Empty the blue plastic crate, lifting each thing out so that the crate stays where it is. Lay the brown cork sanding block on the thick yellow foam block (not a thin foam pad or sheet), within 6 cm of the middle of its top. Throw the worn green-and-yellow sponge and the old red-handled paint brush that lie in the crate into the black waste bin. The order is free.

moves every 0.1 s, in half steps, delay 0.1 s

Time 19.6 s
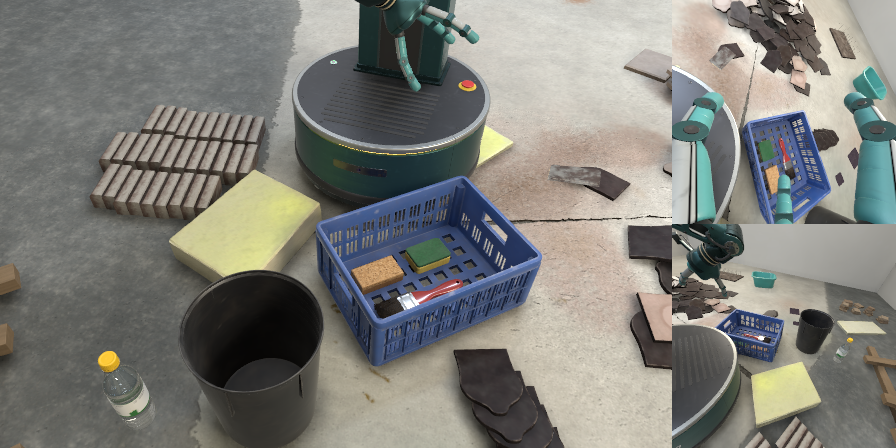C545 R550633499572565475475491404148t500416653i573542653m427542653e525563550

hold
R502500490504508498500t500506500i495497500m505497500
R503498474506520495500t500512500i490494500m510494500
R504496455511532490500t500511500i490494500m510494500
R506496441513542486500t500509500i491495500m509495500
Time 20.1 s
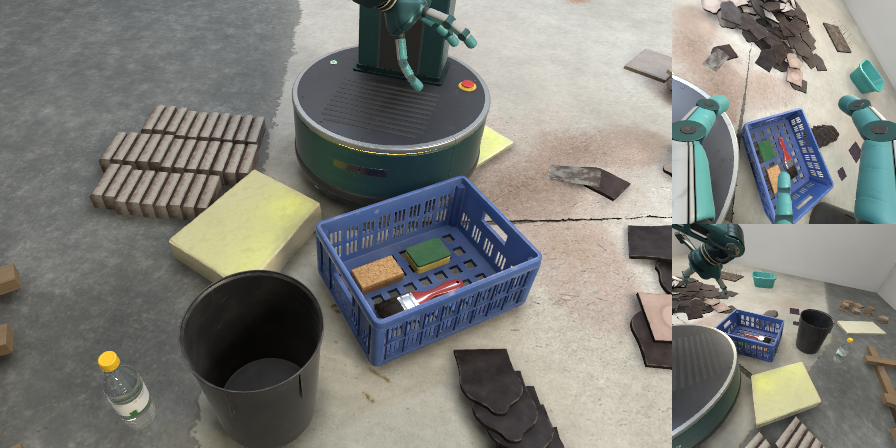C545 R550633493570564469463496407130t500427653i563537653m437537653e524563548

R507496434516548483500t500506500i491495500m509495500
R507496429516552483500t500505500i491495500m509495500
R508496428518554482500t500505500i491495500m509495500
R508496428518554482500t500507500i491495500m509495500
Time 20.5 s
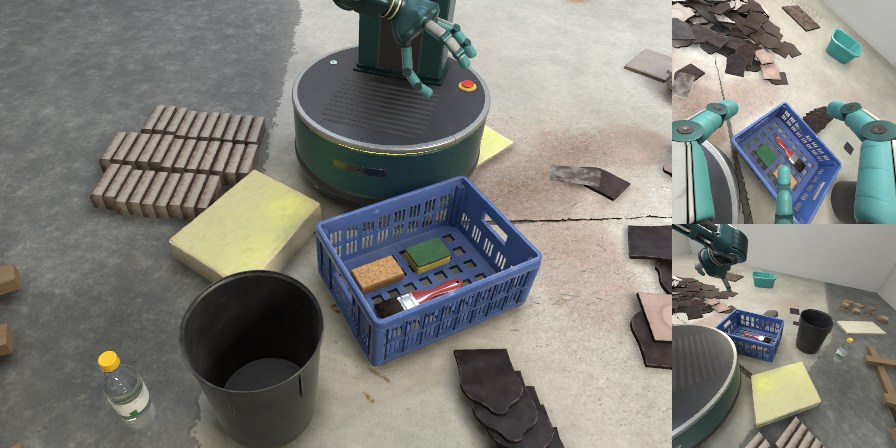C545 R552632479564561453433513427109t500434653i553531653m447531653e523563545

R508494427516554483500t500508500i492495500m508495500
R508494428517552485500t500508500i496498500m504498500
R508494428517554485500t500508500i497498500m503498500
R508494428516554483500t500500499i495497500m505497500
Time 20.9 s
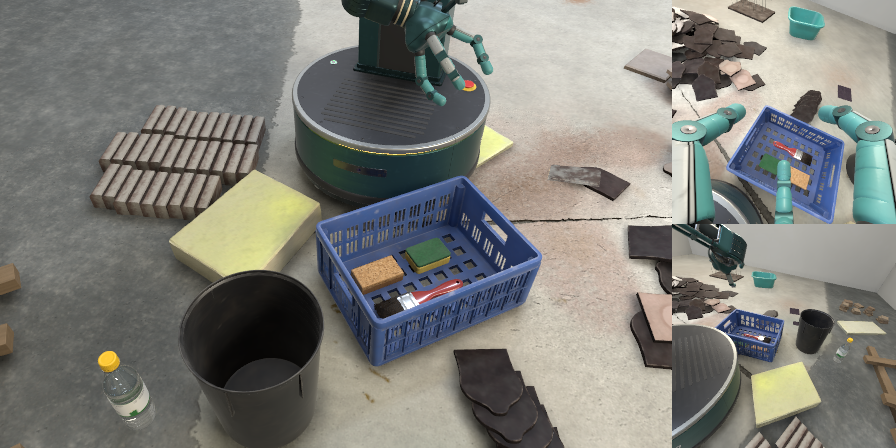C545 R553631463550562439414529459092t500444653i546527653m454527653e523563543

R509494426516554483500t500510499i480488496m520488496
R509494426516554483500t500501500i500500499m500500499
R509494430515550486500t500502500i505503500m495503500
R509494437515546486500
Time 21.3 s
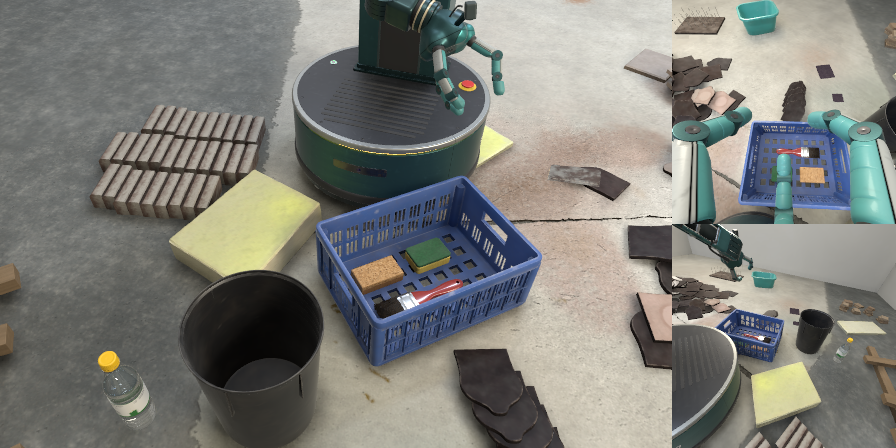C545 R555630448533565431409542497080t500448652i540523652m460523652e523562541

R508494444512540487500
R505496457509532491500i502501500m498501500
R503498471506522495500
hold
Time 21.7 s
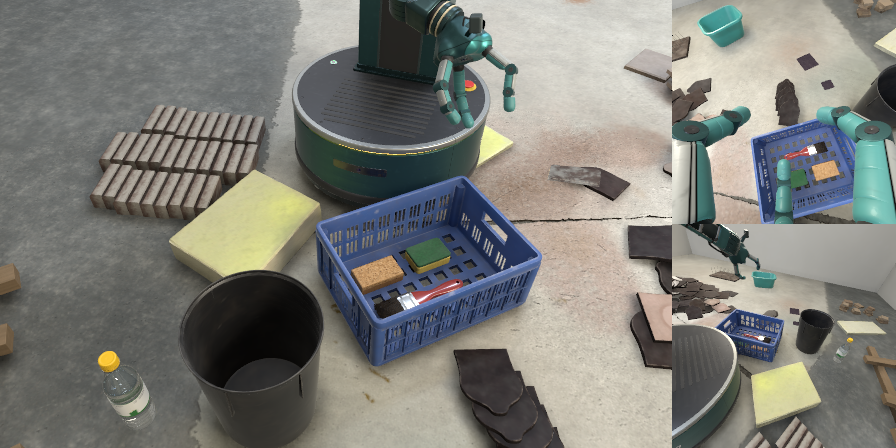C545 R555630439521569430415548521087t500447652i545526652m455526652e524562538

hold
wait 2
R500498500
hold
Re499512507
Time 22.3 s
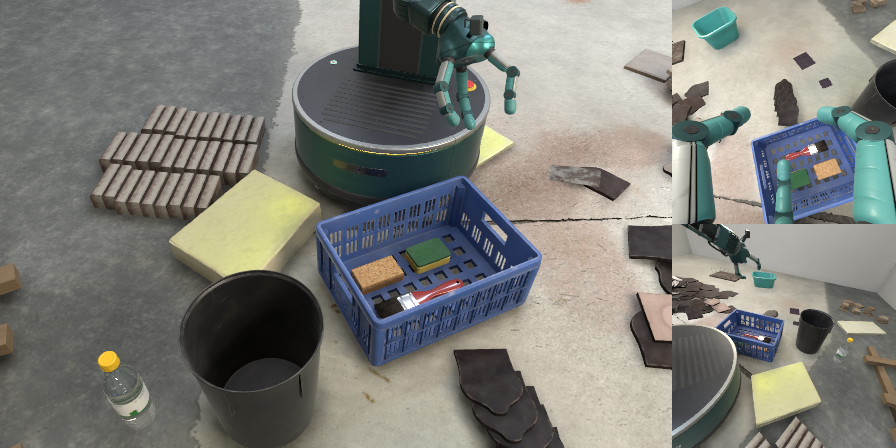C545 R555629439520569430415548522087t500447652i545526652m455526652e524562538

Re499520512
R500500500e498526514
Re498526514
Re499530516
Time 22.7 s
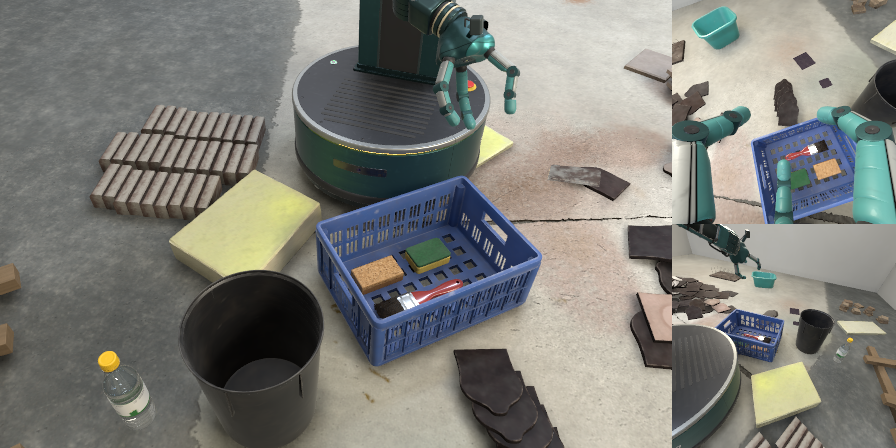C545 R555629439520569430415548522087t500447652i545526652m455526652e524567541

R500498500e497534517
R500498500e498538519
Re497542517
Re499544516
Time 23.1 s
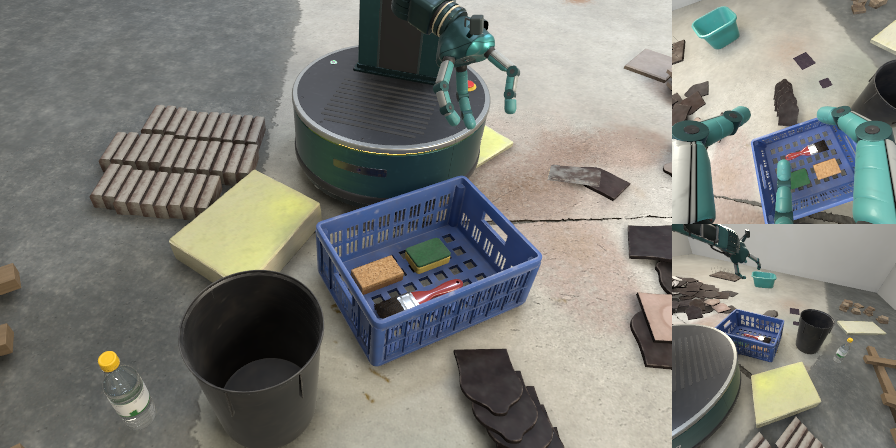C545 R555629438520569430415548522087t500447652i545526652m455526652e524574544

Re499544516
Re500544513
Re499544512
Re498544510
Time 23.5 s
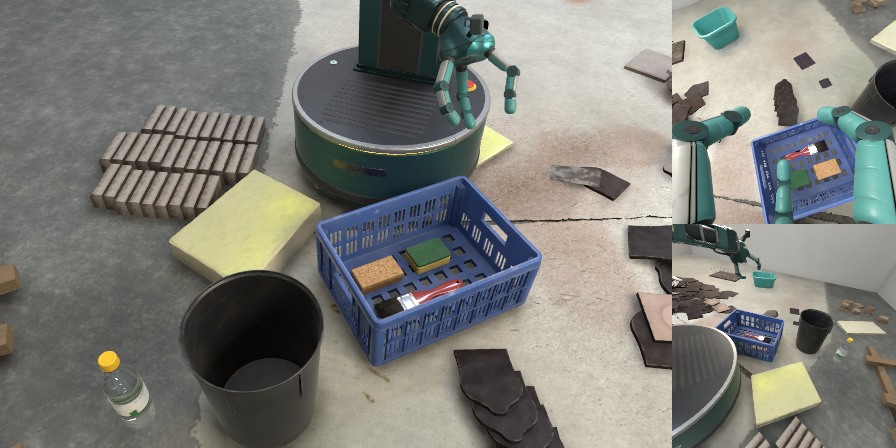C545 R555629438520569430415548522087t500447652i545526652m455526652e524581546

Re500544509
Re499544507
Re500544504
Re500544504
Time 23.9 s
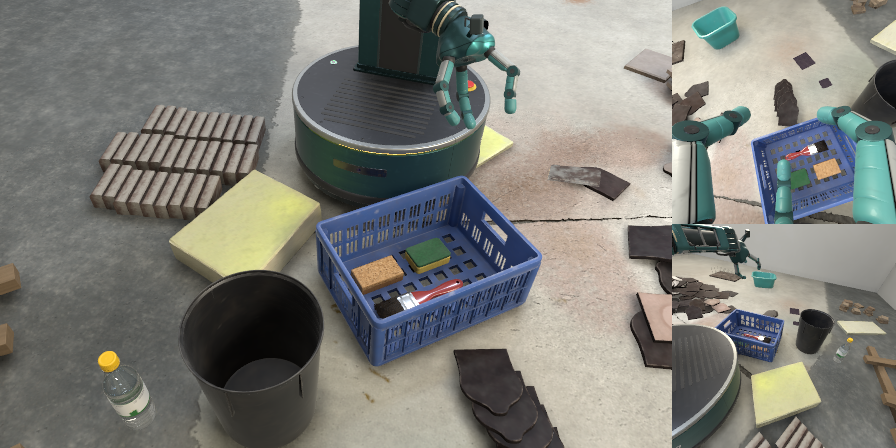C545 R555629439520569430415548522087t500447652i545526652m455526652e523593548

Re499544503
Re500542500
Re500536500
R500500500e500530500
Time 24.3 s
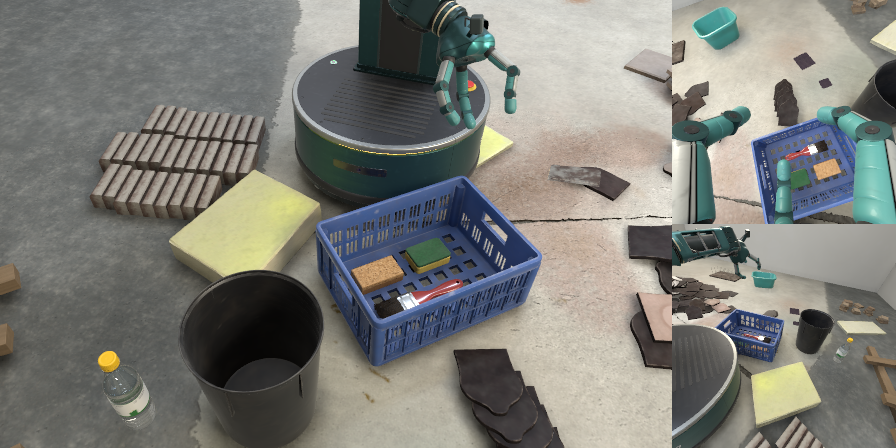C545 R555629439520569430415548522087t500447652i545526652m455526652e523599548

Re500524500
R500502500e499520498
Re499514498
hold
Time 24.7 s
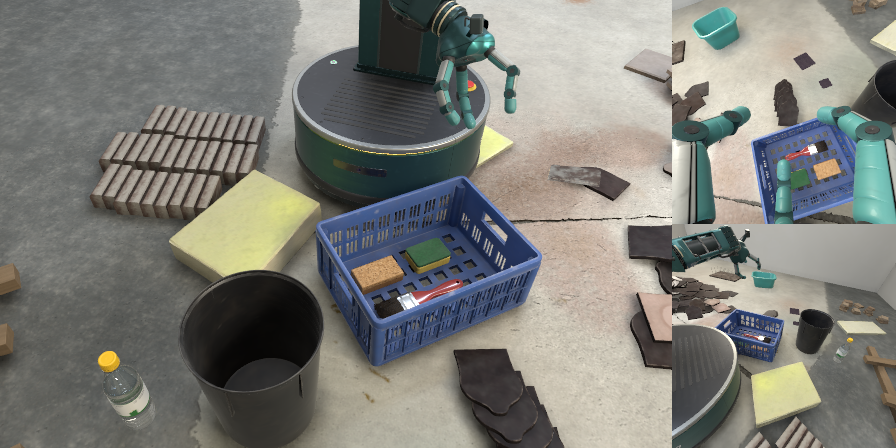C545 R555629439520569430415548522087t500447652i545526652m455526652e523605548

hold
hold
hold
R500502500
R500508500e500512500
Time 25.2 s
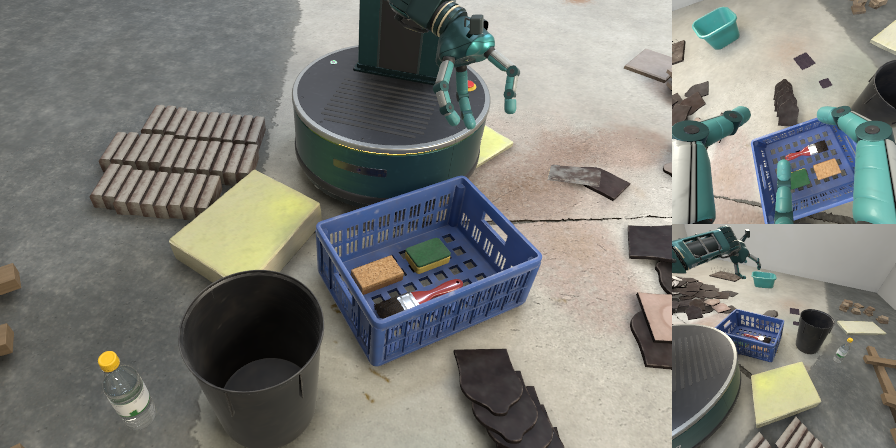C545 R555629439520569430415548522087t500447652i545526652m455526652e523605548

R500518500e500520500
R500526500e500530500
R500534500e500536500
R500544500e500544500
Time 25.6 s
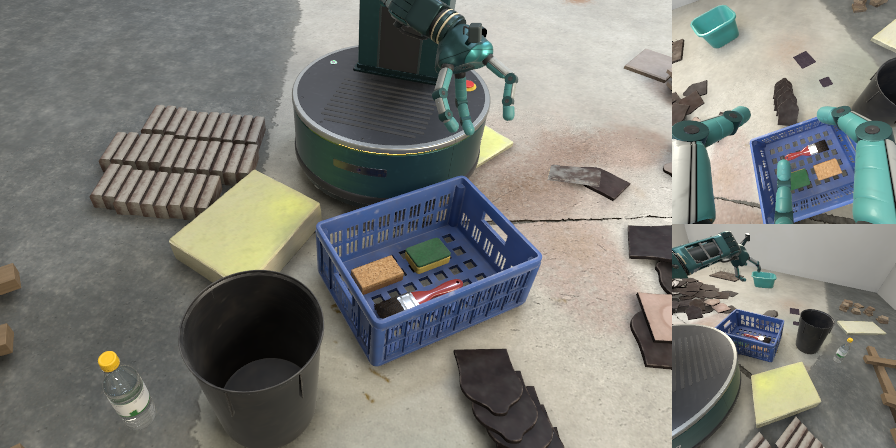C545 R555633439520569430415548522087t500447652i545526652m455526652e523609548

R500552500e500546500
R500558500e501546502
R500552500e501544502
R500544500e500542500
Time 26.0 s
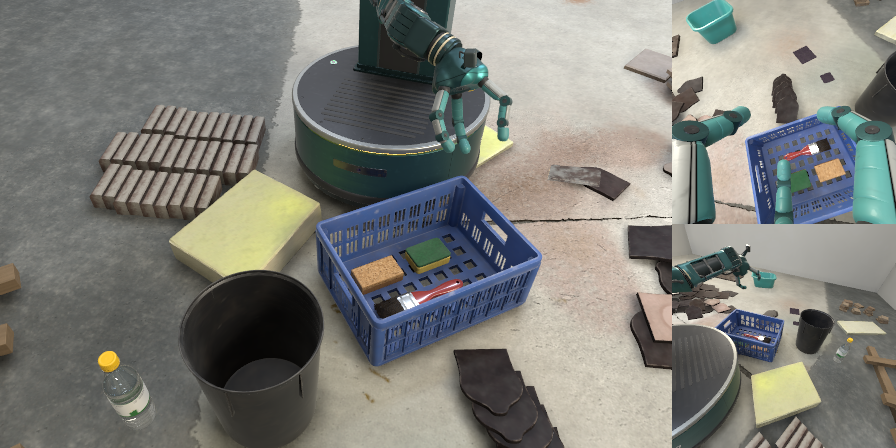C545 R555646439520568430415548522087t500447652i545526652m455526652e523620548

R500542500e500542500
R500544500e500544500
R500546500e500544500
R500544500e500544500
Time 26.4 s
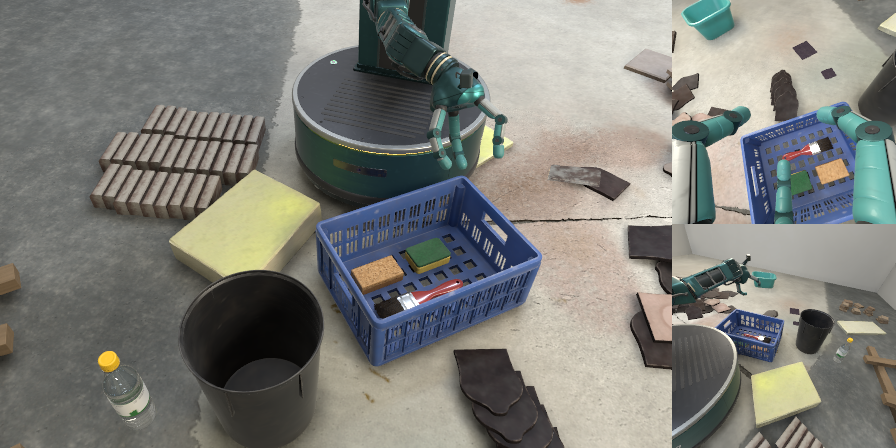C545 R555655438520568430415548522087t500447652i545526652m455526652e523629548

R500542500e500544500
R500542500e500544500
R500542500e500544500
R500544500e500544500
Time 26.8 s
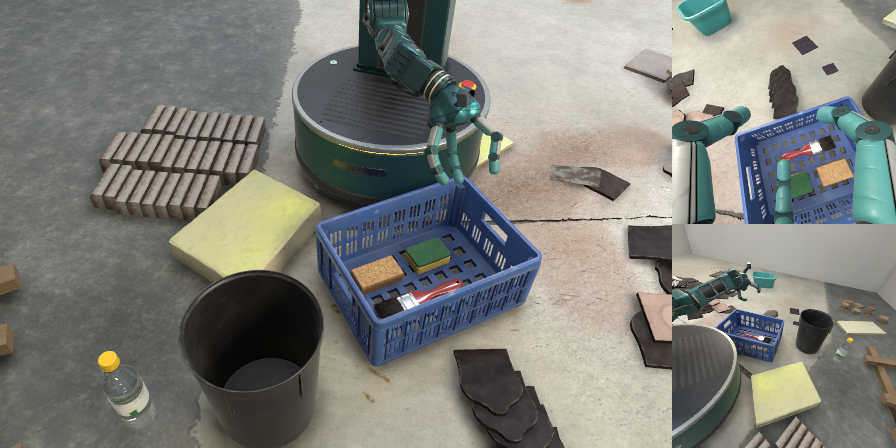C545 R555663439520569430415548522087t500447652i545526652m455526652e523638548

R500542500e500544500
R500544500e500544500
R500546500e500544500
R500546500e500544500
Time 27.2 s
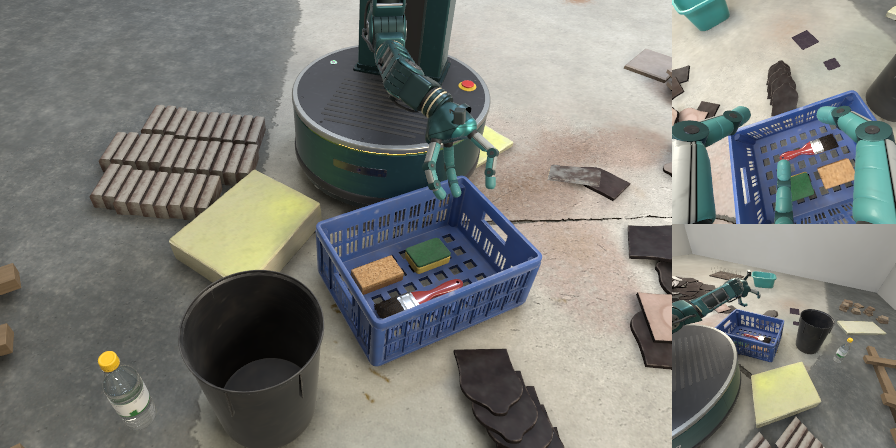C545 R555673438520569430415548522087t500447652i545526652m455526652e523647548

R500542500e500544500
R500542500e500544500
R500544500e500544500
R500544500e500544500
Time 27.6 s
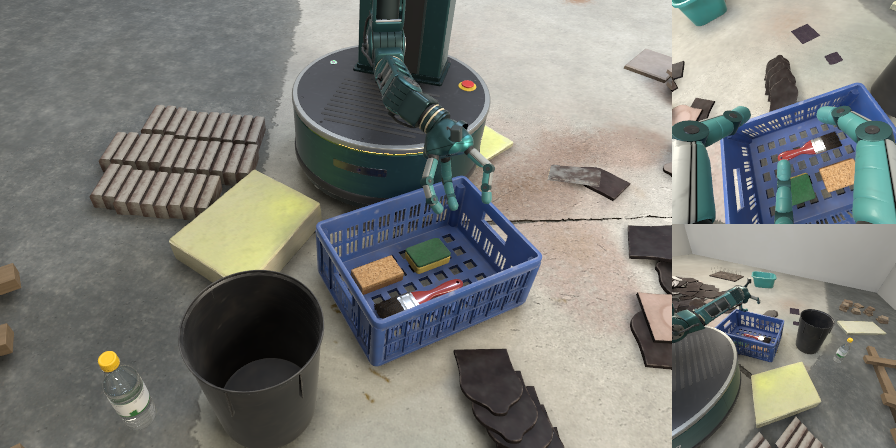C545 R555682439520569430415548522087t500447652i545526652m455526652e523656548

R500544500e500544500
R500544500e500544500
R500544500e500544500
R500540500e500544500
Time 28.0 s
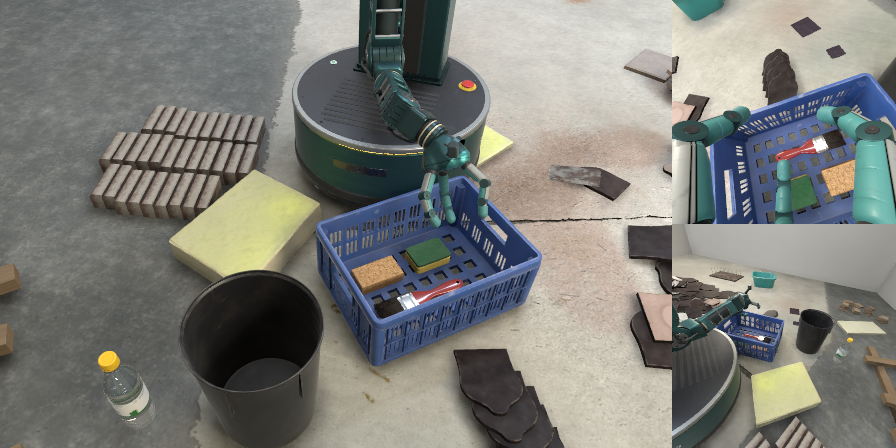C545 R555691438520569430415548522087t500447652i545526652m455526652e523666548

R500534500e500544500
R500526500e500538500
R500516500e500524500
hold
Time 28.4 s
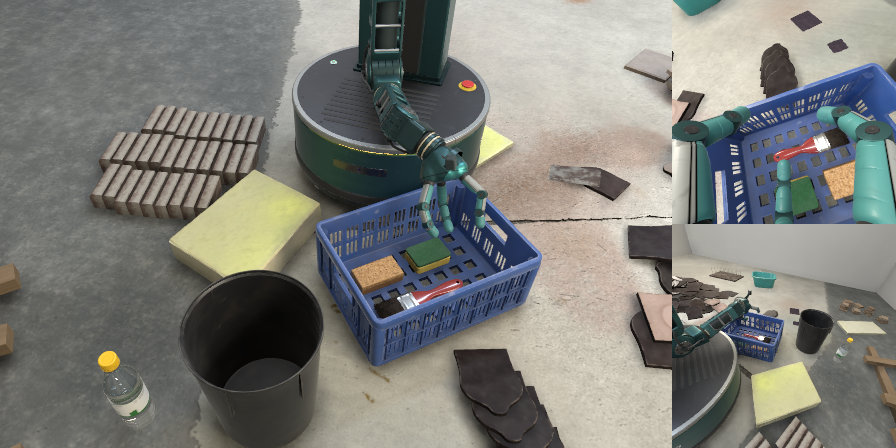C545 R556696439520568430415548522087t500447652i545526652m455526652e523673548

hold
hold
R500512500508506498500
R501524502517514498500
R504532503526520498500
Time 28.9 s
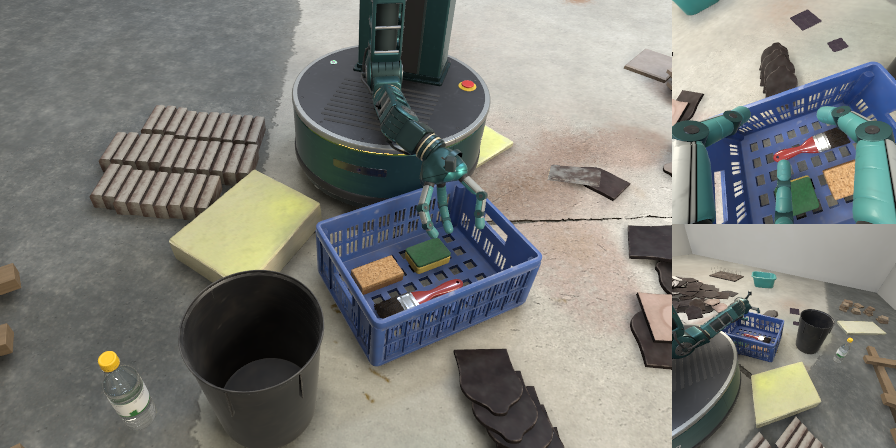C545 R555698439519571432416548526087t500447652i545526652m455526652e523673547

R505538504530524498500
R503542505535528498500
R503546505537530497500
R502550504541532497500
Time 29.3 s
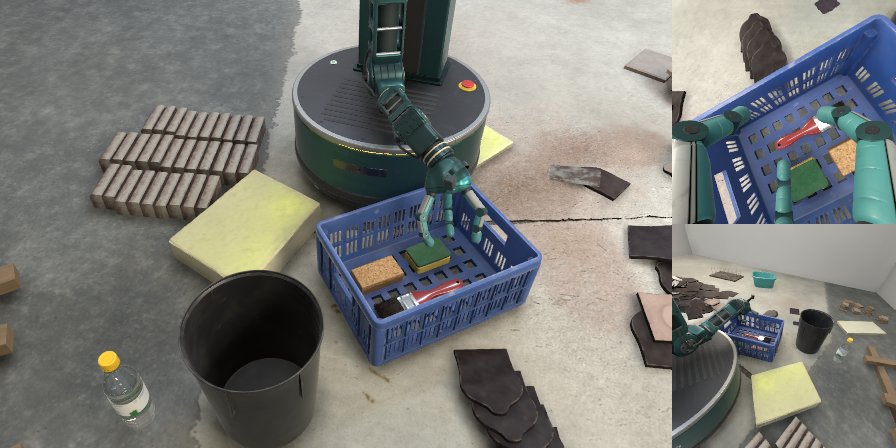C545 R556706440509584447423540550087t500447652i545526652m455526652e524673543

R503554505544534498500
R503556505546536497500
R503560505546536497500
R502574504543534496500
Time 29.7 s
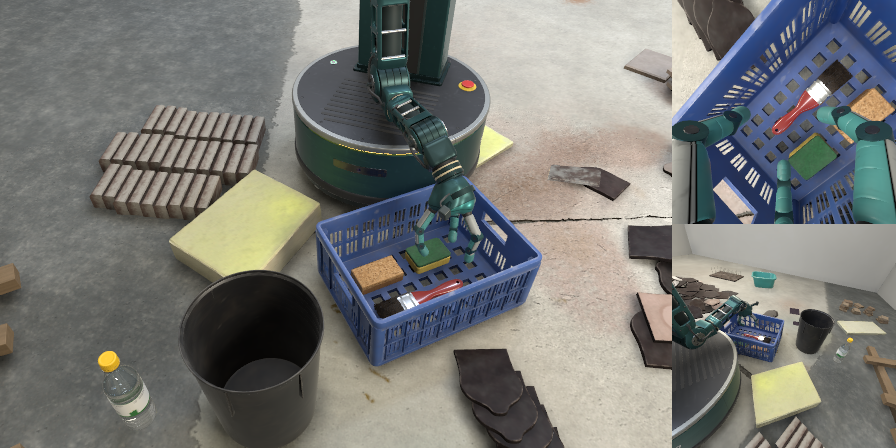C545 R556716441502595470437524574087t500447652i545526652m455526652e527672535

R502584504538530496500
R502584504526520498500
R501574502513512500500
R501560502506506499500
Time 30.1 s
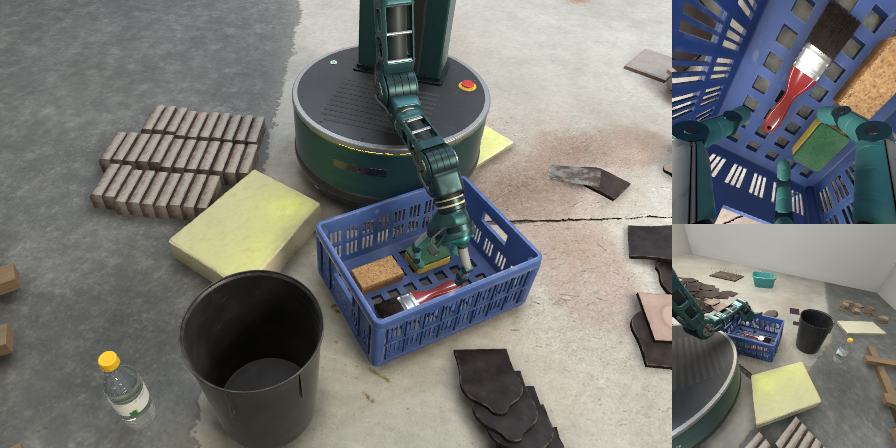C545 R556735443500600497455502589087t500447652i545526652m455526652e530669523

R500544500
R499524498502502499500
R500510500
hold
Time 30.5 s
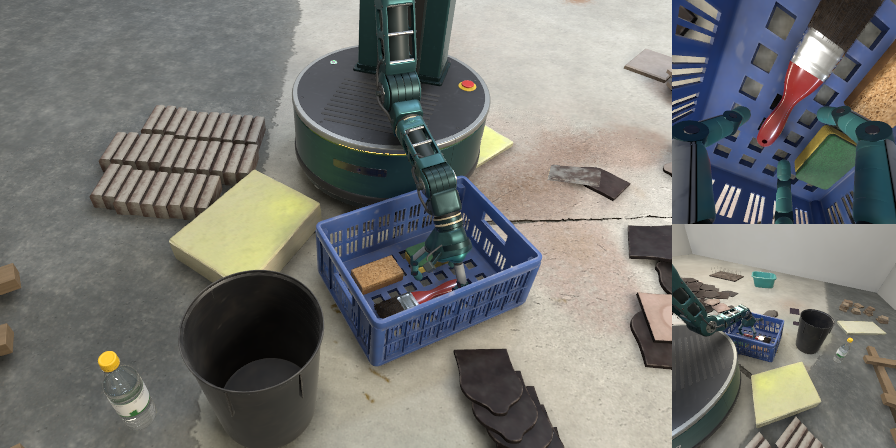C545 R556742443500600500457500590087t500447652i545526652m455526652e531668520

hold
hold
R501504497
R500508496
R499510494
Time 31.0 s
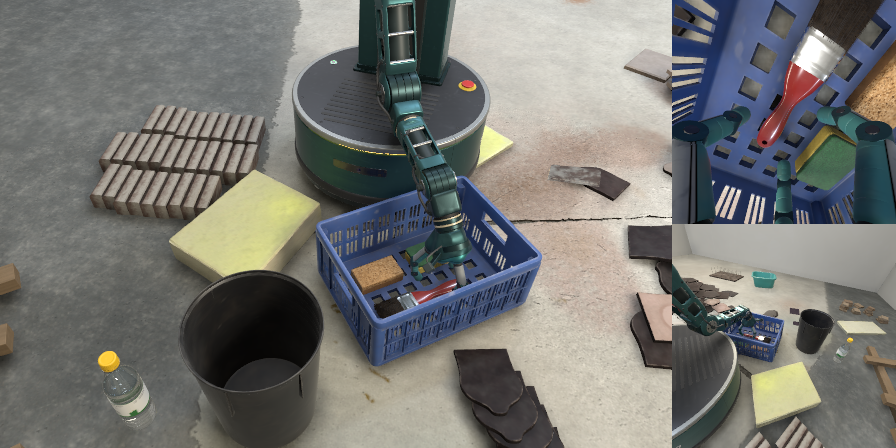C545 R556743443500600500457500590087t500447652i545526652m455526652e531668520

R499510494
R501510493
R501510493
R500510496
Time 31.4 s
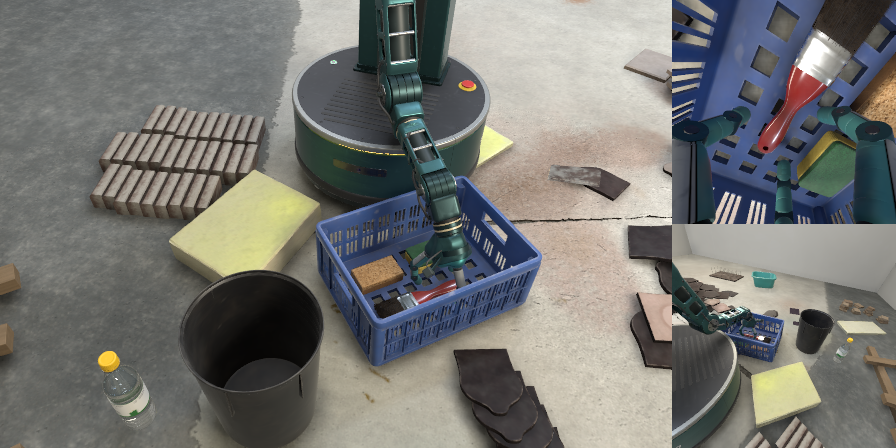C545 R556745442500600500457500590087t500447652i545526652m455526652e532668518

R501510497
R499512498
R500512500
R500512500
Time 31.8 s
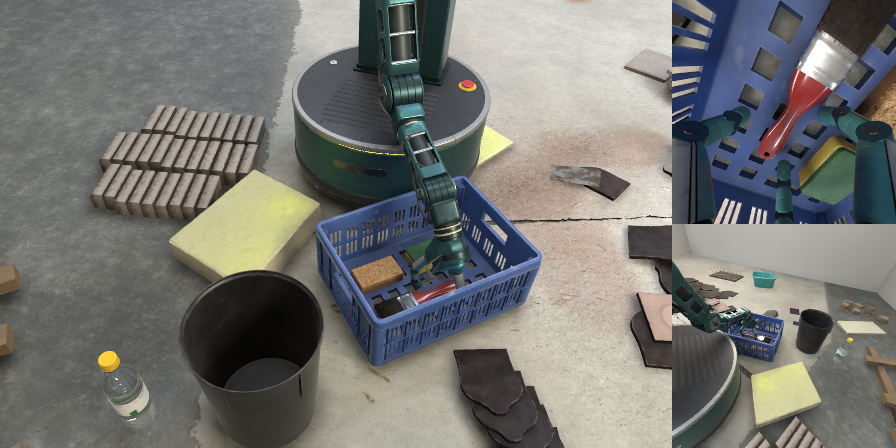C545 R556747441500600500457500590087t500447652i545526652m455526652e532667516

R502512499
R500512500
R500512500
R500500500
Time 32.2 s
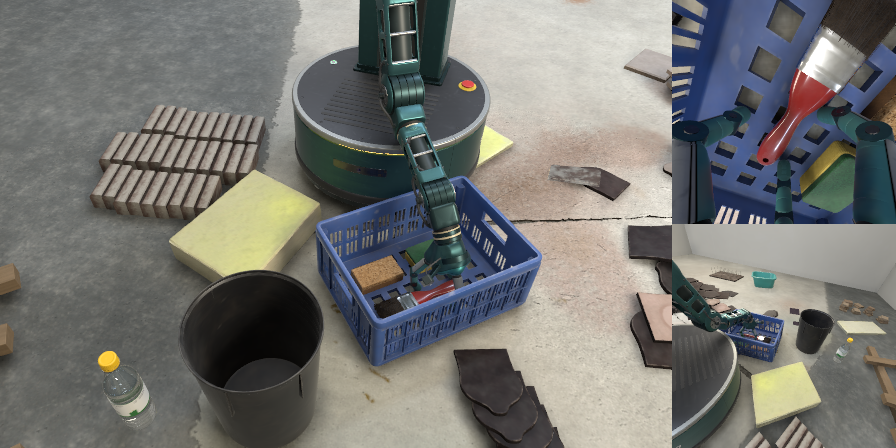C545 R556749441500600500457500590088t500447652i545526652m455526652e532666515

hold
hold
hold
hold
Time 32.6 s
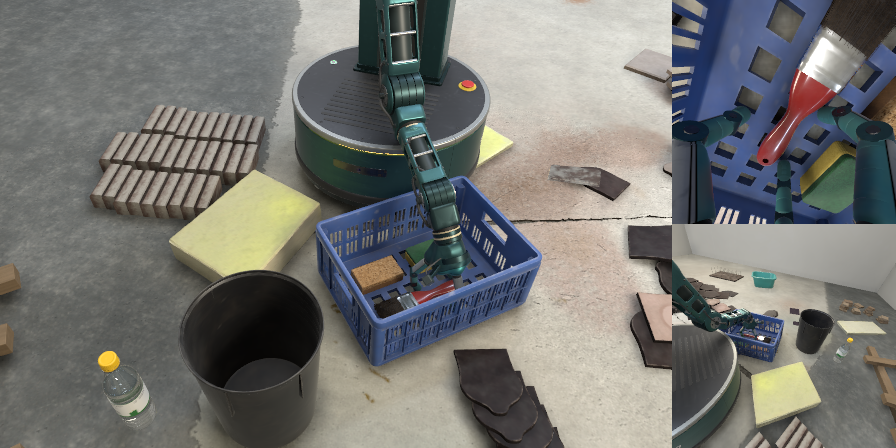C545 R556749441500600500457500590088t500447652i545526652m455526652e532666515

Ri500500501
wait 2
R500502500t500502500i499499500m502499500
Rt500507500i494496500m506496500
Rt500512500i490494500m510494500
Rt500512500i490494500m510494500
R501502502t500512500i489494500m510494500
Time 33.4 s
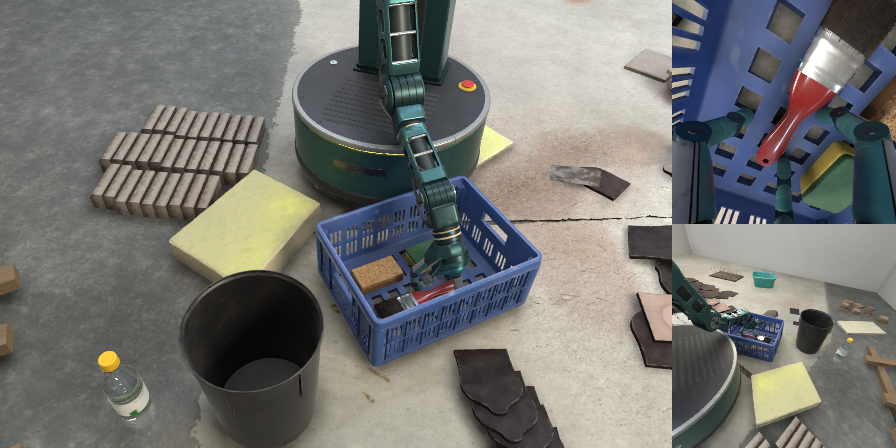C545 R556749441500600500457500590073t500456652i540523653m462522652e532666515

Rt500512500i489494500m510494500
Rt500512500i489494500m510494500
Rt500512500i489494500m510494500
Rt500512500i489494500m510494500
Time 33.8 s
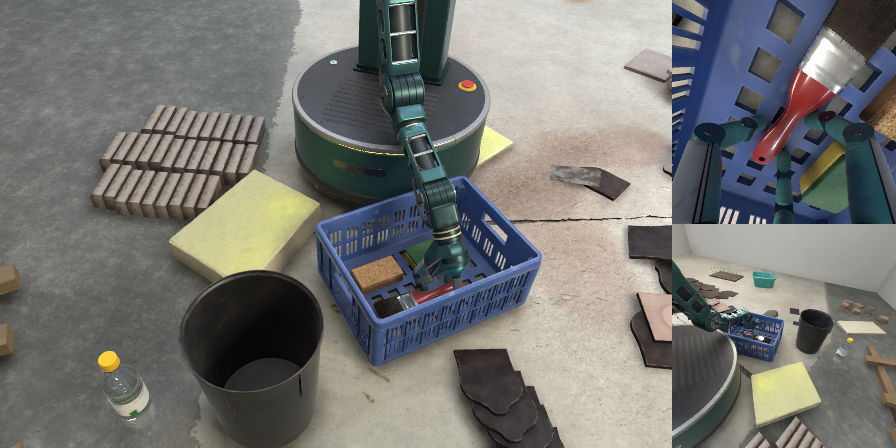C545 R556749441500600500457500590045t500471652i528516653m473516652e532666515

Rt500504500i489494500m504498500
Rt500498499m499500499
Rt500508497i494497497m508495497
Rt500515494i489494493m515491493
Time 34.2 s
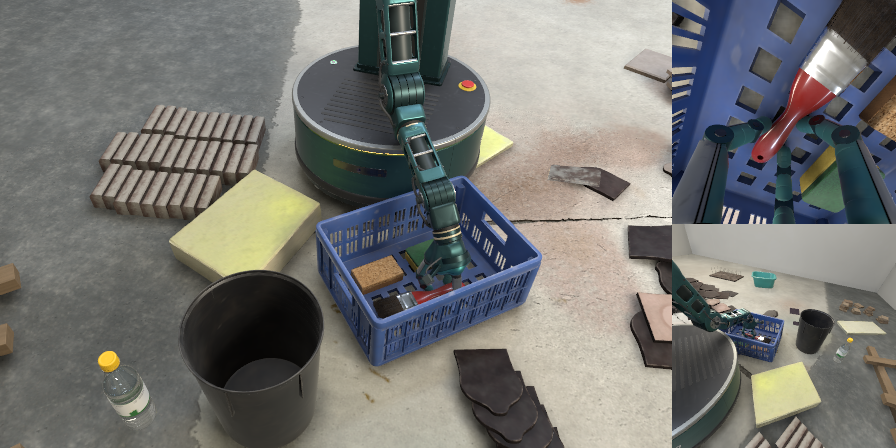C545 R556749441500600500457500590036t500473653i521512653m476514653e532666516

Rt500521492i485491491m520488491
Rm517489492
Rt500519492i487492493m513492494
Ri488492493m511492494
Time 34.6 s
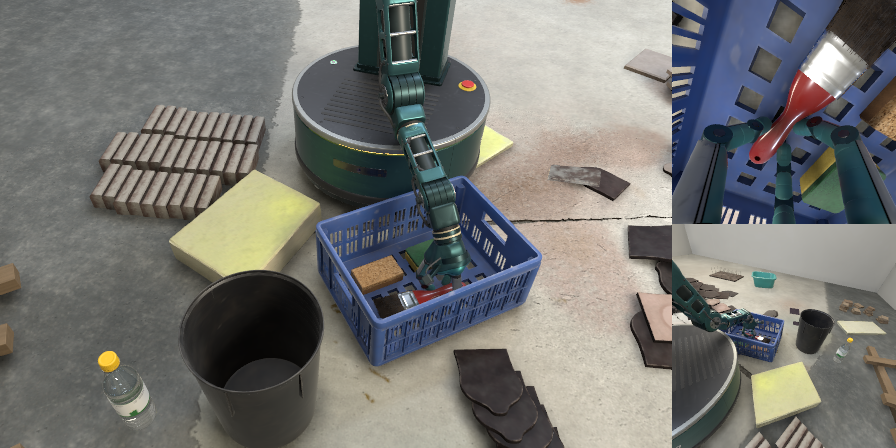C545 R556749441501600500457500590028t500474653i518510651m482511651e532667516

Ri489491494m511492494
Ri489491494m511491494
Ri489491494m511491494
R500486500i490490494m510490494
R500468500i490490494m510490494
R499450498t500516494i495492497m505492497
R500444500i495492497m505492497
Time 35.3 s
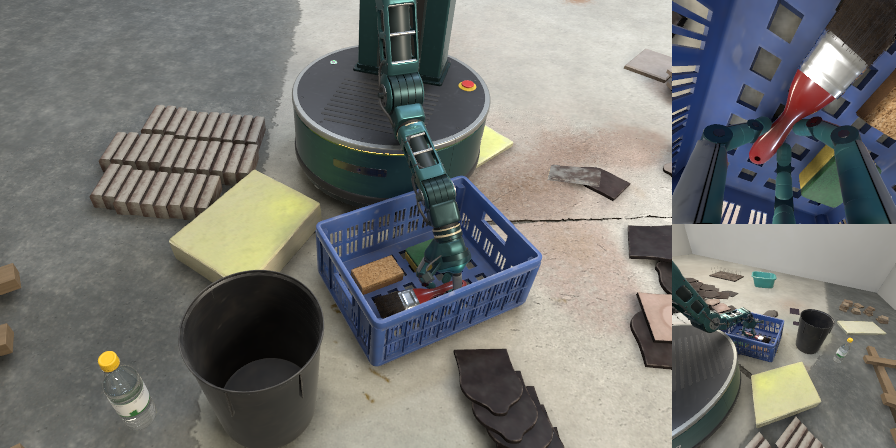C545 R556747441501600500457500590028t500474653i518510651m482511651e532667517

R500446500t500517493i494490496m506491496
R500456500t500519492i491489494m508489495
R500472500t500520491i491488493m509488494
Ri491488494m509488495
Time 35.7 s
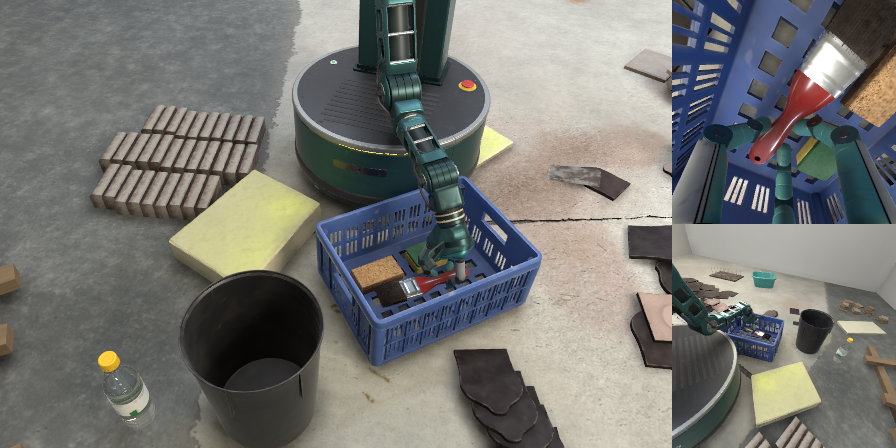C545 R556735441501600500457501590029t500474653i518510651m481511651e531668520

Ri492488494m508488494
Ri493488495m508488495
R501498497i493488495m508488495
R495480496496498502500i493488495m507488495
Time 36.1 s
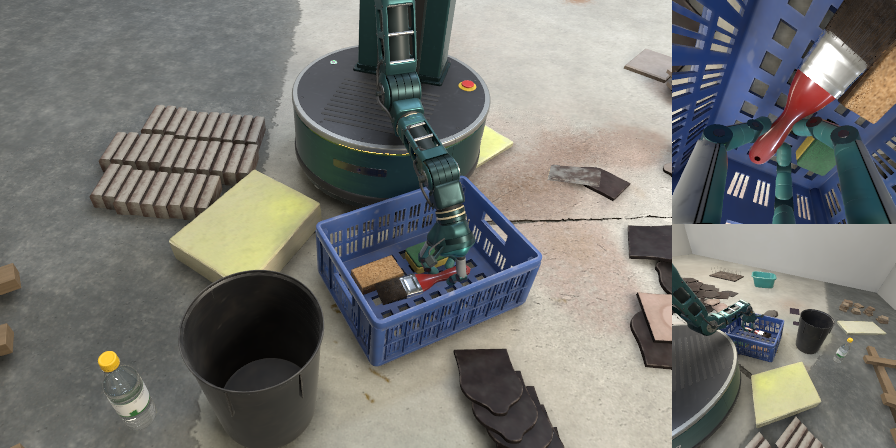C545 R556735441501600500457500590029t500474653i518510651m481511651e531668520

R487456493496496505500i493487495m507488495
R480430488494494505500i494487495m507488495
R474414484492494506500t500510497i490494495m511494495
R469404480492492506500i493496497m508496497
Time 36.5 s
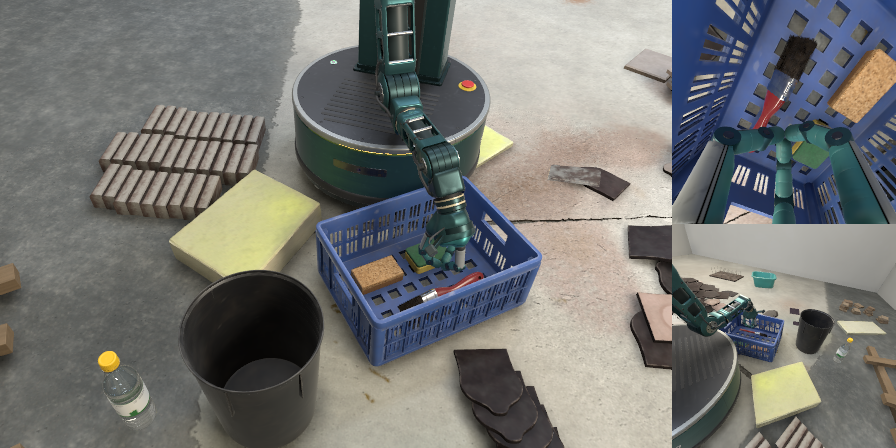C545 R553722438498600495454503589001t500493645i508505646m492505646e530669521

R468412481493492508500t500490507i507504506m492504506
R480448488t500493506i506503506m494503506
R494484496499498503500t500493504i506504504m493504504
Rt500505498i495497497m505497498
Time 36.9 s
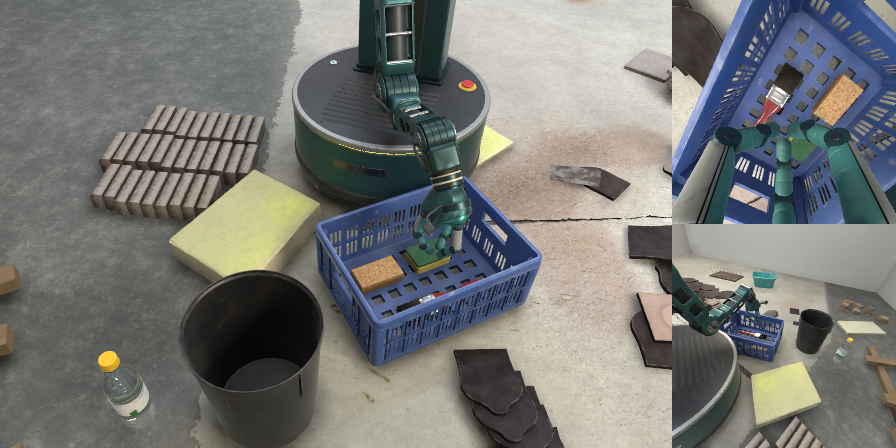C545 R548710436494599491450505587013t500485652i513507652m487508651e530668519

Rt500500501i500500501m500500501
R509508504502500499500t500492501i507504502m494504502
R527524509504502498500t500484502i514508503m487508503
R546546515506502495500t500482500i516509501m484509501
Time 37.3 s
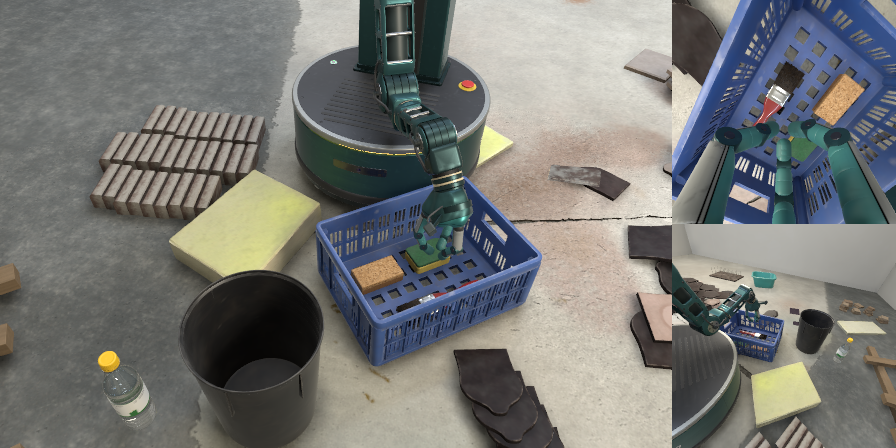C545 R550711436495600492450504587018t500482652i515509652m485509652e530668519

R559562519506502495500t500482500i517510500m484510500
R562572520508502494500t500483500i517510500m483510500
R556580518506502495500t500483500i517510500m483510500
R543580514504500495500t500486500i513508500m487508500
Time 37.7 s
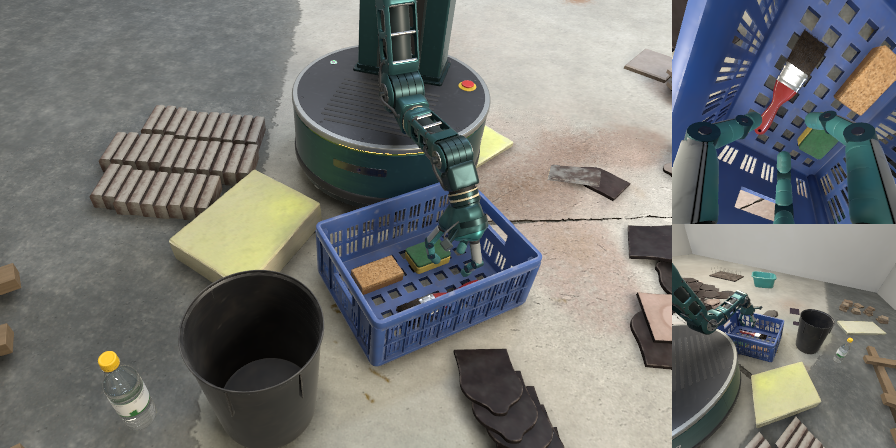C545 R563726440498600498452501588069t500456653i537521653m463521653e533668519

R530576511503500496500
R519562506
R511550504501500497500
R507534501
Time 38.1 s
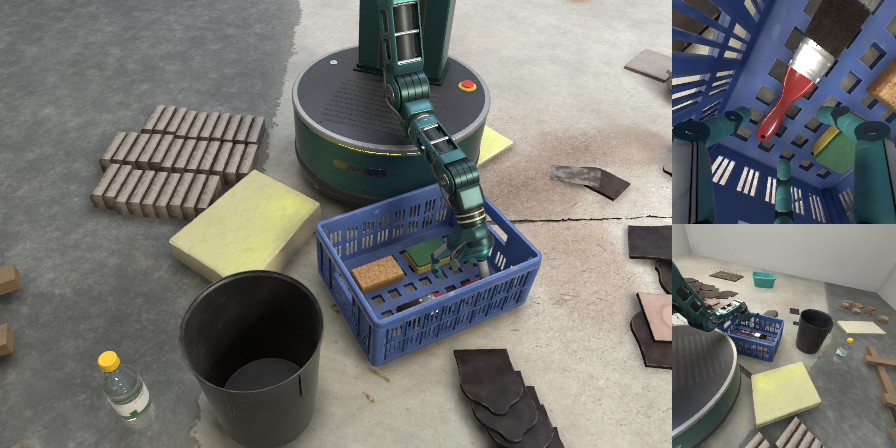C545 R567740442500600500452500588087t500448653i545526653m455526653e535667517

R503516501
hold
hold
R500502500
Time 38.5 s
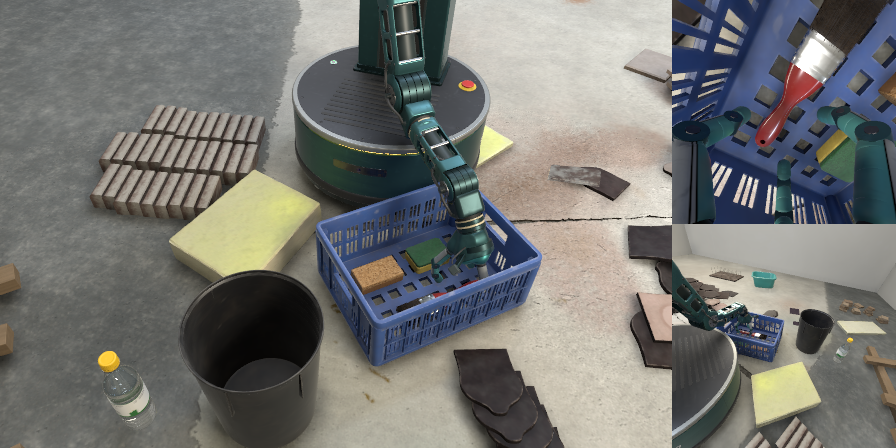C545 R568742442500600500452500588087t500448653i545526653m455526653e536667517

R502508499500502500500
R501512497
R501512497
R501510497
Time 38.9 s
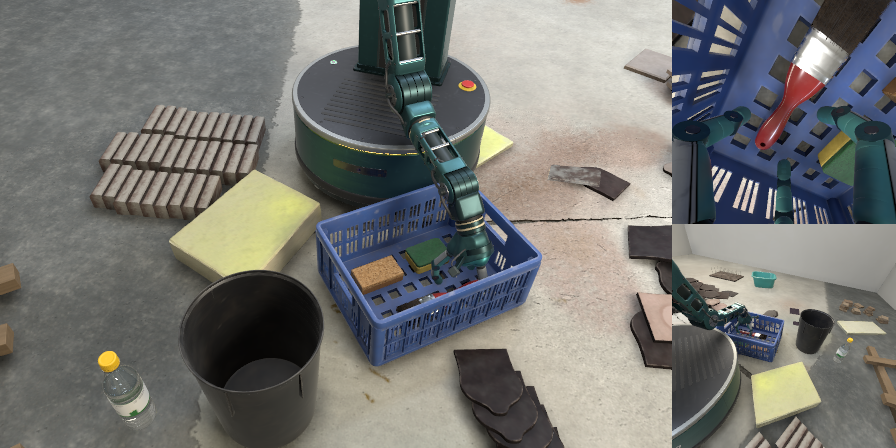C545 R568744442500600500453500588087t500448653i545526653m455526653e536666516

R502510499500502500500
R502512499
R500514500
R500512500
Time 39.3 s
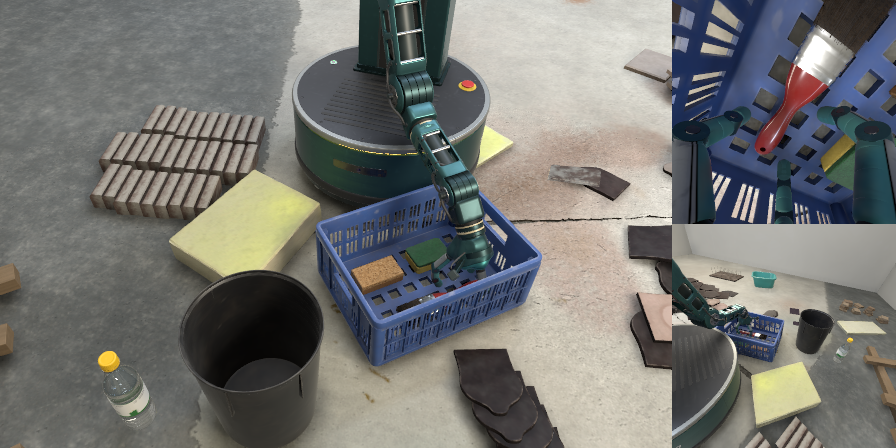C545 R568746442500600500453500589087t500448653i545526653m455526653e537666515

R500512500
R500512500
R500512500
R500510500
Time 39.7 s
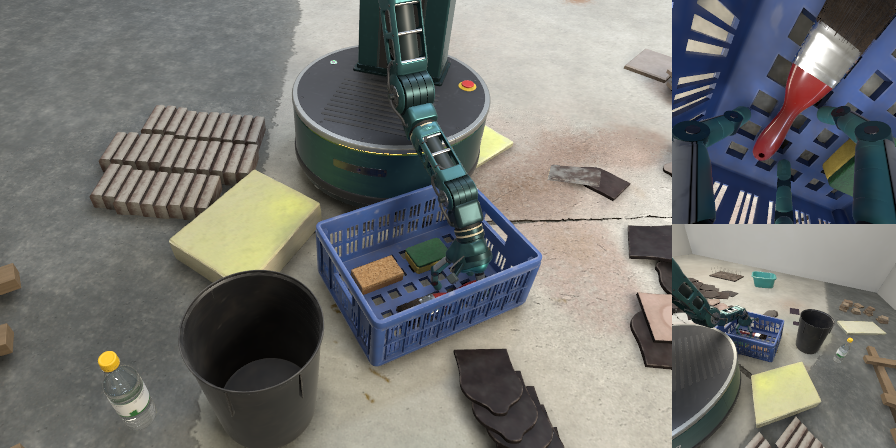C545 R568749442500600500453500588087t500448653i545526653m455526653e537665513

R500512500
R500514500
R499500503
hold
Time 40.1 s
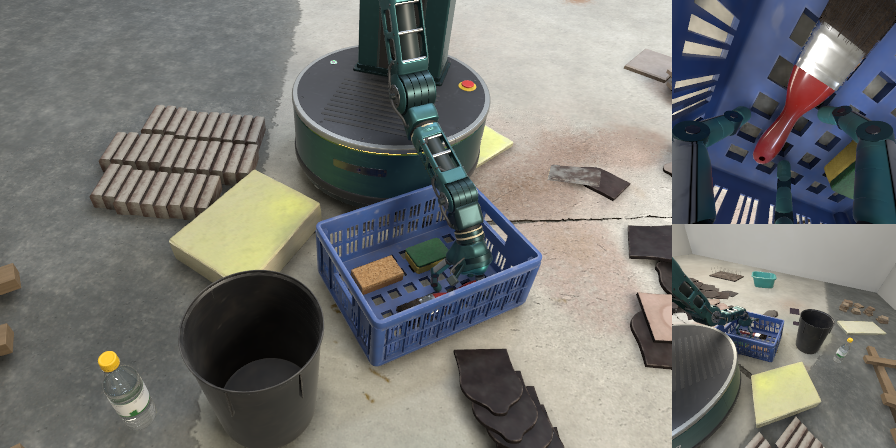C545 R568750441500600500453500589088t500448653i546526652m454526652e538664512

hold
hold
R500500500
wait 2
R500502500
Rt500505500i496498500m504498500
Rt500510500i491495500m509495500
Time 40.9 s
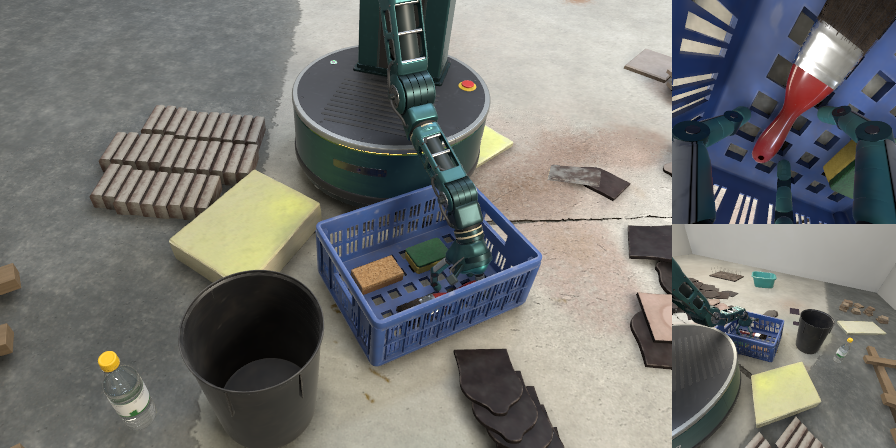C545 R568749442500600500453500589087t500449653i545526653m455526653e537665513

Rt500512500i490494500m510494500
Rt500512500i490494500m510494500
Rt500512500i490494500m511494500
Rt500513500i490494500m511494500
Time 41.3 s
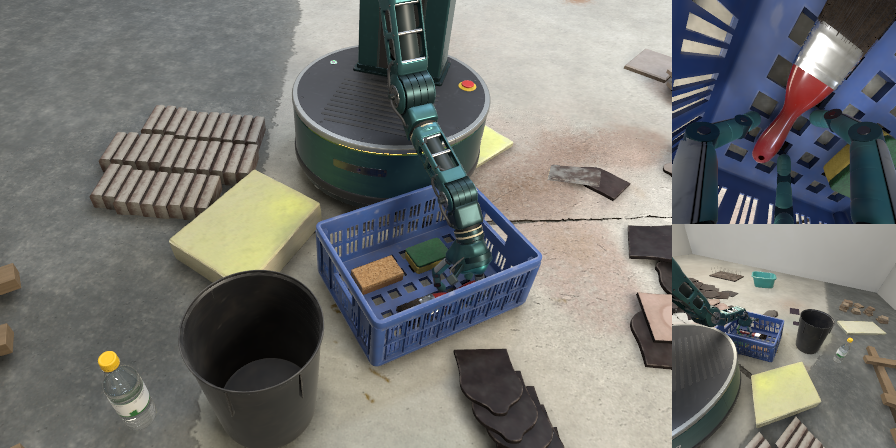C545 R568749442500600500453500588063t500462653i536521653m465520653e537665513

Rt500513500i489494500m511494500
Rt500513500i489494500m511494500
Rt500507500i489494500m505497500
Rt500499499i489494500m500500499
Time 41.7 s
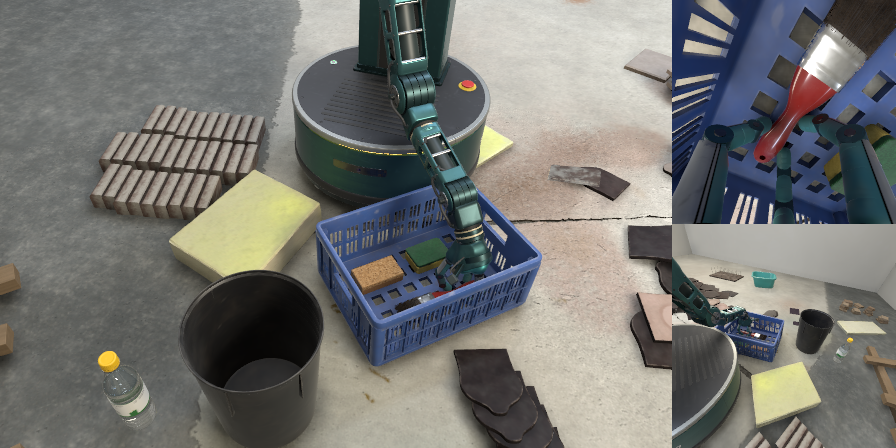C545 R568749442500600500453500588038t500475654i523513653m474515654e537665513

Rt500507496i495497497m508495496
Rt500515494i490494494m515491493
Rt500521492i486492491m520488491
Ri486491492m518489492
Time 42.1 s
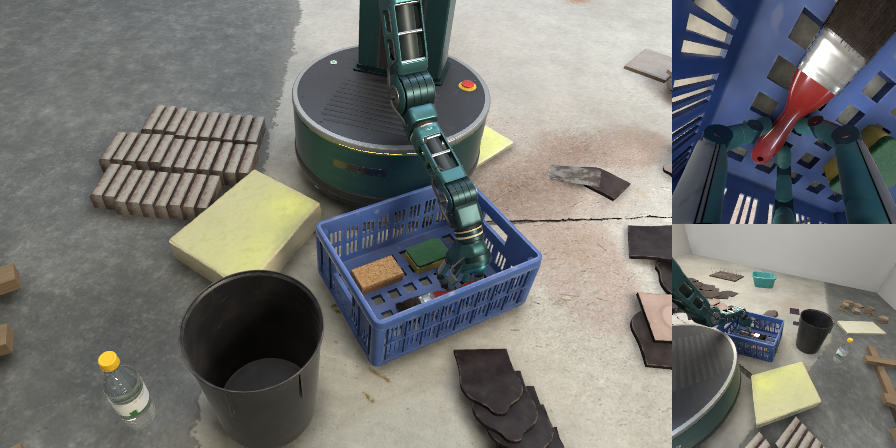C545 R568749442500600500453500588032t500475653i519511651m478513651e537665513

Rt500519492i487492493m514491494
Rt500520492i489492494m511492495
Ri489492494m510492495
Ri489491494m510491495
Ri489491494m510491495
R500496500i490490494m510490495
R501478502i490490494m510490495
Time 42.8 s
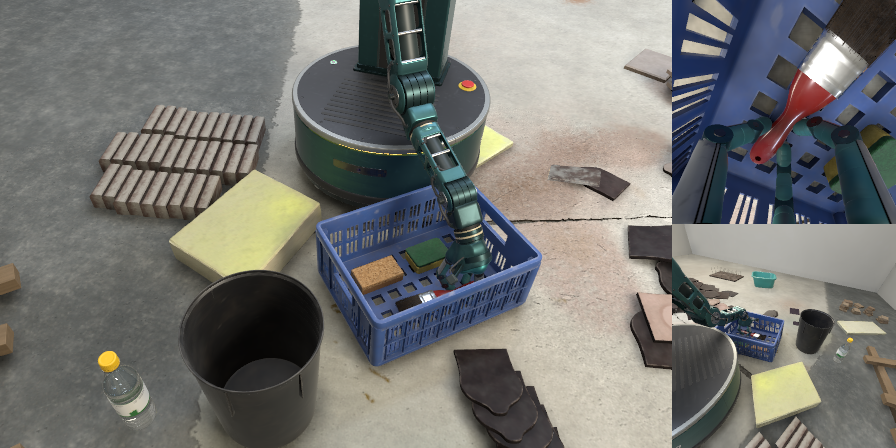C545 R568749442500600500453500589029t500474653i518510651m481511650e537665513

R500458500t500519492i492491495m507491496
R500446500500498500500t500516493i497492497m503493498
R499446498t500517493i496492497m504492498
R499450498500498500500t500519493i494490496m505490497
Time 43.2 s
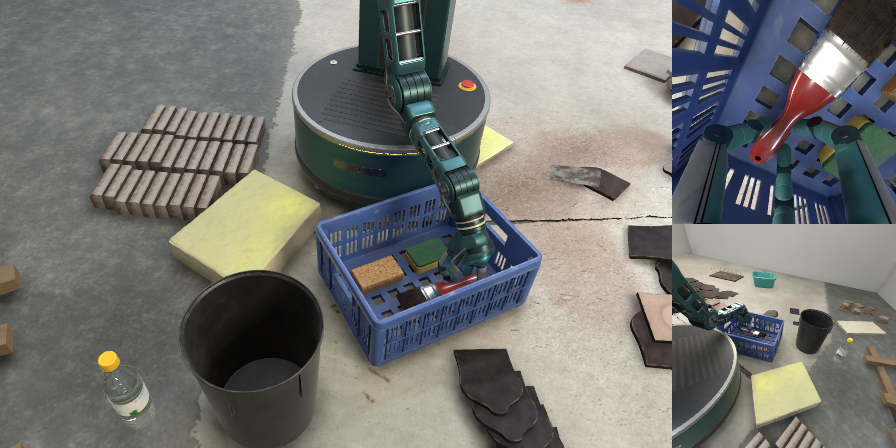C545 R568740442501600500453500588030t500474653i518511651m480511651e536667517

R499462498t500520492i492488495m508489496
R500480500t500521491i491488494m508488495
Ri492488494m508488495
Ri492488494m507488495
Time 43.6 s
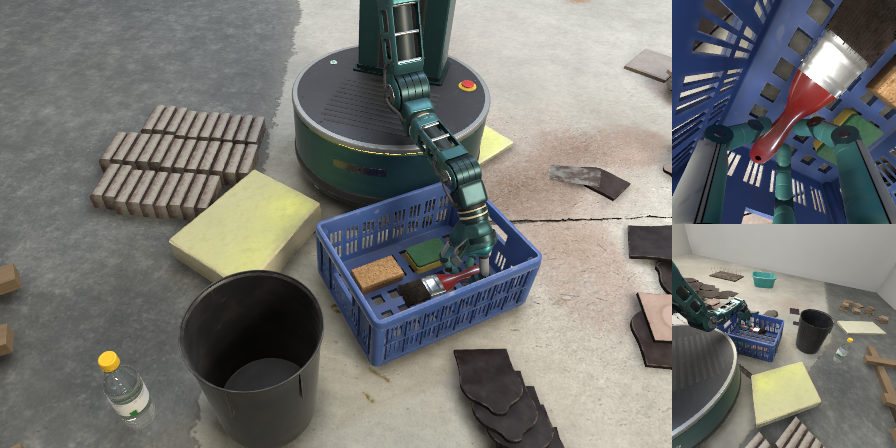C545 R568735442501600500452500588029t500474653i518510651m481511651e535667518

Ri493487494m507488495
R495492498500498500500i493487495m506488496
R481472489498498501500i493487495m506488496
R467450479496496505500i494487495m506488496
R454430472494494505500i494487494m505488496
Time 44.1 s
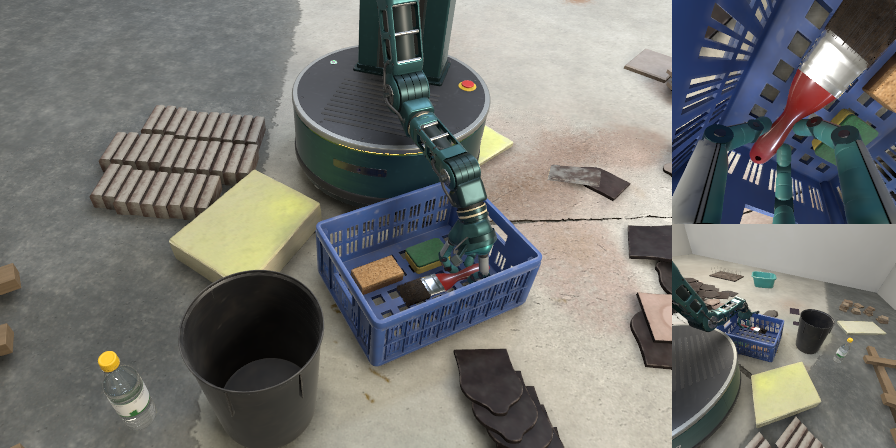C545 R566731440500600499451501587029t500474653i518510651m481511651e534667518

R445418467494494505500i494487494m505488496
R440414466492494506500t500522490i495487495m505488496
R436412463492494506500i495487495m505488496
R434416462491492509500i495487495m505488496
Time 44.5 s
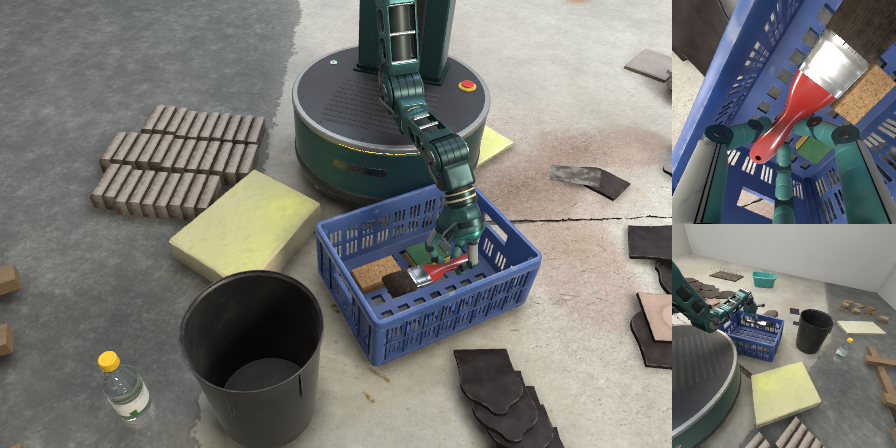C545 R554714433497600493447504585029t500474653i518510650m481511651e531666515

R432420458489490510500i495487495m505488496
R426428457488488511500i495487495m505488496
R421434455484488513500i495487495m505488496
R416442453483486515500i495487495m505488496
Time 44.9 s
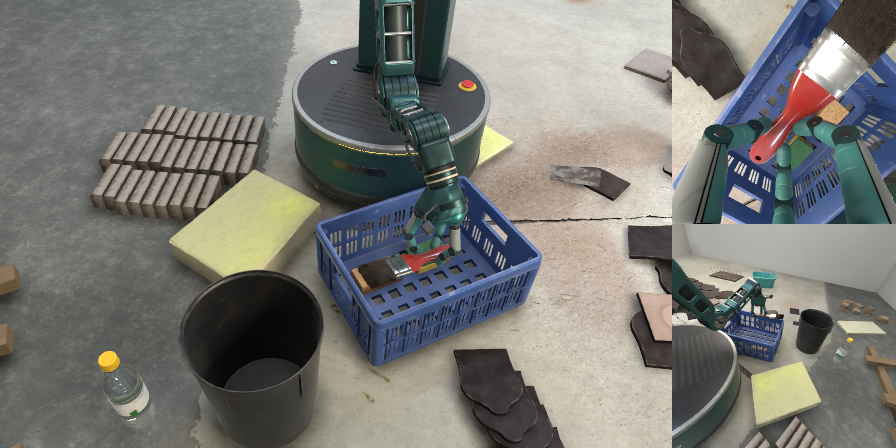C545 R539698424491598485441507580029t500474653i518511650m480511651e527664509

R414448450481486516500i495487495m505488496
R411454449481484516500i495487495m505487496
R411456449480484517500i495487495m505487496
R411456449480484517500i495487495m505487496
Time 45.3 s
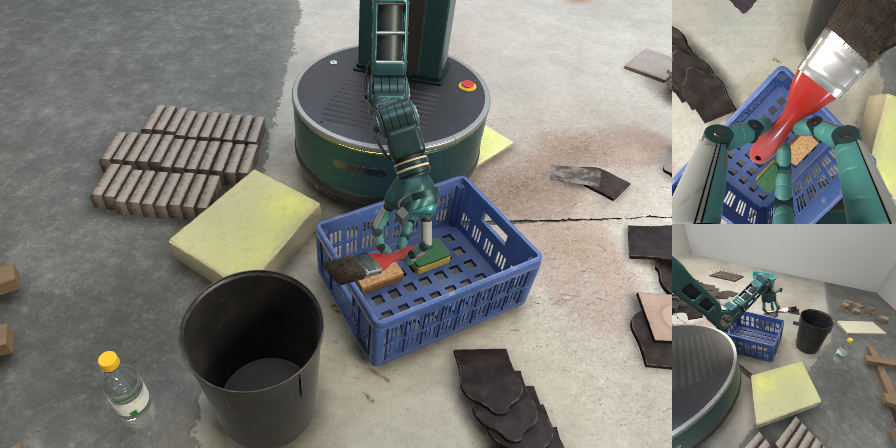C545 R521688414483594471432510572029t500474653i518511650m480511651e521661504

R411456449479484515500i495487495m505488496
R409456450479482515500i495487495m505488496
R409458450480482517500i495487495m505488496
R408456448478484518500i495487495m505488496
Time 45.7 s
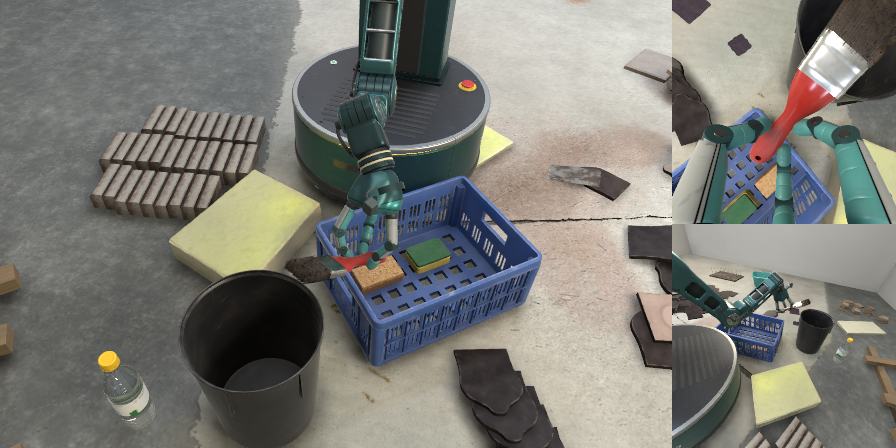C545 R503679403477586455422512561029t500474653i518511650m480511651e513657498

R409458450477484516500i495487495m505488496
R407462449477482516500i495487495m505488496
R409474450478482518500t500522489i495487495m505488496
R419494456480482517500i495487495m504488496
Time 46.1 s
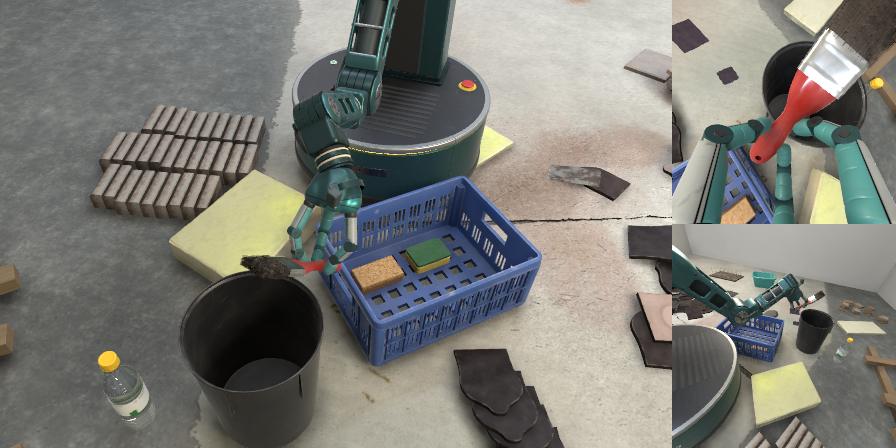C545 R484671391474575439414511550029t500474653i518510650m480511651e503651493

R434512464480484514500i495487496m505487497
R456526475484488513500t500522490i495487496m505487497
R473526487488492508500i495487496m505487497
R488516495t500521491i496488496m504488496
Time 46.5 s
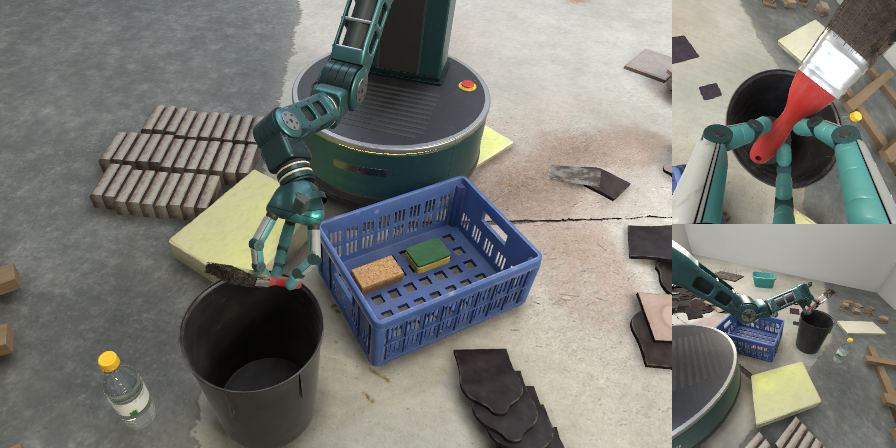C545 R472673384474564428408508540029t500475653i518511651m480511651e498648492

Rt500517493i498491498m502492498
Ri498491498m502492498
Ri498491498m502492498
Rt500510497i498495499m501495499
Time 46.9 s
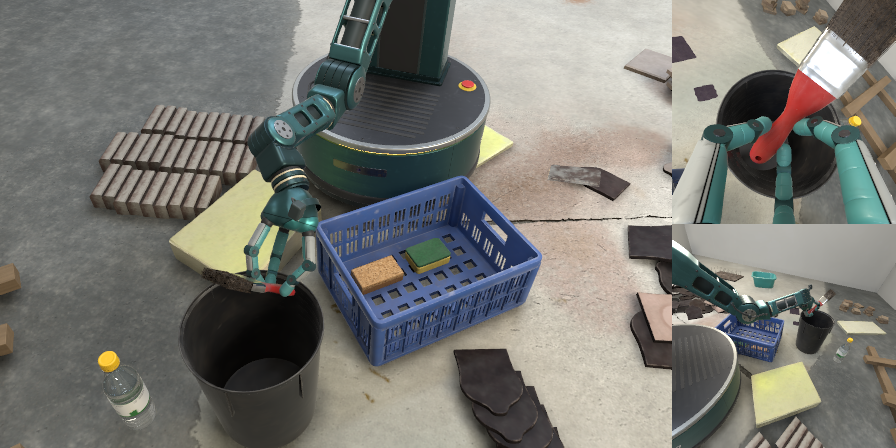C545 R471674384475563427408508539030t500474653i519511651m480512651e497647492

Rt500502500i500499500m500499500
R500498500t500499500i501500500m499500500
R500496500t500499499i501501499m499501500
R500494500t500499499i502501500m498501500
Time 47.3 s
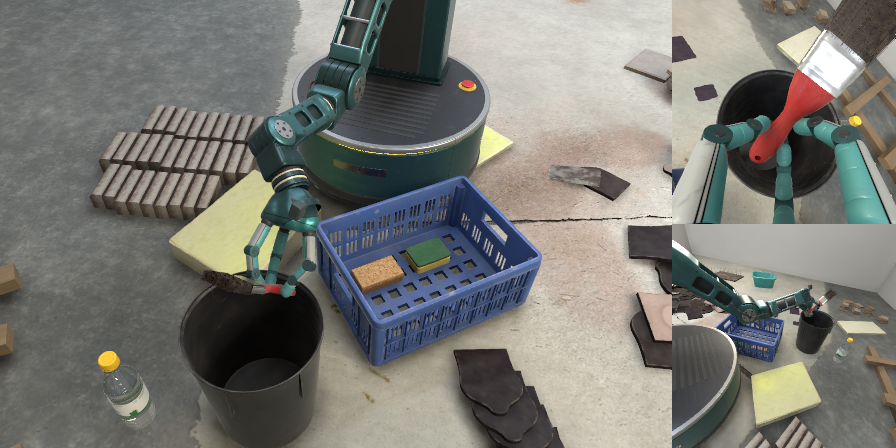C545 R471674384475563427408508539033t500472654i519511651m479512651e497647492

Rt500498499i503502500m498501500
Rt500493500i508505501m492504501
Rt500489500i513508501m488507501
Rt500485500i516509501m484509501
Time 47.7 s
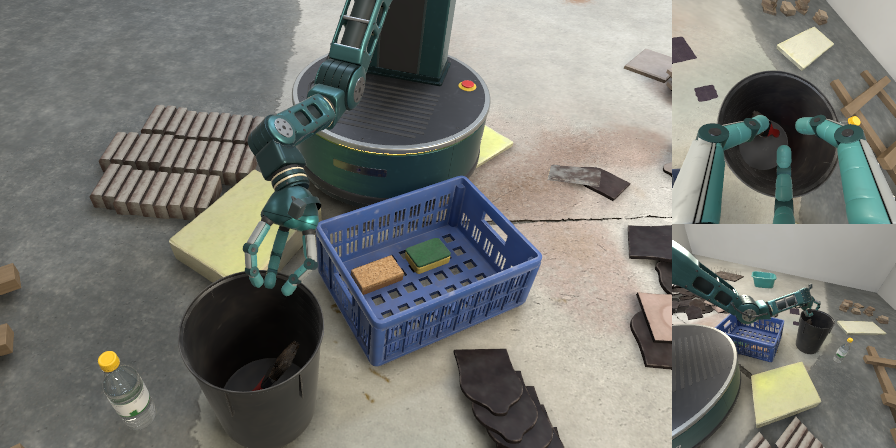C545 R471674384475563427408508539043t500467653i525514651m475515652e497647492

Rt500486499i515508500m486508500
Ri510506500
Rt500496500m495503500
hold
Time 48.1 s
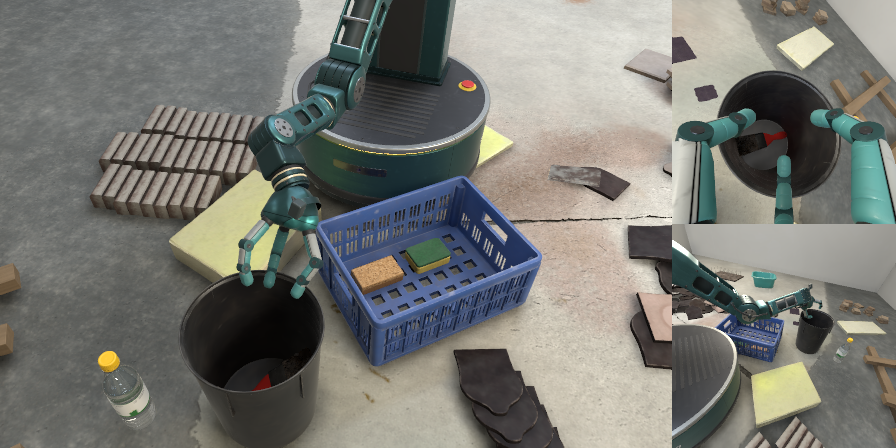C545 R471674384475563427408508539077t500452652i540523652m460523652e497647492

R507496505t500496500i504502500m496502500
R522488520503498501500t500491500i508505500m492505500
R540480538504496500500t500488500i511506501m489506500
R557474554507494501500i509505500
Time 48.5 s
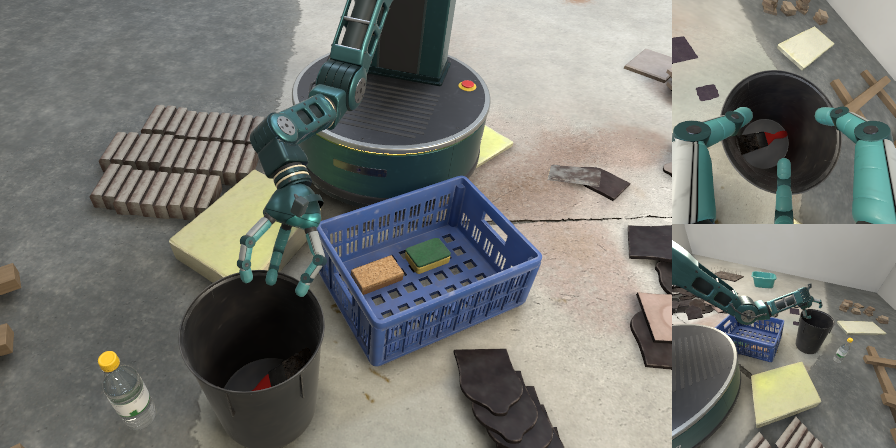C545 R474672386475564427408507538091t500446653i546527652m454527653e499651495

R569480566512492501500
R575500572517486503500
R573520573521482503500
R573538573525480501500
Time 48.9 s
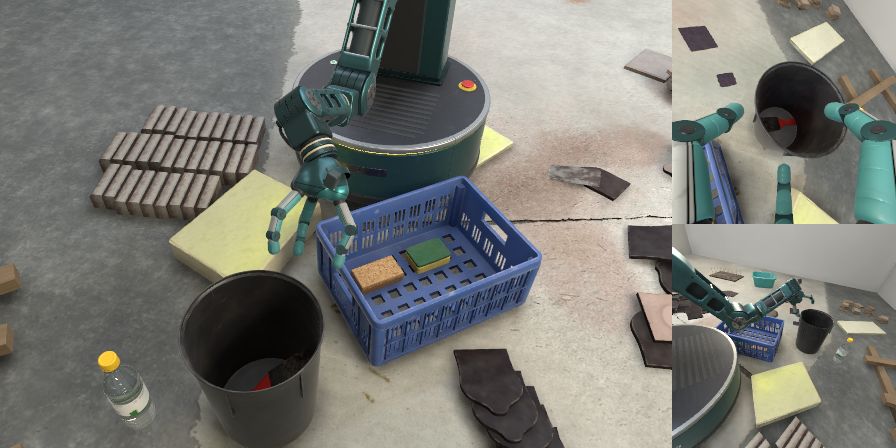C545 R488670400480570431405503531105t500439653i553531652m448530653e506658502

R571546569528478502500
R570552568528478502500
R569552566528478502500
R570554568528478502500
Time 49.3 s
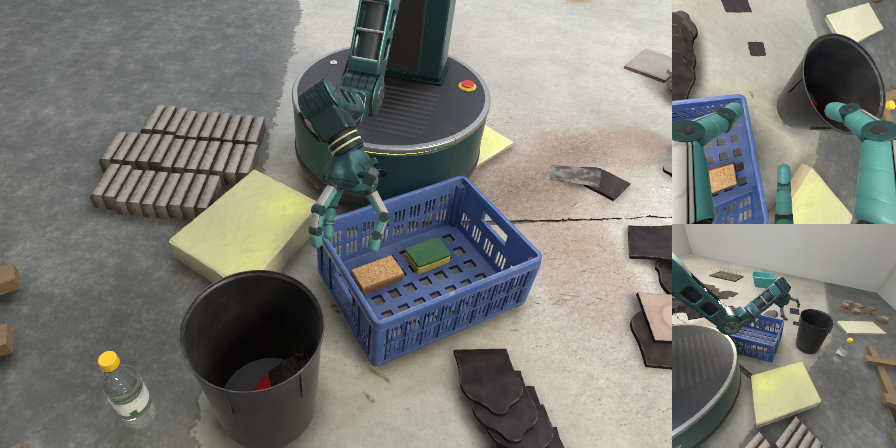C545 R502680415488581443401497517105t500439653i553531652m447530653e511662508

R569554566528478502500
R569554566530478501500
R569554566530476501500
R569554566528476502500
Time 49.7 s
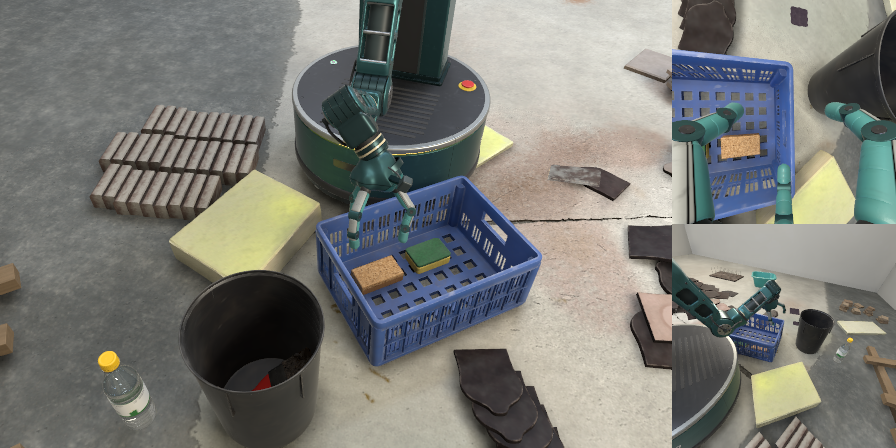C545 R517691429494591458400494500105t500439653i553531652m447530653e516665512

R570554568528478502500
R568556567529478503500
R567558565528478502500
R568560564528478502500
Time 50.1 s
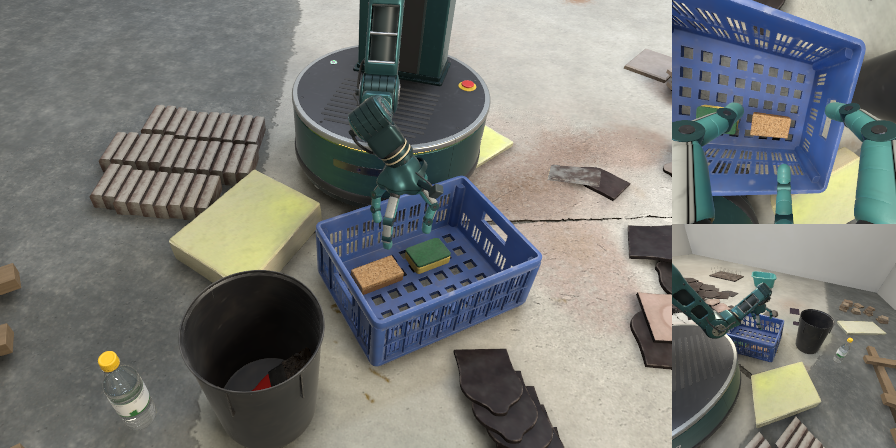C545 R531703444497597476402493483105t500439653i553531652m447530653e521667517

R567562560526478503500
R562566560526478503500
R558572556525480501500
R552578550522482500500
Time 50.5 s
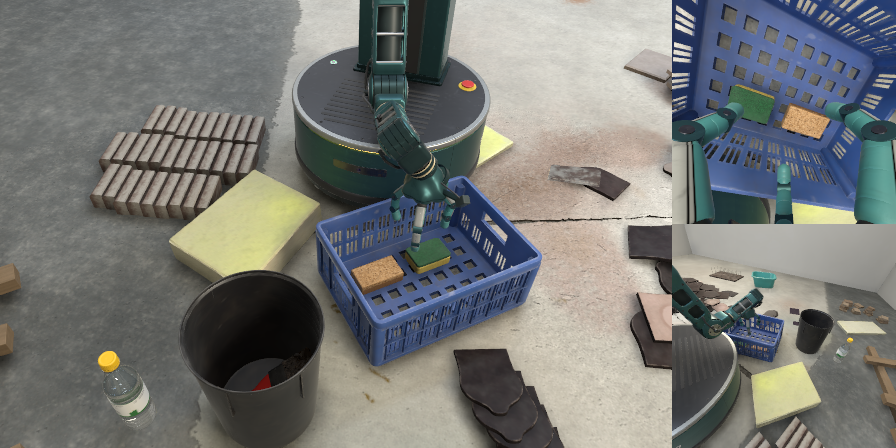C545 R542714455498600492405495469105t500439653i553531652m447530653e525668519

R544580543518486500500
R533574530513490500500
R522564520509494500500
R513554512504496500500
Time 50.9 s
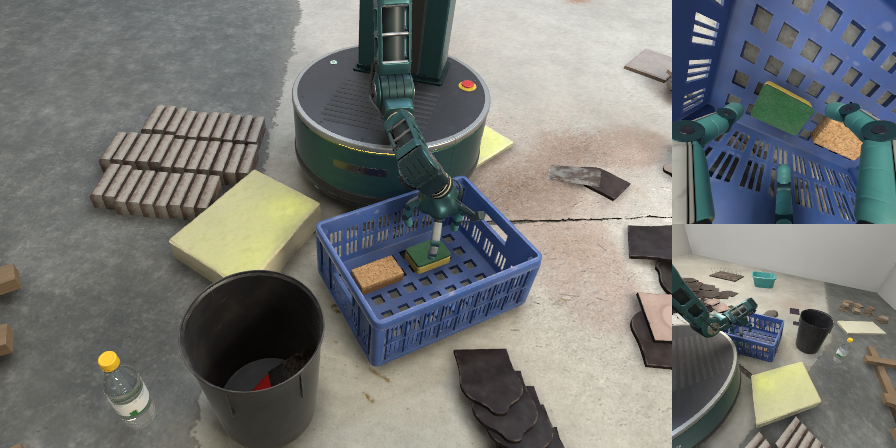C545 R552732465497600506409500458105t500439653i553531652m447530653e528668519

R508540507502496499500
R505520504502498499500
hold
hold
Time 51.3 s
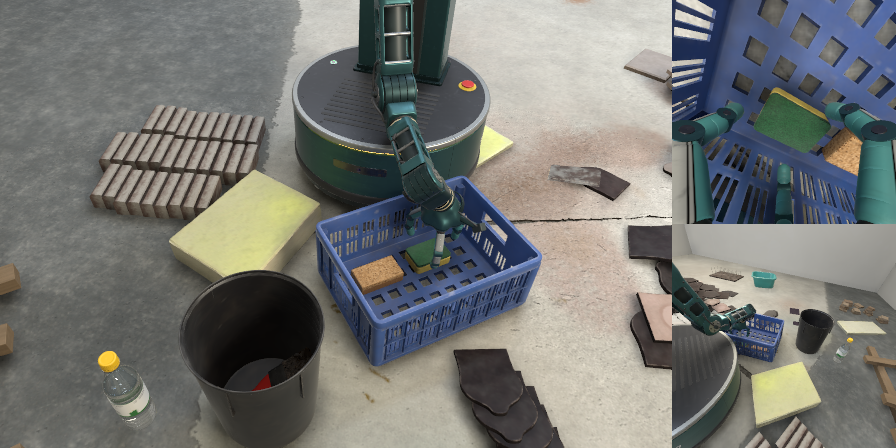C545 R554739467497600509410501456105t500439653i553531652m447530653e529668518

R500510500497498499500
R501524502495498498500
R502532504492496497500
R501534502491496496500
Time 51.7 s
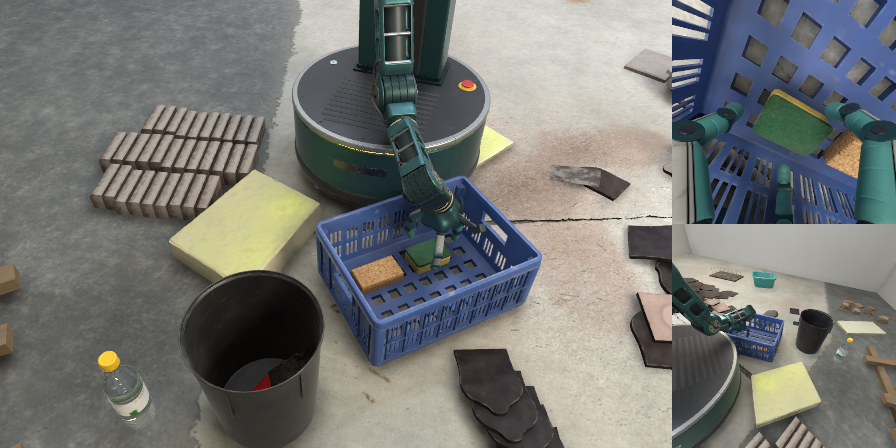C545 R554742467497600506410500455105t500439653i553531652m447530653e529668519

R501532502491496496500
R501526502492498497500
R501514502
hold
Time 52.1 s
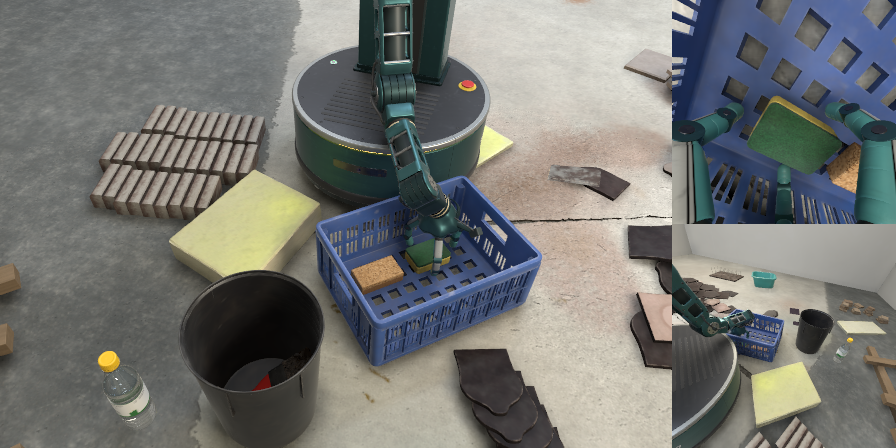C545 R554747467500600501412500453105t500439653i553531652m447530653e528668520

hold
R500500500t500505500i497498500m502499500
Rt500510500i492495500m507496500
Rt500513500i489494500m510494500
Rt500508500i489494500m510494500
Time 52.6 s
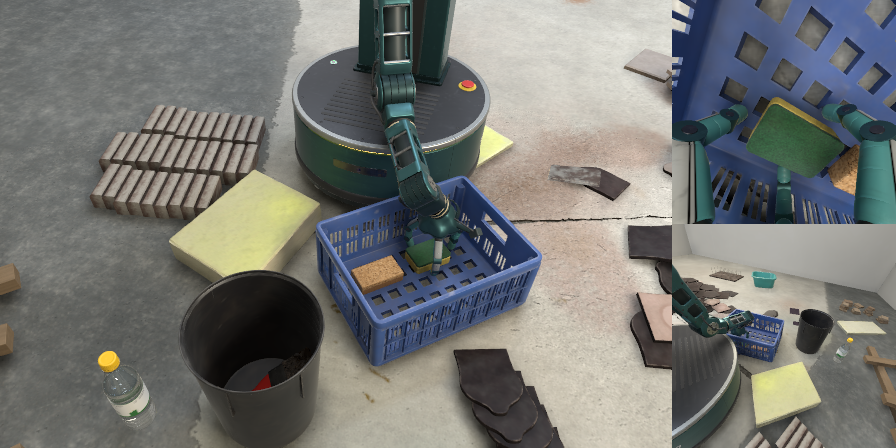C545 R554748467500600500412500453090t500448653i547527652m453527653e528669520

Rt500504500i489494500m510494500
Rt500506500i490494500m510494500
Rt500511500i490494500m510494500
Rt500512500i491495500m510494500
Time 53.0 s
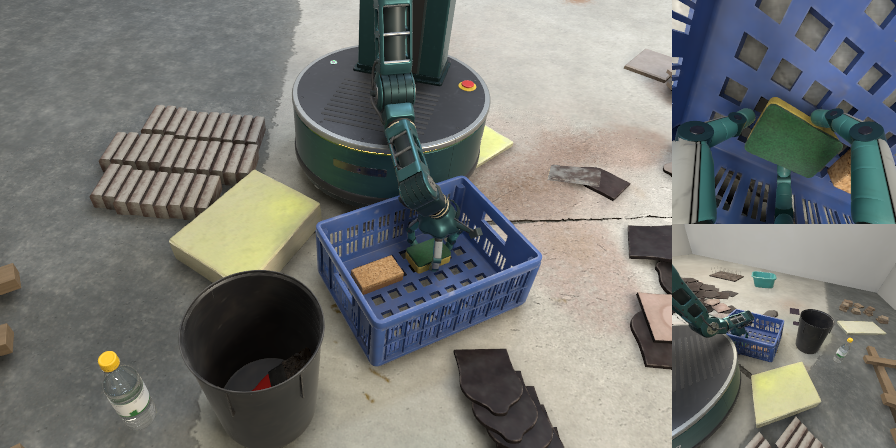C545 R554748467500600500412500453069t500457653i536521653m463521653e528669520

Rt500503499i496498499m505497499
Rt500509497i487492496m513492496
Rt500515496i479488493m521488493
Rt500517495i478487492m522487492
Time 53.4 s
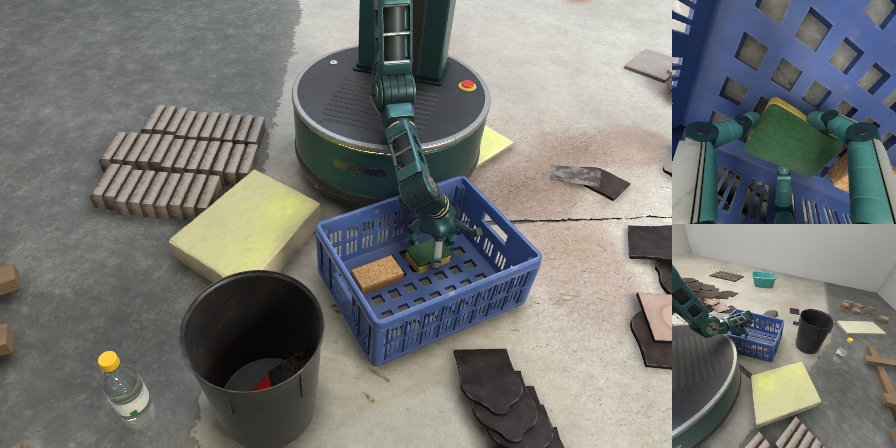C545 R554748467500600500412500453053t500465651i530517651m470517652e528669520

R500498500t500514496i481489493
R500482500t500513497i483490494m517490494
R500462500t500510498i486492496m513492496
R500448500t500506499i490494497m510494497
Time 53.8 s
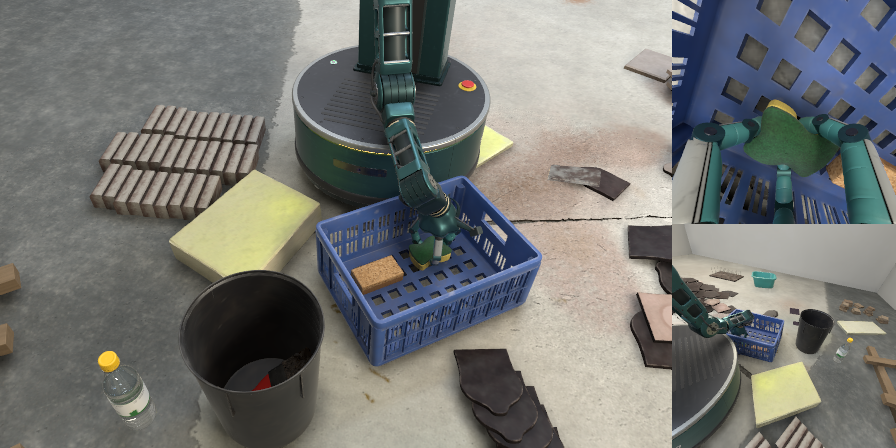C545 R554744467500600500412500453037t500472650i523513650m477513650e528669521

R500446500t500504499i493496498m507496498
R500450500t500502500i495497499m505497499
R500460500t500501500i496498499m503498499
R500476500t500501500i497498499m503498499
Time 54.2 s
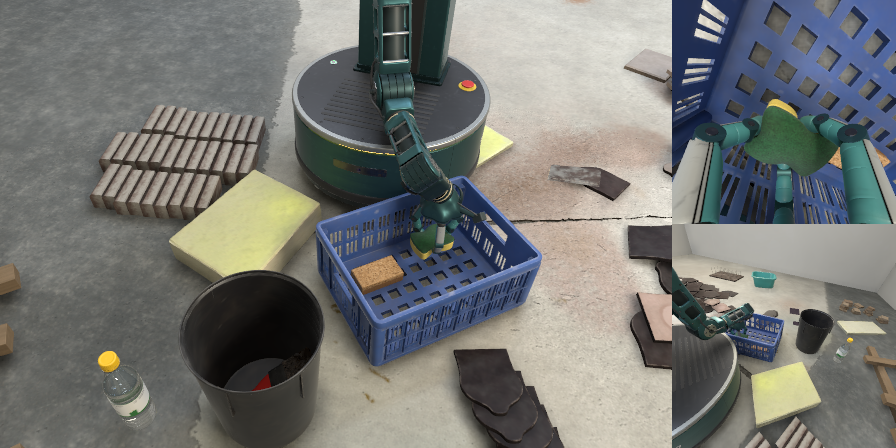C545 R554734467500600500412500453044t500469652i526515652m474515652e528670523

Rt500502500i497498499m503498499
Rt500502499m503498499
Rt500502499i496498499m504498499
hold
R499498498t500503500m504497499
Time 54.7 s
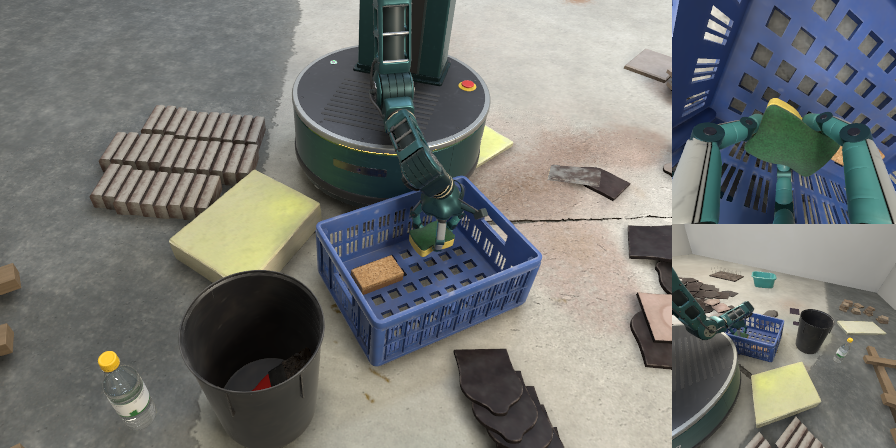C545 R554733467500600500412500453051t500466652i530517653m470517653e528670523

R489480488498500501500m505497499
R476460474496502502500t500504499i494496498m506496498
R463440458494504501500m506496499
R455430451492506502500t500504499i494497499
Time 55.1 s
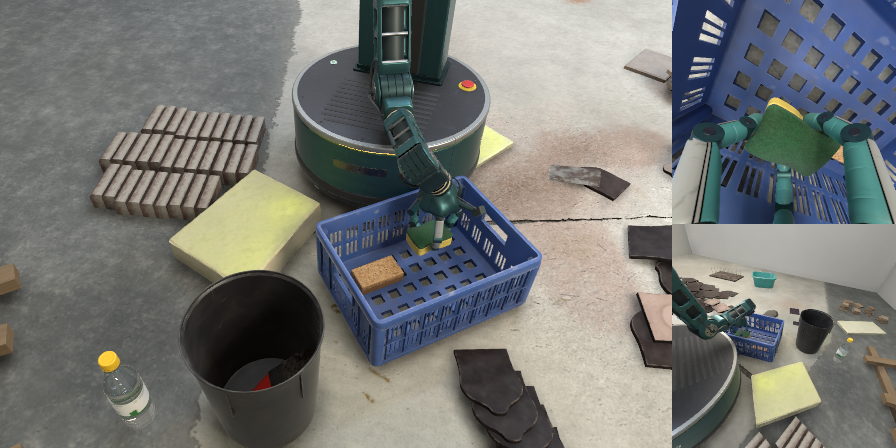C545 R551728464499600499411498454052t500466653i530517653m470517653e527669522

R450422447486510503500m505497499
R450422447479516504500i495497499
R448422446475518504500
R447424444472518503500
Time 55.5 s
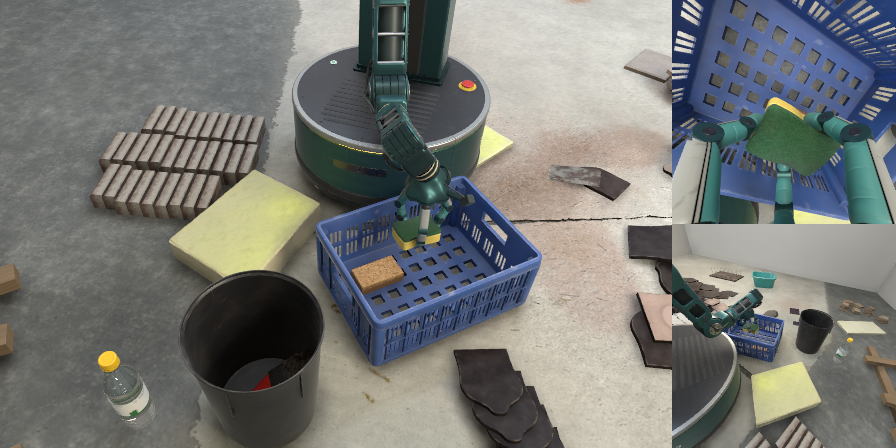C545 R541712452497599487408492462053t500465653i531518654m469518654e525668518

R443426441472518503500
R441430438475516504500
R441434436477512507500
R440436434479510511500
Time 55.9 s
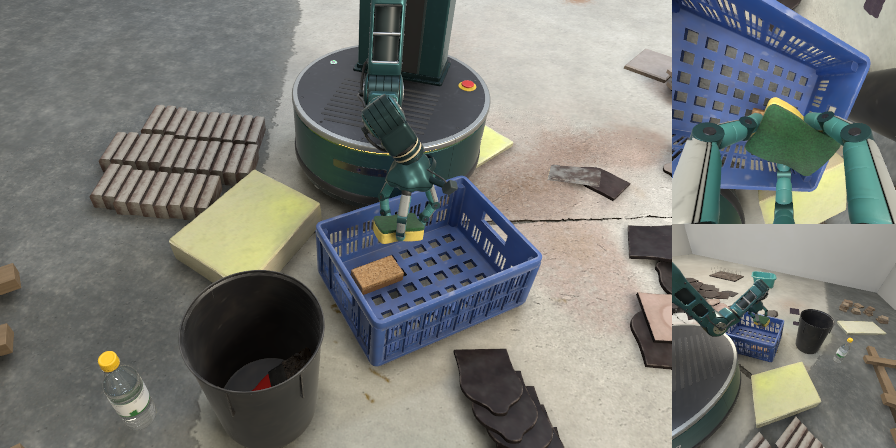C545 R527695438492594468404483477053t500465653i531518654m469518654e520665512

R437440433481508512500
R436442432483508511500t500503500
R436442432486506512500
R437442433486506512500
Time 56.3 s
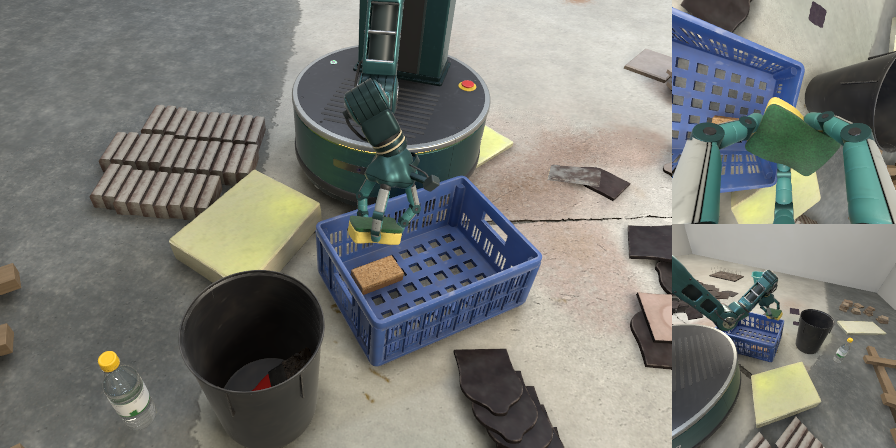C545 R516684425484589458405475484054t500465653i531518654m469518654e517661505

R437444433480510510500t500504499
R436446432473514509500
R433450431470516511500
R432456429470516511500
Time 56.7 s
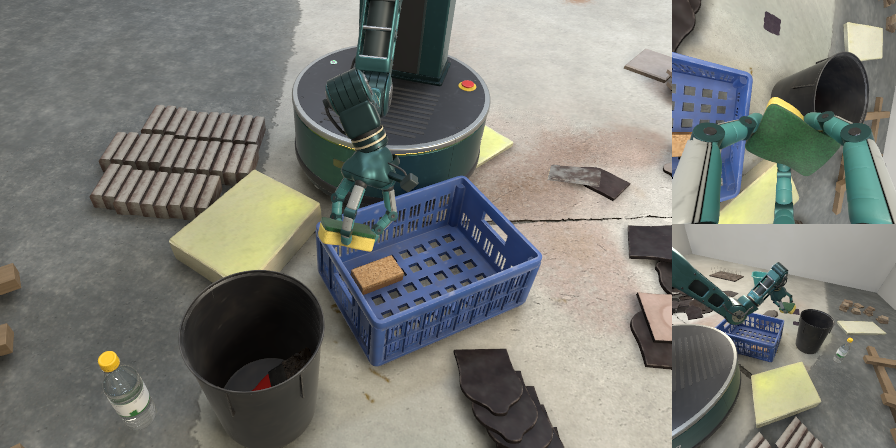C545 R500671409472579445406466498054t500465653i531518654m469518654e512654495

R431472425473514509500
R427486423477512507500
R427510423482510505500
R431530425487506505500
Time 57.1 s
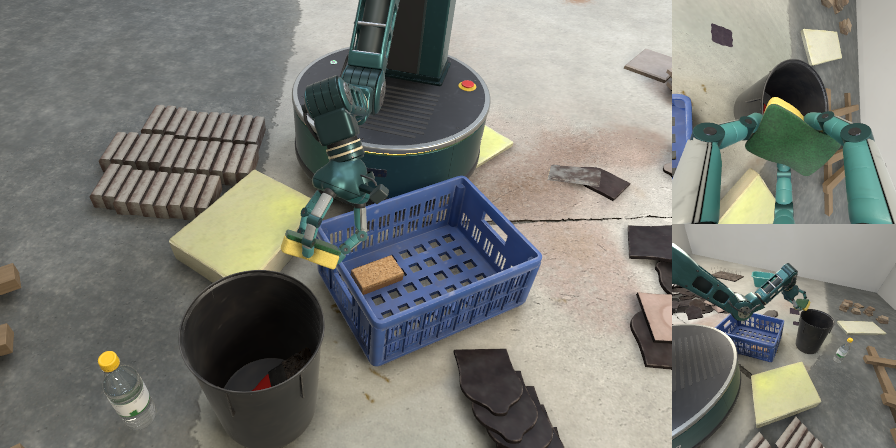C545 R487667395464569437408462511054t500465653i531518654m469518654e509650491

R434546428490504503500
R440552434492502502500
R450546445
R460538457496500502500
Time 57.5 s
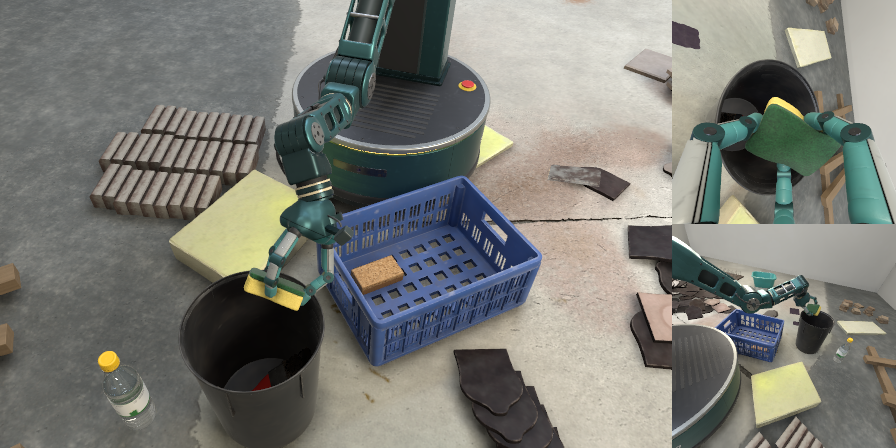C545 R473677379461564434409461516054t500465653i531518654m469518654e501638482

R471528470
R482522482
R491510491499500498500
hold
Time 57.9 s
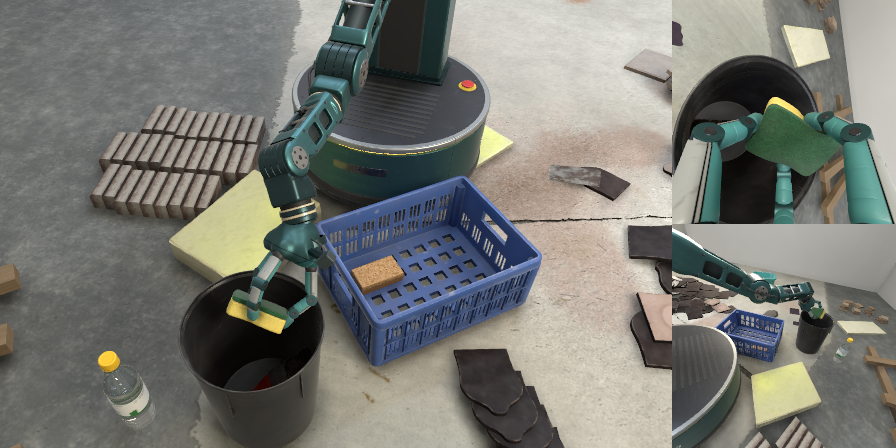C545 R468681374460563434410460517054t500465653i531518654m469518654e498630478

hold
hold
R502500499t500501499i497498499m503498499
R502498499t500491500i506504500m494504500
R500496500t500481499i516509499m484509499
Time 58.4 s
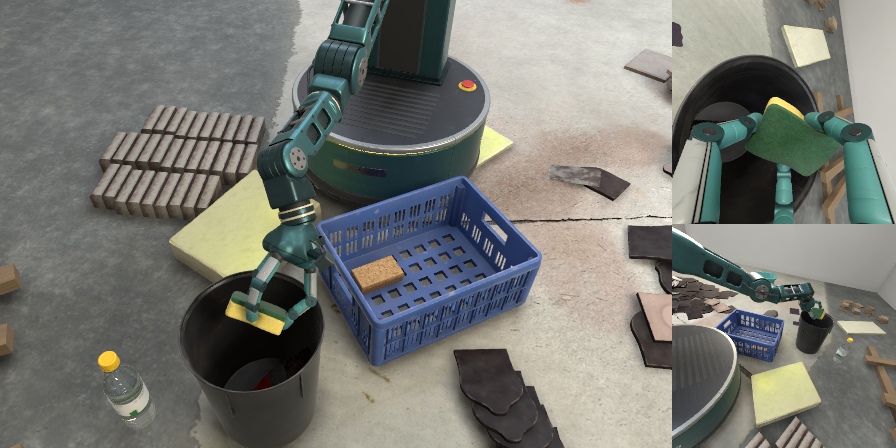C545 R468681374460563433409461517060t500462653i533519654m467519654e498629477

R500496500t500480499i517510499m483510499
Rt500485499i515509498m485509498
R500498500t500493500i507504499m492504499
Rt500498500m497502500
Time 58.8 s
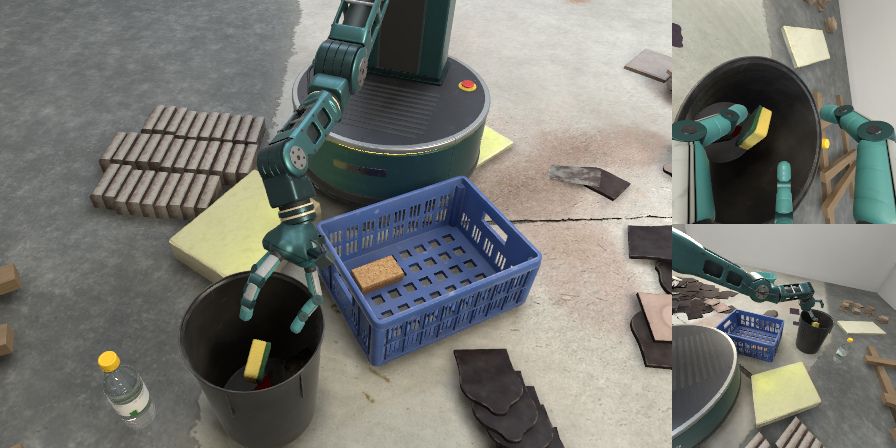C545 R468681374460563434409461517100t500442652i551529652m449529652e498629477

hold
Rm501500500
hold
hold
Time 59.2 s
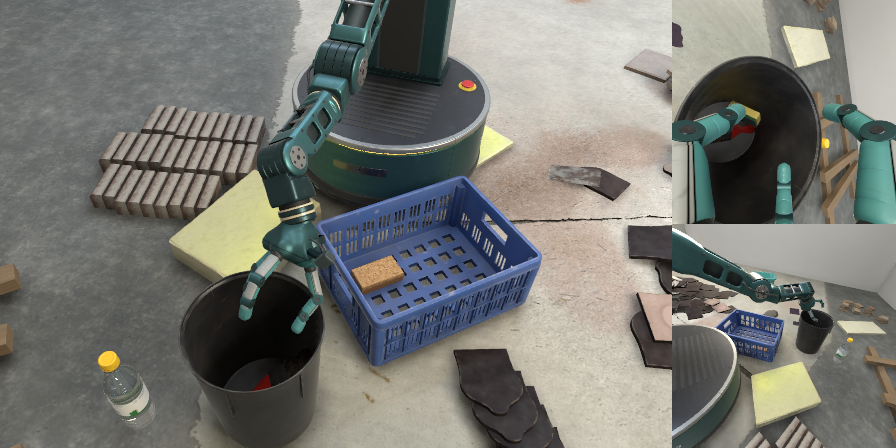C545 R468681374460563434409461517100t500442652i551529652m449529652e498629477

hold
R507494510502500499500t500496500i503502500m497502500
R518486522505502497500t500491500i508504500m492504500
R532476542512502492500
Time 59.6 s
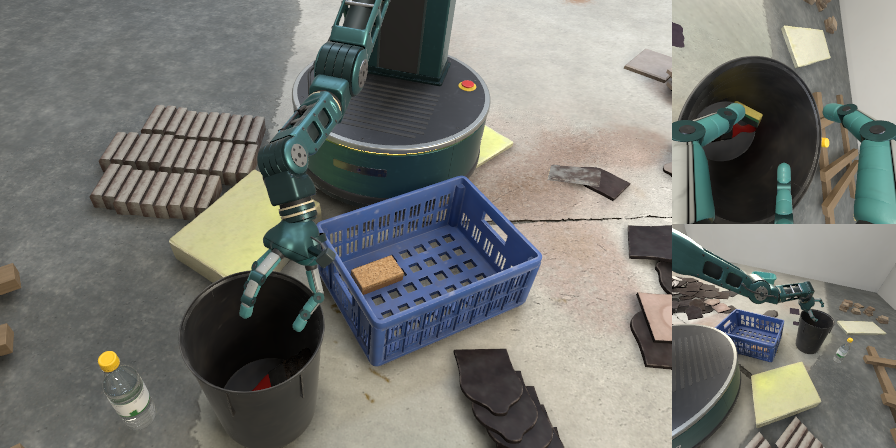C545 R470679376461565435409462517107t500438653i554531652m447531653e499633479

R544468556517500489500
R554476571522500486500
R561492581526502485500
R563510585529502483500
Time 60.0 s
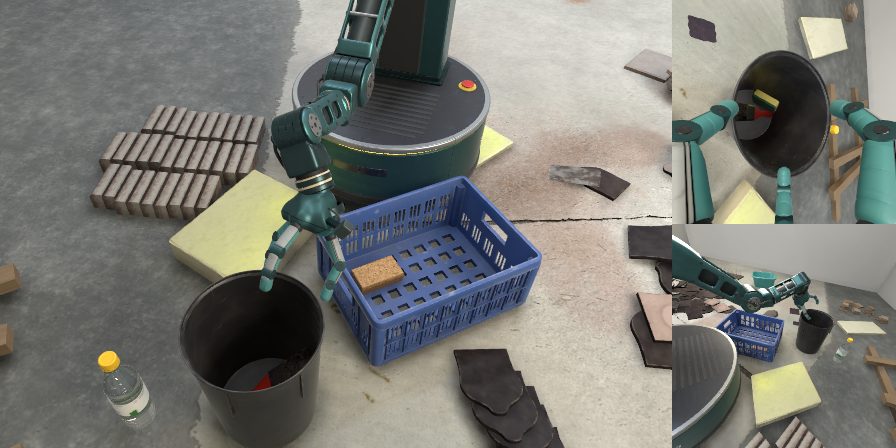C545 R479675388466575443407467513117t500433652i558534652m442533652e502640483

R563520585531502482500
R562528583533502481500
R562532583532502479500
R561536581532502479500
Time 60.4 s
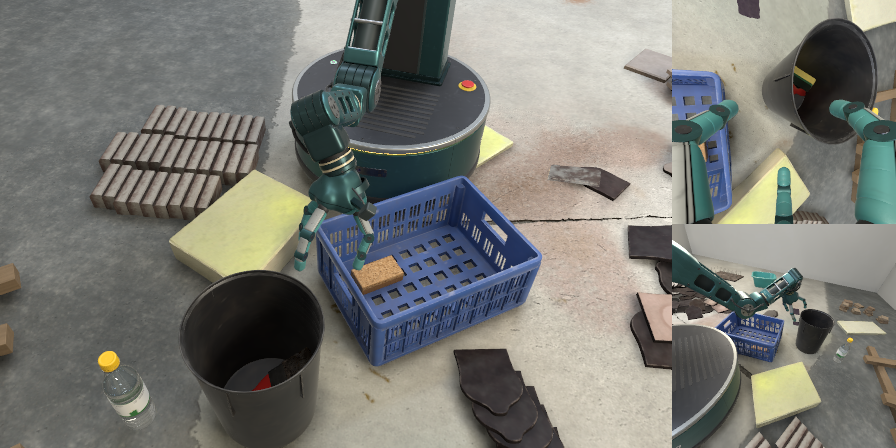C545 R493680408477590463403478508117t500433652i558534652m442533652e507649490

R561540581532502479500
R560546579531502482500
R556554575528502484500
R551564569522500486500
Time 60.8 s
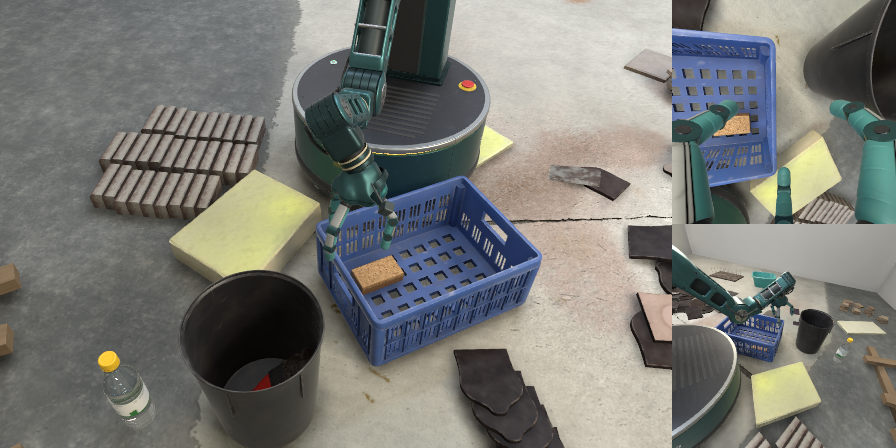C545 R506690425488598483401489506117t500433652i558534652m442533652e510655496

R546574564519500488500
R542582555515500490500
R539588550512500492500
R534594545510500493500
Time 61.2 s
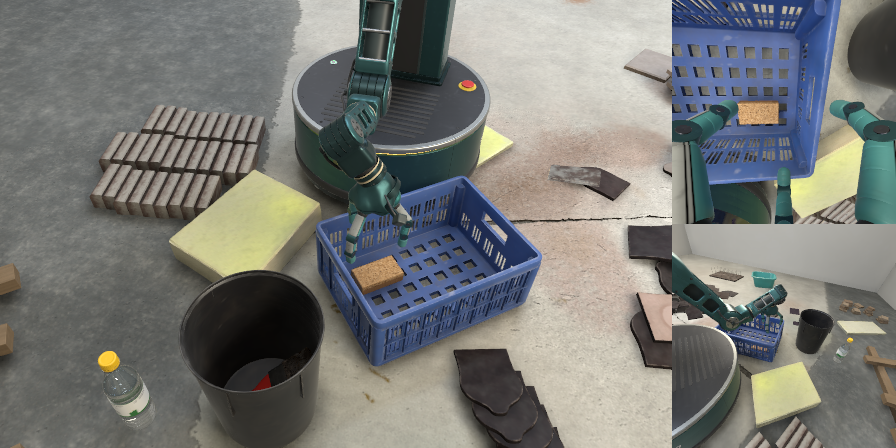C545 R514704436495600493400495505117t500433652i558534652m442533652e513660502

R531596543508502494500
R525596537506502495500
R521590528504500495500
R514582520
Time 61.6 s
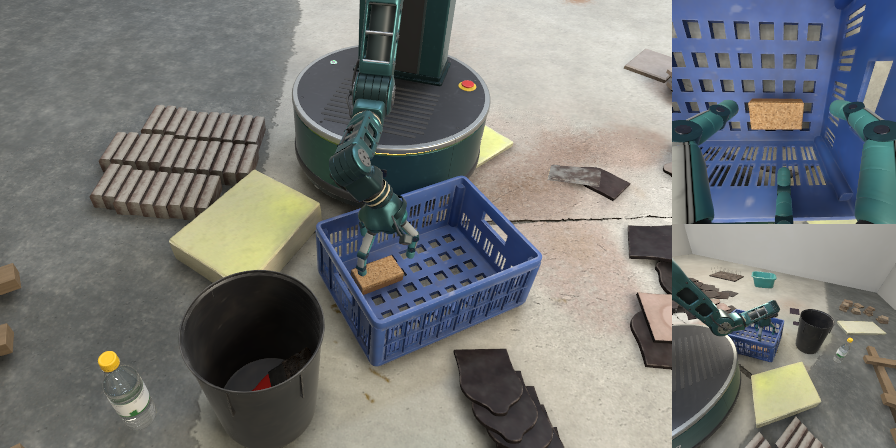C545 R520724444499600499400499506117t500433652i558534652m442533652e516664510

R509572513502500499500
R505558511
R503542505
R502524504
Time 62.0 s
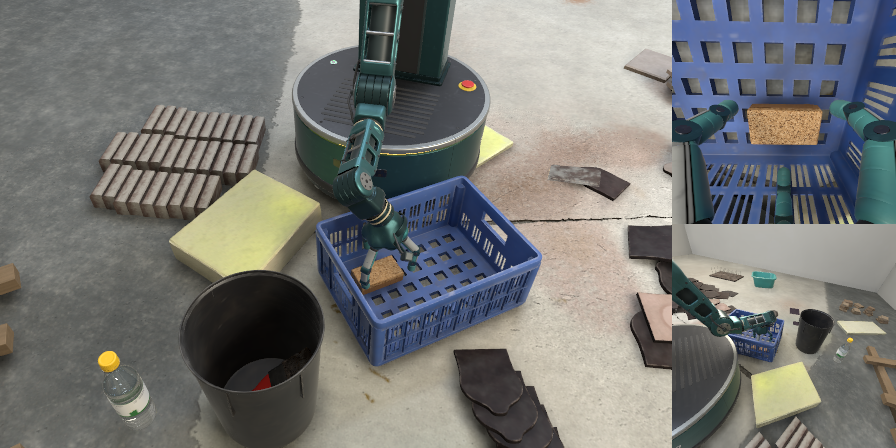C545 R522738448499600500400499505117t500433652i558534652m442533652e517665511

R500508500
hold
R500500500
R500502500
R500512500
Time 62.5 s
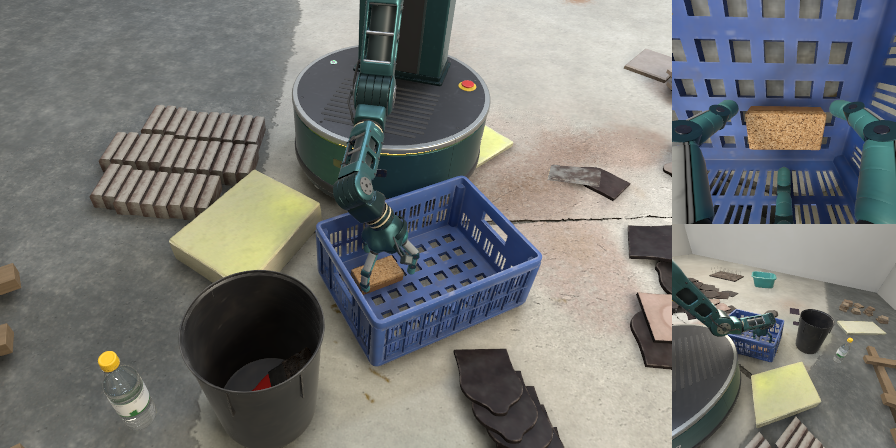C545 R522740448499600500400499505117t500433652i558534652m442533652e517665511

R500522500
R500528500
R500530500500502500500
R499526498
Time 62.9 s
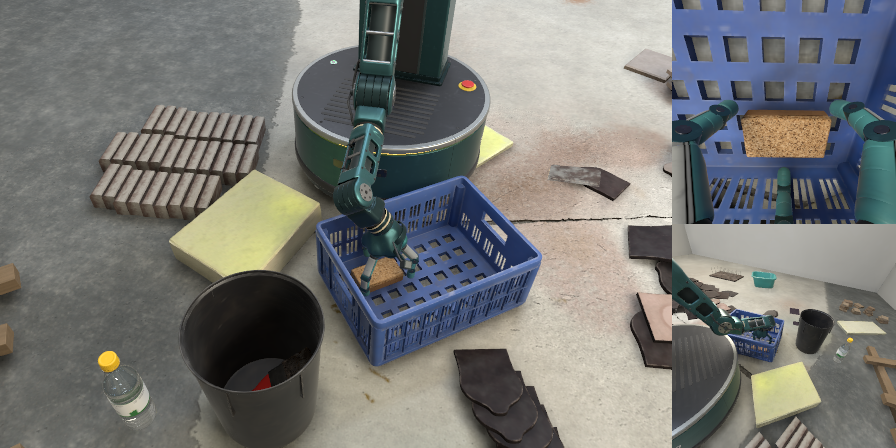C545 R522745448499600500400499506117t500433652i558534652m442533652e516664509

R498522501
R498512501
hold
hold
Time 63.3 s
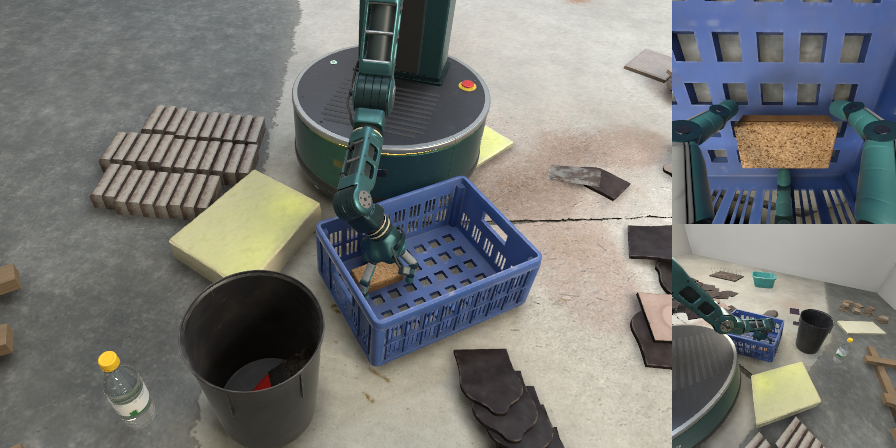C545 R521748448499600500400499506117t500433652i558534652m442533652e516663508

R500500500t500504500i497498500m503499500
Rt500510500i492495500m507496500
Rt500513500i489494500m511494500
Rt500509500i489494500m511494500
Rt500505500i489494500m511494500
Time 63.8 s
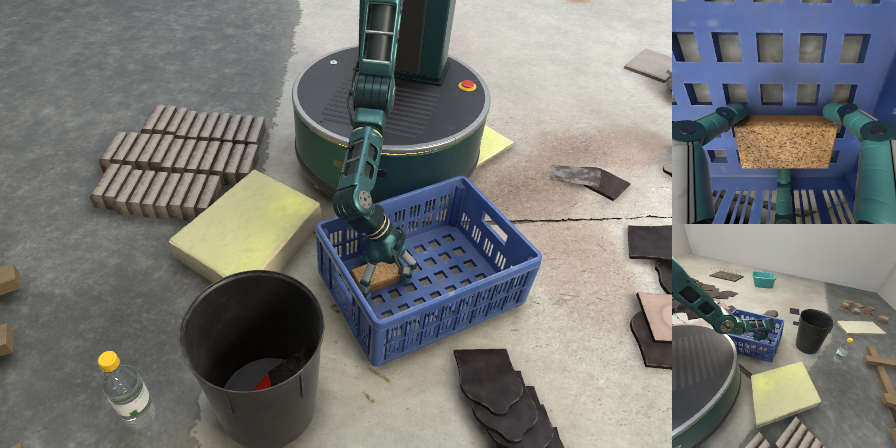C545 R522748448499600500400499506097t500444652i550529652m450529652e516663508

Rt500503500i489494500m511494500
Rt500504500i495497500m509495500
Rt500506500i501500500m499500500
Rt500511500
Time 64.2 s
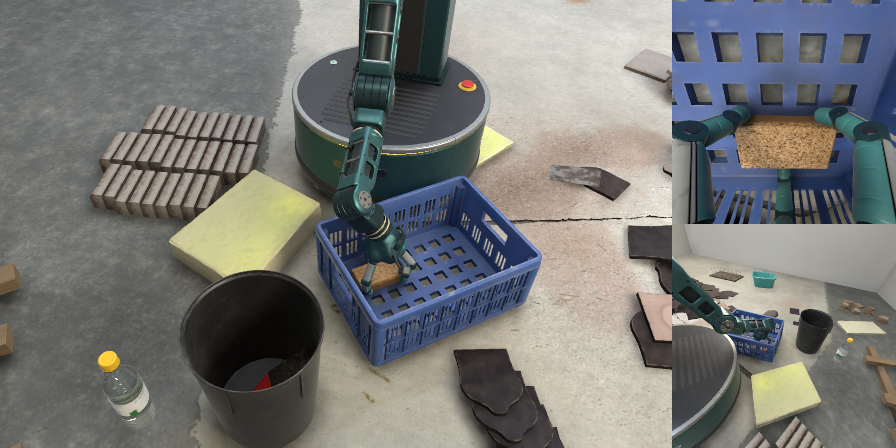C545 R522748448499600500400499506084t500448653i543525652m456525653e516663508

Rt500505499i492495499m508495499
Rt500508498i484491497m517490497
Rt500511498i478488495m524486495
R500498500
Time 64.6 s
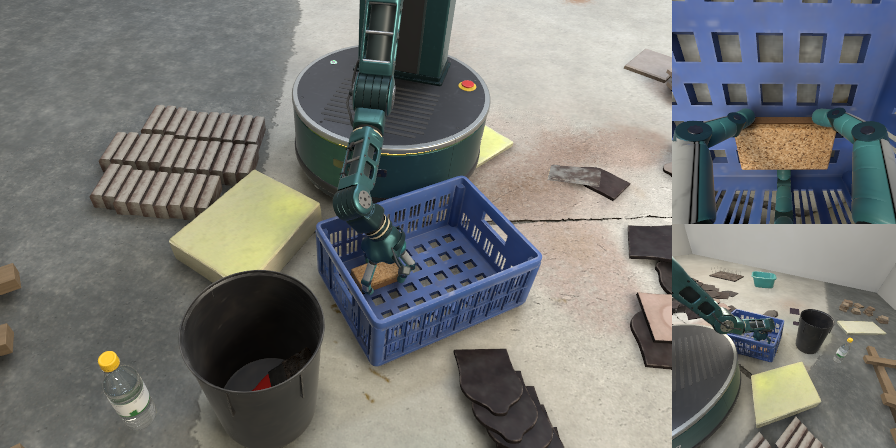C545 R522748448499600500400499506076t500454652i536521651m456526652e516663508

R500482500
R500464500
R502450499i488493497
R500444500
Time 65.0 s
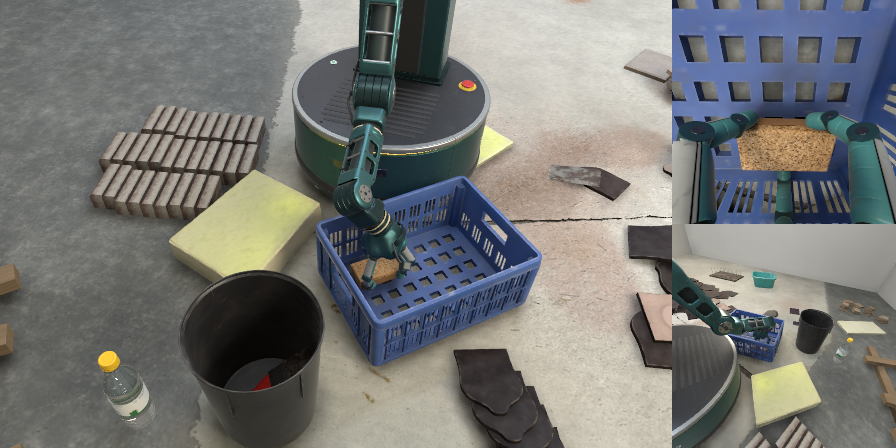C545 R522742448499600500400499506072t500456652i532519651m454526653e516664511

R500448500
R500458500
R500476500
hold
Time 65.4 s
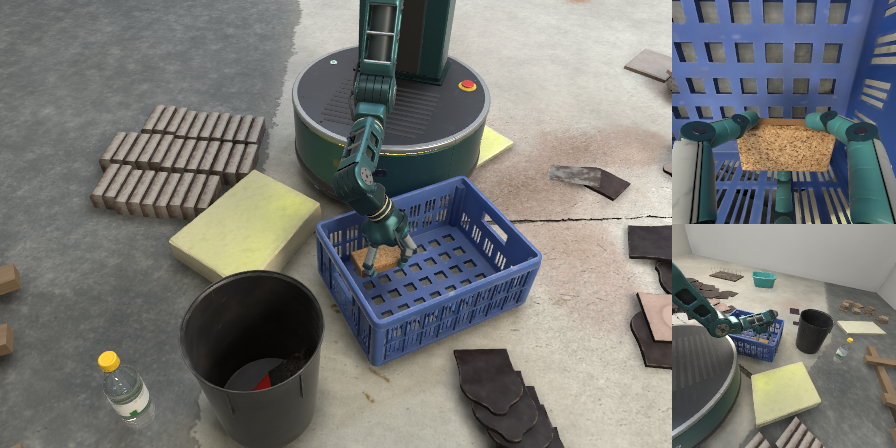C545 R522733448499600500400499506071t500458652i532518651m454526653e517666513

R500500500
hold
hold
hold
R500474500500504500500
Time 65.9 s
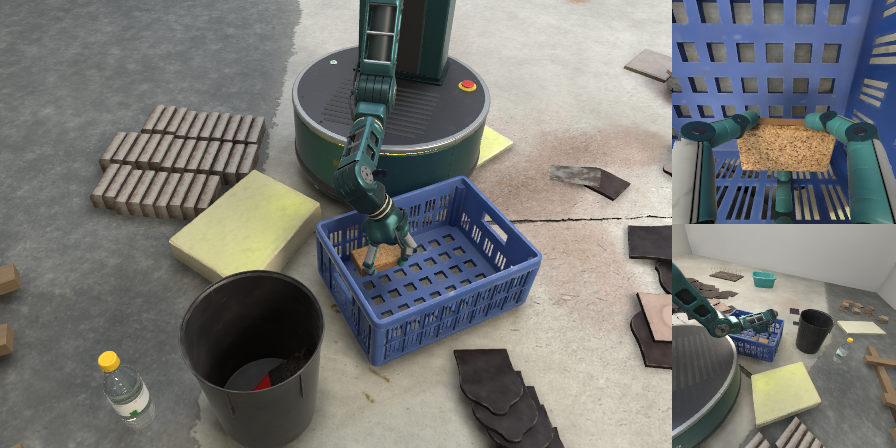C545 R522733448499600500400499506071t500458652i531518651m454526653e517665513

R500446500500510500500
R498420501500516500500
R496406502500522500500
R487396505500526500500
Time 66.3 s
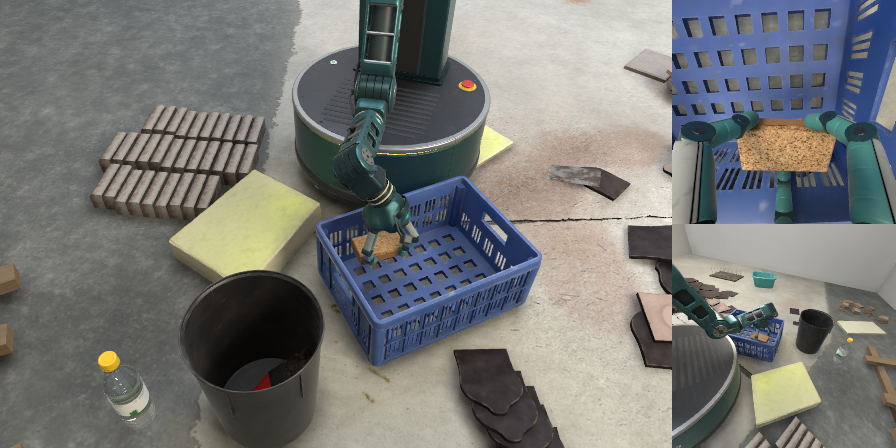C545 R521718448499600500401499517071t500458652i531518651m454527653e517667515

R473400509502530499500
R451422518502534499500
R432446525502536499500
R416470534500536500500
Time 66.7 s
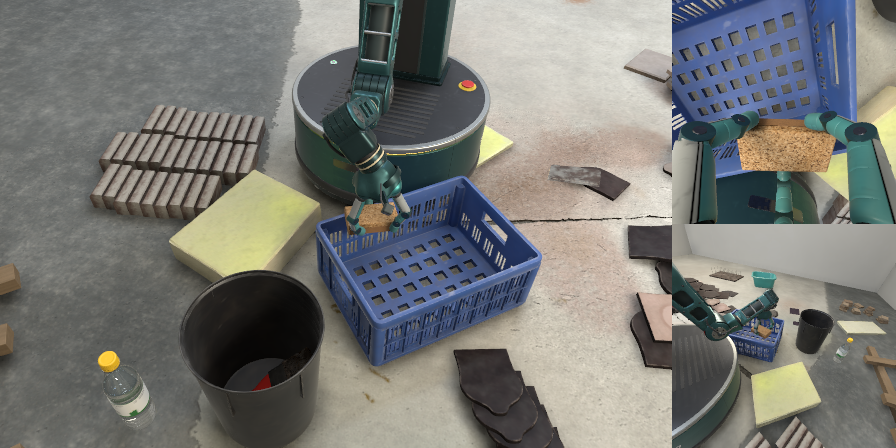C545 R512702451500600500408500539071t500458652i531518651m454527653e514667517

R405486535501538502500
R400498537501538502500
R397502536501538502500
R398506538501536502500
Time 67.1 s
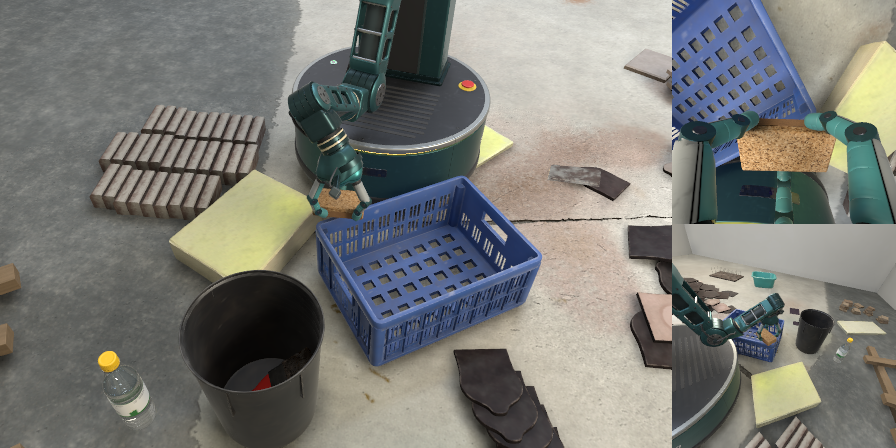C545 R492700458500600500422500562071t500458652i531518651m454527653e509668522

R397506539501536502500
R397506539500536500500
R397504536500538500500
R398504538501538502500
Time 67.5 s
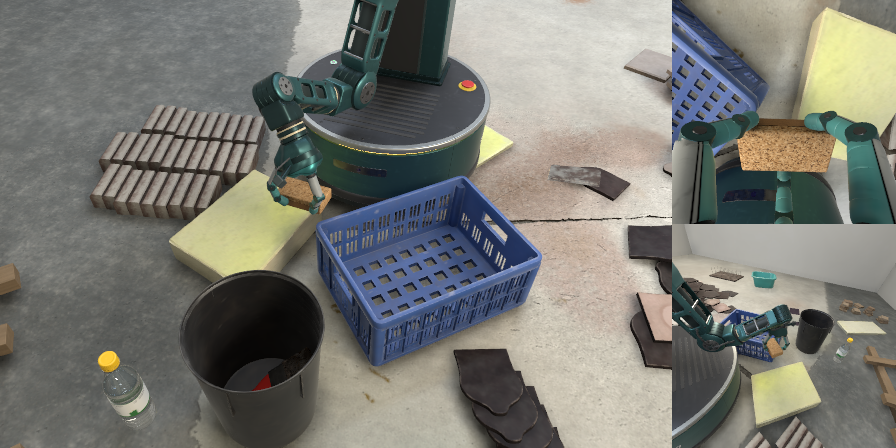C545 R471701466501600500441501580071t500458652i531518651m454527653e503667525

R398506538501536502500
R398508538501536502500
R400512537501538502500
R407520534501538502500
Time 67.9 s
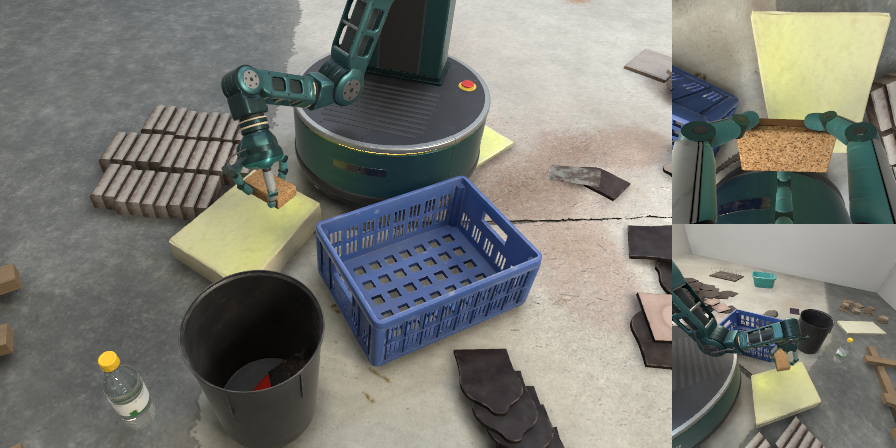C545 R450703474500600500464500593071t500458652i531518651m454527653e495665527

R417534531501536502500
R434556525499536503500
R451576518499536503500
R472588512501532502500
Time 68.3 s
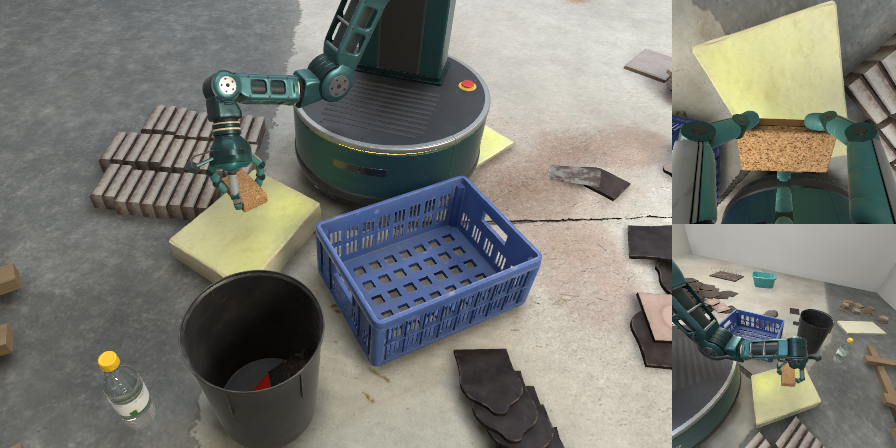C545 R437712479500600500486500599071t500458652i531518651m454527653e491664528

R487586505501526502500
R496574502499520503500
R500558500499514503500
R502534499
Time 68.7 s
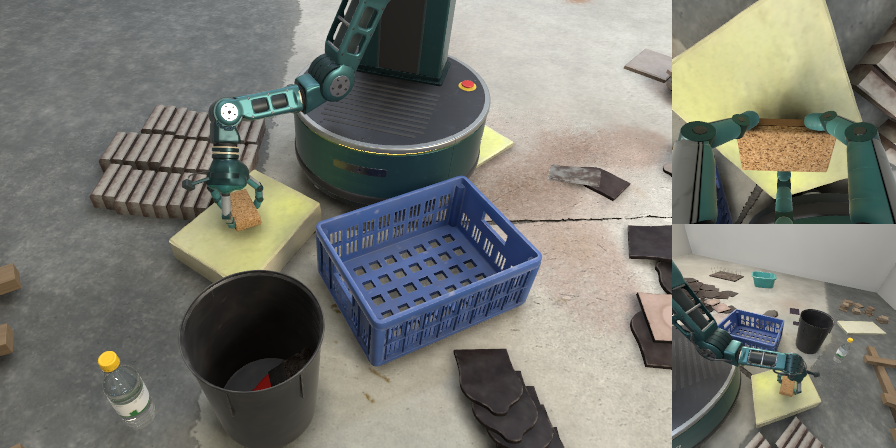C545 R434729480500600501505499600071t500458652i531518651m454527653e492665530

hold
hold
hold
R500500500500502500500
hold
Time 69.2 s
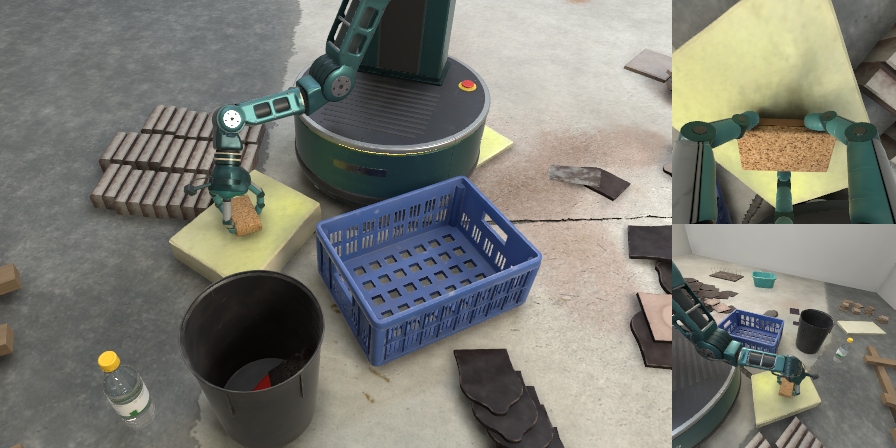C545 R434731480499600500506500600071t500458652i531518651m454527653e492665530

R500504500
R500508500
R500512500
R500512500
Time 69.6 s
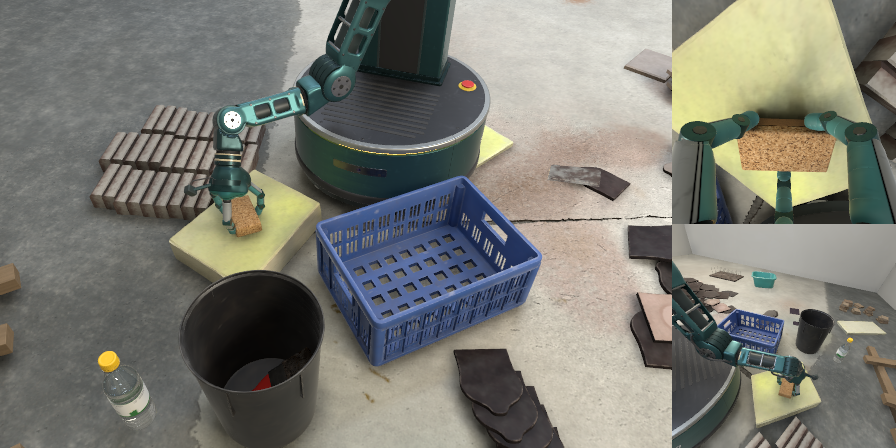C545 R434732480500600501507500600071t500458652i531518651m454527653e492665530

R500512500
R500510500
R500512500
R500500500
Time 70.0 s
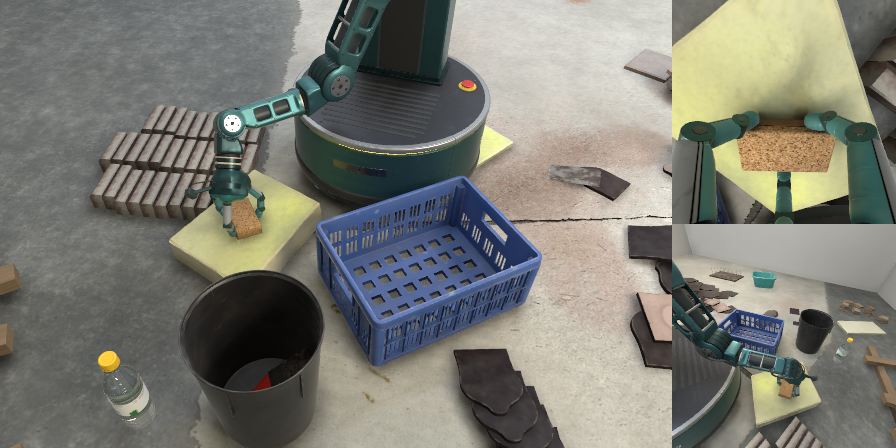C545 R433734480500600500507500600071t500458652i531518651m454527653e491665529

hold
hold
R503500501
hold
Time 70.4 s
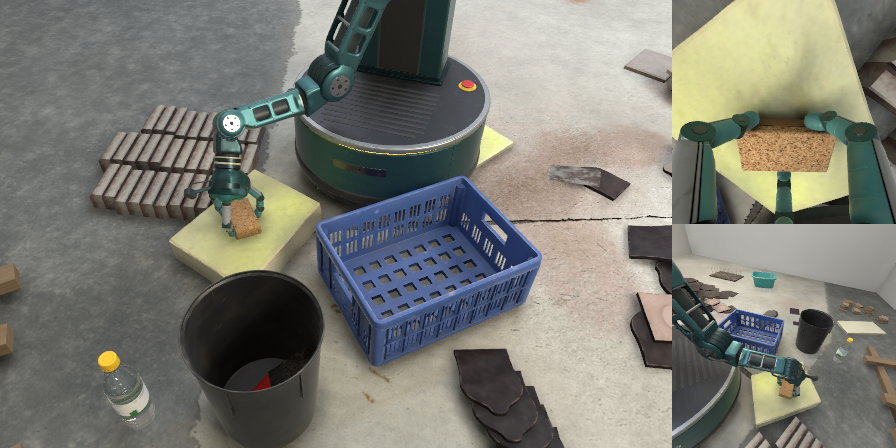C545 R433733480499600500507500600071t500458652i531518651m454527653e491665529

hold
R503500501t500504499i492495498m523487496
R503498501t500495501i503502501m512493499
Rt500484501i517510502m498501500
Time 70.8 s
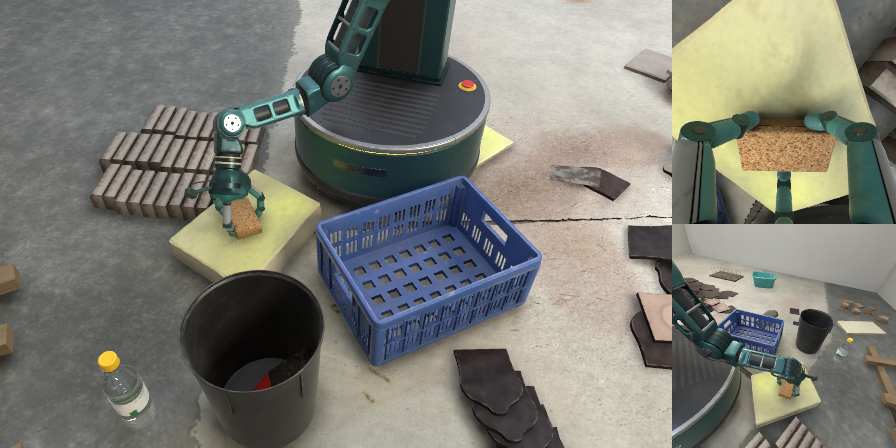C545 R434733480500600500507500600072t500457652i532518651m453527653e492665529

R500496500t500480501i522513501m492504500
Rt500482500i521512500m491505500
R498492501t500492499i511506499
R498472501t500498500i503502500m497501500
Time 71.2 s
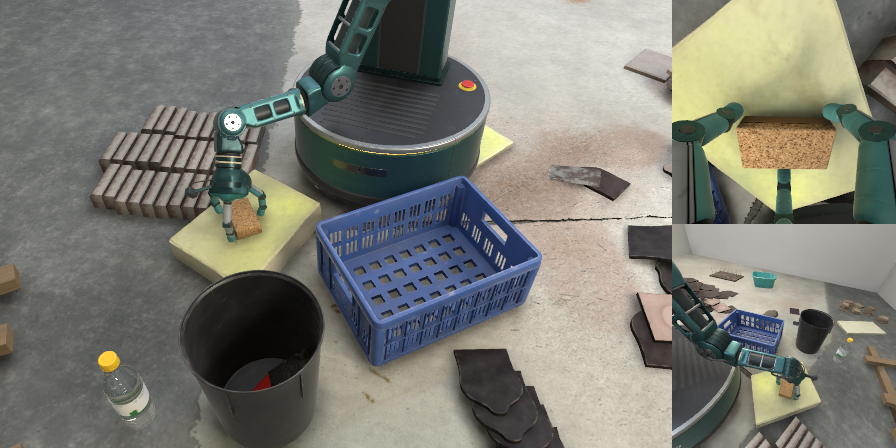C545 R434733480500600501507500600109t500436653i555532653m446531653e492665529

R500446500498500501500t500501500
R500422500495500507500
R500412500490500512500
R503422501485500519500
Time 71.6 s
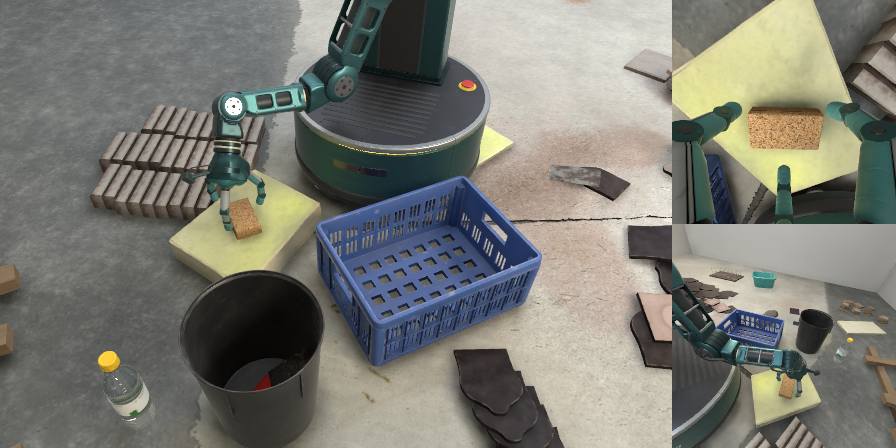C545 R434718480495600497506504600109t500437653i555531653m445532653e495667532

R503438501480500526500
R504452503477500530500
R502454504478500531500
R504456503480500531500
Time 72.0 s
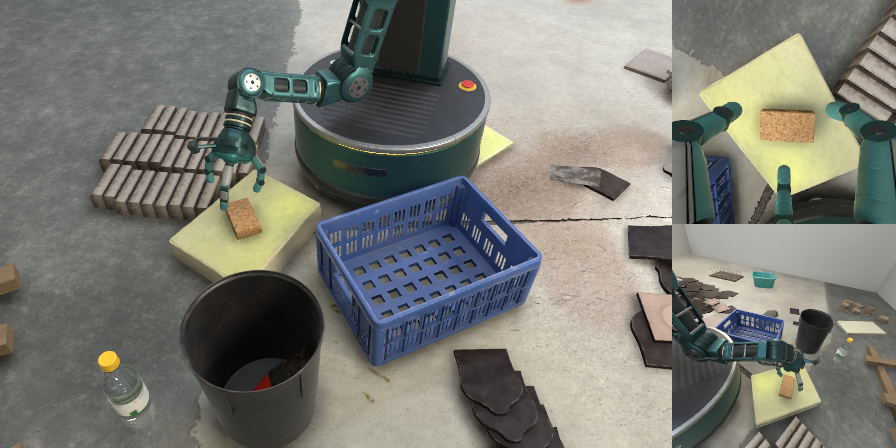C545 R434707480475595482504520598109t500437653i554531653m445532653e505671538

R503456501479500529500
R503458501477500530500
R501458502477500530500
R502460504479500529500
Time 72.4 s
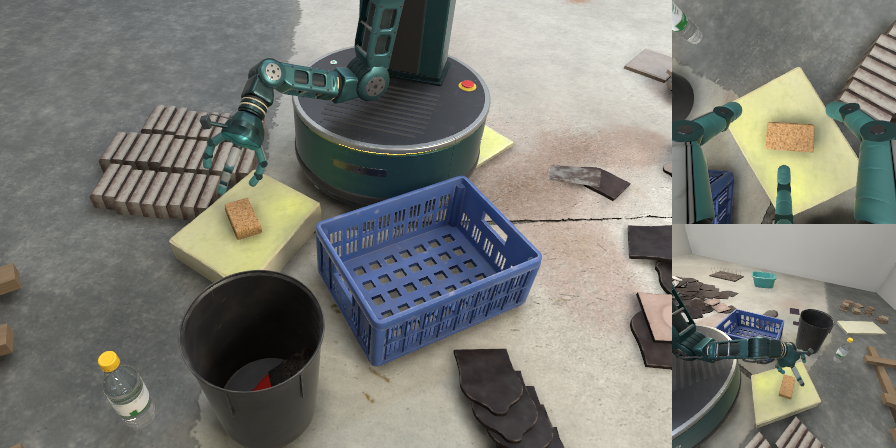C545 R434697480456584468498535594109t500437653i554531653m445532653e516673543

R501464502481500525500
R503472501484500522500
R500478500488500517500
R501488502493500508500
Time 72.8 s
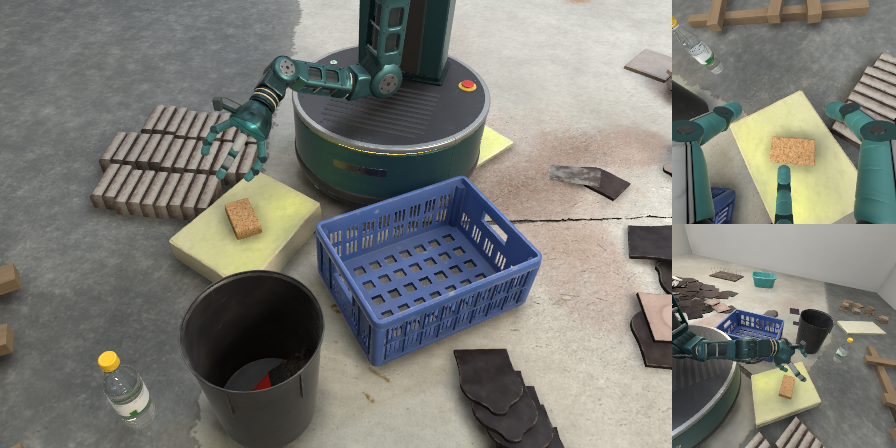C545 R434691480444572459492545589109t500437653i554531653m445532653e522673547

hold
hold
hold
hold
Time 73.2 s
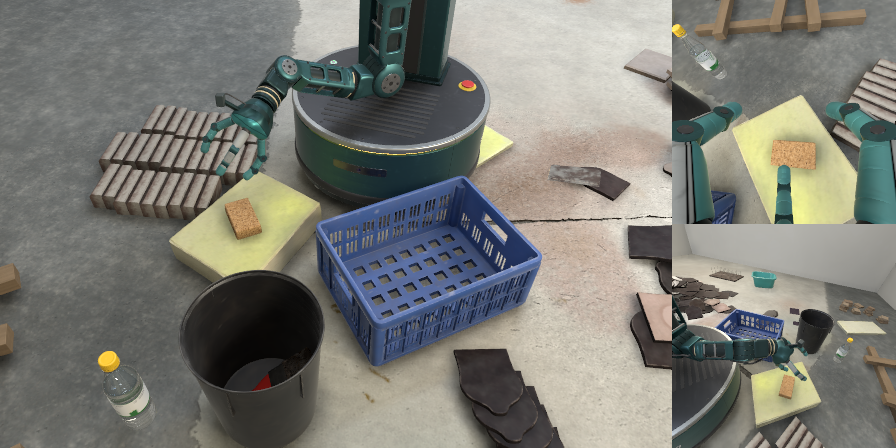C545 R434690480443571458491546588109t500437653i554531653m445532653e523673547

hold
hold
hold
hold
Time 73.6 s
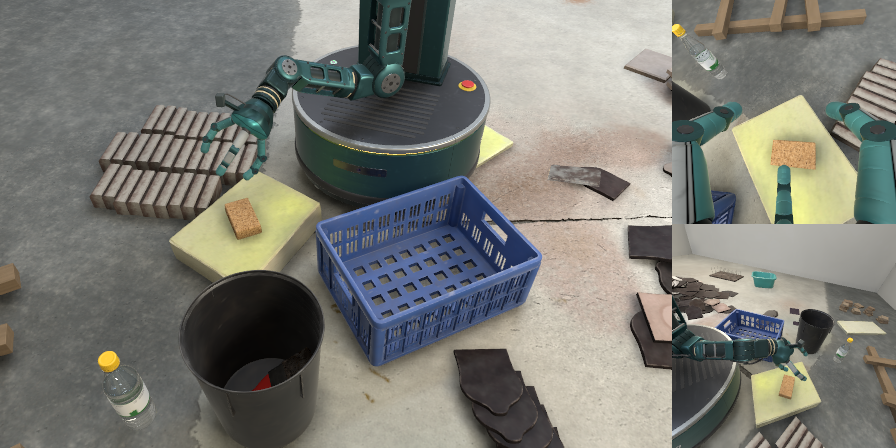C545 R434690480443571458491546588109t500437653i554531653m445532653e523673547

hold
hold
hold
hold
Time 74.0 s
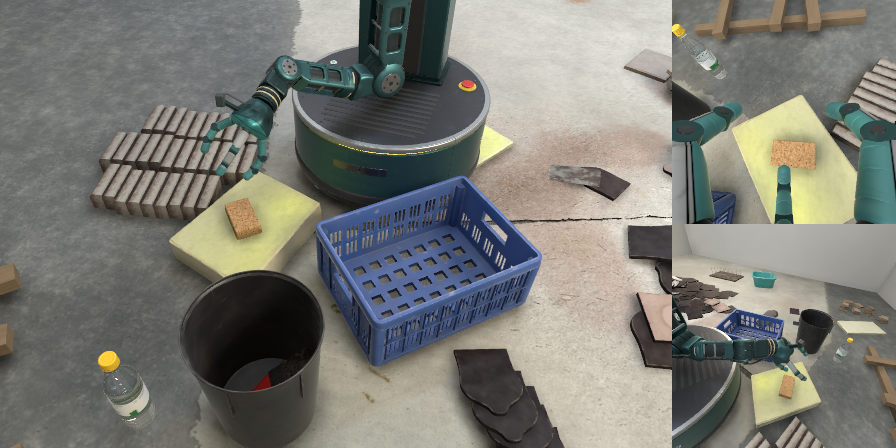C545 R434690480443571458491546588109t500437653i554531653m445532653e523673547

done
